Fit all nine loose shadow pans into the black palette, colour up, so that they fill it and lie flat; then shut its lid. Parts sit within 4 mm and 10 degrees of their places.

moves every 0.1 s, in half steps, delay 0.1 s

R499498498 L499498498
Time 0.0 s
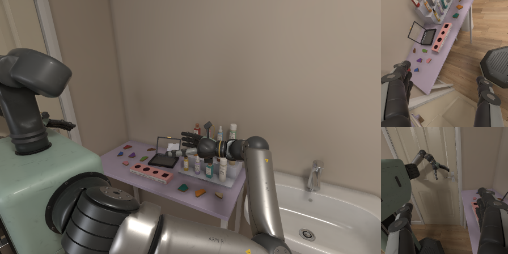C521 R487586418406507532533508594126t500425645i523574647m500574647r477574647e539605323 L351594460561573530493543410126t500576645i523426647m500426647r477426647e279576377

R499496498 L499496498
R499488498e500488500 L499488498e500490500
R501476497e500476500 L499478498e500478500
R500466496e500466500 L500468496e500468500
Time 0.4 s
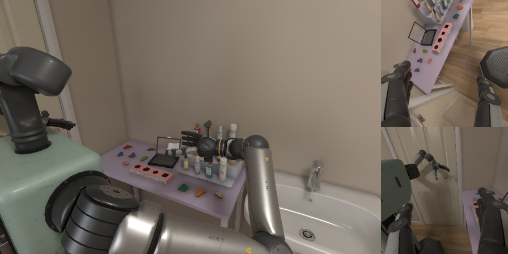C521 R487584418406507532533508594126t500425645i523574647m500574647r477574647e539604323 L351592460561573530493543410126t500576645i523426647m500426647r477426647e279575377

R498458497e500460500 L500458496e500460500
R499450498e501456502 L499450498e499454503
R499448498e500458504 L499448498e499454505
R499456498e499460503 L499454498e499458503
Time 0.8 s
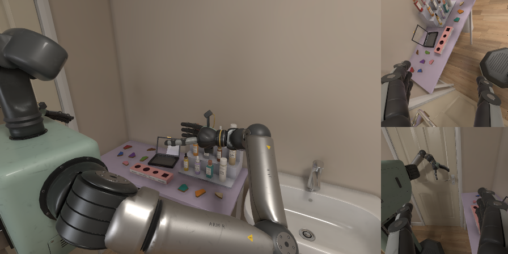C521 R487574418406507532533507594126t500425645i523574647m500574647r477574647e539596323 L351583460561573530493543410126t500576645i523426647m500426647r477426647e279566377

R499458498e500458500 L499456498e500458500
R501458497e500458500 L501458497e500460500
R500458496e500460500 L501458497e500460500
R498460497e500462500 L501460497e500460500
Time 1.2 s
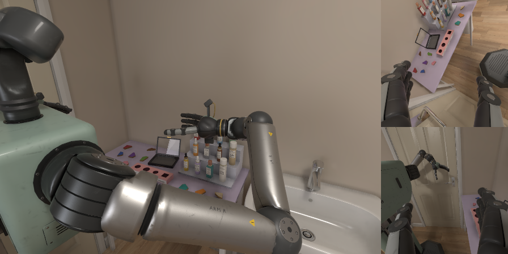C521 R487565418406507532533508594126t500425645i523574647m500574647r477574647e539587323 L351573460561573530493543410126t500576645i523426647m500426647r477426647e279557377

R499462498e500462500 L499462498e500462500
R499462498e500462500 L498464497e500466500
R501462497e500462500 L498462497e500464500
R500464496e500464500 L499464498e500464500
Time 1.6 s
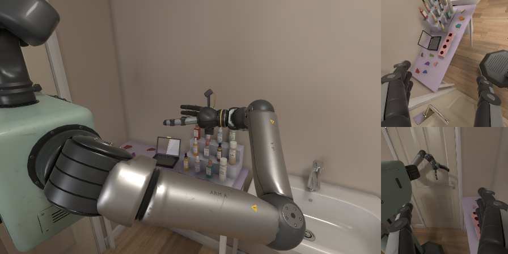C521 R487556418406507532533508594126t500425645i523574647m500574647r477574647e539578323 L351565460561573530493543410126t500576645i523426647m500426647r477426647e279549377

R499462498e499464503 L501460497e499462503
R499460498e498462501 L501460497e499462503
R499458498e500460500 L499460498e500460500
R498462497e500462500 L499462498e500462500
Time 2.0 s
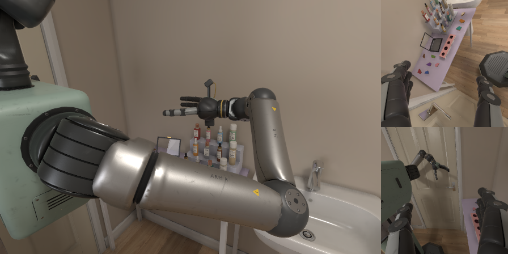C521 R487548418406507532533508594126t500425645i523574647m500574647r477574647e539570323 L351557460561573530493543410126t500576645i523426647m500426647r477426647e279540377

R498462497e500462500 L498460497e500462500
R501460497e500460500 L500460496e500462500
R501460497e500460500 L501460497e501462502
R498462497e500462500 L499462498e499464503
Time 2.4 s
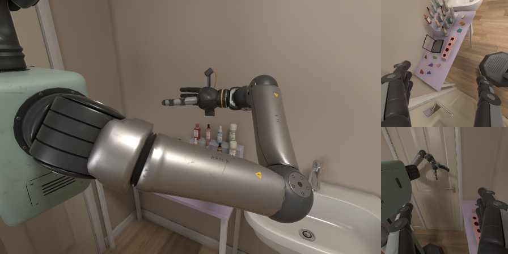C521 R487540418406507532533508594126t500425645i523574647m500574647r477574647e539561323 L351548460561573530493543410126t500576645i523426647m500426647r477426647e279532377

R498468497e499464498 L499468498e500466500
R499480498e499470498 L499480498e501474497
R501488497 L499488498
hold
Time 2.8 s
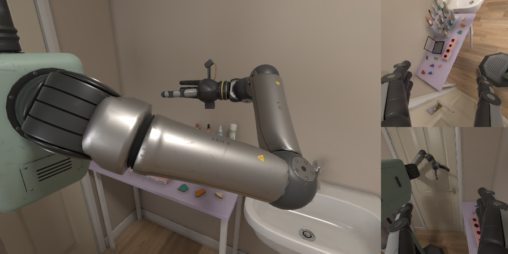C521 R487534418406507532533508594126t500425645i523574647m500574647r477574647e539554323 L351543460561573530493543410126t500576645i523426647m500426647r477426647e279525377

hold
hold
hold
R503504493500500496500
R511510487499502491500
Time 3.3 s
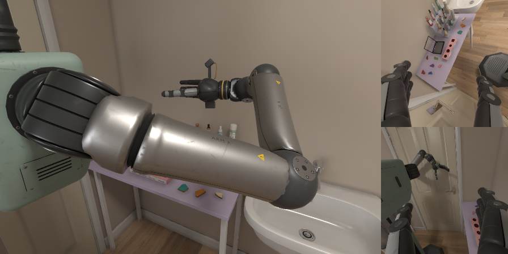C521 R487534418406507532533508594126t500425645i523574647m500574647r477574647e539553323 L351542460561573530493543410126t500576645i523426647m500426647r477426647e279524377

R523520479499502482500
R532532472498504473500e516448465 L500498496
R543544463495504464500e521420453
R554554454492506456500e517412446
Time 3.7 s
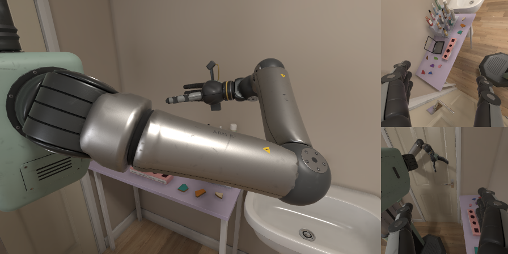C521 R492539414408519534535504593126t500425645i523574647m500574647r477574647e541547318 L351542460561573530493543410126t500576645i523426647m500426647r477426647e279524377

R562560449494508450500e510416443
R568568446493506446500e502418445
R569570444494506443500e496428446
R568570443493508441500e491454450
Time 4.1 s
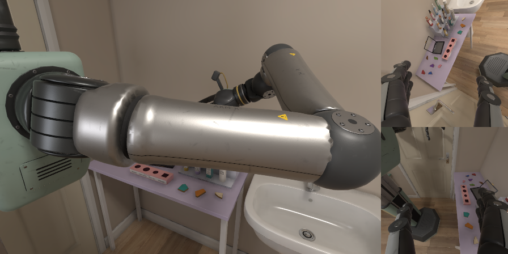C521 R506553404422552536540496592126t500425645i523574647m500574647r477574647e543528305 L351542460561573530493543410126t500576645i523426647m500426647r477426647e279524377

R567570444492508444500e489474455
R568572443491508442500e490492460
R568570446492508444500e488500461
R568572446494508443500e484498454
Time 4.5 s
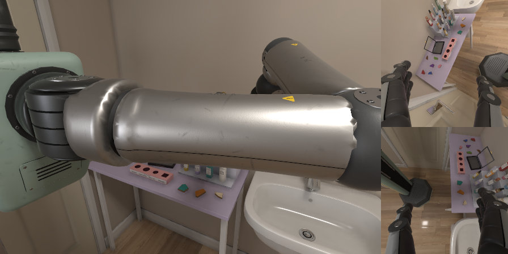C521 R521570391453581536541484590126t500425645i523574647m500574647r477574647e541522294 L351542460561573530493543410126t500576645i523426647m500426647r477426647e279524377

R568574446493508441500e484504458
R565572445494510443500e483510459
R565574445494510443500e485510460
R566574447494510443500e484506465
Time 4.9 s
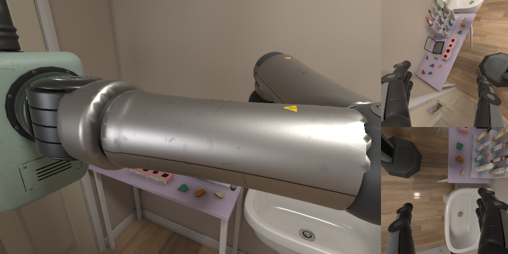C521 R537587379493595532537473589126t500425645i523574647m500574647r477574647e537523285 L352542460561573530493543410126t500576645i523426647m500426647r477426647e279524377

R566576447494508443500
R562574449493508446500
R553566456495508452500
R540550466496506463500
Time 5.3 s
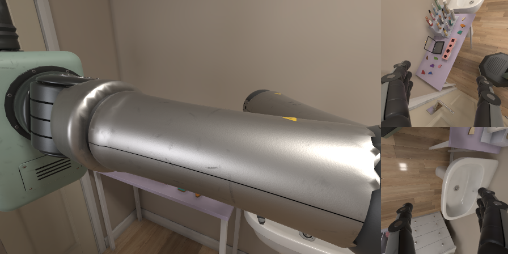C521 R553604366534591525529465589126t500425645i523574647m500574647r477574647e534525278 L351542460561573530493543410126t500576645i523426647m500426647r477426647e279524377

R527534475498504473500
R517520485500504484500
hold
R499502498
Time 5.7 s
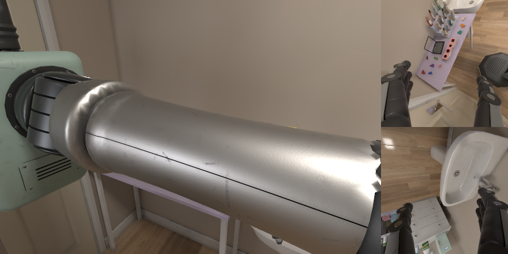C521 R560612361553582521524462589126t500425645i523574647m500574647r477574647e533526276 L352542460561573530493543410126t500576645i523426647m500426647r477426647e279524377

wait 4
R499498498
hold
hold
hold
B506501495
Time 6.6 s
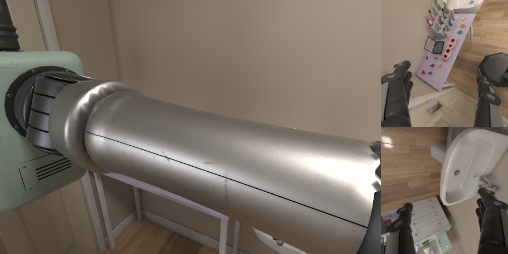C521 R560612360553582521524461589126t500425645i523574647m500574647r477574647e532526275 L351542460561573530493543410126t500576645i523426647m500426647r477426647e279524377

B517501487
B530502478
B541503471
B550503464
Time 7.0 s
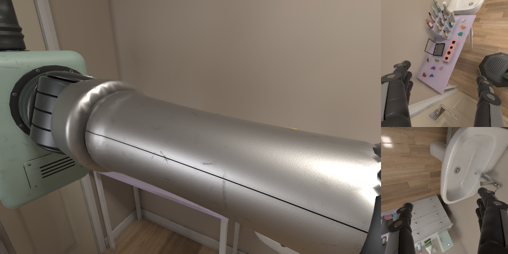C521 R563611359554582520527461588126t500425645i523574647m500574647r477574647e534526276 L358542466563573528490543410126t500576645i523426647m500426647r477426647e284524387

B556503459
B559503456
B559502457
B558502457
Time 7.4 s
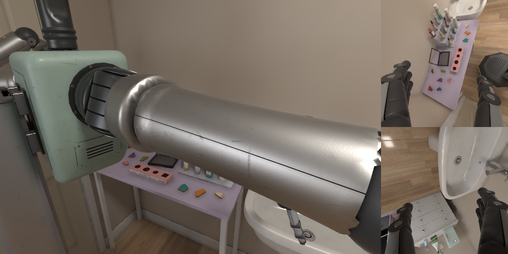C521 R579612360556582513537461584126t500425645i523574647m500574647r477574647e539526280 L389543491565573519479542412126t500576645i523426647m500426647r477426647e304524419

B552503461
B546503466
B537502473
B527502480
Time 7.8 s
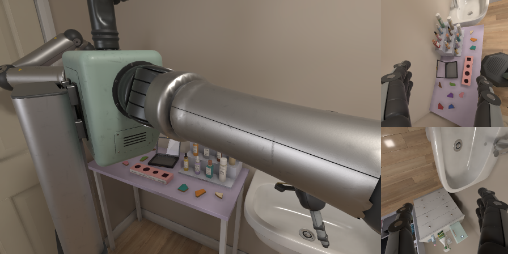C521 R595612357557582506547461579126t500425645i523574647m500574647r477574647e544526282 L421543510567574512468542415126t500576645i523426647m500426647r477426647e328524449

B514501489
hold
hold
hold
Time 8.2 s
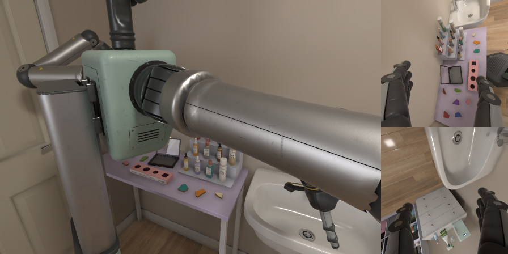C521 R599612356557582504550461577126t500425645i523574647m500574647r477574647e546526283 L432543515567574509465542417126t500576645i523426647m500426647r477426647e337524457

hold
hold
hold
L500500500
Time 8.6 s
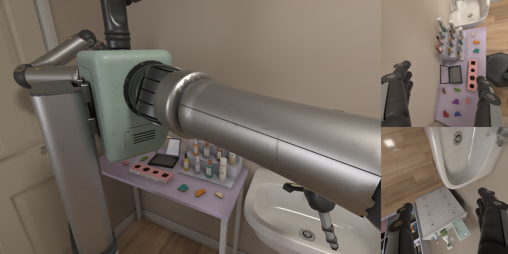C521 R598612355557582504550461577126t500425645i523574647m500574647r477574647e546526283 L431542514567573509465543417126t500576645i523426647m500426647r477426647e337524458

hold
hold
Li500498499r500498499
Li500491496r500491496
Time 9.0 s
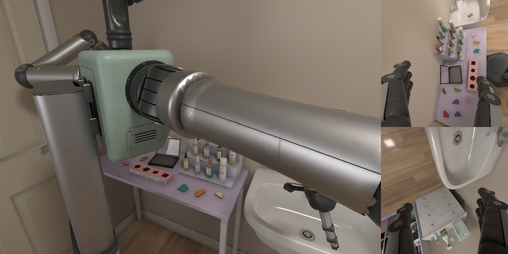C521 R599612355557582504550461577126t500425645i523574647m500574647r477574647e546526283 L431542515567573509465543417126t500576645i523426647m500426647r477426647e337524458

Li500483491r500483491
Li500481489r500481489
Li500480487r500480487
Li500485489r500485489
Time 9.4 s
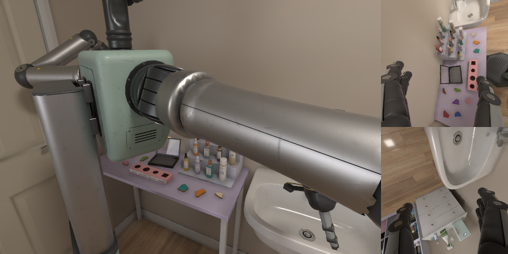C521 R599612355557582504550461577126t500425645i523574647m500574647r477574647e546526283 L431542515567573509465543417126t500576645i523412640m500426647r477412640e337524458

hold
hold
hold
L505504497500506500500t500496500m500504500
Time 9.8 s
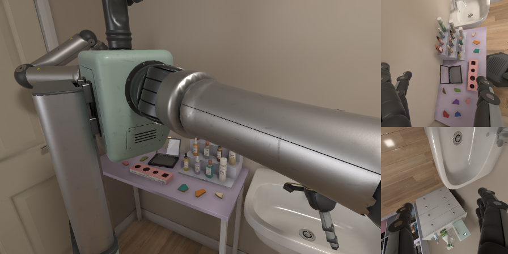C521 R599612355557582504550461577126t500425645i523574647m500574647r477574647e546526283 L431542515567573509465543417126t500576645i523398629m500426647r477398629e337524458

L512512493499512503500t500493500m500507500
L521524488500520504500t500490500m500510500
L533534480500530507500t500489500m500510500
L545546473501540509500t500490500m500511500
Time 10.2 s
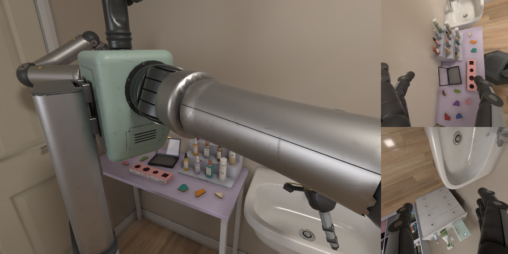C521 R599612355557582504550461577126t500425645i523574647m500574647r477574647e546526283 L434545513567575503457542420119t500569645i523397629m500433647r477397629e337523461

L556556469502550511500t500492500m500511500
L565564464503558512500t500494500m500511500
L570570461504562514500t500495500m500511500
L573572459508564514500t500494499m500511500
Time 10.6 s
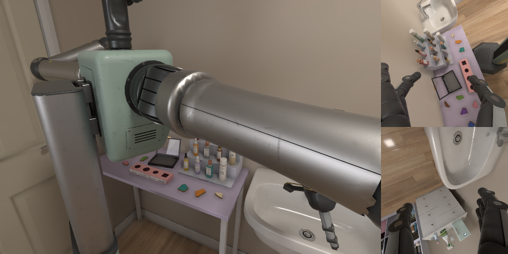C521 R599612355557582504550461577126t500425645i523574647m500574647r477574647e546526283 L446558505557580481428538442096t500559646i523397629m500446647r477397629e342518479

L574572456510566513500t500493499m500511500
L573574454509566511500t500492499m500512500
L573574454511564510500t500491500m500512500
L573572454514564508500t500491500m500510500
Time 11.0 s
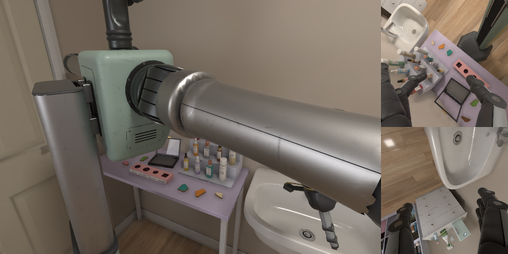C521 R599612355557582504550461577126t500425645i523574647m500574647r477574647e546526283 L461574496534586462406532487077t500553645i523397629m500458647r477397629e362516509

L574570453516564507500t500491500m500505500
L573572451515564505500t500491500m500504500e674546576
L572572450514564503500t500491500e676528553
L572570452516564500500t500490500e673510532
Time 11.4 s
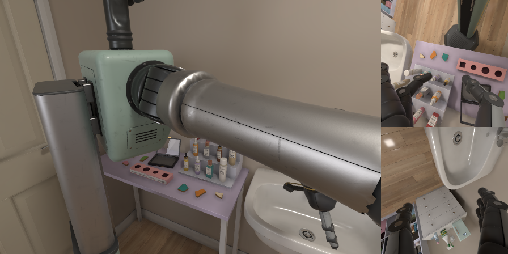C521 R599612356557582504550461577126t500425645i523574647m500574647r477574647e546526283 L477591485510591460410526536059t500544645i523397629m500467647r477397629e398526530

L571572451516564500500t500499500i500500501m500504499r500500501e672496511
L570572449517566497500t500496499i500503503m500509498r500503503e671484493
L569572452516564495500t500498500i500500501m500499500r500500501e665478476
L570574453515564493500t500499500m500499500e653498460
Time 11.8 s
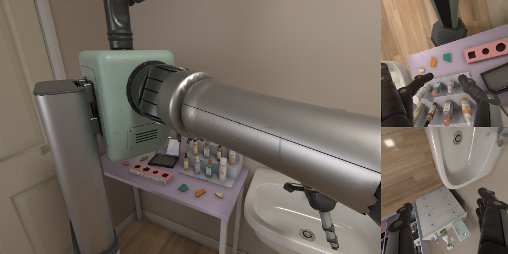C521 R599612355557582504550461577126t500425645i523574647m500574647r477574647e546526283 L493607475492595471439519577049t500538645i523397629m500471646r477397629e436526533

L570574453514564492500t500496500m500495501e641518448
L567574453512564488500t500497500e621528441
L567574453511564487500e612530433
L566574454511562487500e594528432
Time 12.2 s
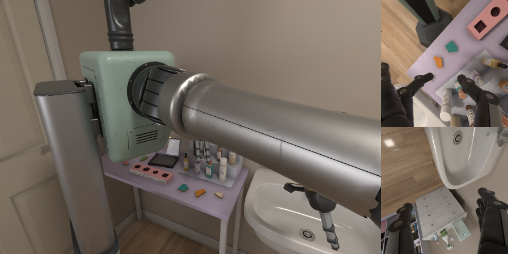C521 R599612355557582504550461577126t500425645i523574647m500574647r477574647e546526283 L508624464486598486485512598047t500535645i523398629m500470647r477398629e467528521

L564576455508562486500
L562574456505560485500
L558572461503556486500
L550566467503548486500
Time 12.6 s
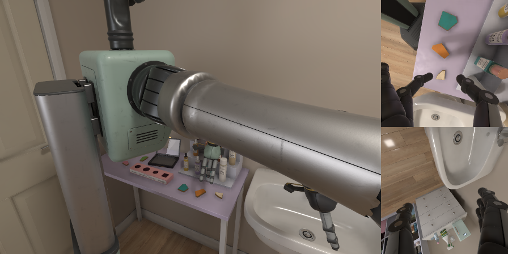C521 R599612355557582504550461577126t500425645i523574647m500574647r477574647e546526283 L523641454492600497532506594047t500533645i523398629m500469647r477398629e486535506

L539560472503540489500
L525552480500530493500
L514542489499518494500
L506532494500508496500
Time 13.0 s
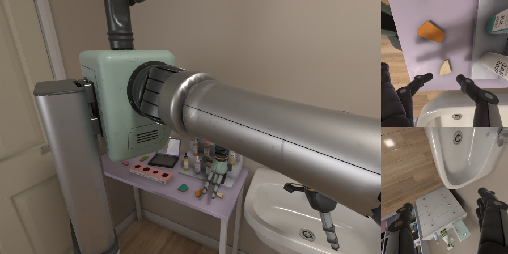C521 R599612355557582504550461577126t500425645i523574647m500574647r477574647e546526283 L533655448498600500560501580047t500533645i523398629m500469647r477398629e493542495

L502520499
L497512499
L497508499
hold
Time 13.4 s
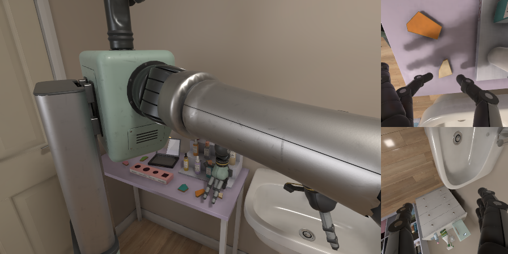C521 R599612355557582504550461577126t500425645i523574647m500574647r477574647e546526283 L534660447500600500563500578047t500533645i523398629m500469647r477398629e493545493

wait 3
L497498502
L495496503500502500500
hold
hold
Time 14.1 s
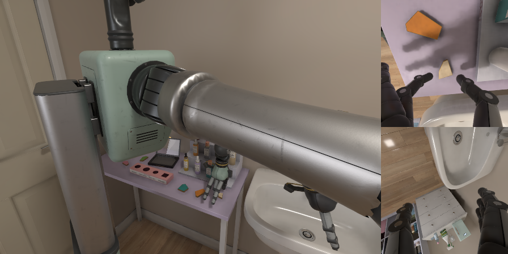C521 R599612355557582504550461577126t500425645i523574647m500574647r477574647e546526283 L534661447500600500563500577047t500533645i523398629m500469647r477398629e493546493

L497498499
hold
Lt500498500m500502500
L500502500t500495500m500505500
L502506499
L501510497t500495500m500505500
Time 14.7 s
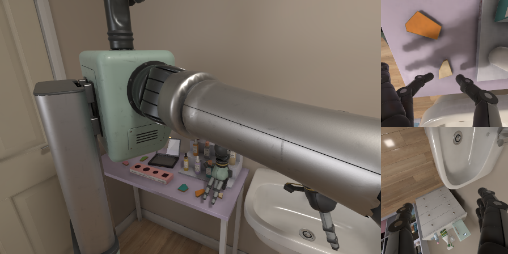C521 R599612355557582504550461577126t500425645i523574647m500574647r477574647e546526283 L534661447500600500564500577042t500531645i523398629m500471647r477398629e493546493

L501510497499498498500t500495500m500505500
L500508500t500495500m500505500
L498506501t500495500m500505500
L497504499t500495500m500505500
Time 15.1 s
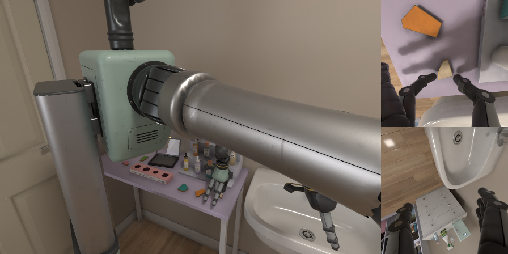C521 R599612355557582504550461577126t500425645i523574647m500574647r477574647e546526283 L535663447500600500563500578031t500526645i523398629m500477647r477398629e493547492

Lt500495500m500505500
Lt500495500m500505500
Lt500495500m500505500
Lt500495500m500505500
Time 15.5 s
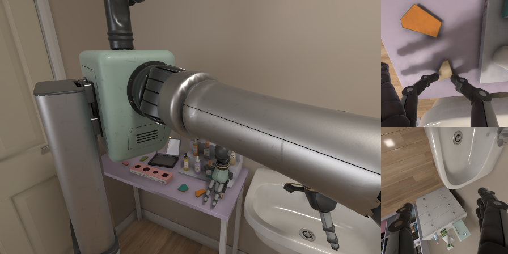C521 R599612355557582504550461577126t500425645i523574647m500574647r477574647e546526283 L535664447500600500563500578021t500521645i523398629m500482647r477398629e493548491

Lt500495500m500505500
Lt500495500m500505500
Lt500499500m500501500
Lt500496498i500501501m500506497r500501501
Lt500493497i500505504m500511495r500505504
Lt500491496i500506505m500514494r500506505
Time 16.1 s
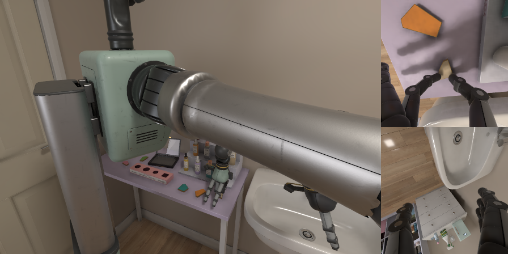C521 R599612355557582504550461577126t500425645i523574647m500574647r477574647e546526283 L535664447500600500563500578014t500518645i523398629m500486647r477398629e493548491

Li500506505r500506505
L498496501i500506505r500506505
L498492501i500506505r500506505
L497486499i500507505r500507505e507488496
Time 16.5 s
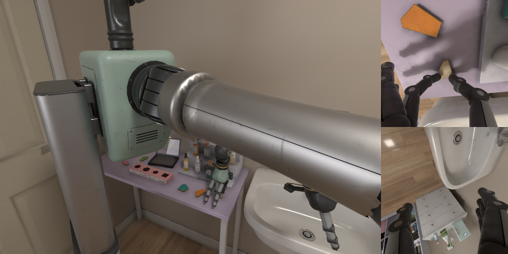C521 R599612355557582504550461577126t500425645i523574647m500574647r477574647e546526283 L535664447500600500563500578014t500517645i523404634m500486647r477404634e493548491

L497484499i500507504r500507504
L498484501i500507504r500507504
L497486502i500507504r500507504
L497490499i500507504r500507504
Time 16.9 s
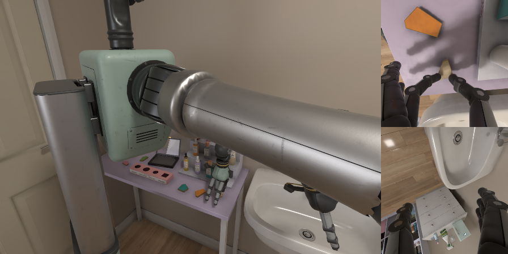C521 R599612355557582504550461577126t500425645i523574647m500574647r477574647e546526283 L535661447500600500563500578014t500517645i523412640m500486647r477412640e494545492

L497494499i500507504r500507504
hold
hold
L497490502
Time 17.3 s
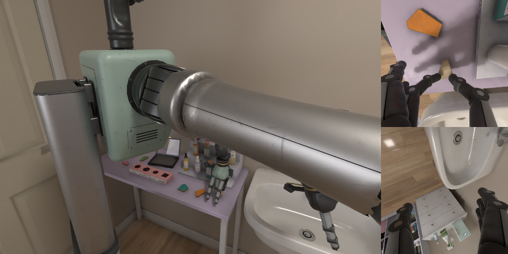C521 R599612355557582504550461577126t500425645i523574647m500574647r477574647e546526283 L535659447500600500563500578014t500517645i523420644m500486647r477420644e494544492

L494478501500498500500
L477470504500492500500
L457466510500484500500
L431472521501474502500
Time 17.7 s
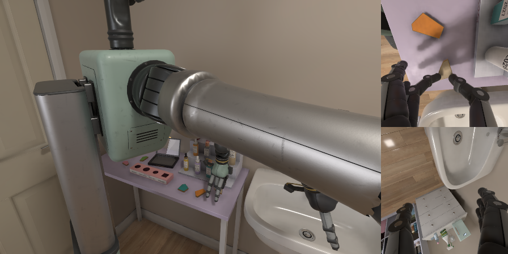C521 R599612355557582504550461577126t500425645i523574647m500574647r477574647e546526283 L533656447500600500561500579014t500517645i523421645m500486647r477421645e493542495

L409482527501464502500
L393490539500456500500
L388492551500454500500e422500572
L392494560499454503500e416494569
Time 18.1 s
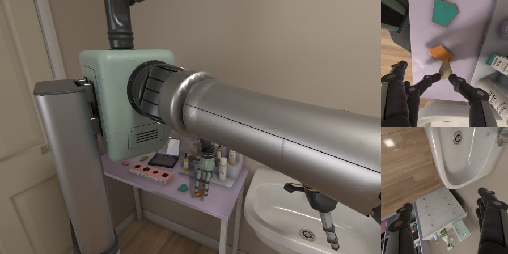C521 R599612355557582504550461577126t500425645i523574647m500574647r477574647e546526283 L515651453500600500538500592014t500517645i523421645m500486647r477421645e482542508

L394496568499454503500e403494568
L398498575501456502500e391494563
L403498579501458502500e382488557
L409498585500458500500e374482547
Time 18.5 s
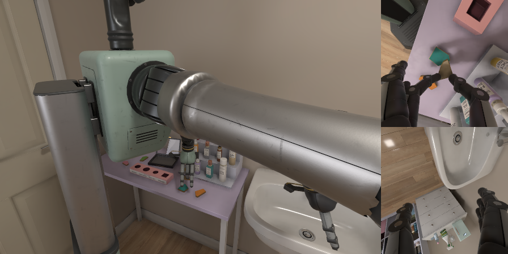C521 R599612355557582504550461577126t500425645i523574647m500574647r477574647e546526283 L492651469499600500504500600014t500517645i523421645m500486647r477421645e460540523

L413500592500458500500e367478538
L419500595499460503500e367478526
L421500598499462503500e371474514
L425502601500464500500e379478500
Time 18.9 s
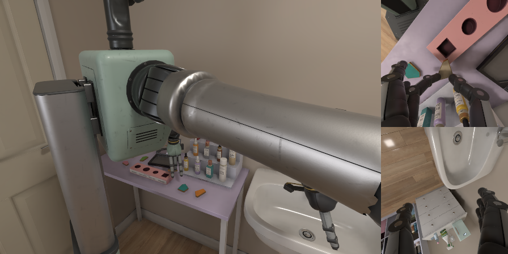C521 R599612355557582504550461577126t500425645i523574647m500574647r477574647e546526283 L474650489498600500473500596014t500517645i523421645m500486647r477421645e431536532

L432502604500464500500e391478493
L432502608500464500500
L436502608500466500500
L442504605501468502500
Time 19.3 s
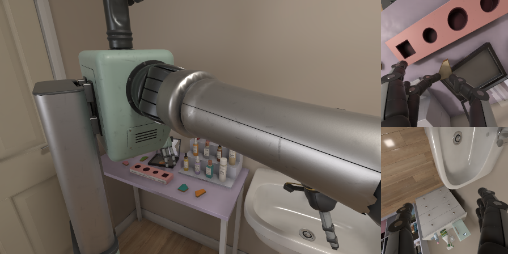C521 R599612355557582504550461577126t500425645i523574647m500574647r477574647e546526283 L459651512498600498447500585014t500517645i523421645m500486647r477421645e405531531

L448504604501470502500
L456506589500474500500
L461510579500476500500
L473514560503484501500
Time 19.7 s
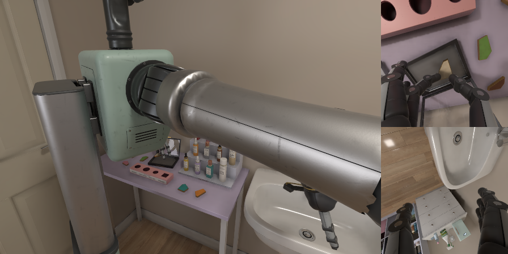C521 R599612355557582504550461577126t500425645i523574647m500574647r477574647e546526283 L448652535498600498429500571014t500517645i523421645m500486647r477421645e395530528

L482518541503490501500
L489520521500494500500
L495518508
L498512501
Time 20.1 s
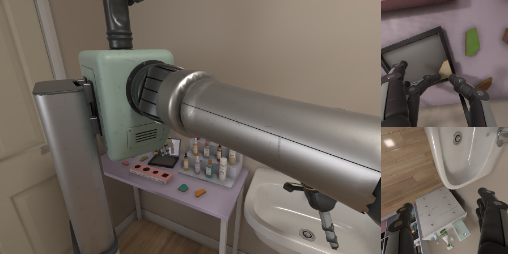C521 R599612356557582504550461577126t500425645i523574647m500574647r477574647e546526283 L444657545498600497423500564014t500517645i523421645m500486647r477421645e395531529

L499506498
L499502498
hold
hold
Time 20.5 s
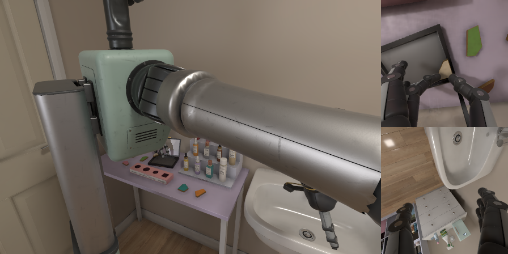C521 R599612355557582504550461577126t500425645i523574647m500574647r477574647e546526283 L444659545498600497423500564014t500517645i523421645m500486647r477421645e397532529

hold
hold
hold
L501498497
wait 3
L501498497502500499500
L503498498503500498500
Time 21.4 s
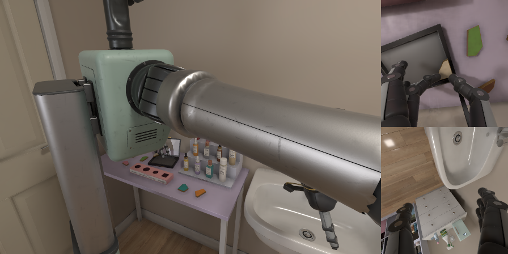C521 R599612355557582504550461577126t500425645i523574647m500574647r477574647e546526283 L444659545498600498423500564014t500517645i523421645m500486647r477421645e397532529

L503500498503500498500
L503502498502500496500
L502502499
L500502500
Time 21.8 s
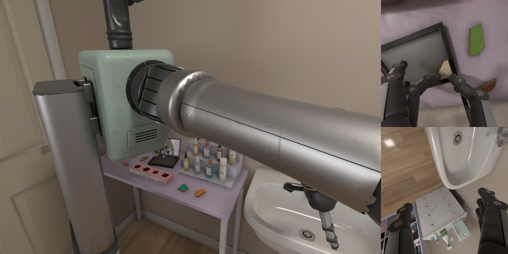C521 R599612355557582504550461577126t500425645i523574647m500574647r477574647e546526283 L445659545500600500423500564014t500517645i523421645m500486647r477421645e396532529

L500502500
L499504498
L499504498
L497504499
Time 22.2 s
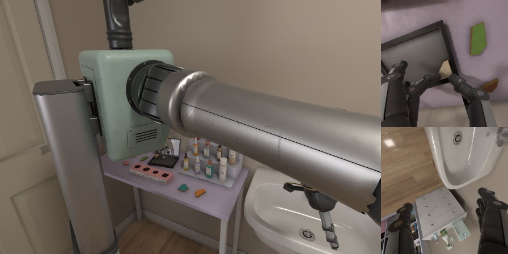C521 R599612355557582504550461577126t500425645i523574647m500574647r477574647e546526283 L446660545500600500423500564014t500517645i523421645m500486647r477421645e397532529

L497504499
L497504499
L498504501
L497502502
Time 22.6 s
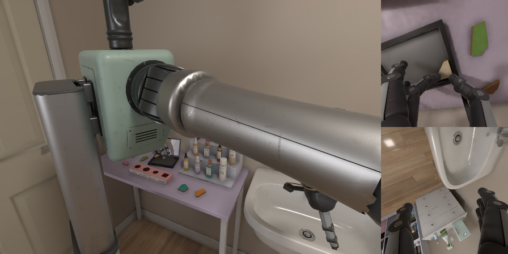C521 R599612355557582504550461577126t500425645i523574647m500574647r477574647e546526283 L445661545500600500423500564014t500517645i523421645m500486647r477421645e397533529

L497502502
L497502502
hold
hold
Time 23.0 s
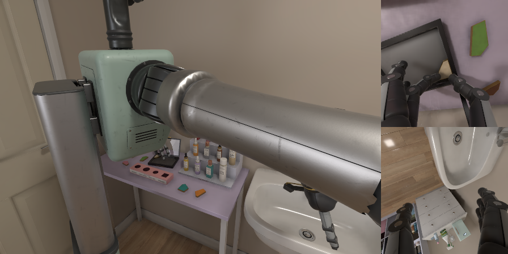C521 R599612355557582504550461577126t500425645i523574647m500574647r477574647e546526283 L445662545500600500423501564014t500517645i523421645m500485647r477421645e398533529

Lt500492497m500514494
L500496500t500499499i500494497m500505497r500494497
L497488499500498500500t500513500i500484490m500489499r500484490
L493480500498496501500t500522500i500483489m500477500r500483489
L478478494491488505500t500522500i500487491m500475500r500487491
L461482489484476508500i500488491m500482500r500488491
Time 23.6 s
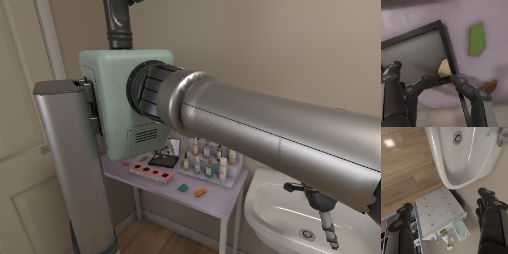C521 R599612356557582504550461577126t500425645i523574647m500574647r477574647e546526283 L444660546500600499422500563029t500525645i523409638m500478646r477409638e396532529

L440488489479464512500m500492500
L424492490477454516500
L409496492482444517500
L400498497491436517500
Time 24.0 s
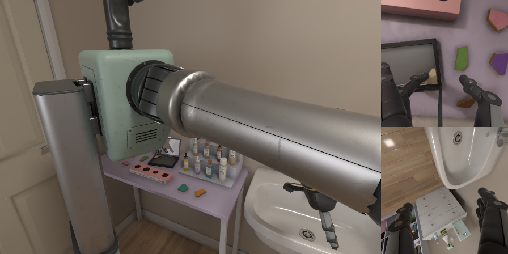C521 R599612355557582504550461577126t500425645i523574647m500574647r477574647e546526283 L432657543493598484409500541061t500540645i523397629m500461647r477398629e393531528

L400498504503436512500
L407498512514440508500
L423498516523448503500
L436500517525456499500
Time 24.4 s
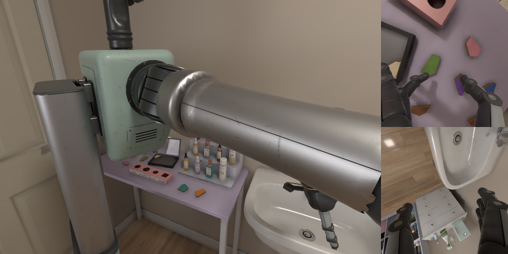C521 R599612356557582504550461577126t500425645i523574647m500574647r477574647e546526283 L411657545493598481401492494062t500540645i523397629m500461647r477397629e382529523

L451502515523466496500
L465504512519476493500
L478508506513484495500
L487510505508492498500
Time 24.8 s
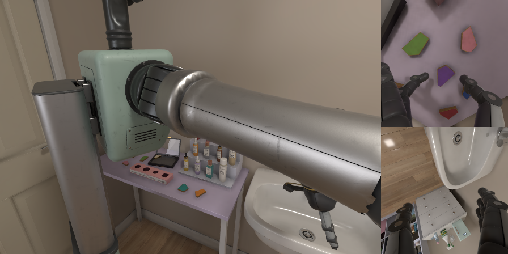C521 R599612355557582504550461577126t500425645i523574647m500574647r477574647e546526283 L401658549499600496406498467062t500540645i523397629m500461647r477397629e372525517

L494508501504498500500
L497506499
hold
hold
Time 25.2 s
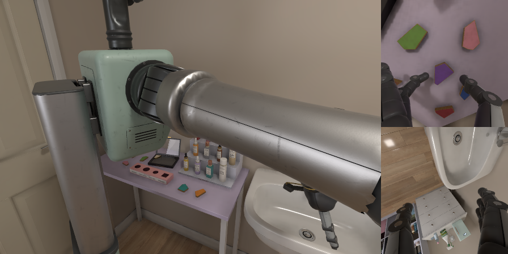C521 R599612356557582504550461577126t500425645i523574647m500574647r477574647e546526283 L399660550500600500407500463062t500540645i523397629m500461647r477397629e372525517

hold
L499504498t500496500m500504500
L499508498500498500500t500495500m500505500
L502512499m500505500
L502514499t500495500m500505500
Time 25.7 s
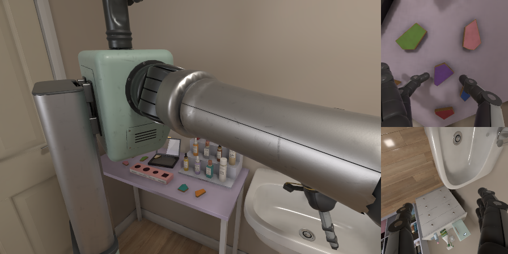C521 R599612355557582504550461577126t500425645i523574647m500574647r477574647e546526283 L399661550500600500407500462057t500538645i523397629m500463647r477397629e373525517

L499512498t500495500m500505500
L499508498t500495500m500505500
L499504498t500495500m500505500
L499502498t500495500m500505500
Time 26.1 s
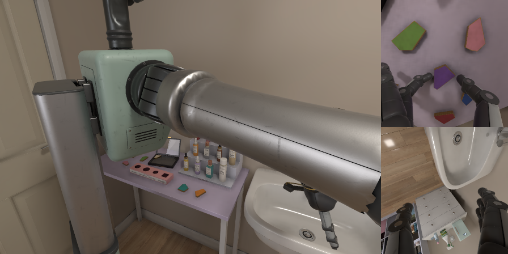C521 R599612356557582504550461577126t500425645i523574647m500574647r477574647e546526283 L399664550500600500407500462047t500533645i523397629m500468647r477397629e375527519

Lt500495500m500505500
Lt500495500m500505500
Lt500499500m500501500
Lt500497499i500501501m500506498r500501501
Lt500496499i500503503m500509498r500503503
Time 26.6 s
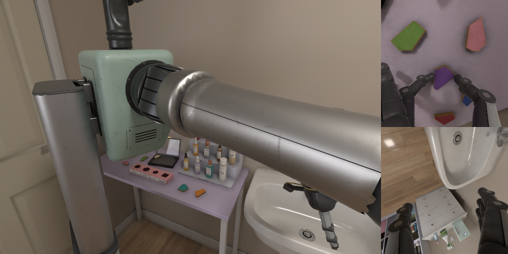C521 R599612355557582504550461577126t500425645i523574647m500574647r477574647e546526283 L399665550500600500407500462037t500528645i523397629m500473647r477397629e375527519

Li500505504m500508498r500505504
Lt500494499i500506505m500509498r500506505
Lt500494499i500506505m500508498r500506505
Lt500494499i500506505m500509498r500506505
Lt500494498i500506505m500510497r500506505
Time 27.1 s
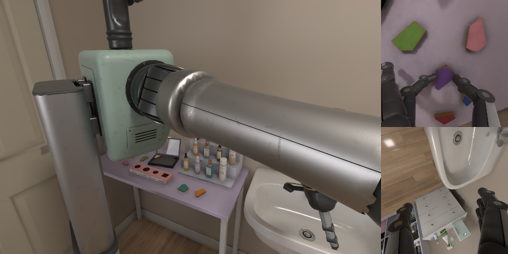C521 R599612355557582504550461577126t500425645i523574647m500574647r477574647e546526283 L399665550500600500407500462029t500525644i523403634m500479646r477403634e375527519

L498498497i500505504r500505504
L498494497i500504503r500504503
L499488498
L500482500
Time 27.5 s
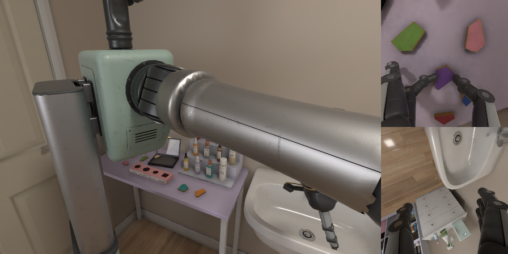C521 R599612356557582504550461577126t500425645i523574647m500574647r477574647e546526283 L399664550500600500407500462028t500525644i523409639m500479646r477409639e375527519

L500482500
L499486498
L499492498
L499494498
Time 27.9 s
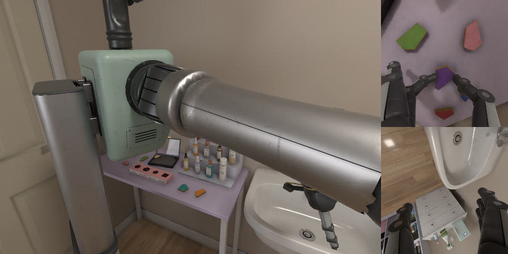C521 R599612355557582504550461577126t500425645i523574647m500574647r477574647e546526283 L399661550500600500407500462028t500525644i523410640m500479646r477410640e373525517

hold
hold
hold
L501490497
L506480494
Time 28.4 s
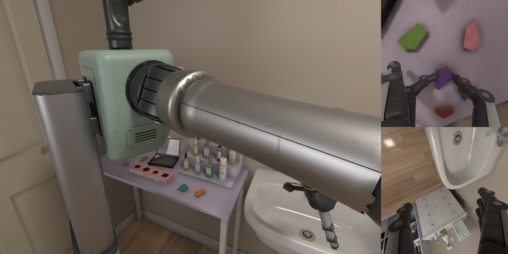C521 R599612356557582504550461577126t500425645i523574647m500574647r477574647e546526283 L399661550500600500407500462028t500525644i523410640m500479646r477410640e372525517

L526478485
L547482474500498500500
L571488462500496500500
L587494455500496500500
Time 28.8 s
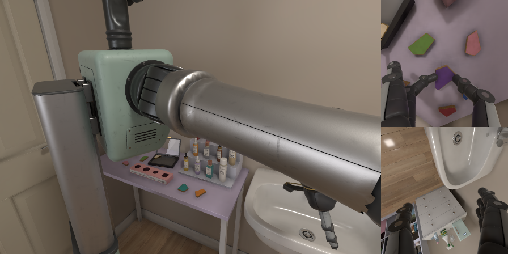C521 R598612355557582504550461577126t500425645i523574647m500574647r477574647e546526283 L405657547500600500408500462028t500525644i523410640m500479646r477410640e371524516

L596496450500496500500
L599498448502496499500
L591500450500496500500
L579502457500496500500
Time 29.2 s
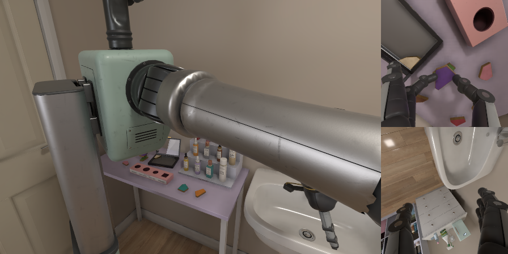C521 R599612356557582504550461577126t500425645i523574647m500574647r477574647e546526283 L425656536500600501409500459028t500525644i523410640m500479646r477410640e377527520

L562504467
L543506474500498500500
L527508484
L515510491
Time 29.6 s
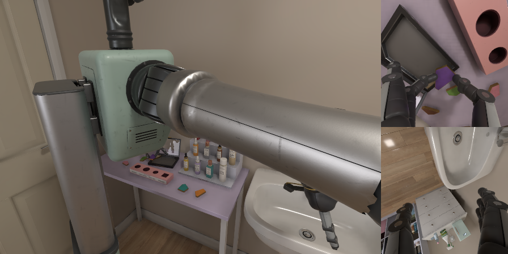C521 R599612355557582504550461577126t500425645i523574647m500574647r477574647e546526283 L439657529500600501410500457028t500525644i523410640m500479646r477410640e386531525

L505510497
L501506497
L499502498
hold
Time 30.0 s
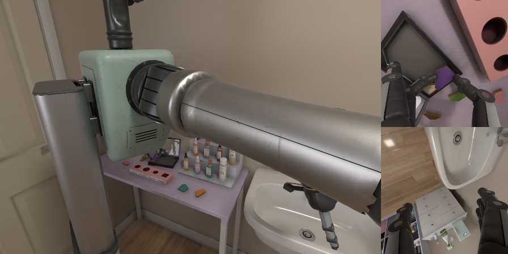C521 R599612355557582504550461577126t500425645i523574647m500574647r477574647e546526283 L441659527500600501410500456028t500525644i523410640m500479646r477410640e389532526

hold
L497498499
hold
L497498499
hold
L497498499
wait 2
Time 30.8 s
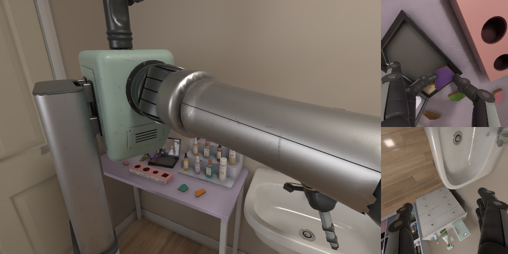C521 R599612355557582504550461577126t500425645i523574647m500574647r477574647e546526283 L441659527500600501410500456028t500525644i523410640m500479646r477410640e389532526

hold
L500500500500498500500
L502500499
L503500498
hold
L499502498500498500500
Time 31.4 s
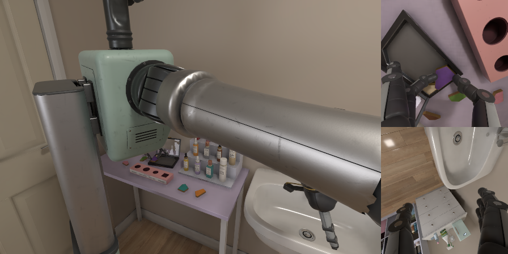C521 R599612355557582504550461577126t500425645i523574647m500574647r477574647e546526283 L442659527500600501410500456028t500525644i523410640m500479646r477410640e389533526

L499502498
L499502498
L499504498
L499504498
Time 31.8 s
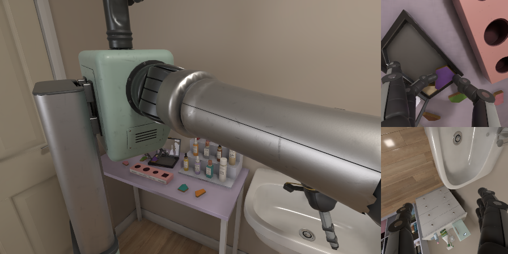C521 R599612355557582504550461577126t500425645i523574647m500574647r477574647e546526283 L442660527500600500411500455028t500525644i523410640m500479646r477410640e390533526

L499504498
L497504499
L496504500
L495504499
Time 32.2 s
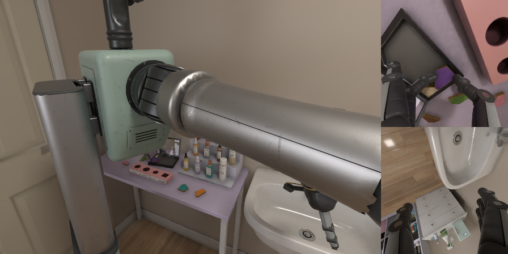C521 R599612355557582504550461577126t500425645i523574647m500574647r477574647e546526283 L442661527500600500411500455028t500525644i523410640m500479646r477410640e390533526

L493504500500502500500
L493502500
L493502500
hold
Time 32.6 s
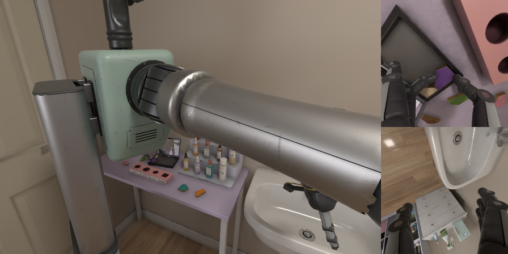C521 R599612355557582504550461577126t500425645i523574647m500574647r477574647e546526283 L441662528500600500410500456028t500525644i523410640m500479646r477410640e390534526

hold
Lt500494499i500501500r500501500
L497496499t500501500i500497498m500502499r500497498
L499488498t500513501i500491493m500487501r500491493
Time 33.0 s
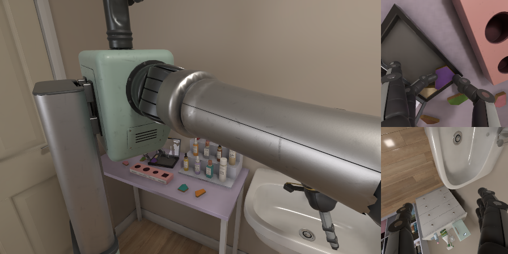C521 R599612355557582504550461577126t500425645i523574647m500574647r477574647e546526283 L440663528500600500410500456028t500525644i523411640m500479646r477411640e390534526

L500478496500502500500t500522501i500488490m500476501r500488490
L507468484500512500500t500521501m500476501
L515464467500524500500t500515500i500492493r500492493
L529470443500540500500i500494495r500494495
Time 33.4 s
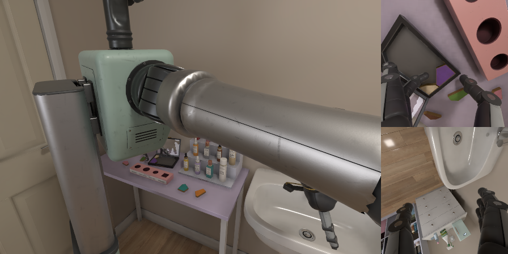C521 R599612356557582504550461577126t500425645i523574647m500574647r477574647e546526283 L441657525500600500408500461067t500542645i523404635m500458647r477404635e388532526

L538478428500554500500i500494495r500494495e529502513
L548486417500566500500
L553490413500572500500
L553494410498576501500
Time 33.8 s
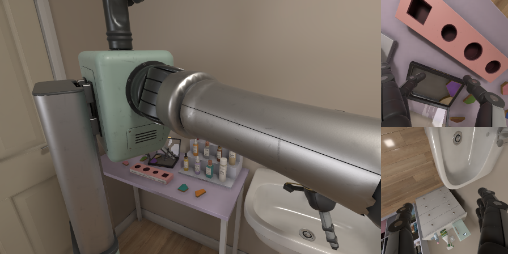C521 R599612355557582504550461577126t500425645i523574647m500574647r477574647e546526283 L450653510500600501400500504075t500547645i523398630m500454647r477398630e393532528

L557496412498578501500
L557498417500578500500
L558498418500578500500e609524511
L560498422498578501500
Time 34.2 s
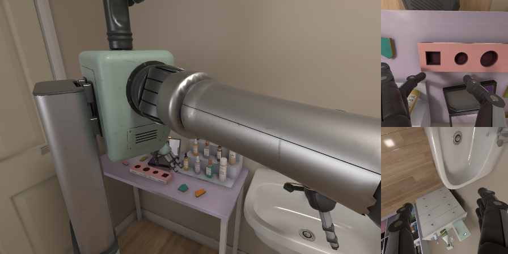C521 R599612355557582504550461577126t500425645i523574647m500574647r477574647e546526283 L462652491500600501419500559075t500547645i523398629m500454647r477398629e411539531

L564498427500578500500
L563500430500578500500
L565500433500580500500e619514477
L565498438500580500500
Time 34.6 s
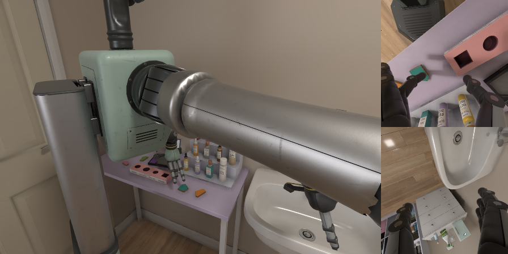C521 R599612355557582504550461577126t500425645i523574647m500574647r477574647e546526283 L476652475500600500467500594075t500547645i523398629m500454647r477398629e437544530

L567498441500582500500
L566502447501578502500
L570502449498580501500e593498456
L567504455498578501500e583492455
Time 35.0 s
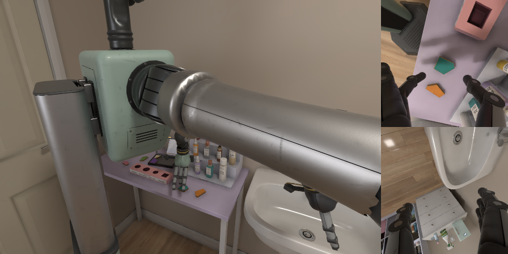C521 R599612355557582504550461577126t500425645i523574647m500574647r477574647e546526283 L489653463500600501521499598075t500547645i523398629m500454647r477398629e460546522

L566504463500574500500e572492457
L558508468500566500500e560494460
L552510474499558498500
L538516482499544498500
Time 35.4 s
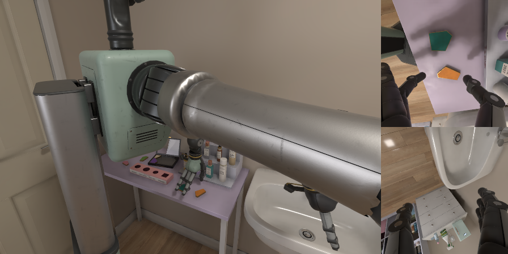C521 R599612355557582504550461577126t500425645i523574647m500574647r477574647e546526283 L504654454499600500570500572075t500547645i523398629m500454647r477398629e477544512

L526522489500532500500
L513522495500516500500
L504518500499506498500
L498512501
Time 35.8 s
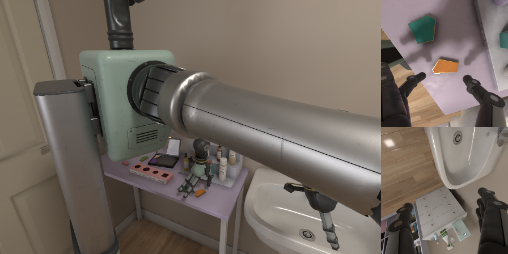C521 R599612355557582504550461577126t500425645i523574647m500574647r477574647e546526283 L511659451499600500585500552075t500547645i523398629m500454647r477398629e482546506

L496506500
L496504500
hold
hold
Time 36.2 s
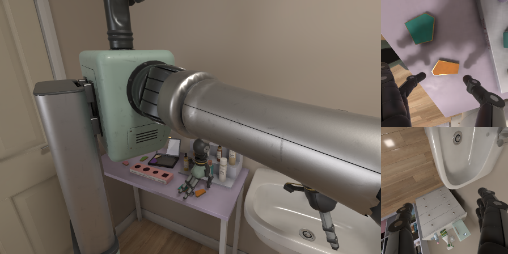C521 R599612355557582504550461577126t500425645i523574647m500574647r477574647e546526283 L510661451500600500586500552075t500547645i523398629m500454647r477398629e482547506

L498498501
Lt500498500m500502500
L498502501t500495500m500505500
L497506499
L497512499t500495500m500505500
L498514501t500496500m500505500
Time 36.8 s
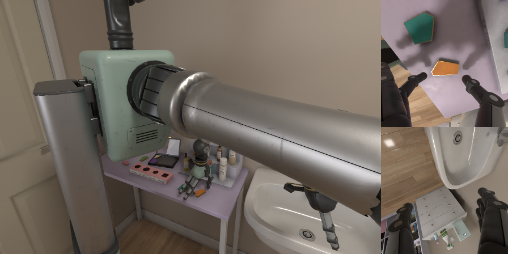C521 R599612355557582504550461577126t500425645i523574647m500574647r477574647e546526283 L510661451500600500586500552069t500544645i523398629m500458647r477398629e482548506

L497510502t500496500m500505500
L496506500t500495500m500505500
L497504499t500495500m500505500
L497502499t500495500m500505500
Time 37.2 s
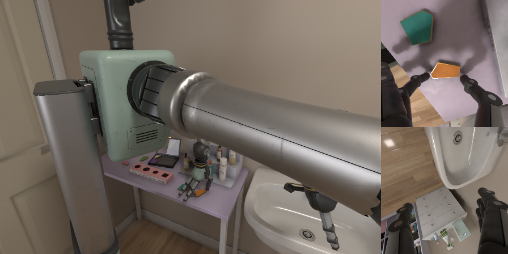C521 R599612355557582504550461577126t500425645i523574647m500574647r477574647e546526283 L510664451500600500586500552060t500540645i523398629m500463647r477398629e482549505

Lt500495500m500505500
Lt500499500m500501500
Lt500497499m500505499
Lt500495499i500503502m500508498r500503502
Li500505504r500505504
Lt500494499i500505505m500509499r500505505
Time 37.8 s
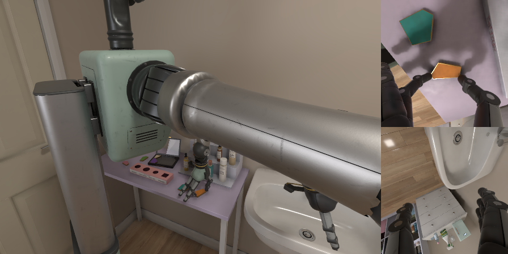C521 R599612355557582504550461577126t500425645i523574647m500574647r477574647e546526283 L510664451500600500586500552050t500536645i523398630m500468646r477398630e482549505

Lt500493499i500506505m500509499r500506505
Li500506505m500509499r500506505
Lt500494499i500506505m500509498r500506505
Li500504503r500504503
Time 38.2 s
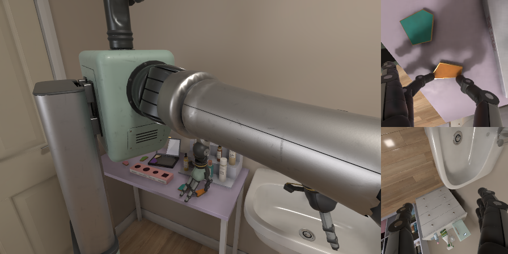C521 R599612355557582504550461577126t500425645i523574647m500574647r477574647e546526283 L510664451500600500586500552042t500532644i523406636m500473646r477406636e482549505

L498498501i500503502r500503502
L498494501
L498488501i500502501m500509498r500502501
L497484499i500502501r500502501
L497484499i500503502r500503502
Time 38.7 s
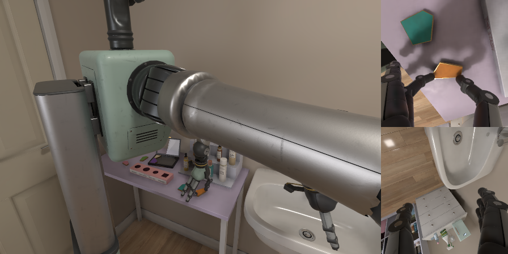C521 R599612355557582504550461577126t500425645i523574647m500574647r477574647e546526283 L510663451500600500586500552042t500532644i523410640m500473646r477410640e482549506

L498486501i500504502r500504502
L498490501
hold
Li500503502r500503502
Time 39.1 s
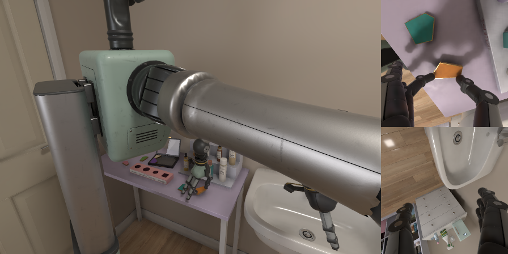C521 R599612355557582504550461577126t500425645i523574647m500574647r477574647e546526283 L510660451500600500586500552042t500532644i523415642m500473646r477415642e482547506

Li500504502r500504502
hold
Li500501500r500501500
L497496499i500501500r500501500
L497488499i500502501r500502501
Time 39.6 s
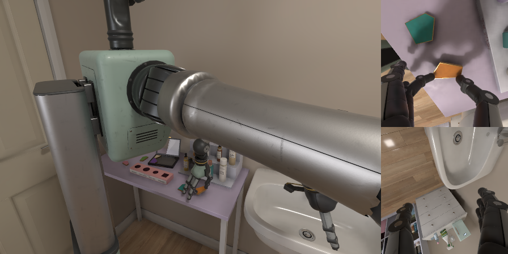C521 R599612355557582504550461577126t500425645i523574647m500574647r477574647e546526283 L510660451500600500586500552042t500532644i523419644m500473646r477419644e482547506

L495480503
L483470510500492500500
L466464518500480500500
L447470532500466500500e459482541
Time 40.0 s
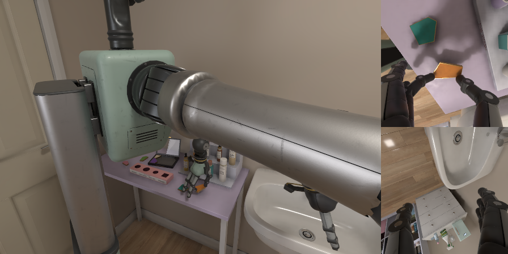C521 R599612355557582504550461577126t500425645i523574647m500574647r477574647e546526283 L509656451500600500584500554042t500532644i523421645m500473646r477421645e480545508

L428482548500456500500e438488551
L417490564500446500500e412494560
L413494573499442498500e394490561
L416496581499444498500
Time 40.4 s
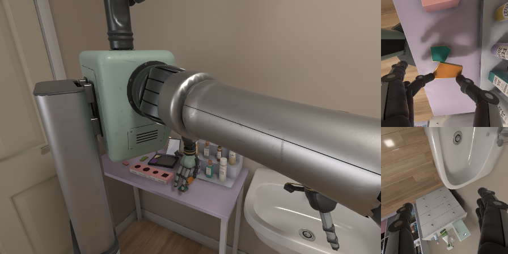C521 R599612355557582504550461577126t500425645i523574647m500574647r477574647e546526283 L495652462500600500563500578042t500532644i523421645m500473646r477421645e467542519

L422496584500446500500
L426498586500446500500
L429500592500448500500
L430500598500450500500e374474515
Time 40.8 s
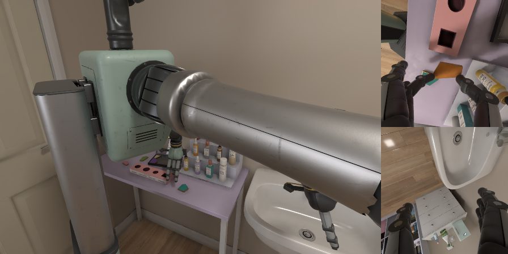C521 R599612355557582504550461577126t500425645i523574647m500574647r477574647e546526283 L479651480501600500525500597042t500532644i523421645m500473646r477421645e439539531

L432500601500450500500e382470505
L438500603502452499500
L443502604502454499500
L448504601500456500500
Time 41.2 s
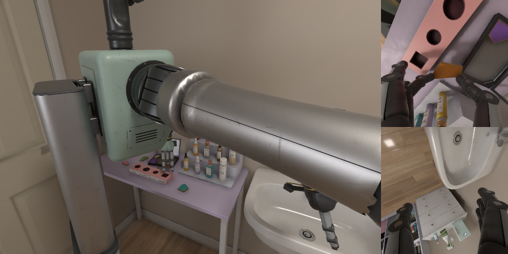C521 R599612355557582504550461577126t500425645i523574647m500574647r477574647e546526283 L465651503501600500487500599042t500532644i523421645m500473646r477421645e412533532

L453506596500460500500
L459508587502466499500
L467510573502472499500
L476516557502478499500
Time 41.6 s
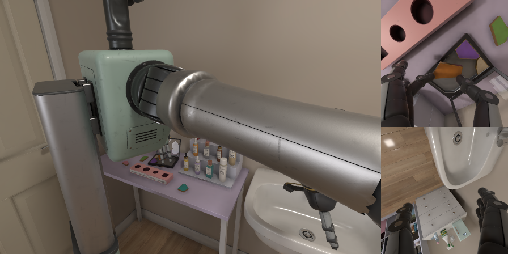C521 R599612355557582504550461577126t500425645i523574647m500574647r477574647e546526283 L455653524501600500458500591042t500532644i523421645m500473646r477421645e398531529

L483520538500486500500
L489520521500492500500
L497518507
L500512500
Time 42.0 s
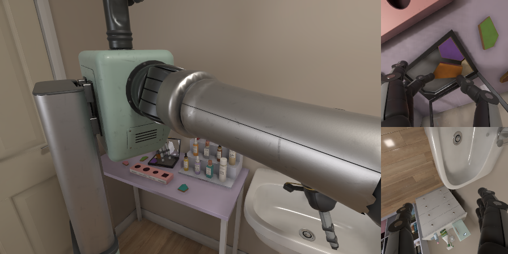C521 R599612356557582504550461577126t500425645i523574647m500574647r477574647e546526283 L451657534501600500447500585042t500532644i523421645m500473646r477421645e397532529

L499506498
hold
hold
hold
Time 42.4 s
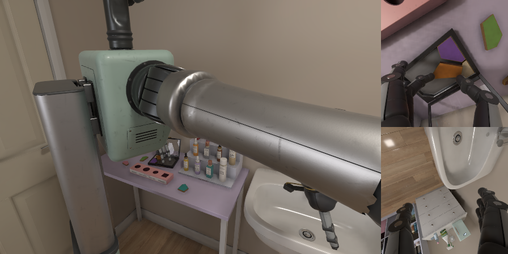C521 R599612355557582504550461577126t500425645i523574647m500574647r477574647e546526283 L452659534501600501447500585042t500532644i523421645m500473646r477421645e398533529

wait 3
L499500498
hold
L499498498
hold
L499498498500498500500
Le509494504
L499500498499500503500
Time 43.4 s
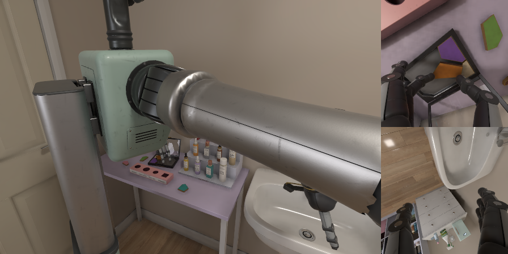C521 R599612355557582504550461577126t500425645i523574647m500574647r477574647e546526283 L452659534501600501446500584042t500532644i523421645m500473646r477421645e398533529

L499498498
L496500498498500501500
L496502498498500501500
L497504499
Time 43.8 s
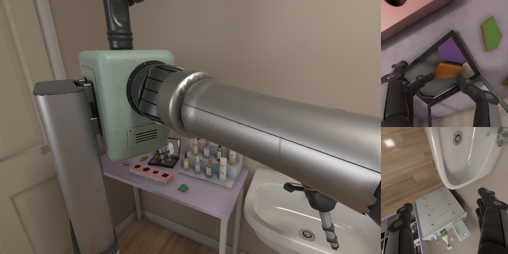C521 R599612355557582504550461577126t500425645i523574647m500574647r477574647e546526283 L451660533500600500447500585042t500532644i523421645m500473646r477421645e400532530

L499504498
L499504498
L499504498
L497504499
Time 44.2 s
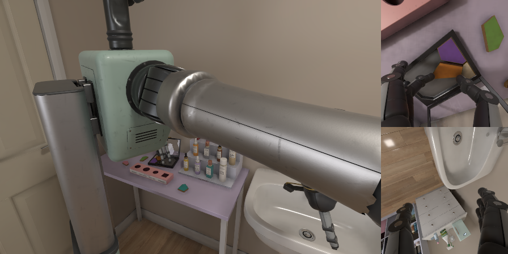C521 R599612355557582504550461577126t500425645i523574647m500574647r477574647e546526283 L451661533500600499447500585042t500532644i523421645m500473646r477421645e401533530

L496504500e496510498
L494502501e493510497
L494502501
L497502502
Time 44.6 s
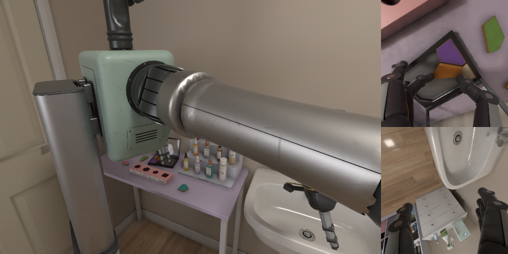C521 R599612355557582504550461577126t500425645i523574647m500574647r477574647e546526283 L451662534500600499447500585042t500532644i523421645m500473646r477421645e400534530

hold
hold
hold
Lt500496499i500498499m500507498r500498499
L497496499500498500500t500502500i500489494m500498500r500489494
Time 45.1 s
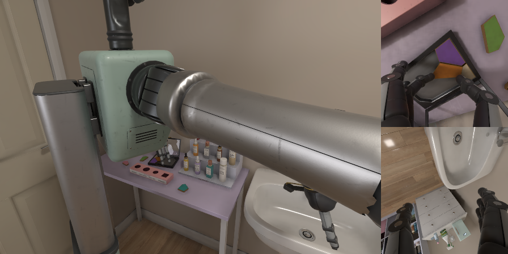C521 R599612355557582504550461577126t500425645i523574647m500574647r477574647e546526283 L451662534500600499447500585042t500532644i523421645m500473646r477421645e400534530

L495488499498496501500t500510501i500485491m500488501r500485491
L491482496495494503500t500513501i500480487m500484501r500480487
L477482493487484505500i500484488r500484488
L463486492479474508500t500507500
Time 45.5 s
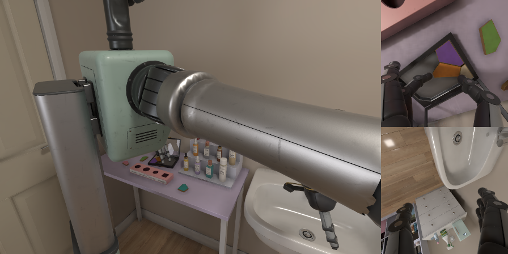C521 R599612355557582504550461577126t500425645i523574647m500574647r477574647e546526283 L450660534498600497444501583056t500538645i523408637m500465647r477408637e399533529

L446490492472462515500m500497500
L430494493466450521500r500497497
L420496499465440528500
L411498507469434535500
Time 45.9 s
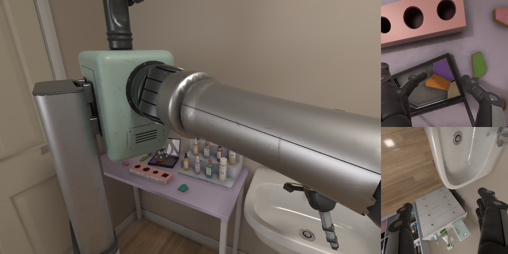C521 R599612355557582504550461577126t500425645i523574647m500574647r477574647e546526283 L438658532492597476423509563070t500544645i523398629m500457647r477400631e397533529

L410498517476432538500r500496497
L408498525484432540500
L409498538497432542500r500497497
L413498550508434540500r500499499
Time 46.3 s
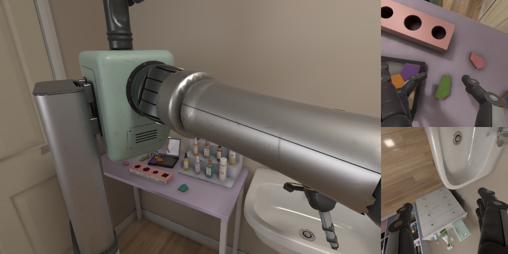C521 R599612356557582504550461577126t500425645i523574647m500574647r477574647e546526283 L419658535485587453402491516070t500545645i523397629m500457647r477398630e401537529

L417498559516436535500
L422498568525436530500
L425496577532436525500
L431496583537438520500
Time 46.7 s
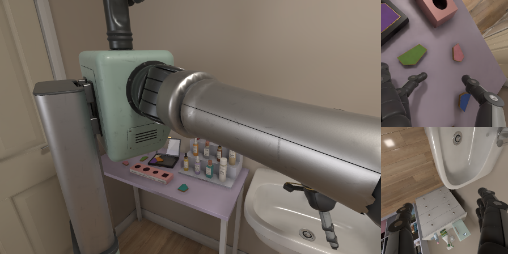C521 R599612356557582504550461577126t500425645i523574647m500574647r477574647e546526283 L401658549486588454412468465070t500545645i523397629m500457647r477397629e401541529

L441498584540444513500
L450498579541448506500
L458498574539454500500
L466500567536462497500
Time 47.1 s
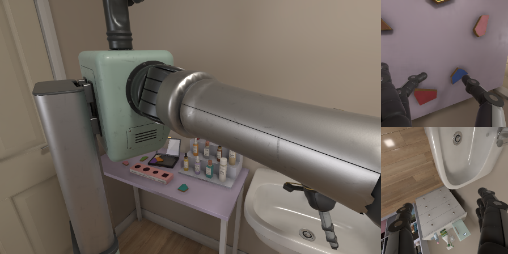C521 R599612356557582504550461577126t500425645i523574647m500574647r477574647e546526283 L388658568492597475441476423070t500545645i523397629m500457647r477397629e393539526

L475502552530470496500
L481502539523478496500
L489504525516486495500
L494506513510492497500
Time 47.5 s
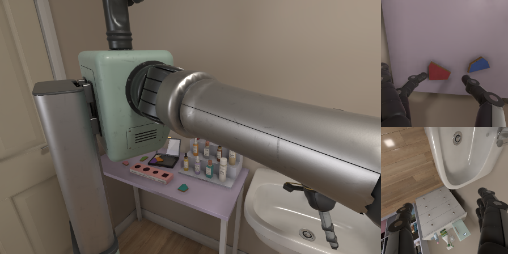C521 R598612356557582504550461577126t500425645i523574647m500574647r477574647e546526283 L382659581498600496462495408070t500545645i523397629m500457647r477397629e387537524

L497506507
L499506503
hold
hold
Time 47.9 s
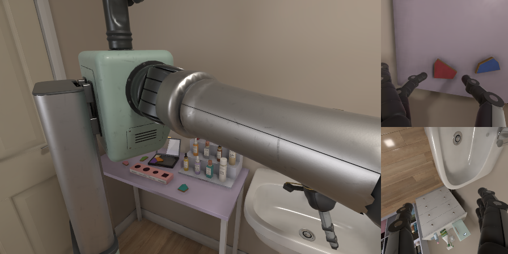C521 R599612356557582504550461577126t500425645i523574647m500574647r477574647e546526283 L382661583500600499465500406070t500545645i523397629m500457647r477397629e387538524

hold
hold
L500502496t500498500m500502500
L500508496t500495500m500505500
L500512496502500499500
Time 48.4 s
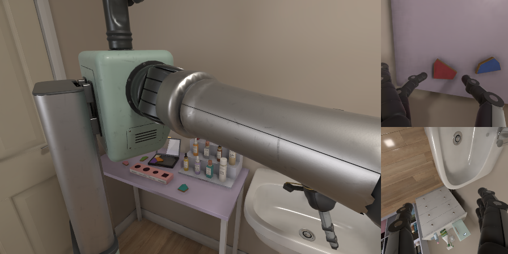C521 R599612356557582504550461577126t500425645i523574647m500574647r477574647e546526283 L382662583500600500465500406069t500544645i523397629m500458647r477397629e387538524

L500514496t500495500m500505500
L500512496t500495500m500505500
L499508498t500495500m500505500
Lt500495500m500505500
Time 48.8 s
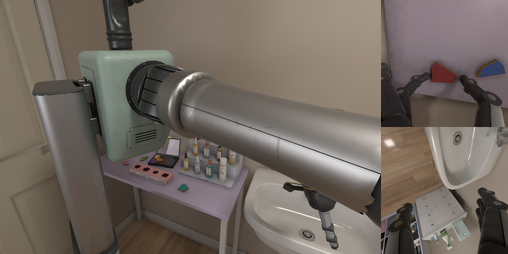C521 R599612356557582504550461577126t500425645i523574647m500574647r477574647e546526283 L382665582500600500465500406058t500539645i523397629m500463647r477397629e387540524

L499500498t500495500m500505500
Lt500495500m500505500
Lt500495500m500505500
Lt500495500m500506500
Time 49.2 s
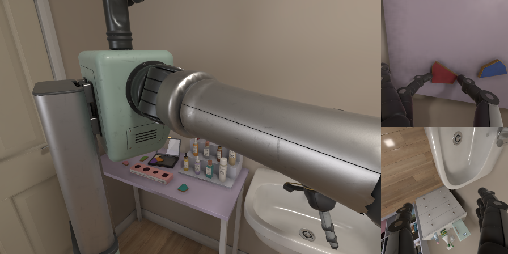C521 R599612356557582504550461577126t500425645i523574647m500574647r477574647e546526283 L382665582500600500465500406048t500534645i523397629m500468647r477397629e388541524

Lt500498499m500504499r500501501
Lt500494499i500504503m500510498r500504503
Lt500493498i500506505m500511497r500506505
Lt500492499i500506505m500511498r500506505
Lt500493499i500506505m500510498r500506505
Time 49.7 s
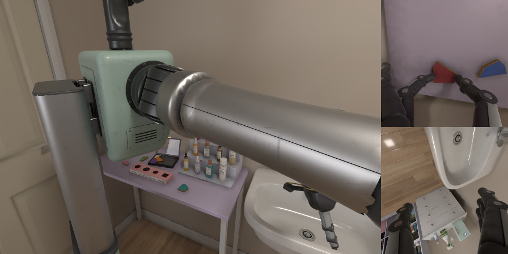C521 R599612356557582504550461577126t500425645i523574647m500574647r477574647e546526283 L382665582500600500465500406036t500529644i523401632m500475646r477401632e388541524

Li500506505m500510497r500506505
Li500507505r500507505
L499498498i500507504r500507504
L499494498i500507504r500507504
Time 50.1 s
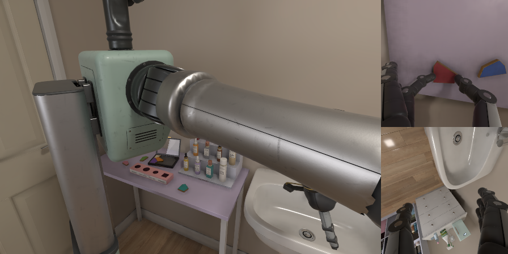C521 R599612355557582504550461577126t500425645i523574647m500574647r477574647e546526283 L382665582500600500465500406036t500529644i523408638m500475646r477408638e388541524

L499486498i500507504r500507504
L498480497i500507504r500507504
L498482497i500507504r500507504
L501486497
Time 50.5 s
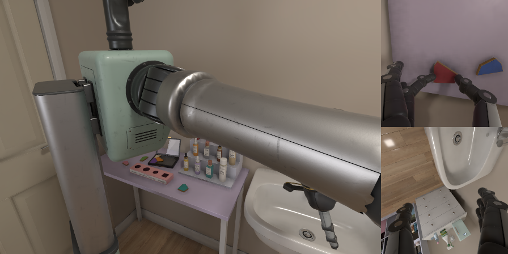C521 R599612356557582504550461577126t500425645i523574647m500574647r477574647e546526283 L381663582500600500465500406036t500529645i523416642m500475646r477416642e386539524

L501490497i500505502r500504502
L499494498
hold
hold
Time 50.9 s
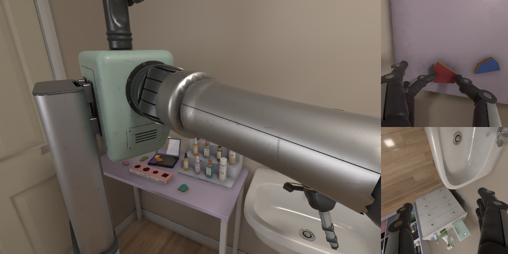C521 R599612356557582504550461577126t500425645i523574647m500574647r477574647e546526283 L381661582500600500465500406036t500529645i523422645m500475646r477421645e385537524

hold
L501490495
L504480488500502500500
L511478472500510500500
L520482451500518500500
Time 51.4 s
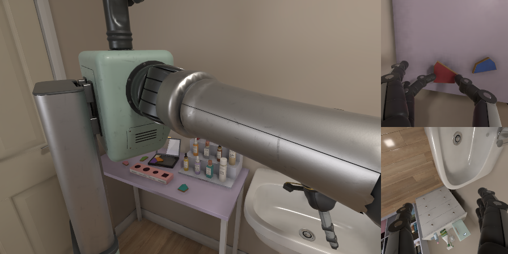C521 R599612356557582504550461577126t500425645i523574647m500574647r477574647e546526283 L382659581500600500464500407036t500529645i523422645m500475646r477421645e384535523

L533486431500526500500
L546490417500534500500
L557494408500542500500
Re500500500 L567496402498548501500e474478483
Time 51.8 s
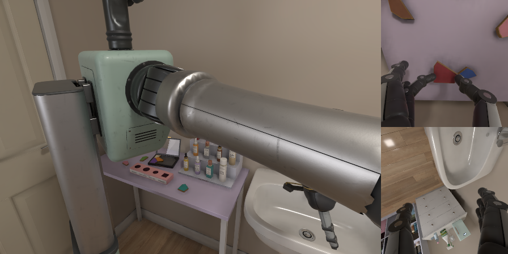C521 R598612356557582504550461577126t500425645i523574647m500574647r477574647e546526283 L390657565500600501444500417036t500529645i523422645m500475646r477421645e376526520

L576498405498552501500
L583498417500552500500
L586500425498554501500
L596500438497558499500
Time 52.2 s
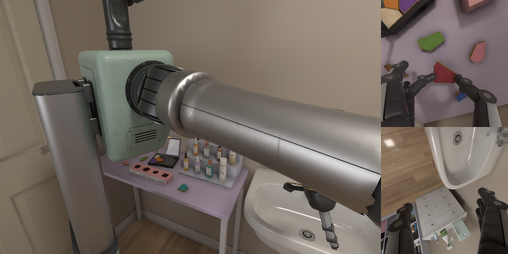C521 R599612355557582504550461577126t500425645i523574647m500574647r477574647e546526283 L407656546499600501416500445036t500529645i523422645m500476646r477421645e372522517

L601500451498560501500
L607500464500558500500
L605502481500556500500
L602502495498554501500
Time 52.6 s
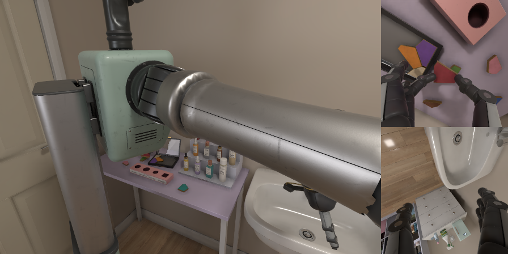C521 R599612356557582504550461577126t500425645i523574647m500574647r477574647e546526283 L430656536500600501401500487036t500529645i523422645m500476646r477421645e379527521

L592502506498546501500
L579502511500538500500
L564502513500530500500e552522518
L544504511500520500500e543512514
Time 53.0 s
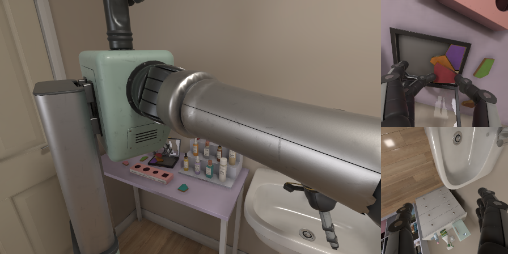C521 R599612356557582504550461577126t500425645i523574647m500574647r477574647e546526283 L449657537500600500402500521036t500529645i523422645m500476646r477421645e391536527

L528508509502514499500
L516510504502508499500
L505508501500504500500
L500504500
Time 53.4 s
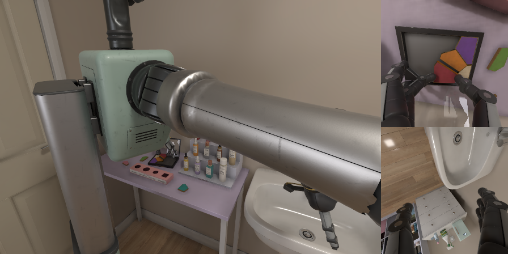C521 R599612355557582504550461577126t500425645i523574647m500574647r477574647e546526283 L455659539500600501405499530036t500529645i523422645m500476646r477421645e398538528

L497502499
L499500498
hold
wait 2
L498498497502500499500
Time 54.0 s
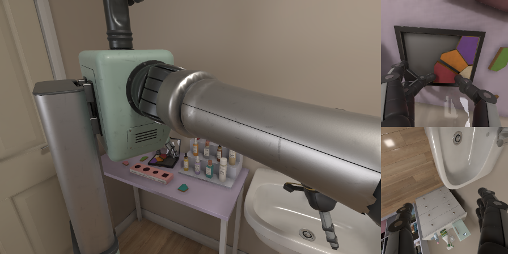C521 R599612355557582504550461577126t500425645i523574647m500574647r477574647e546526283 L455660539499600501405499530036t500529645i523422645m500476646r477421645e399539529

L498500497
L496502498
L496502498
L499502498
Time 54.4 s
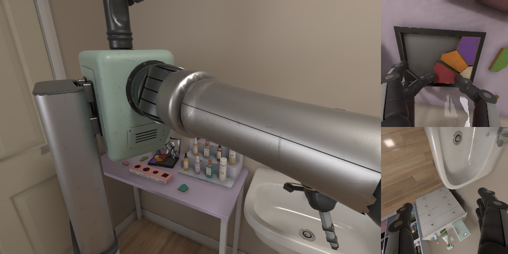C521 R599612355557582504550461577126t500425645i523574647m500574647r477574647e546526283 L455660539500600501405499530036t500529645i523422645m500476646r477421645e399539528

L499504498
L499504498
L497504499
L497504499
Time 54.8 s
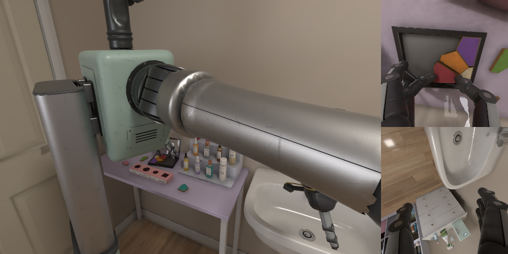C521 R599612355557582504550461577126t500425645i523574647m500574647r477574647e546526283 L455661539500600501405499530036t500529645i523422645m500476646r477421645e399539528

L496504500
L496502500502502499500
L496502500
L496502500
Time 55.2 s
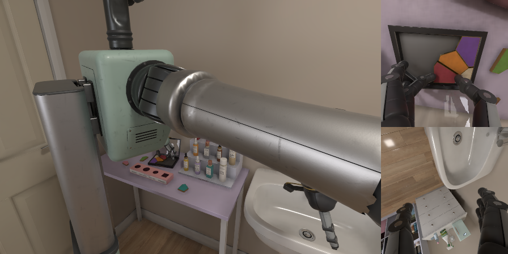C521 R599612355557582504550461577126t500425645i523574647m500574647r477574647e546526283 L454662539500600502405500531036t500529645i523422645m500476646r477421645e399540528

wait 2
Lr500501500
L499496498t500498499i500493497m500503499r500495497
L496488498498500501500t500508500i500486492m500491500r500486492
L490482499494504501500t500514500i500481489m500483501r500482489
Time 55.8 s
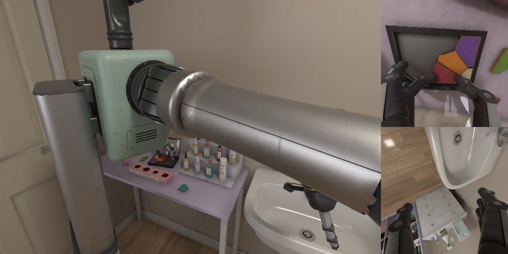C521 R599612355557582504550461577126t500425645i523574647m500574647r477574647e546526283 L454662539500600502405499531036t500529645i523422645m500475646r477421645e399540528

L472482500484510505500t500515500m500482501r500484489
L454488502472516508500i500488492r500488491
L435492504461522509500t500506500i500492493r500492494
L418494507455528506500m500498500
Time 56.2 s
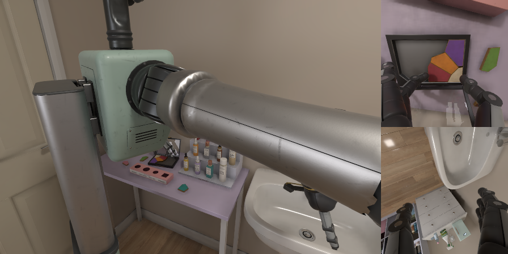C521 R599612355557582504550461577126t500425645i523574647m500574647r477574647e546526283 L448659539496599490407500538065t500542645i523403634m500459647r477403633e398538528

L401496510454534502500i500497497r500498498
L387498514458540497500
L380498518469542491500
L381496523480540486500
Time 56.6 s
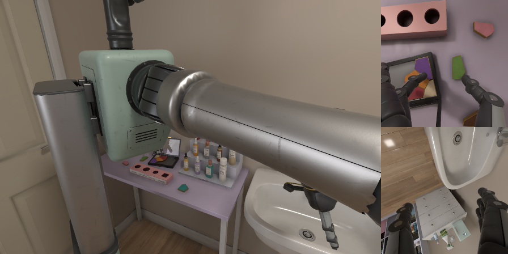C521 R599612356557582504550461577126t500425645i523574647m500574647r477574647e546526283 L427658541488591461420514558069t500544645i523398629m500457647r477398630e401540529

L382496524496540481500
L381498527508542479500
L387498530522540478500
L397498531531538477500
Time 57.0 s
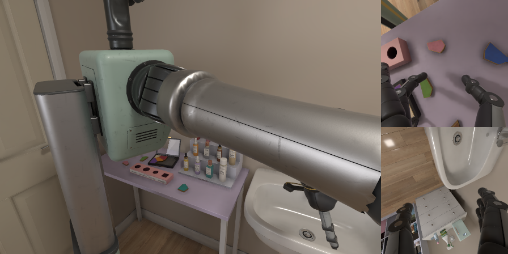C521 R599612356557582504550461577126t500425645i523574647m500574647r477574647e546526283 L402658548487590459444527578069t500544645i523398629m500457647r477398629e394539527

L413498526536534478500
L432500522536528483500
L449500519532520488500
L463502515526514489500
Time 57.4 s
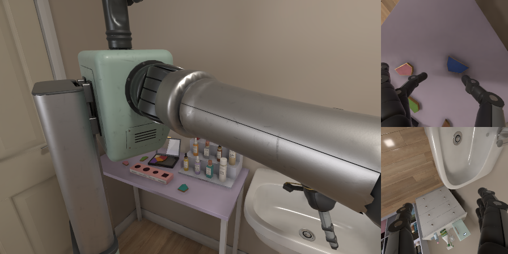C521 R598612355557582504550461577126t500425645i523574647m500574647r477574647e546526283 L382659555495599485470513594069t500544645i523398629m500457647r477398629e376527520

L477506509519510493500
L485508502512506497500
L493508500
L496506500502500499500
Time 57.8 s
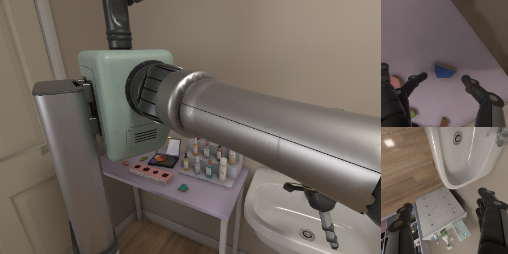C521 R599612356557582504550461577126t500425645i523574647m500574647r477574647e546526283 L377661558499600499478501598069t500544645i523398629m500457647r477398629e372523517

hold
hold
hold
L501502497t500496500m500503500
L501506497t500495500m500505500
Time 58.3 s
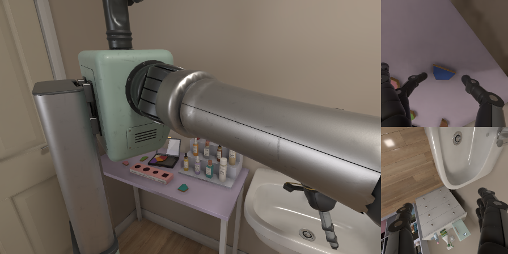C521 R599612356557582504550461577126t500425645i523574647m500574647r477574647e546526283 L376662558500600500478500598069t500544645i523398629m500457647r477398629e372524517

L500510496t500495500
L500512496t500495500m500505500
L499510498t500495500m500505500
L499506498t500495500m500505500
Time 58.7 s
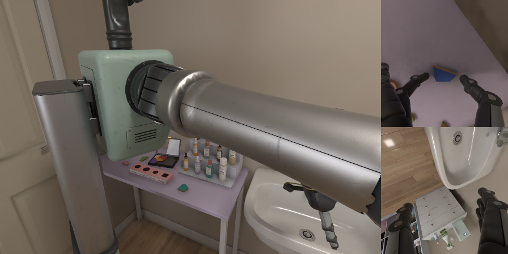C521 R599612356557582504550461577126t500425645i523574647m500574647r477574647e546526283 L377664558500600500478500598060t500540645i523398629m500462647r477398629e374525518

L499504498t500495500m500505500
Lt500495500m500505500
Lt500495500m500505500
Lt500495500m500505500
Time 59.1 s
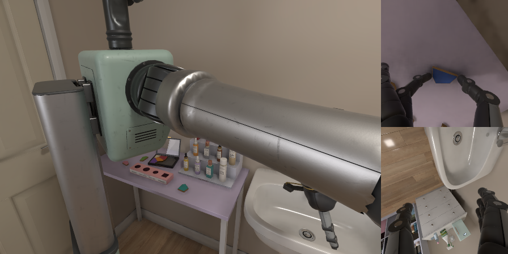C521 R599612356557582504550461577126t500425645i523574647m500574647r477574647e546526283 L377665558500600500478500598048t500534645i523398629m500468647r477398629e374526519

Lt500499500m500501500
Lt500498500i500501501m500505499r500501501
Lt500496499i500504503m500508498r500502502
Li500505504r500504503
Lt500493499i500506505m500509498r500505504
Lt500493499i500506504m500508499r500506505
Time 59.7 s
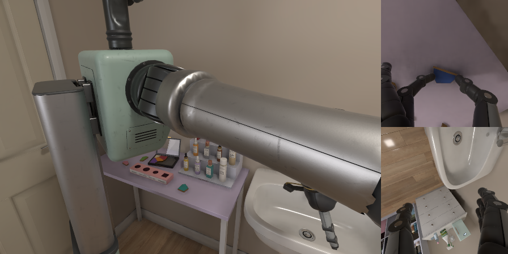C521 R599612355557582504550461577126t500425645i523574647m500574647r477574647e546526283 L377665558500600500478500598037t500530644i523401632m500475645r477400631e374526519

Li500506505m500508498r500506504
Lt500493499i500507505m500510498r500507505
L499498498i500507504r500507504
L499494498i500507504r500506504
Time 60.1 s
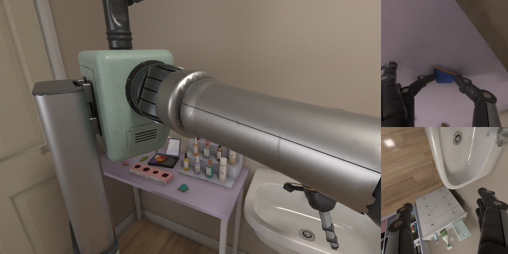C521 R599612355557582504550461577126t500425645i523574647m500574647r477574647e546526283 L377665558500600500478500598035t500529645i523408637m500476646r477408636e374526519

L499488498t500493498i500507504r500506504
L499482498i500506503r500505503
L501482497i500505503r500506503
L501486497i500505503r500506503
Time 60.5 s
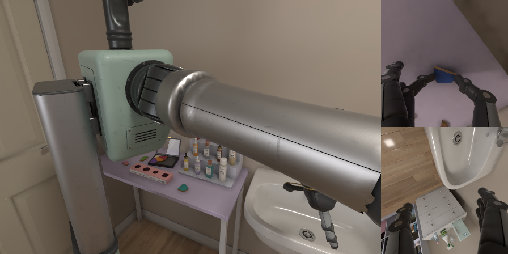C521 R599612356557582504550461577126t500425645i523574647m500574647r477574647e546526283 L377663558500600500478500598035t500528645i523416642m500475646r477414641e373524518

L499490498
Li500504502r500503502
Lr500503502
hold
Lr500503502
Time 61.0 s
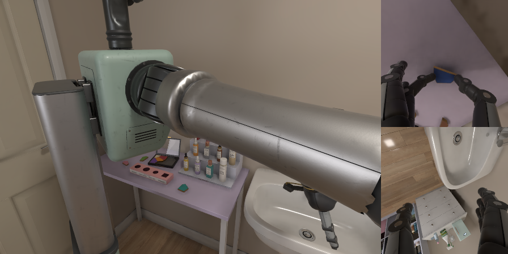C521 R599612356557582504550461577126t500425645i523574647m500574647r477574647e546526283 L377661558500600500478500598035t500528645i523421645m500475646r477420644e372523517

hold
L501496497
Re502500499 L502488496e488496491
L506482494502496499500
L522480487502486499500
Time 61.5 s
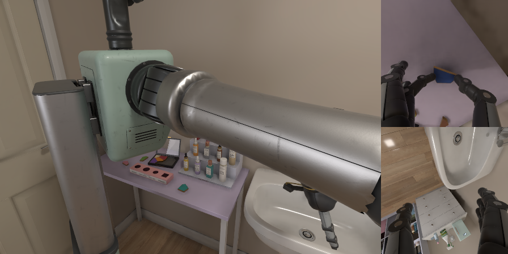C521 R599612356557582504550461577126t500425645i523574647m500574647r477574647e546526283 L377660558500600500478500598035t500528645i523422645m500475646r477422645e371523516

L542482477500476500500
L567486467499466498500
L583492460499458498500
L594496455500450500500
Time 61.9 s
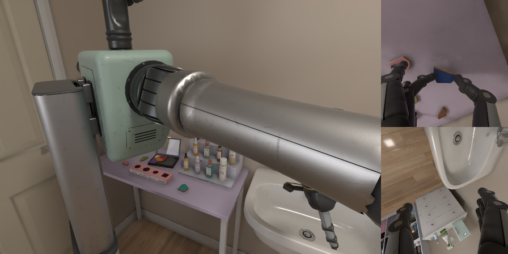C521 R599612356557582504550461577126t500425645i523574647m500574647r477574647e546526283 L388656552501600500458500591035t500528645i523422645m500475646r477422645e368520514

L604496452500446500500
L607496450499446498500
L605498449499446498500
L604500452499444498500
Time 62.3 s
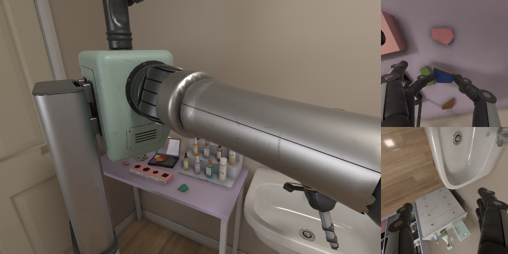C521 R599612356557582504550461577126t500425645i523574647m500574647r477574647e546526283 L411656541501600500426500567035t500528645i523422645m500475646r477422645e371522516

L604500452500444500500
L601500451500446500500
L596502454501450497500
L586502460501456497500
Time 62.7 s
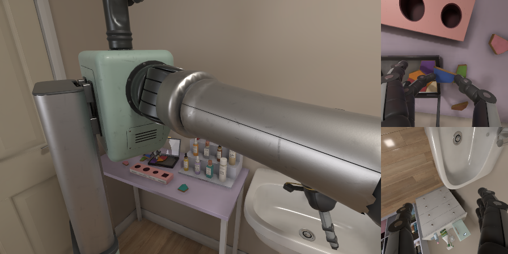C521 R599612356557582504550461577126t500425645i523574647m500574647r477574647e546526283 L433656531500600501405500532035t500528645i523422645m500475646r477422645e380528522

L573502463500460500500
L558504472500468500500e547518521
L542506480500476500500
L527506486500484500500
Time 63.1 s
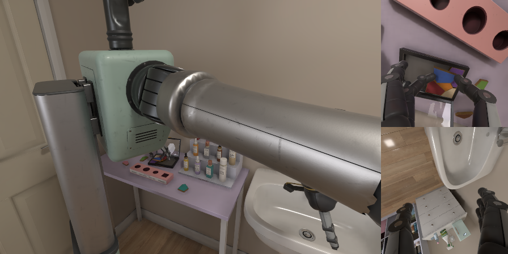C521 R599612355557582504550461577126t500425645i523574647m500574647r477574647e546526283 L448657524501600501400501505035t500528645i523422645m500475646r477422645e390534526

L513510490500492500500
L505508497
L501506497
L499502498
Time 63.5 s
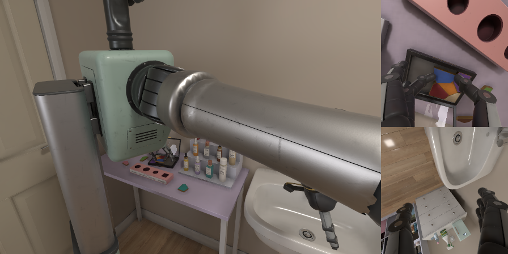C521 R599612355557582504550461577126t500425645i523574647m500574647r477574647e546526283 L451659522500600501400500500035t500528645i523422645m500475646r477422645e395536528

hold
hold
L500502500502498499500
L498504501
L497504499499498498500
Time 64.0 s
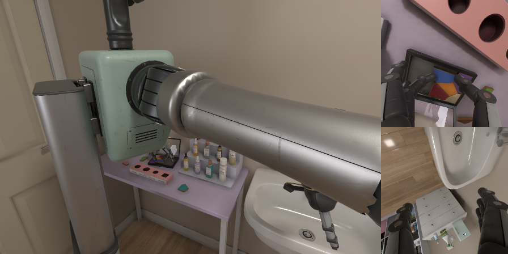C521 R599612355557582504550461577126t500425645i523574647m500574647r477574647e546526283 L451660522501600502400501499035t500528645i523422645m500475646r477422645e395536528

L499504498
L499504498
L499504498
L497504499
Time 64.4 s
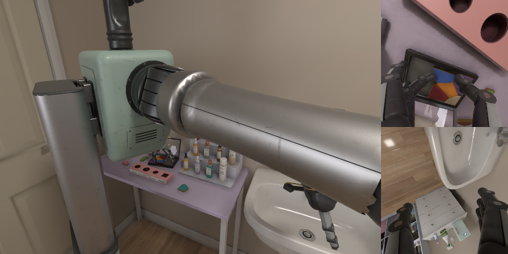C521 R599612355557582504550461577126t500425645i523574647m500574647r477574647e546526283 L451661522501600501400501498035t500528645i523422645m500475646r477422645e395537528

L497504499
L495504499
L492504498
L493502500
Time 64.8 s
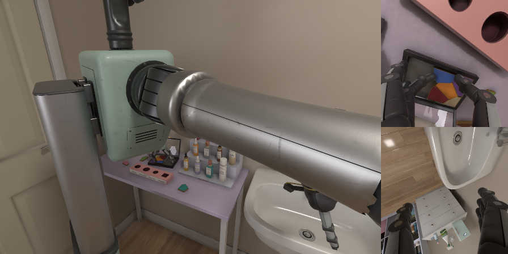C521 R599612355557582504550461577126t500425645i523574647m500574647r477574647e546526283 L451662522501600501400501498035t500528645i523422645m500475646r477422645e396537528

L495502499
hold
L497500499
hold
hold
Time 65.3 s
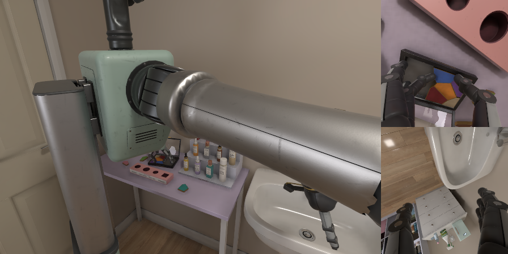C521 R599612355557582504550461577126t500425645i523574647m500574647r477574647e546526283 L450662522501600501400501498035t500528644i523422645m500475646r477422645e395537528

Lt500496499i500498499m500508498r500498499
L497496499t500506501i500489494m500496500r500488494
L497488499500502500500t500517501i500479487m500482501r500482489
L497482502498506501500t500521500i500482489m500478500r500483490
L491480505497520502500i500487491m500481500r500488491
L484484508495536503500i500492494r500490492
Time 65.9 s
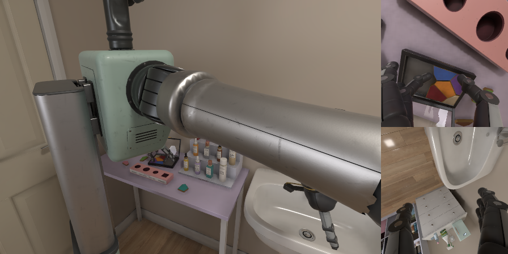C521 R599612355557582504550461577126t500425645i523574647m500574647r477574647e546526283 L450660522501600500400501501058t500539645i523405635m500463647r477408637e394536528

L478488511490554503500t500505500
L474492515488566503500m500498500
L469496519488574500500
L465498519488582500500
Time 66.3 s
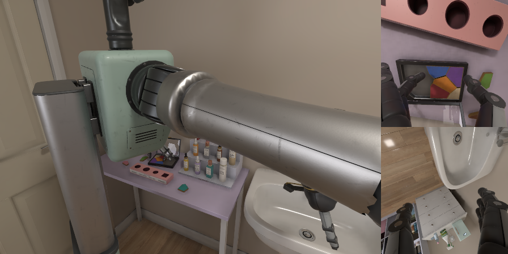C521 R599612355557582504550461577126t500425645i523574647m500574647r477574647e546526283 L446658525498600494407500538078t500549645i523397629m500453647r477398630e392534527

L465498519489584497500
L465496519490584495500
L463498520493584492500
L463500520495586491500
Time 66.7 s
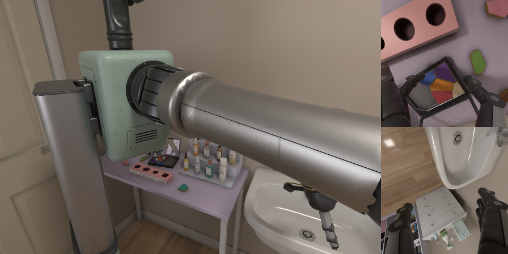C521 R599612355557582504550461577126t500425645i523574647m500574647r477574647e546526283 L438657529495599489447507585079t500549645i523397629m500453647r477398629e390533526

L462500518499586491500
L465498516501584490500
L465498516503582489500
L470500516504576491500
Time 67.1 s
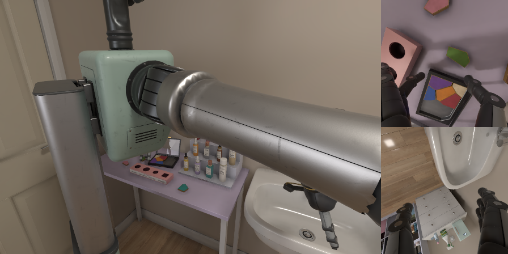C521 R599612355557582504550461577126t500425645i523574647m500574647r477574647e546526283 L430658534495599490510510599079t500549645i523397629m500453647r477398629e385531524

L472502515507568491500
L475502513508558493500
L479502508508548493500
L484504505506536494500
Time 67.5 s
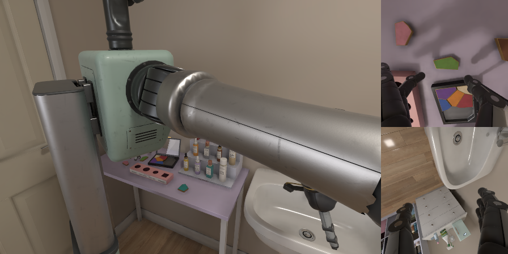C521 R599612355557582504550461577126t500425645i523574647m500574647r477574647e546526283 L424658538498600496558504581079t500549645i523397629m500453647r477398629e380529522

L488508503505524497500
L492510502503514498500
L497508499502506499500
L499506498
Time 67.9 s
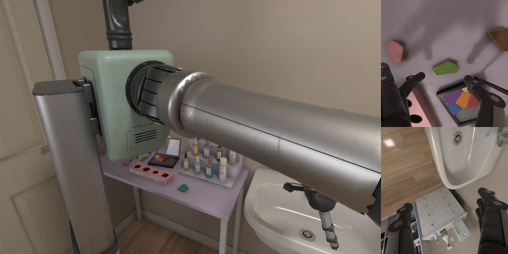C521 R599612355557582504550461577126t500425645i523574647m500574647r477574647e546526283 L422660539501600500574500568079t500549645i523397629m500453647r477398629e379528521

hold
hold
hold
L499502498t500496500m500503500
L499506498t500494500m500505500
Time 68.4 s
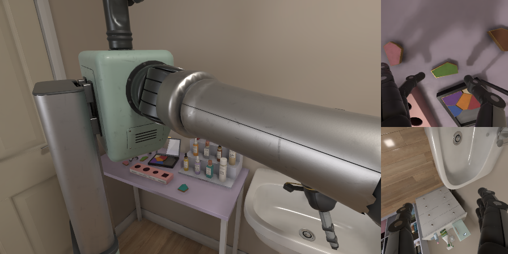C521 R599612355557582504550461577126t500425645i523574647m500574647r477574647e546526283 L422661539500600500574499567079t500549645i523397629m500453647r477398629e379528521

L499510498
L497512499500502500500t500497500m500505500
L497512499m500505500
L499508498t500497500m500505500
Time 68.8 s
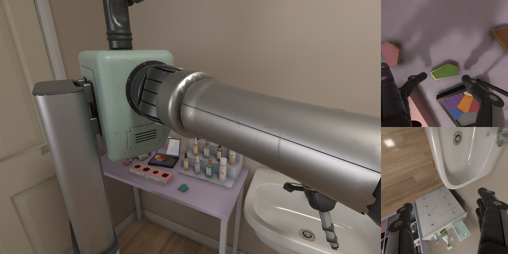C521 R599612355557582504550461577126t500425645i523574647m500574647r477574647e546526283 L422663539500600500574500567069t500544645i523397629m500457647r477398629e380529522

Lt500496500m500505500
L498500497t500495500m500505500
L499500498t500495500m500505500
Lt500495500m500505500
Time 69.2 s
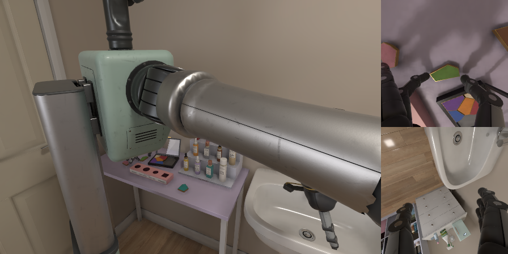C521 R599612356557582504550461577126t500425645i523574647m500574647r477574647e546526283 L422665539501600500575499567061t500542645i523397629m500463647r477398629e381530522

Lt500495500m500505500
Lt500499500m500501500
Lt500497499m500505499r500501501
Lt500493499i500503503m500511498r500505504
Lt500492499i500506505m500512498r500506505
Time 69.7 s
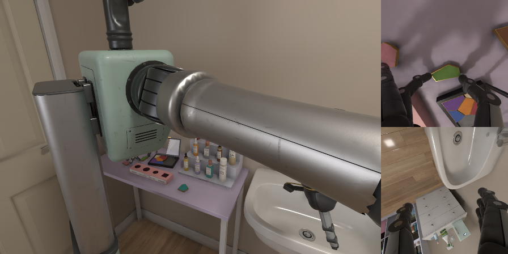C521 R599612355557582504550461577126t500425645i523574647m500574647r477574647e546526283 L422665539501600500575499567053t500537645i523397629m500467646r477398630e381530522

Lt500492499i500508506m500512498r500506505
Lt500492499i500507505m500511498r500506505
Li500506505r500506505
L499498498i500507504r500507505
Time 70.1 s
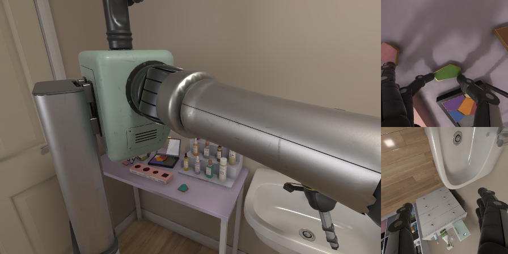C521 R599612355557582504550461577126t500425645i523574647m500574647r477574647e546526283 L422665539500600500575500567044t500534645i523406636m500472646r477405635e381530522

L499494498i500507504r500507504
L499488498i500504503r500504503
L499482498r500505503
L499482498i500497498r500506503
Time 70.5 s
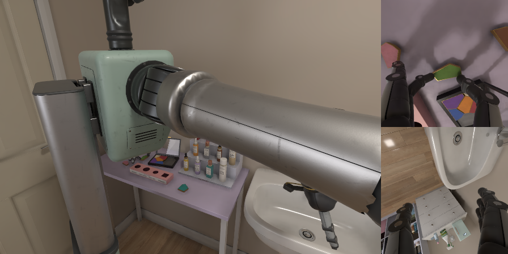C521 R599612356557582504550461577126t500425645i523574647m500574647r477574647e546526283 L422663539500600500575500566044t500534645i523414642m500472646r477411640e380529522

L497486499r500502501
L499492498r500502501
Li500501500r500503501
L499496498
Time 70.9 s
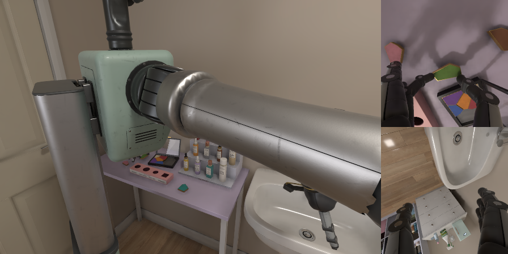C521 R599612355557582504550461577126t500425645i523574647m500574647r477574647e546526283 L422661539500600500575499566044t500534645i523412640m500472646r477415642e379528521

Li500502501
L499498498i500505502r500504501
hold
L499498498i500505502
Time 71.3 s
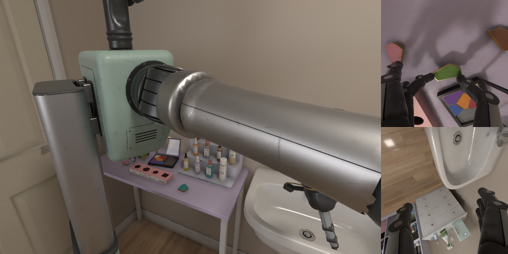C521 R599612355557582504550461577126t500425645i523574647m500574647r477574647e546526283 L422660539501600500575499566044t500534645i523416642m500472646r477421644e379528521

L501490497498502501500i500505502
L507482496498506501500
L520480490500518500500
L534484482500534500500
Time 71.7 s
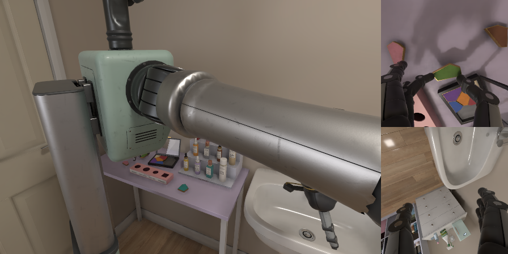C521 R599612356557582504550461577126t500425645i523574647m500574647r477574647e546526283 L423658538500600500577500564044t500534645i523421644m500472646r477423645e378527521

L551490472498550501500
L563494469498562501500
L574496465498572501500
L582498462498578501500
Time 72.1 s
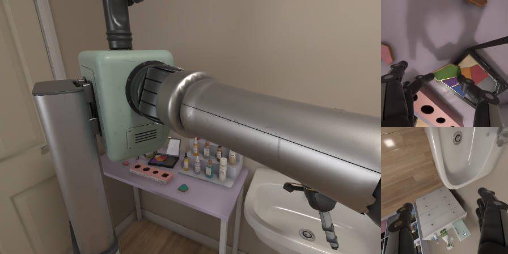C521 R599612355557582504550461577126t500425645i523574647m500574647r477574647e546526283 L433656533500600499594501535044t500534645i523422644m500472646r477423645e382530523

L581498461498576501500
L575500462498572501500
L565502468498564501500e561518520
L557502471498556501500
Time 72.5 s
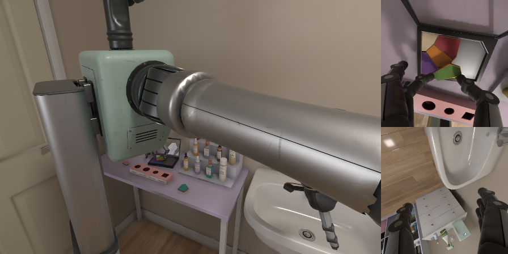C521 R599612355557582504550461577126t500425645i523574647m500574647r477574647e546526283 L452656524498600498596501472044t500534645i523422644m500472646r477423645e394536527

L545502478498544501500
L534506482498534501500
L522508489500522500500
L509510492500512500500
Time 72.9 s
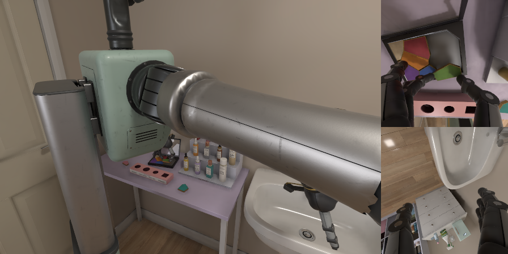C521 R599612355557582504550461577126t500425645i523574647m500574647r477574647e546526283 L461657520497600498583502444044t500534645i523422644m500472646r477423645e404539530

L501510495
L499506498
L500502500
hold
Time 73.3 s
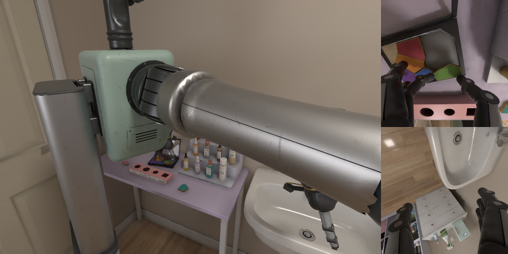C521 R599612355557582504550461577126t500425645i523574647m500574647r477574647e546526283 L462659519496600498581502441044t500534645i523422644m500472646r477423645e407540530

hold
hold
L497498499501500497500
L496498500500500496500
L494500501500500496500
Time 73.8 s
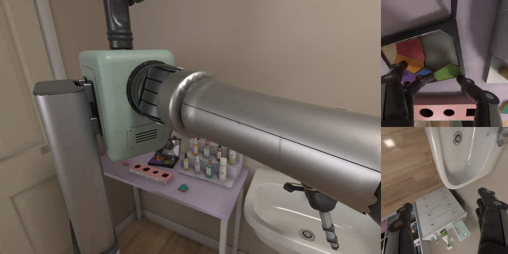C521 R599612355557582504550461577126t500425645i523574647m500574647r477574647e546526283 L462659519498600498581501441044t500534645i523422644m500472646r477423645e406540530

L496502500501500495500
hold
L497502499
L499504498
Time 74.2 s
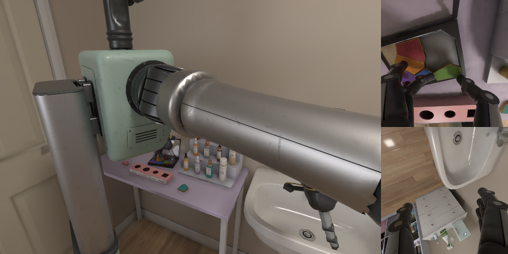C521 R599612355557582504550461577126t500425645i523574647m500574647r477574647e546526283 L462660519500600499581499441044t500534645i523422644m500472646r477423645e404540530

L499506498
L499504498
L499504498
L498504497
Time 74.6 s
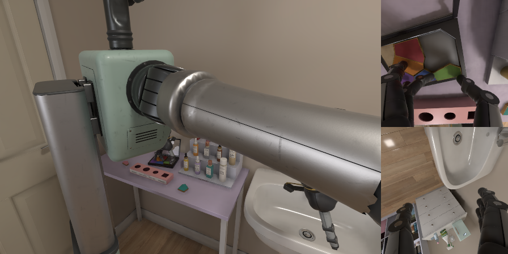C521 R599612355557582504550461577126t500425645i523574647m500574647r477574647e546526283 L462661519500600499581499441044t500534645i523422644m500472646r477423645e404540530

L498504497
L498504497
hold
L496500498
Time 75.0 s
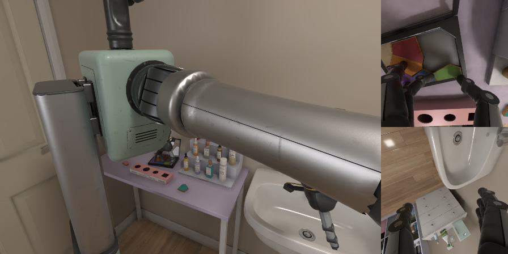C521 R599612355557582504550461577126t500425645i523574647m500574647r477574647e546526283 L462662519500600499581499441044t500534645i523422644m500472646r477423645e405541530

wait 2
L499500498
Lr500499500
L499498498t500496499i500494498m500506498r500494497
L499496498t500501500i500484491m500498500r500482491
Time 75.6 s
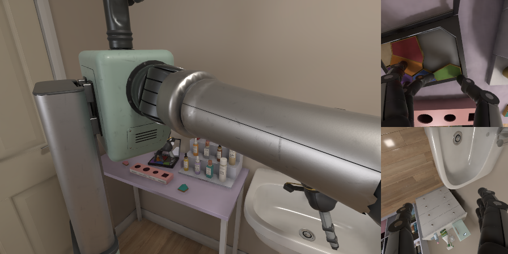C521 R599612355557582504550461577126t500425645i523574647m500574647r477574647e546526283 L462662519500600499581499442044t500534645i523422644m500472646r477422645e405541530

L497488499t500505500i500481489m500492500r500482489
L496478500498500501500t500506500i500485490m500490500r500482488
L485468502491498505500i500488491r500489491
L467462503480494510500t500503500m500496500
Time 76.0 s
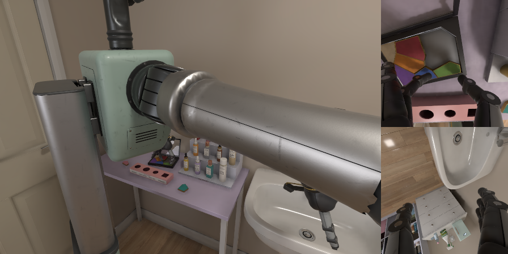C521 R599612355557582504550461577126t500425645i523574647m500574647r477574647e546526283 L461659519500600497581499442055t500537645i523402633m500465646r477403633e404540530

L439468506470490516500
L414480512463486520500
L394490514464484522500
L378494515472482519500
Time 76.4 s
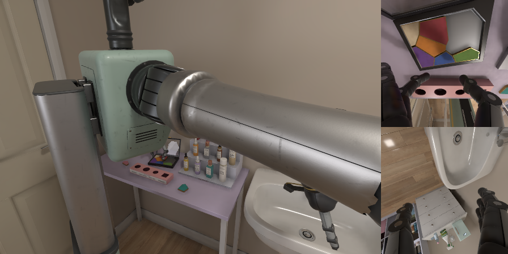C521 R599612355557582504550461577126t500425645i523574647m500574647r477574647e546526283 L446654520488596475586497449059t500539645i523398630m500463646r477398629e399536529

L373496511489480513500
L371498510504480507500
L376500507519484500500
L382502505531484493500
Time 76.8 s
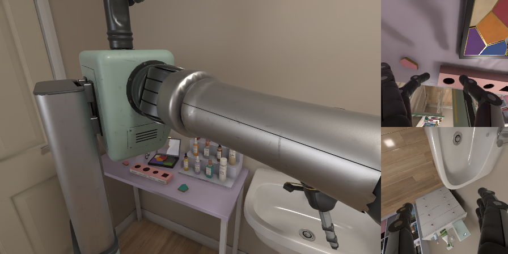C521 R599612356557582504550461577126t500425645i523574647m500574647r477574647e546526283 L419653524485593468593502462059t500539645i523398630m500463646r477398629e387532525

L400504504537486487500e404444441
L415508502537488485500e420450441
L443516502531490486500e452466459
L461524500524492490500e475484478
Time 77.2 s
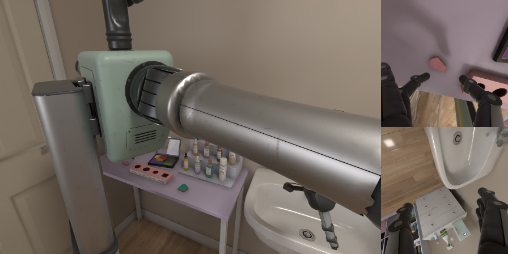C521 R598612355557582504550461577126t500425645i523574647m500574647r477574647e546526283 L398655525496600491596501472059t500539645i523398630m500463646r477398629e367520513

L479524501513496495500e494500494
L494518501505500497500
L499514498
L499508498
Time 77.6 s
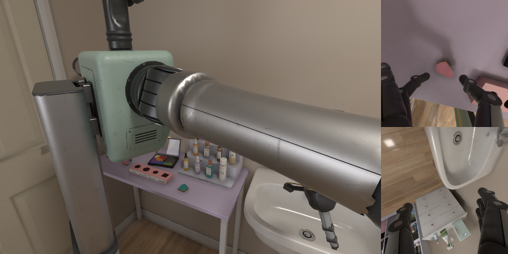C521 R599612356557582504550461577126t500425645i523574647m500574647r477574647e546526283 L395660526500600500597500475059t500539645i523398630m500463646r477398629e365519511

hold
hold
hold
hold
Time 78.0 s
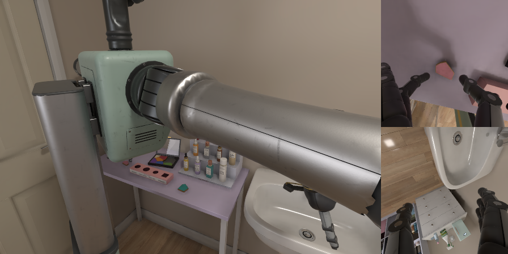C521 R599612355557582504550461577126t500425645i523574647m500574647r477574647e546526283 L395661526500600500597500475059t500539645i523398630m500463646r477398629e366520512

L499504498t500498500m500501500
L498508497t500495500m500505500
L498512497
L499512498t500495500m500505500
L499510498t500495500m500505500
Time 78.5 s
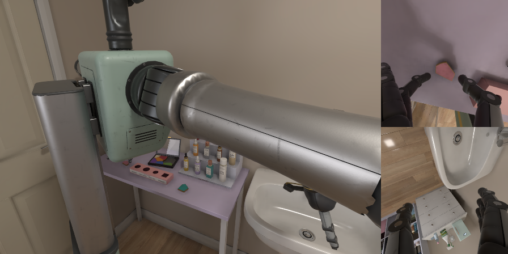C521 R599612355557582504550461577126t500425645i523574647m500574647r477574647e546526283 L395663526500600500597500475053t500536645i523398630m500466646r477398629e367521513

L499508498m500504500
Lt500495500m500504500
Lt500496500m500504500
L499500498t500495500m500504500
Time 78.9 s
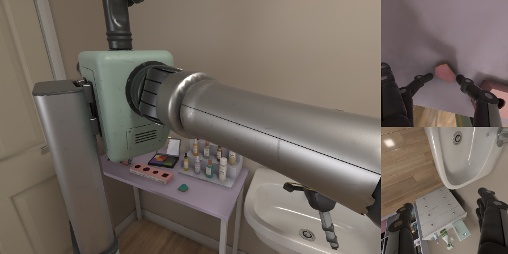C521 R599612356557582504550461577126t500425645i523574647m500574647r477574647e546526283 L395665526500600500597500475044t500532645i523398630m500470646r477398629e368522514

Lt500495500m500504500
Lt500495500m500504500
Lt500501500m500504500
Lt500499500m500503500
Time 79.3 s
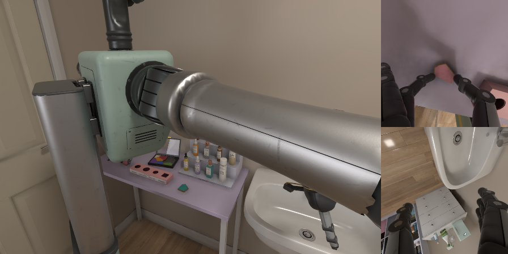C521 R599612355557582504550461577126t500425645i523574647m500574647r477574647e546526283 L395665526500600500597500475035t500527645i523398630m500475646r477398629e368522514

Lt500495499i500502501m500508498r500503503
Lt500493498i500504504m500509497r500505504
Lt500492498i500507505m500510497r500506505
Lt500492498i500506505m500510497r500506505
Li500506505r500506505
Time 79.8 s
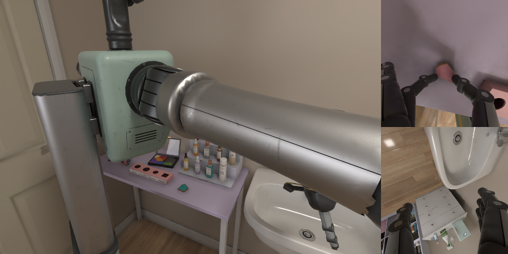C521 R599612355557582504550461577126t500425645i523574647m500574647r477574647e546526283 L395665526500600500597500475026t500523644i523404635m500479645r477402633e368522514

L500498500i500507505r500507505
L500494500r500507505
L499488498m500510497r500507504
L499482498i500504502r500507504
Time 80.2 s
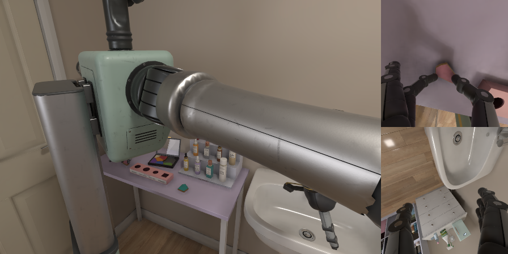C521 R599612356557582504550461577126t500425645i523574647m500574647r477574647e546526283 L395664526500600500597500475026t500523644i523411640m500479645r477410639e368522514

L499482498i500504502r500507504
L499486498i500504502r500507504
L499492498i500505503r500506503
hold
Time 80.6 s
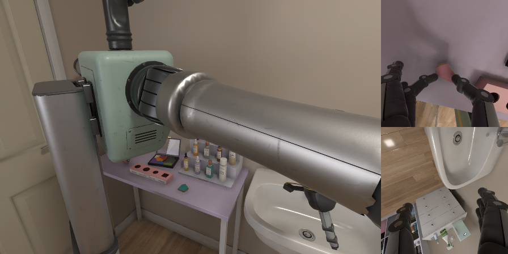C521 R599612355557582504550461577126t500425645i523574647m500574647r477574647e546526283 L395661526500600500597500475026t500523644i523415642m500479645r477418643e366520512

hold
L499488498r500502501
L502478499502498499500
L515466498502494499500
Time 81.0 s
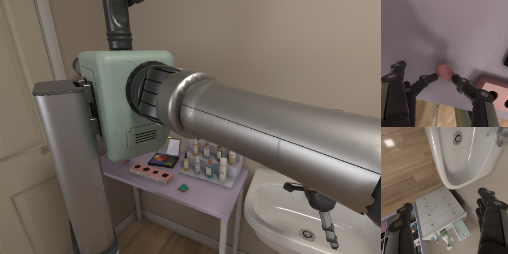C521 R599612356557582504550461577126t500425645i523574647m500574647r477574647e546526283 L395659526500600500597500475026t500523644i523419644m500479645r477421645e365519511

L533462497500490500500
L563468500500482500500
L587480501498474501500
L609490502498468501500
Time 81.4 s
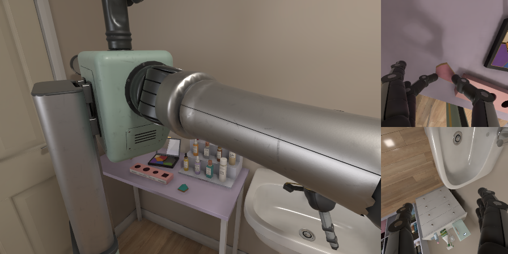C521 R598612355557582504550461577126t500425645i523574647m500574647r477574647e546526283 L405652526500600500599500485026t500523644i523419644m500480645r477422645e364517510

L619494501498466501500
L619498501500464500500
L619500501499464498500
L612502500499466498500
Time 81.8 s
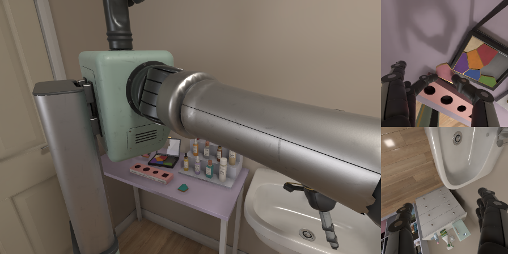C521 R599612356557582504550461577126t500425645i523574647m500574647r477574647e546526283 L431651526500600499599500512026t500523644i523419644m500480645r477422645e375525519

L608502501500468500500e585534540
L594506502500472500500e586526535
L584510501500476500500e576526526
L558520500500482500500e559526516
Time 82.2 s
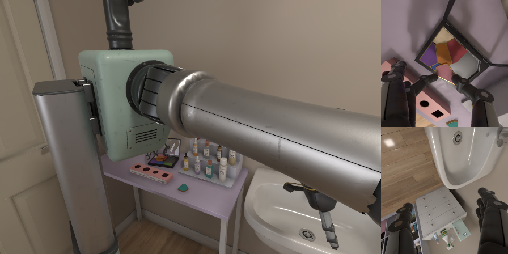C521 R599612355557582504550461577126t500425645i523574647m500574647r477574647e546526283 L454653526500600499594500534026t500523644i523419644m500480645r477422645e393533528

L536526497500488500500
L516524500
L504518500
L497512499501500497500
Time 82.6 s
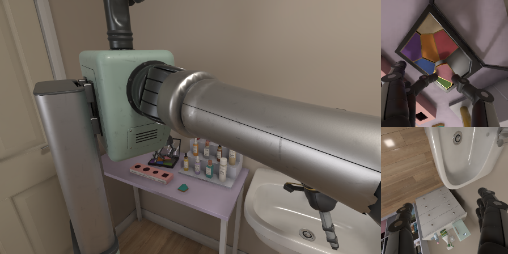C521 R599612355557582504550461577126t500425645i523574647m500574647r477574647e546526283 L461658526500600498591500541026t500523644i523419644m500480645r477422645e403537530

L497508499
hold
hold
hold
L499500498497498499500
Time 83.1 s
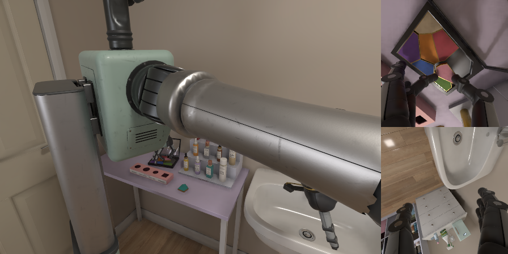C521 R599612355557582504550461577126t500425645i523574647m500574647r477574647e546526283 L461660526501600499591499541026t500523644i523419644m500480645r477422645e403538530

L497502499496498498500
L497504499
L496504498
L499504498
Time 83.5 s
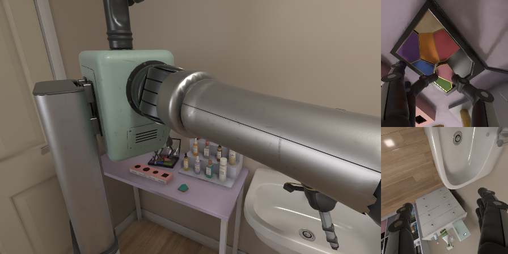C521 R599612355557582504550461577126t500425645i523574647m500574647r477574647e546526283 L461660526502600497591499542026t500523644i523419644m500480645r477422645e403538530

L500504500
L499504498
L496504498
L495502496
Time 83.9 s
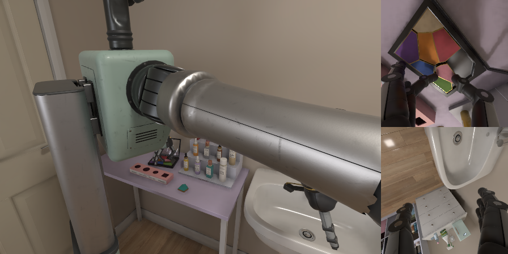C521 R599612355557582504550461577126t500425645i523574647m500574647r477574647e546526283 L461662526502600497591499542026t500523644i523419644m500480645r477422645e403539530

L495502496
L493502497
L495502499
hold
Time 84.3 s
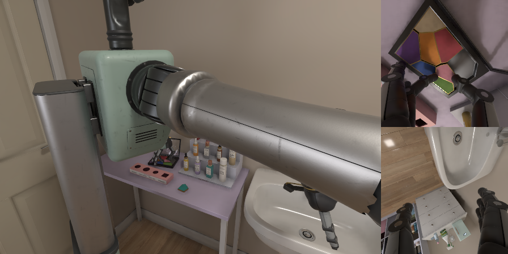C521 R599612355557582504550461577126t500425645i523574647m500574647r477574647e546526283 L460662525502600497591499542026t500523644i523419644m500480645r477422645e403539530

L499500498
hold
hold
L499498498i500499499m500509498
L499494498t500503501i500494496m500499501r500494497
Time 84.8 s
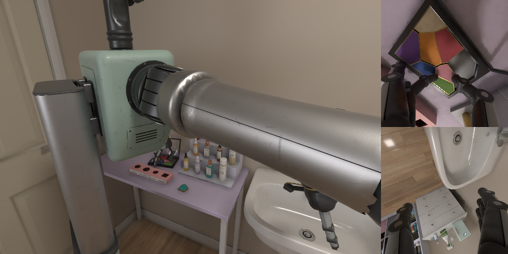C521 R599612355557582504550461577126t500425645i523574647m500574647r477574647e546526283 L460663525502600497591499542026t500523644i523419644m500480645r477422645e403539529

L498488497t500520502i500488493m500480502r500486492
L492482495500498500500t500532501i500487492m500466501r500477485
L477478488500492500500t500531500i500487491m500467500
L455478480500488500500m500479499
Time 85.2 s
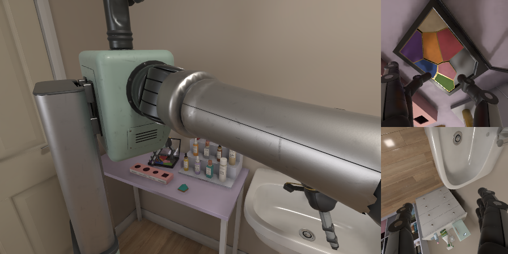C521 R599612355557582504550461577126t500425645i523574647m500574647r477574647e546526283 L459660525502600497590499543065t500541646i523406637m500459648r477406636e402538529

L432484480501480502500i500494495r500494495
L415490490501472502500
L407494521501466502500
L411496553503466501500i500496497
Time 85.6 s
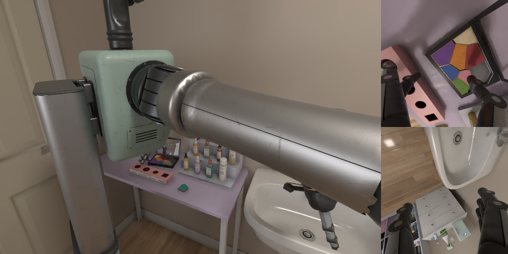C521 R599612355557582504550461577126t500425645i523574647m500574647r477574647e546526283 L444657522502600498581500558093t500556645i523403634m500445647r477397629e389533526

L426498582503468501500
L442500598501470502500i500496496
L459500599501476502500i500496497
L467500601501480502500
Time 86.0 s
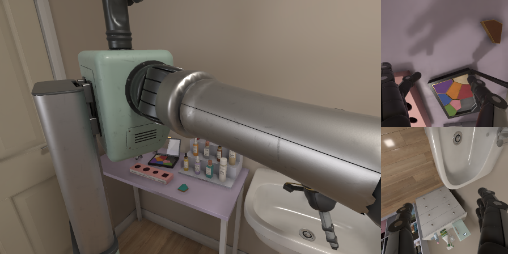C521 R599612355557582504550461577126t500425645i523574647m500574647r477574647e546526283 L429657541501600499565500576094t500557645i523400631m500445647r477397629e381529523

L476500589501484502500
L482500579501486502500
L488502561502490499500
L491504547502494499500
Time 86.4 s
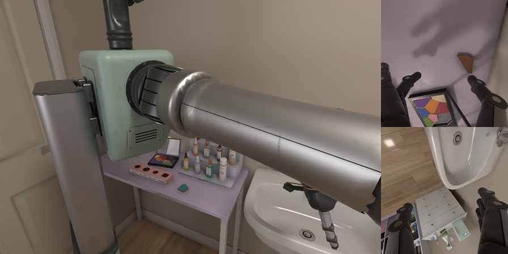C521 R599612356557582504550461577126t500425645i523574647m500574647r477574647e546526283 L425658560500600499556500583094t500557645i523398629m500445647r477397629e385531524

L496506528501496502500
L498508515
L499508505
L497504499
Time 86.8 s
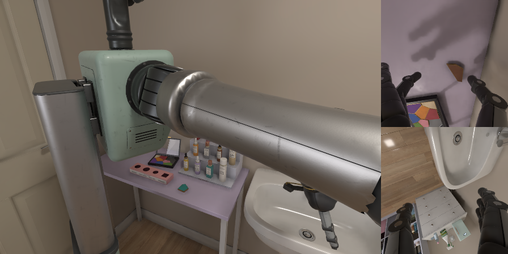C521 R599612356557582504550461577126t500425645i523574647m500574647r477574647e546526283 L424660566500600500554501584094t500557645i523398629m500445647r477397629e389534526

hold
L499500498
hold
hold
L499504498502498499500
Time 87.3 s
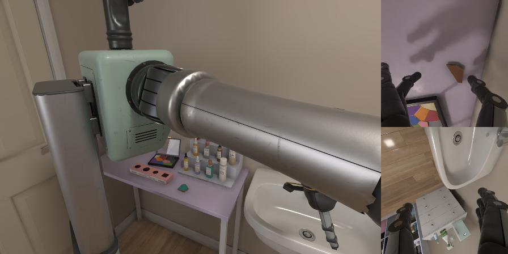C521 R599612355557582504550461577126t500425645i523574647m500574647r477574647e546526283 L424660566500600500554500584094t500557645i523398629m500445647r477397629e390534526

L499510498
L499516498
L499518498e519506508
L499516498e515506505
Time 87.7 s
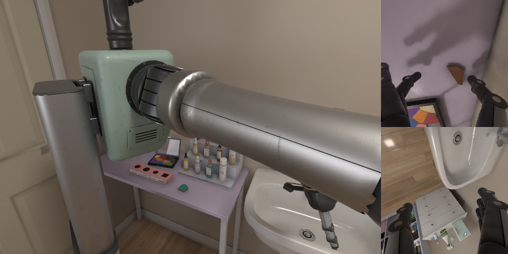C521 R599612355557582504550461577126t500425645i523574647m500574647r477574647e546526283 L424663566500600500553500585094t500557645i523398629m500445647r477397629e390535526

L500510500e508506502
L496506493
L497500490
L493500485
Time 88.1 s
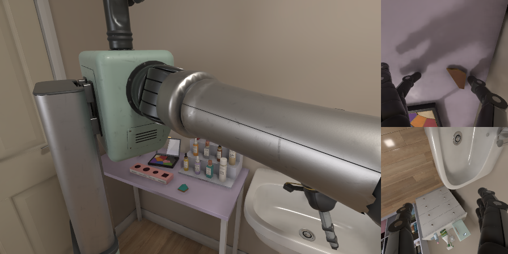C521 R599612356557582504550461577126t500425645i523574647m500574647r477574647e546526283 L424666566500600500553500585094t500557645i523398629m500445647r477397629e392536527

L490500480
L487498475
L485498472
L484498465
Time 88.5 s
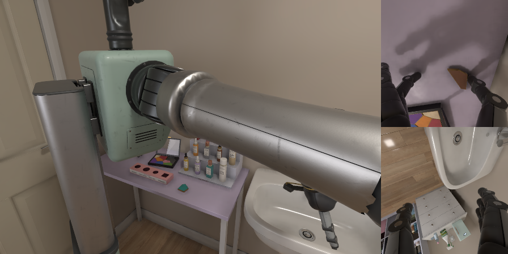C521 R599612356557582504550461577126t500425645i523574647m500574647r477574647e546526283 L422666563500600501553500585094t500557645i523398629m500445647r477397629e390535526

L481498465
L481498465
L480498463
L482498462
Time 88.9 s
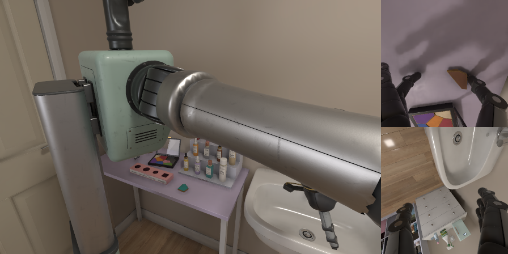C521 R599612355557582504550461577126t500425645i523574647m500574647r477574647e546526283 L418666555500600501553499585094t500557645i523398629m500445647r477397629e385532524

L483498464
L484500465
L484500470
L487498475
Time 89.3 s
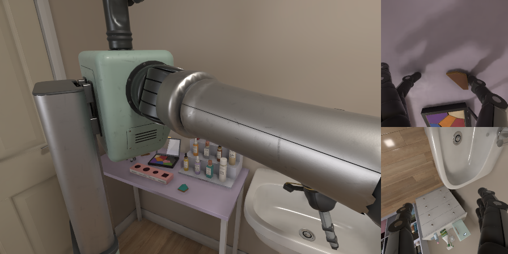C521 R599612355557582504550461577126t500425645i523574647m500574647r477574647e546526283 L414666548500600501553500585094t500557645i523398629m500445647r477397629e381530522

L488498477
L490498483
L494498490
L498496497
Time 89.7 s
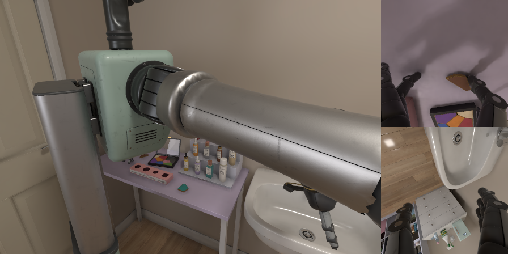C521 R599612355557582504550461577126t500425645i523574647m500574647r477574647e546526283 L412666543500600501553500585094t500557645i523398629m500445647r477397629e378529521

L500492500
L503486501
L501480502
L500480500
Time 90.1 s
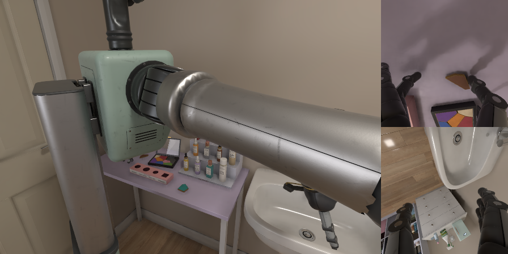C521 R599612356557582504550461577126t500425645i523574647m500574647r477574647e546526283 L412664543500600501553500585094t500557645i523398629m500445647r477397629e377528521

L499486498
L499492498
hold
hold
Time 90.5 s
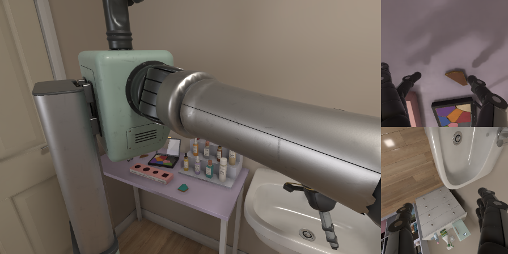C521 R599612355557582504550461577126t500425645i523574647m500574647r477574647e546526283 L412661543500600501553499585094t500557645i523398629m500445647r477397629e376526520

hold
L499492498500502500500t500496500m500503500
L502486499500508500500t500493500m500507500
L503486501500522500500t500489500m500510500
L505490504500536500500t500490500m500512500
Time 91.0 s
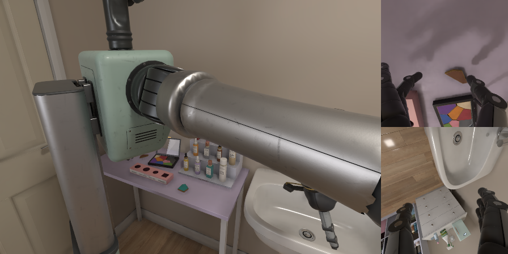C521 R599612356557582504550461577126t500425645i523574647m500574647r477574647e546526283 L412660543500600500557500582087t500553645i523398629m500449647r477397629e375526519

L507492508500550500500t500492500m500512500
L510494508500562500500t500495500m500512500
L510498508500570500500t500495500m500511500
L511498510500578500500t500494500m500505500
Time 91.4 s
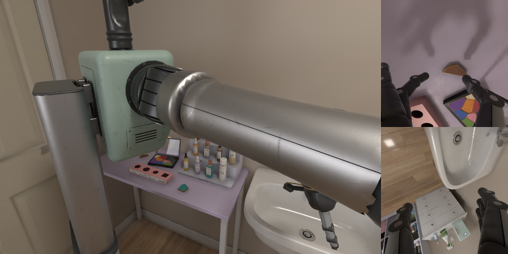C521 R599612355557582504550461577126t500425645i523574647m500574647r477574647e546526283 L414658545500600500585499552065t500545645i523398629m500462647r477397629e375525519

L511498510500580500500t500492500m500505500
L511500510500578500500t500490500
L510502508501572502500t500499500m500505500r500501501
L509502507501562502500t500496499i500504503m500510498r500503503
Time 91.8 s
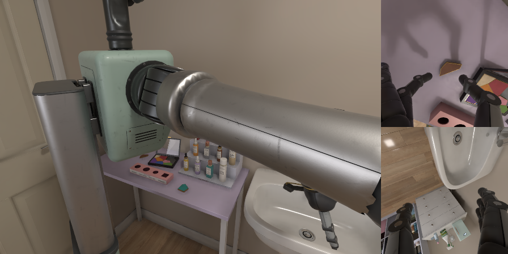C521 R599612356557582504550461577126t500425645i523574647m500574647r477574647e546526283 L417659548501600500600499496052t500537645i523398629m500468647r477397629e377527520

L508504505500548500500t500498500i500499500m500501500r500501500
L505508504500536500500t500499500m500499500
L501510502500522500500t500497500m500495501
L500512500500508500500
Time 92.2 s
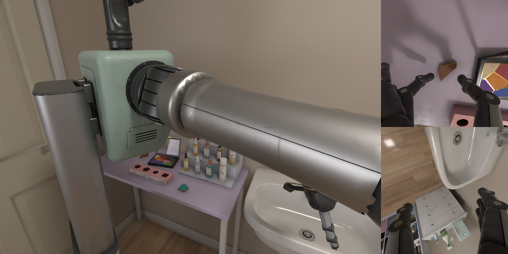C521 R599612355557582504550461577126t500425645i523574647m500574647r477574647e546526283 L419660549500600500593500463047t500536645i523398630m500471646r477401632e379528522

L499516498500502500500r500498498
L499518498t500498500
L499516498r500498498
L498512501r500495495
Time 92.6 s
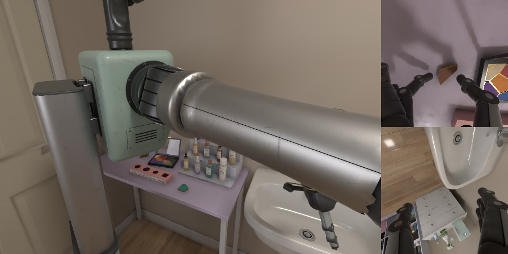C521 R599612355557582504550461577126t500425645i523574647m500574647r477574647e546526283 L419664549500600500592500461047t500534645i523398629m500469647r477403634e381530522

L496506505
L495502508
L494500513
L494500517
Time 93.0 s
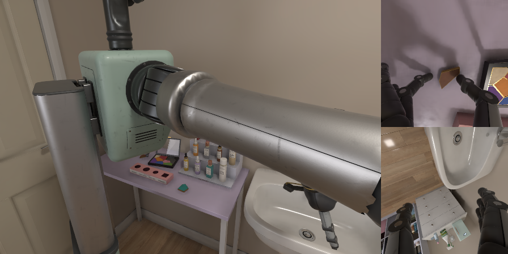C521 R599612356557582504550461577126t500425645i523574647m500574647r477574647e546526283 L418666551500600500592500461047t500533645i523398629m500469647r477402633e382532523

L494498517
L491498517
L492498514
L492498510
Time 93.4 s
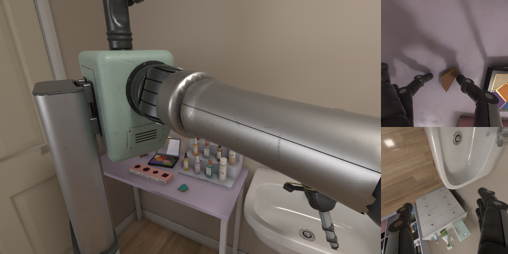C521 R599612356557582504550461577126t500425645i523574647m500574647r477574647e546526283 L417666555500600500592500461047t500533645i523398629m500469647r477402633e383532523

L496492505
L499488498
L504480491
L504476484
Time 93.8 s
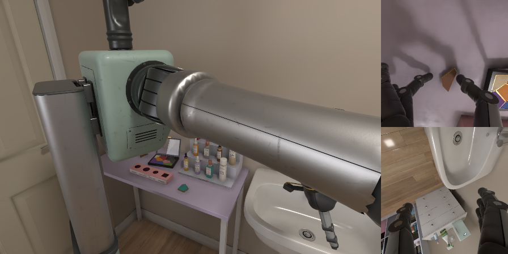C521 R599612356557582504550461577126t500425645i523574647m500574647r477574647e546526283 L416664555500600500592500461047t500533645i523398629m500469647r477402633e383532523

L502482480
L500490477
L500496481
L499498491
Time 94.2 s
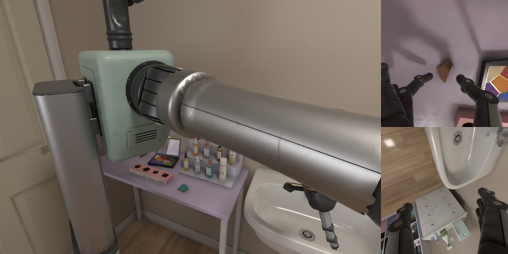C521 R599612355557582504550461577126t500425645i523574647m500574647r477574647e546526283 L417661551500600500592500461047t500533645i523398629m500469647r477402633e380529522

L498498497
hold
hold
L498502501500514500500t500497500m500504500
L496506505500526500500t500495500m500505500
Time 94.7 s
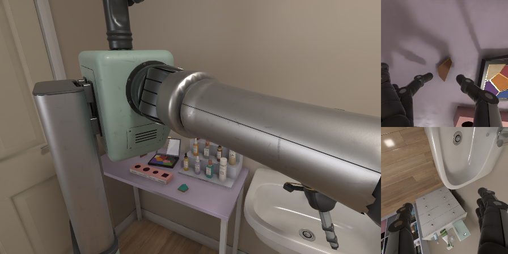C521 R599612356557582504550461577126t500425645i523574647m500574647r477574647e546526283 L417661551500600500591500460046t500533645i523398629m500469647r477402633e380529522

L497512507500528500500m500505500
L497514507500526500500t500495500m500505500
L499510503500518500500t500495500m500505500
L498506501500510500500t500495500m500505500
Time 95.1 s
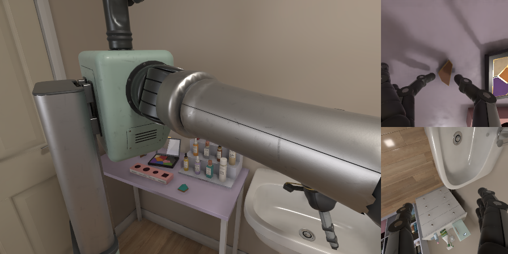C521 R599612356557582504550461577126t500425645i523574647m500574647r477574647e546526283 L416664553500600500582500442036t500528645i523398629m500475647r477402633e381531523

Lt500495500m500505500
L497502499t500495500m500505500
L499500498t500495500m500505500
Lt500495500m500505500
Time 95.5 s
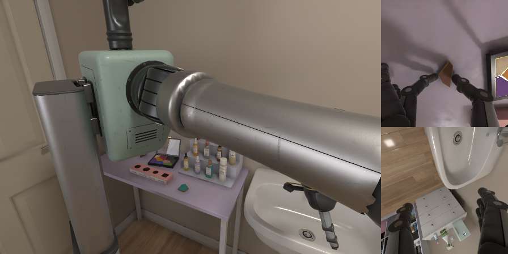C521 R599612355557582504550461577126t500425645i523574647m500574647r477574647e546526283 L416665553500600500580500440025t500523645i523398629m500480647r477402633e382531523

Lt500495500m500505500
Lt500495500m500505500
Lt500495500m500501500
Lt500495500
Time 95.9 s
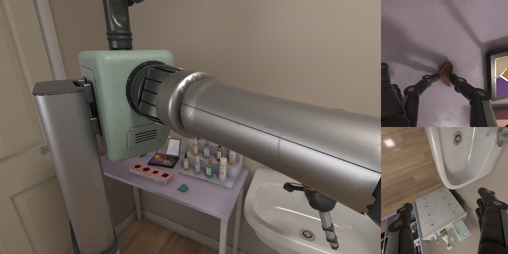C521 R599612355557582504550461577126t500425645i523574647m500574647r477574647e546526283 L416665553500600500580500440016t500518645i523398629m500484647r477402633e382531523

Lt500495500
Lt500495500
Lt500495500
Lt500495500
Lt500498499m500504498
Lt500496498i500503503m500509497r500497497
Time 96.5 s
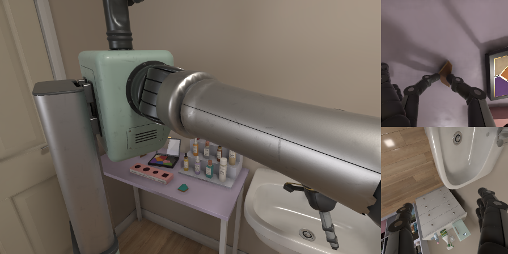C521 R599612355557582504550461577126t500425645i523574647m500574647r477574647e546526283 L417664553500600500580500440011t500512645i523398629m500484647r477402633e382531523

L497498499t500493497i500506505m500514495r500501500
L497494499t500492496m500515494r500504503
L499488498i500506505r500505504
L499482498i500506505r500503502
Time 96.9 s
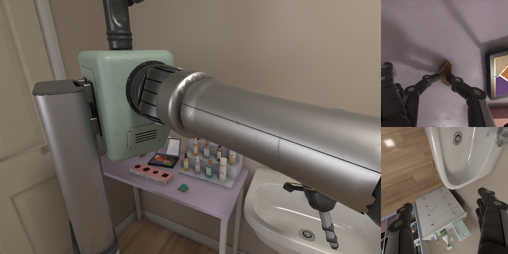C521 R599612356557582504550461577126t500425645i523574647m500574647r477574647e546526283 L416664553500600500580500440010t500512645i523403633m500484647r477407637e382531523

L499482498i500507505m500514495r500502501
L501486497i500507505
L499492498i500507504r500504502
L500494500i500507504r500505503
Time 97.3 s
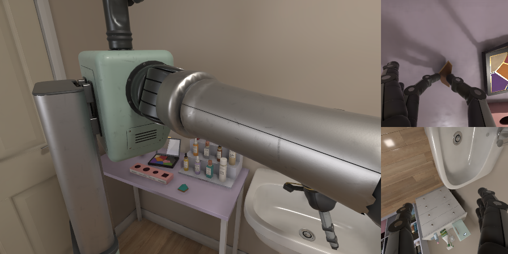C521 R599612355557582504550461577126t500425645i523574647m500574647r477574647e546526283 L416661553500600500580500440010t500512645i523410639m500485647r477411639e380529522

Li500507504r500506503
L499498498i500507504r500506503
hold
Li500504502r500505502
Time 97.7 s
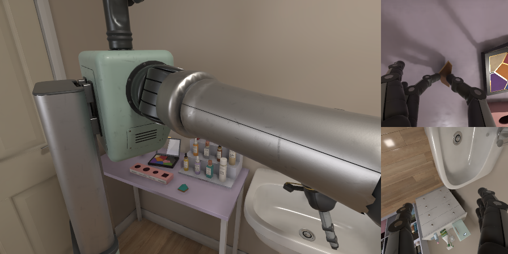C521 R599612356557582504550461577126t500425645i523574647m500574647r477574647e546526283 L416661553500600500580500440010t500512645i523418643m500485647r477417643e380529522

hold
L501490497
L505480492500498500500
L521478480500494500500
L539482465500492500500i500502500r500501501
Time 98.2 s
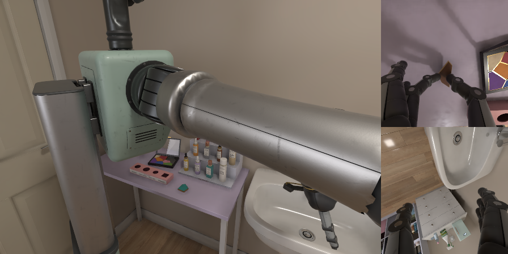C521 R599612356557582504550461577126t500425645i523574647m500574647r477574647e546526283 L417659552500600500580500440010t500512645i523420645m500485647r477421644e379528521

L562488451500488500500
L580492443500484500500
L598496441500480500500
L603498443498480501500
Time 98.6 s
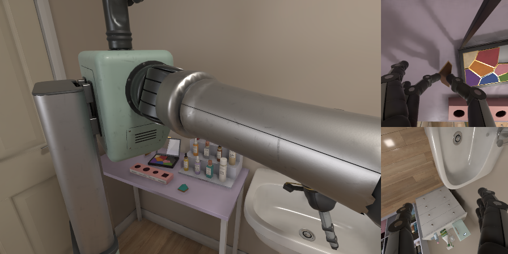C521 R599612355557582504550461577126t500425645i523574647m500574647r477574647e546526283 L430656542500600500585500448009t500512645i523423645m500485647r477422645e381529523

L609500449498480501500
L604500459501480502500t500495498m500507497
L598502469500482500500m500506498e573534521
L583502478500484500500t500502502i500475484m500497503r500475484
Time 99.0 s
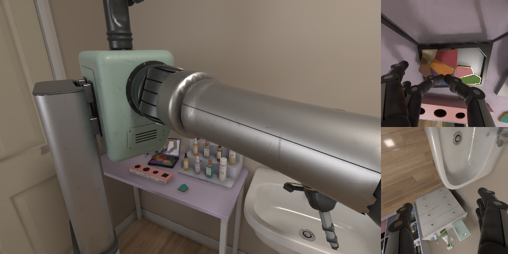C521 R599612356557582504550461577126t500425645i523574647m500574647r477574647e546526283 L453656531499600500592500462000t500508643i523422645m500494644r477422645e394538527

L566504486500488500500t500500502m500499503
L548506490500492500500m500500502
L530508496500494500500t500497501m500503501
L512504497t500499500i500497498m500502499
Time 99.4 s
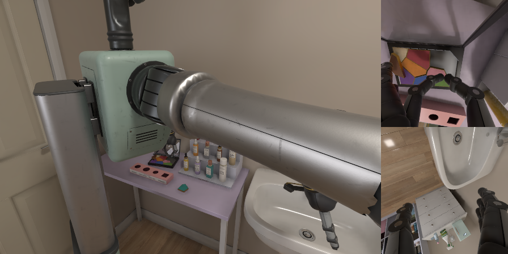C521 R599612355557582504550461577126t500425645i523574647m500574647r477574647e546526283 L468657528499600499596501471000t500508644i523400631m500492647r477400632e406543530

Lt500496498i500501501m500508497r500501501
Lt500492496i500505504m500513494r500505504
L497496499t500493497i500506505m500512495r500506505
L496488500498500501500t500504499i500502502m500500498r500502502
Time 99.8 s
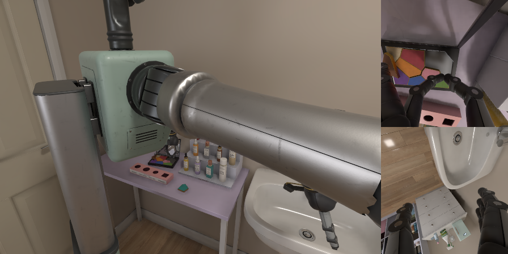C521 R599612355557582504550461577126t500425645i523574647m500574647r477574647e546526283 L470658527499600499596501472000t500507644i523399631m500494646r477399631e408544530

L486482504495498503500t500518501i500497498m500484501r500497497
L468482510491496508500t500522501i500496496m500476501r500495496
L445486517488494512500t500521501m500478501
L421492524490490511500t500513500m500487500r500496496
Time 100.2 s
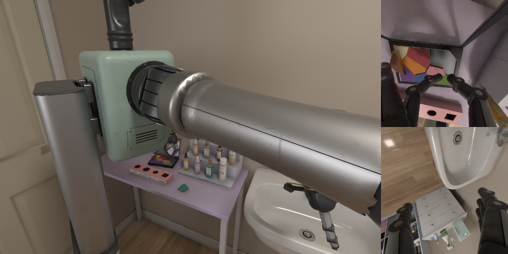C521 R599612355557582504550461577126t500425645i523574647m500574647r477574647e546526283 L466655528496600496596503473017t500518645i523399630m500484647r477401632e407542530

L410498526494488506500r500498498
L410498526503490498500i500498498r500498498
L420500522509492492500r500497497
L438504514513492490500i500498498
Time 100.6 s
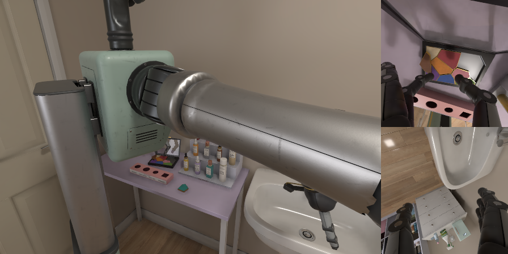C521 R599612356557582504550461577126t500425645i523574647m500574647r477574647e546526283 L449654534492599492598506481042t500530645i523402633m500471647r477400631e396537528

L458506509513494490500i500495495
L475508505509498492500
L488510503
L496510500502500499500
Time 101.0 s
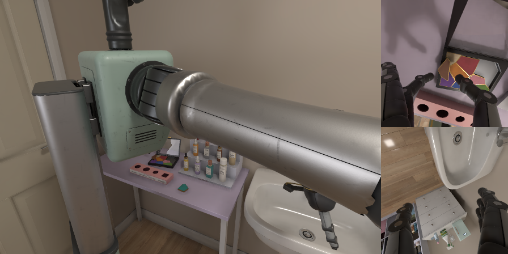C521 R598612355557582504550461577126t500425645i523574647m500574647r477574647e546526283 L439656537500600500599500485042t500531645i523403634m500471647r477400631e385532524

L497506499
hold
L499498498
hold
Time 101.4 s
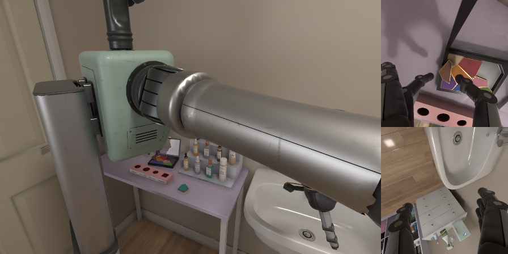C521 R599612356557582504550461577126t500425645i523574647m500574647r477574647e546526283 L438657538500600500599500485042t500531645i523402633m500471647r477400631e385532524

hold
L499504498t500497500m500503500r500498498
L499508498t500495500m500505500
L499512498t500495500m500505500
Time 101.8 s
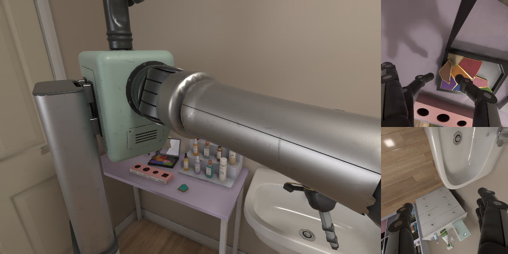C521 R599612355557582504550461577126t500425645i523574647m500574647r477574647e546526283 L438658537500600500599500485041t500530645i523402633m500472647r477400631e386533524

L497512499t500495500m500505500
L496510498t500495500m500505500
L498508497t500495500m500505500
L499504498t500495500m500505500
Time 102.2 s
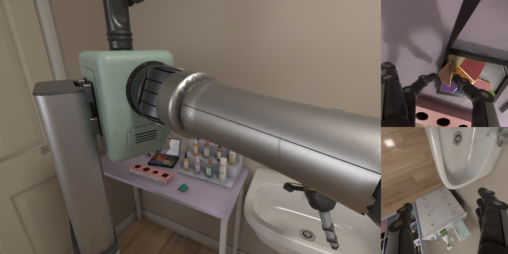C521 R599612356557582504550461577126t500425645i523574647m500574647r477574647e546526283 L438661537500600500599500485029t500524645i523402633m500478647r477400632e387534525

Lt500495500m500505500
Lt500495500m500505500
L499500498t500495500m500505500
Lt500495500m500505500
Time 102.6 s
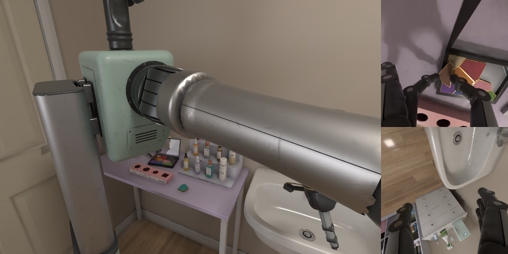C521 R599612355557582504550461577126t500425645i523574647m500574647r477574647e546526283 L438661537500600500599500485019t500519645i523402633m500483647r477400632e387534525

Lt500495500m500500499
Lt500495500
Lt500495500
Lt500495500
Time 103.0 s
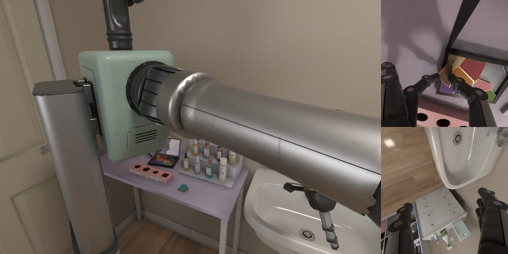C521 R599612355557582504550461577126t500425645i523574647m500574647r477574647e546526283 L438661537500600500599500485014t500515645i523402633m500483646r477400632e387534525

Lt500495500m500499501
Lt500499499
L497500499t500497499i500496497m500505499r500498498
L497498499t500494497i500499499m500510496r500501501
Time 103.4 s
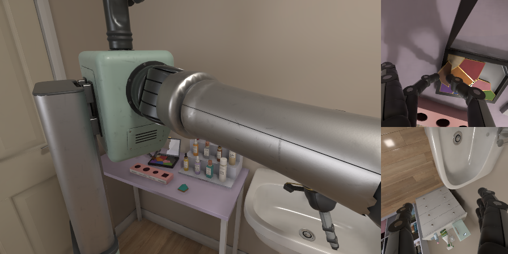C521 R599612355557582504550461577126t500425645i523574647m500574647r477574647e546526283 L438661537500600500599500485012t500512645i523402633m500482647r477400632e387534525

L497494499t500492496i500503503m500513495r500505504
L497488499i500507505r500507505
L499484498r500507505
L499484498i500507505r500507505
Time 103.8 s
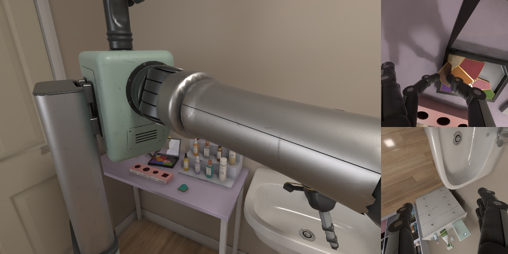C521 R599612356557582504550461577126t500425645i523574647m500574647r477574647e546526283 L438659537500600500599500485011t500512645i523405635m500483646r477406636e386534525

L499486498i500507504r500507504
L499490498i500507504r500507504
Li500507504
Li500507504r500506503
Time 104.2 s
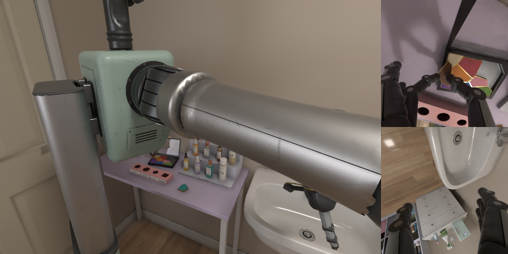C521 R599612355557582504550461577126t500425645i523574647m500574647r477574647e546526283 L438657537500600500599500485011t500512645i523413640m500483646r477414641e385532524

L499498498i500507504r500506503
hold
Li500504502r500504502
L499498498
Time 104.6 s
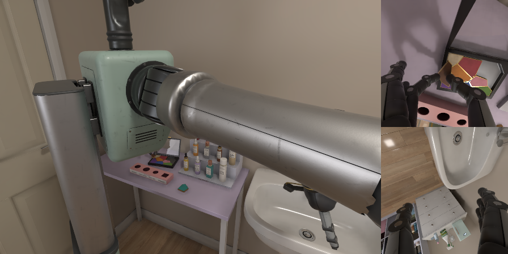C521 R599612355557582504550461577126t500425645i523574647m500574647r477574647e546526283 L438657537500600500599500485011t500512645i523420644m500483646r477420644e385532524

L502490499
L510482497
L529484490500504500500
L552488483498506501500
L576494475498508501500
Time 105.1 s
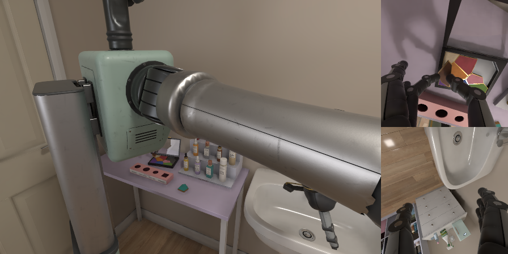C521 R599612355557582504550461577126t500425645i523574647m500574647r477574647e546526283 L441654536500600500599500484011t500512645i523421645m500483646r477421645e386532525

L593498472498510501500
L593500472497510499500
L581504472499508498500e568526515
L562512479500506500500
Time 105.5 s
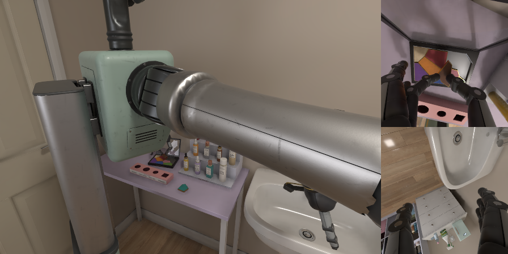C521 R599612356557582504550461577126t500425645i523574647m500574647r477574647e546526283 L460654531500600498597500477011t500512645i523421645m500483646r477422645e398539528

L543516486500504500500
L521520492
L507518496
L499514498
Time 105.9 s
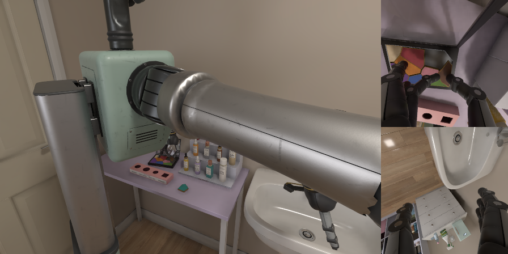C521 R599612355557582504550461577126t500425645i523574647m500574647r477574647e546526283 L470657527500600498597500474011t500512645i523421645m500483646r477422645e408544530

L497508499
hold
hold
hold
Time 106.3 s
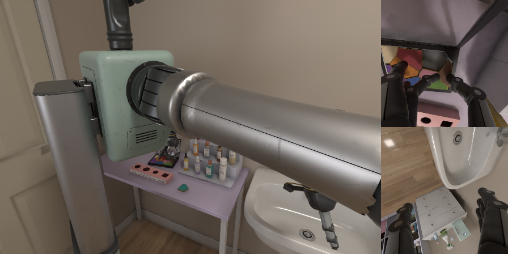C521 R599612355557582504550461577126t500425645i523574647m500574647r477574647e546526283 L470660527500600498597500474011t500512645i523421645m500483646r477422645e409545529

L500498500502502499500
L500500500501504497500
L499502498
L499504498
L499504498
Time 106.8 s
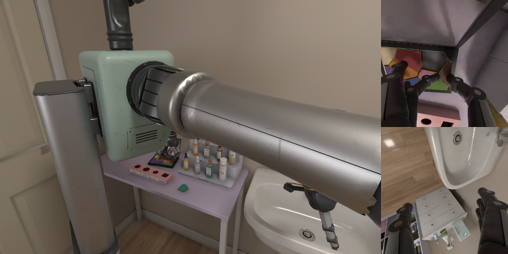C521 R599612355557582504550461577126t500425645i523574647m500574647r477574647e546526283 L470660527501600498596499472011t500512645i523421645m500483646r477422645e408545529

L499504498
L499504498
L499504498
L498504497
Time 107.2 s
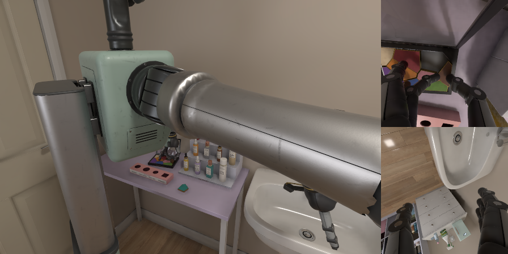C521 R599612355557582504550461577126t500425645i523574647m500574647r477574647e546526283 L471661527501600498596499472011t500512645i523421645m500483646r477422645e409545529

L500504496
L500504496
hold
L501500497
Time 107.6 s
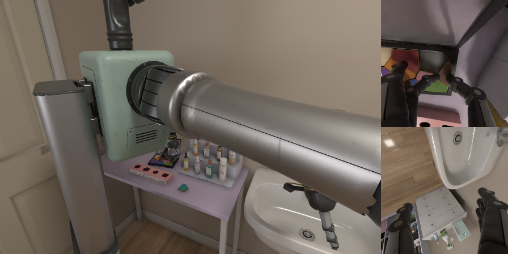C521 R599612355557582504550461577126t500425645i523574647m500574647r477574647e546526283 L471662526501600499596499472011t500512644i523421645m500483646r477422645e409546529

hold
hold
Lt500493497m500512495
L499496498t500503500i500494497m500503498r500494497
L499486498t500521502i500486492m500486501r500486492
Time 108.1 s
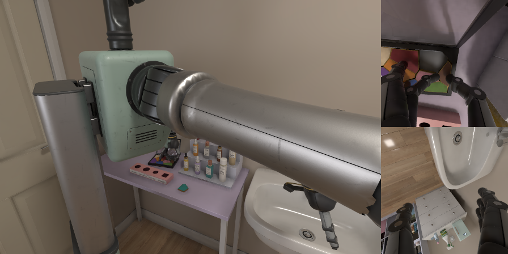C521 R599612355557582504550461577126t500425645i523574647m500574647r477574647e546526283 L471662526501600498596499472011t500511644i523421645m500483646r477422645e409546529

L498476497502498499500t500530501i500477485m500474500r500477485
L488466491502490499500t500531501m500473501
L475462482500476500500t500522499
L463468466500456500500i500495496r500495496
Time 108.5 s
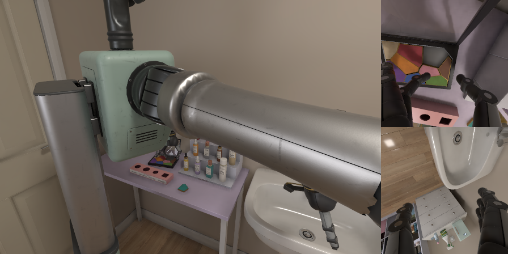C521 R599612355557582504550461577126t500425645i523574647m500574647r477574647e546526283 L469657525501600499597499478059t500537646i523400632m500461647r477400632e407544529

L456478450500438500500
L458486434500426500500m500499500
L470492427500420500500
L487496419500418500500
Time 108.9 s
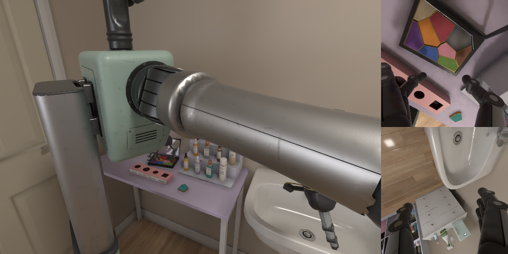C521 R599612355557582504550461577126t500425645i523574647m500574647r477574647e546526283 L462653515502600500598499518072t500545645i523398630m500456647r477398630e398541528

L502498415500418500500
L521500410498418501500
L534500409498420501500e569542506
L546502409500422500500e589552500
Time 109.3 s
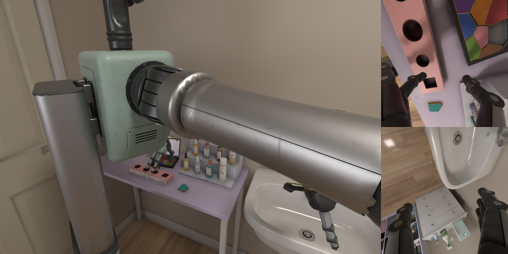C521 R599612355557582504550461577126t500425645i523574647m500574647r477574647e546526283 L463652494501600500563499577072t500546645i523398630m500456647r477398630e402546528

L557502412501426502500
L566504412498432501500e617556486
L568506419500438500500e626532485
L563508430500448500500e624514482
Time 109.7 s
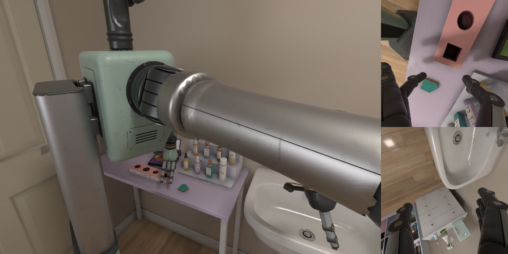C521 R599612355557582504550461577126t500425645i523574647m500574647r477574647e546526283 L475653475500600500515500599072t500546645i523398630m500456647r477398630e423557526

L557510440500456500500e613504479
L542516456500468500500e586498481
L529522471500478500500e558500484
L514522485499488498500e529502490
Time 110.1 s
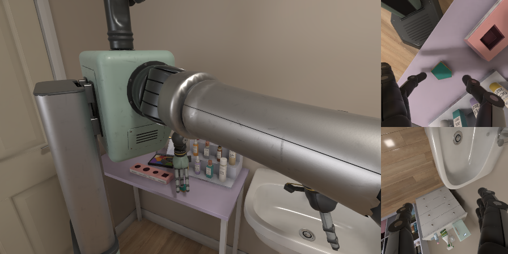C521 R599612355557582504550461577126t500425645i523574647m500574647r477574647e546526283 L487656463500600501486499599072t500546645i523398630m500456647r477398630e447559522

L504518495499496498500e509506495
L498514501
L497508499
hold
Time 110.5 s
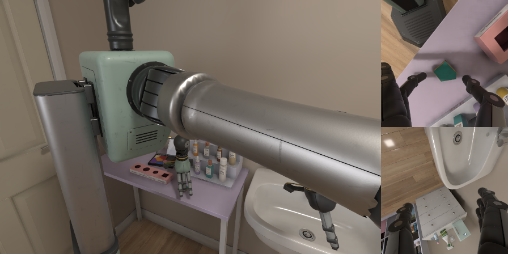C521 R599612355557582504550461577126t500425645i523574647m500574647r477574647e546526283 L488660462500600500482500598072t500546645i523398630m500456647r477398630e451560520

hold
hold
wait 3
L497500502
hold
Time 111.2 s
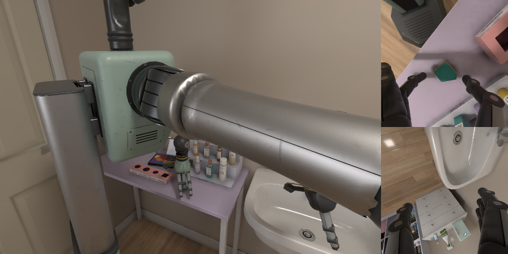C521 R599612355557582504550461577126t500425645i523574647m500574647r477574647e546526283 L488660462500600500482500598072t500546645i523398630m500456647r477398630e451561520

hold
hold
L498502501t500496500m500503500
L498506501500498500500t500495500m500505500
L497512499t500495500
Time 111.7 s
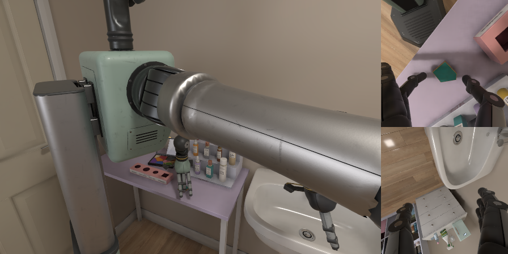C521 R599612355557582504550461577126t500425645i523574647m500574647r477574647e546526283 L488661462500600500482500598070t500545645i523398630m500457647r477398630e451561520

L499514498t500495500m500505500
L500510500t500495500m500505500
L498508501t500495500m500505500
Lt500495500m500505500
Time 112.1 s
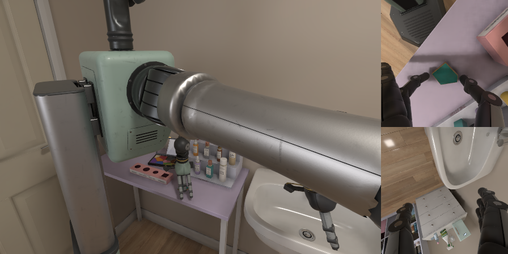C521 R599612355557582504550461577126t500425645i523574647m500574647r477574647e546526283 L489664462500600500481500598059t500539645i523398630m500463647r477398630e451562519

L497502499t500495500m500505500
L497500499t500495500m500505500
Lt500495500m500505500
Lt500495500m500501500
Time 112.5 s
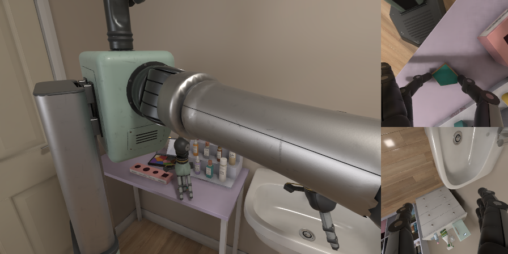C521 R599612355557582504550461577126t500425645i523574647m500574647r477574647e546526283 L488664462500600500481500598050t500535645i523398630m500467647r477398630e450563519

Lt500498500i500499499m500505499
Lt500496499i500502501m500509498r500502501
Li500504503r500504503
Lt500494499i500504504m500510498r500505504
Lt500493499i500503502m500509498r500503503
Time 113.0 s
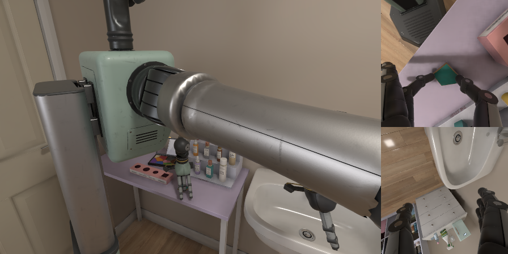C521 R599612355557582504550461577126t500425645i523574647m500574647r477574647e546526283 L488664462500600500481500598039t500531644i523404635m500474646r477404635e450562519

Lt500493499i500502502m500509498r500502502
Lt500492499i500504503m500510498r500502501
L498498501i500507504r500504502
L498494501i500506504r500503502
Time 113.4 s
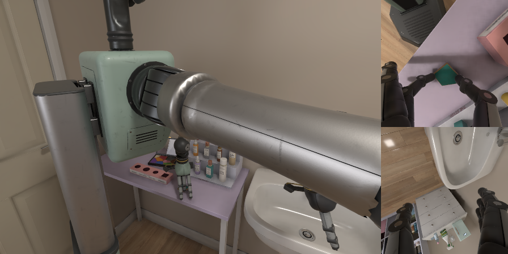C521 R599612355557582504550461577126t500425645i523574647m500574647r477574647e546526283 L488664462500600500481500598038t500530645i523407637m500474646r477409638e450562519

L497488499t500493498
L497482499i500506503r500498499
L497484499
L498486501
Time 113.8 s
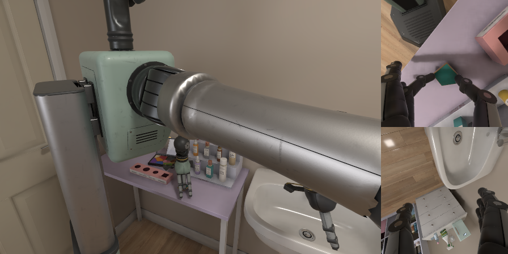C521 R599612355557582504550461577126t500425645i523574647m500574647r477574647e546526283 L488661462500600500481500598038t500530645i523414642m500474646r477413641e451562520

L498490501i500505502m500511497
Li500505502
hold
hold
L498490501
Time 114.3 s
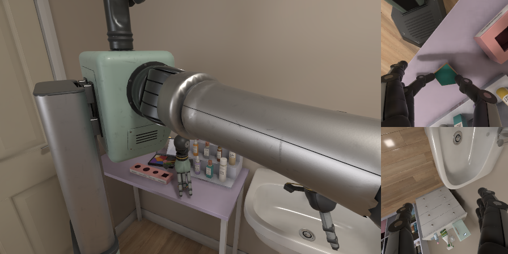C521 R599612355557582504550461577126t500425645i523574647m500574647r477574647e546526283 L488660462500600500481500598038t500530645i523421644m500474646r477411640e451561520

L495478503500502500500
L489468513500510500500
L481464530498520501500
L471470552498534501500
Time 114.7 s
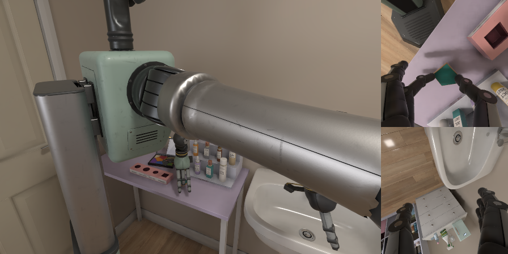C521 R599612355557582504550461577126t500425645i523574647m500574647r477574647e546526283 L487655464500600500487500599038t500530645i523422645m500474646r477411640e450558521

L461482575500546500500
L457490591501554502500
L456494601499556503500e413452526
L455496608499558503500e412450520
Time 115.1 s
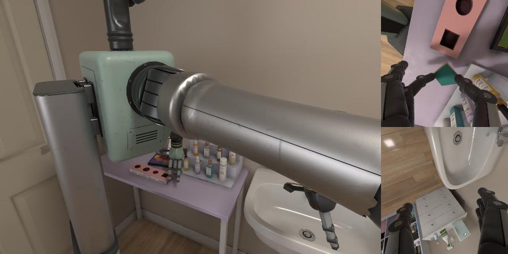C521 R599612355557582504550461577126t500425645i523574647m500574647r477574647e546526283 L480651481499600500522500597038t500530645i523422645m500474646r477411640e435550528

L458498609500558500500e417454513
L462500607500556500500e429464505
L463500613500556500500
L465502609500552500500
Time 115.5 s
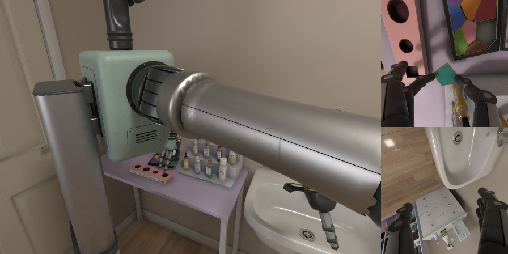C521 R599612355557582504550461577126t500425645i523574647m500574647r477574647e546526283 L472651506498600500561501579038t500530645i523422645m500474646r477411640e417540532

L469504605503546501500
L475506594503542501500
L479510578500536500500
L484518559500526500500
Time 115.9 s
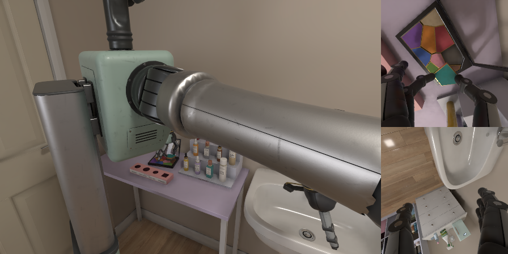C521 R599612355557582504550461577126t500425645i523574647m500574647r477574647e546526283 L466653528498600501584501555038t500530645i523422645m500474646r477411640e408536531

L490524538502516499500
L495522519502508499500
L499518505
L499512498
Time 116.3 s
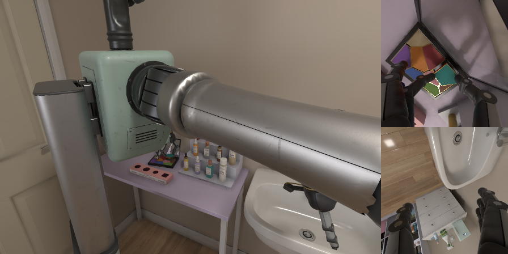C521 R599612356557582504550461577126t500425645i523574647m500574647r477574647e546526283 L465658536499600502589500545038t500530645i523422645m500474646r477411640e407537531

L498506497
hold
L497500499
hold
hold
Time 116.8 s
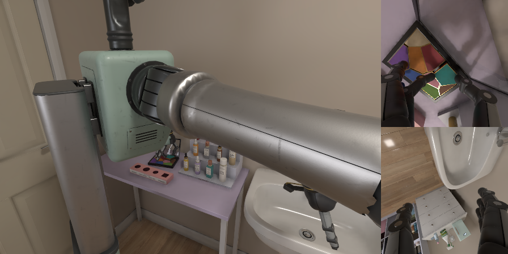C521 R599612355557582504550461577126t500425645i523574647m500574647r477574647e546526283 L464659535499600502589500546038t500530645i523422645m500474646r477411640e408538531

hold
hold
L499498498
L501498497
hold
L499498498
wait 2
L497498499
L497498499499500498500
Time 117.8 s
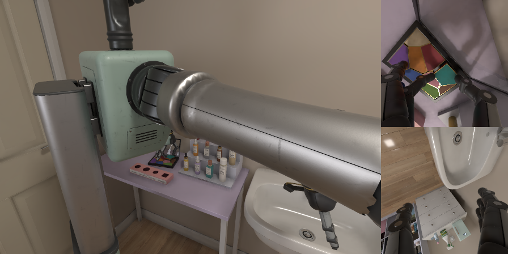C521 R599612355557582504550461577126t500425645i523574647m500574647r477574647e546526283 L465659535499600502589500546038t500530645i523422645m500474646r477411640e408538531

L497500499496500498500
L496502500
L497502502
L498504501
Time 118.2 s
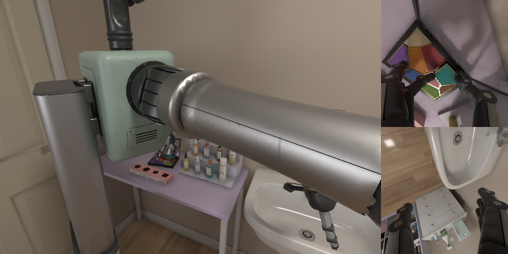C521 R599612355557582504550461577126t500425645i523574647m500574647r477574647e546526283 L464660535500600500589500546038t500530645i523422645m500474646r477411640e408538531

L499504498
L499504498
L499504498
L499504498
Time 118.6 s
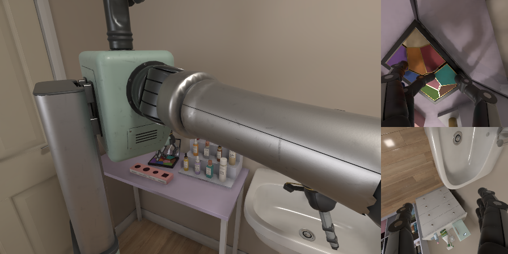C521 R599612355557582504550461577126t500425645i523574647m500574647r477574647e546526283 L464661535500600500589500546038t500530645i523422645m500474646r477411640e408538531

L499504498
L500504500
L500502500
L499502498
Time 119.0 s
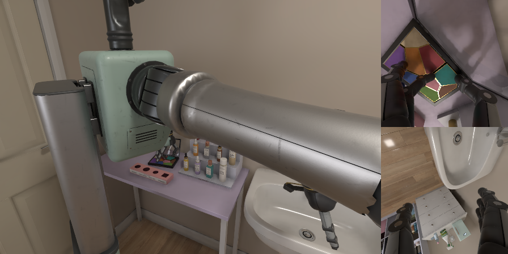C521 R599612355557582504550461577126t500425645i523574647m500574647r477574647e546526283 L465662535500600500589500546038t500530645i523422645m500474646r477411640e409539531

hold
hold
L499498498
L499496498t500496499i500494497m500506498r500497497
L499488498t500502500i500486492m500499500r500495497
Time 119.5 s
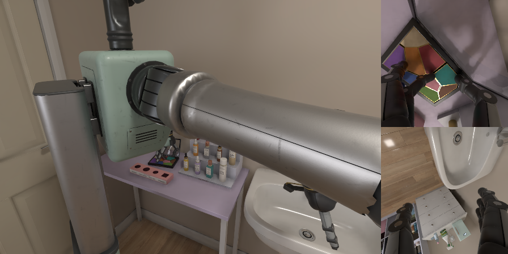C521 R599612355557582504550461577126t500425645i523574647m500574647r477574647e546526283 L465662535500600500589500546038t500530644i523422645m500474646r477411640e409539531

L499476498t500506500i500479487m500493500r500490493
L499458498500498500500i500485490m500492501r500490492
L499440498i500490493r500492493
L498416501499496498500i500494495
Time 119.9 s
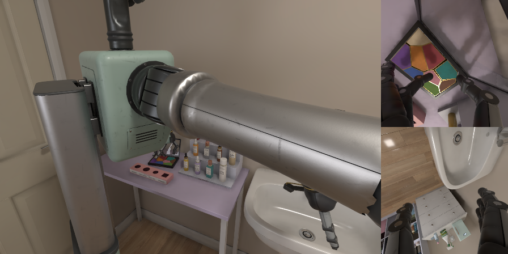C521 R599612355557582504550461577126t500425645i523574647m500574647r477574647e546526283 L465656535500600500589500546048t500534644i523403634m500468647r477403634e407537531

L496402505497488499500m500499500r500497498e466458497
L492402519492466498500i500496497
L486414532485442495500
L481442542481428492500r500496496
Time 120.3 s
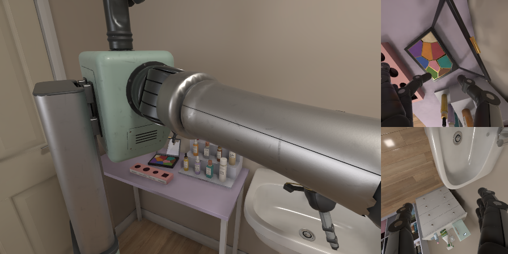C521 R599612355557582504550461577126t500425645i523574647m500574647r477574647e546526283 L464635538502600497579500562051t500535644i523398629m500466647r477401633e398529530

L478466546482420490500
L478482548486416488500r500497497
L477490547488416484500
L476496542490420483500
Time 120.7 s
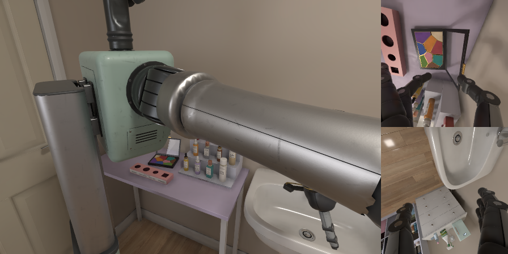C521 R599612356557582504550461577126t500425645i523574647m500574647r477574647e546526283 L460629548515598489529506595051t500535644i523397629m500466647r477398630e389527527

L477498539494424483500
L481500535497432483500
L485502530498442485500
L488506523500456488500
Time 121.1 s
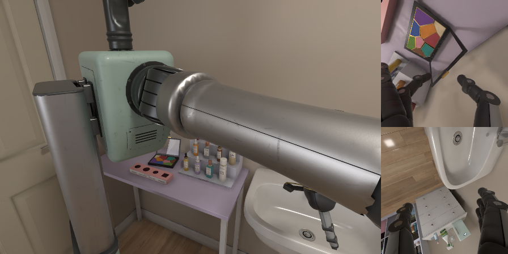C521 R598612355557582504550461577126t500425645i523574647m500574647r477574647e546526283 L456629557531595497476511596051t500535644i523397629m500466647r477398629e379525522

L490510515501466490500
L493514509501478495500
L496514505502490496500
L498512501502496499500
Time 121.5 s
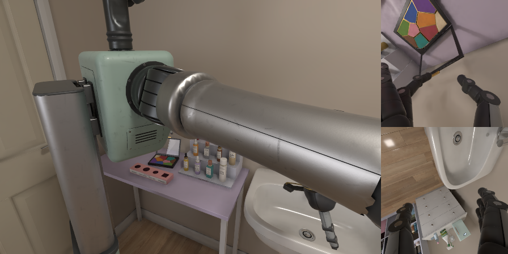C521 R599612355557582504550461577126t500425645i523574647m500574647r477574647e546526283 L455631561537593505456513589051t500535644i523397629m500466647r477398629e375525519

L499506498
L499502498
hold
hold
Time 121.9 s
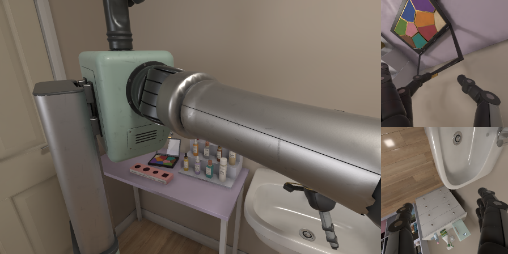C521 R599612356557582504550461577126t500425645i523574647m500574647r477574647e546526283 L455633561537593506455512588051t500535644i523397629m500466647r477398629e376525520

hold
L499502494
L498508492
L496516489
L496524486
L495526484
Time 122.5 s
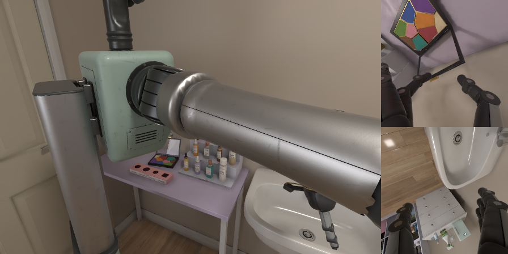C521 R599612355557582504550461577126t500425645i523574647m500574647r477574647e546526283 L454635560537593506455512588051t500535644i523397629m500466647r477398629e376525520

L495522487
L493512485
L494504483
L493496476
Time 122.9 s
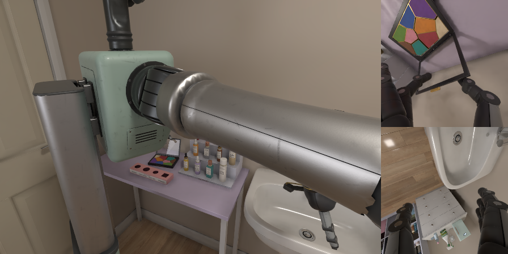C521 R599612356557582504550461577126t500425645i523574647m500574647r477574647e546526283 L454640557537593506455512588051t500535644i523397629m500466647r477398629e376526520

L493490469
L493486453t500500501
L490488441
Re499500503 L489494434t500500501e471494478
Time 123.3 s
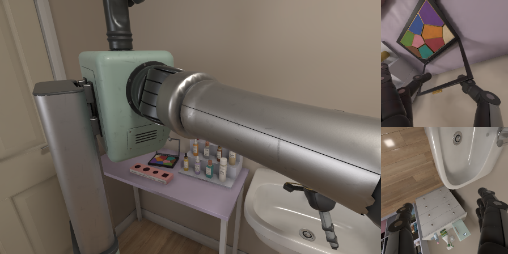C521 R599612356557582504550461577126t500425645i523574647m500574647r477574647e546526283 L452639550537593506455512588052t500536645i523397629m500466647r477398629e373524518

L487502431
L487510431
L482520431
L481526437
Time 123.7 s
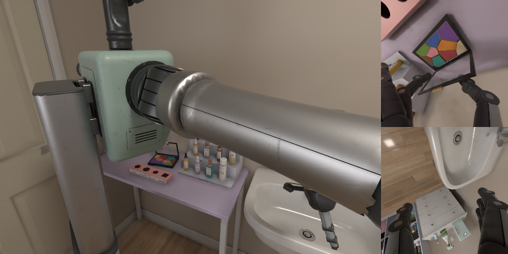C521 R599612355557582504550461577126t500425645i523574647m500574647r477574647e546526283 L449639536536593506455512588052t500536645i523397629m500466647r477398629e367523514

L482532443
L486538453
L488542461
L490542468
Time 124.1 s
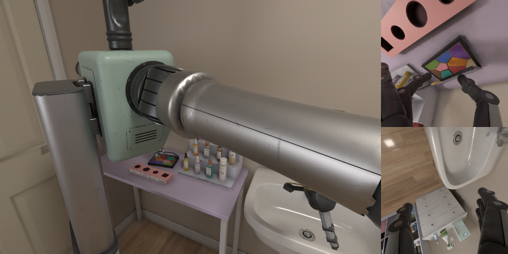C521 R599612355557582504550461577126t500425645i523574647m500574647r477574647e546526283 L446646523537593506455512588052t500536645i523397629m500466647r477398629e367523514

L493538476
L492534484
L494528490
L496522493
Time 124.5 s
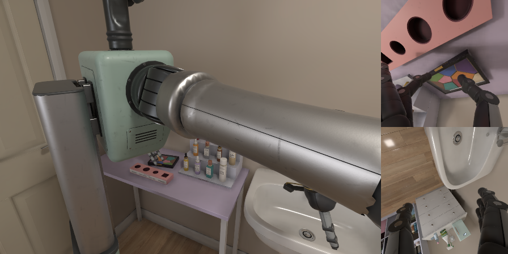C521 R599612355557582504550461577126t500425645i523574647m500574647r477574647e546526283 L444655518537593506455512588052t500536645i523397629m500466647r477398629e372526517

L499518494
L500514496
L498510497
L498506497
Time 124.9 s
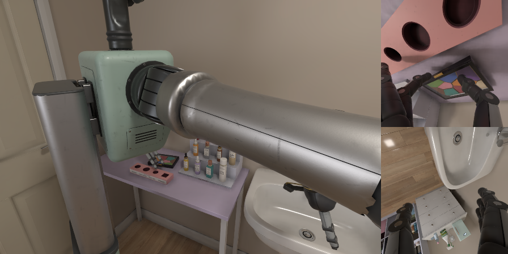C521 R599612355557582504550461577126t500425645i523574647m500574647r477574647e546526283 L444660517537593506455512588052t500536645i523397629m500466647r477398629e375528519

L498506497
Lt500500499
hold
hold
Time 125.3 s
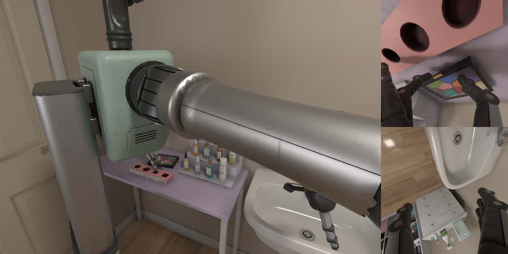C521 R599612355557582504550461577126t500425645i523574647m500574647r477574647e546526283 L444660517537593507455511588052t500536645i523397629m500466647r477398629e376528519

L498496497t500503500m500497500
L498484497t500508501m500493500
L499464498t500511501m500490500
L502448496t500512500m500488500
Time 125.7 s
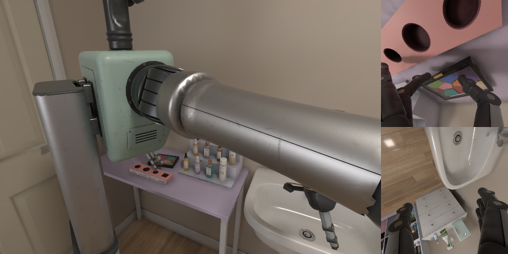C521 R599612356557582504550461577126t500425645i523574647m500574647r477574647e546526283 L444659517537593506455512588056t500538645i523397629m500464647r477398629e375528519

L515436486503500501500t500512500m500488500
L532430476504498502500t500511500m500489500
L557446459508498505500
L577466445509498507500
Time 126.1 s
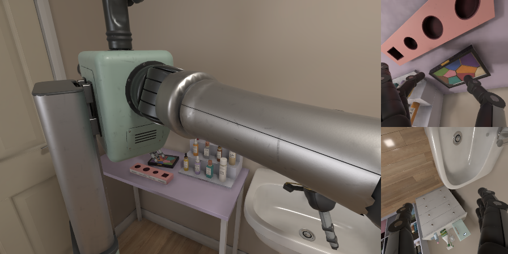C521 R598612355557582504550461577126t500425645i523574647m500574647r477574647e546526283 L447646514536593508454511588082t500550645i523397629m500451647r477398629e368523514

L586482441511498507500t500502500
L583492443511498507500
L570498446509498507500
L562498451509498507500
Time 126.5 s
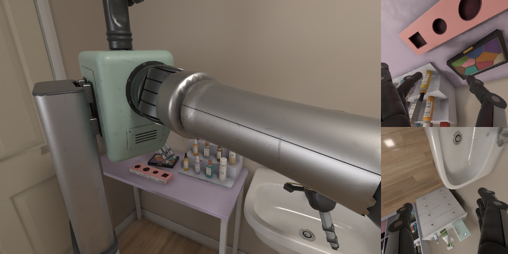C521 R599612356557582504550461577126t500425645i523574647m500574647r477574647e546526283 L464641502531594515453501588090t500554645i523397629m500447647r477398629e384531524

L549498461506498506500
L539498472505498504500e599526522
L524500481e573512512
L513500487503500501500e548508506
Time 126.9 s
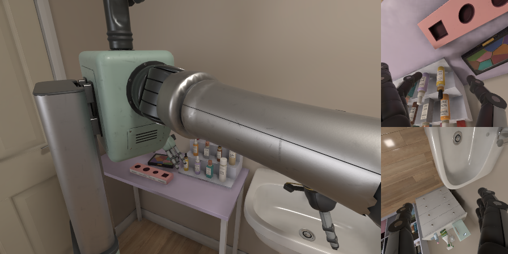C521 R599612355557582504550461577126t500425645i523574647m500574647r477574647e546526283 L476641494527594520452495587090t500554645i523397629m500447647r477398629e407539531

L508500493e531506500
L502498496501500502500e520506502
hold
L499500498
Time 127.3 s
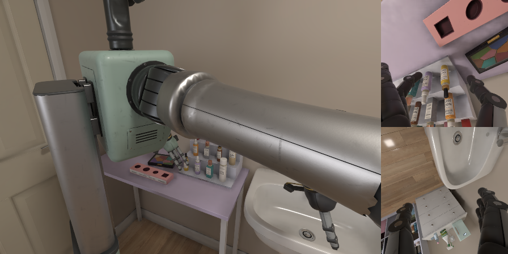C521 R599612355557582504550461577126t500425645i523574647m500574647r477574647e546526283 L478641492527594522452493587090t500554645i523397629m500447647r477398629e415541531

hold
hold
hold
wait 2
L496500500
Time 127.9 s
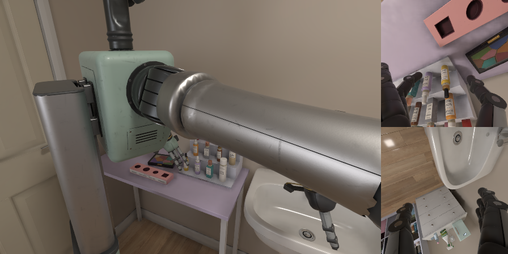C521 R599612355557582504550461577126t500425645i523574647m500574647r477574647e546526283 L478641492526594522452493587090t500554645i523397629m500447647r477398629e415541531

hold
hold
hold
hold
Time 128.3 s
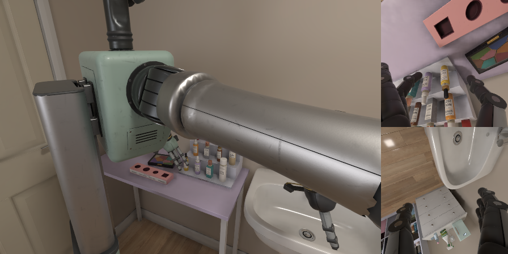C521 R599612355557582504550461577126t500425645i523574647m500574647r477574647e546526283 L478641492526594522452493587090t500554645i523397629m500447647r477398629e415541531

hold
hold
hold
hold
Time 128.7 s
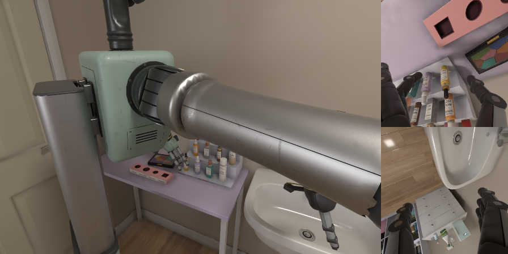C521 R599612355557582504550461577126t500425645i523574647m500574647r477574647e546526283 L478641492526594522452493587090t500554645i523397629m500447647r477398629e415541531

hold
hold
hold
hold
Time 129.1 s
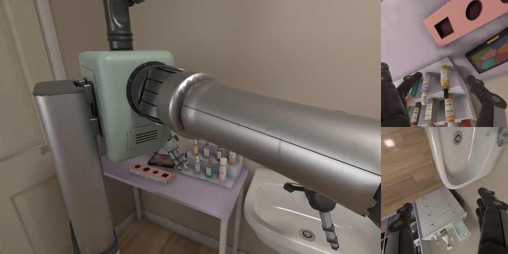C521 R599612355557582504550461577126t500425645i523574647m500574647r477574647e546526283 L478641492526594522452493587090t500554645i523397629m500447647r477398629e415541531

done
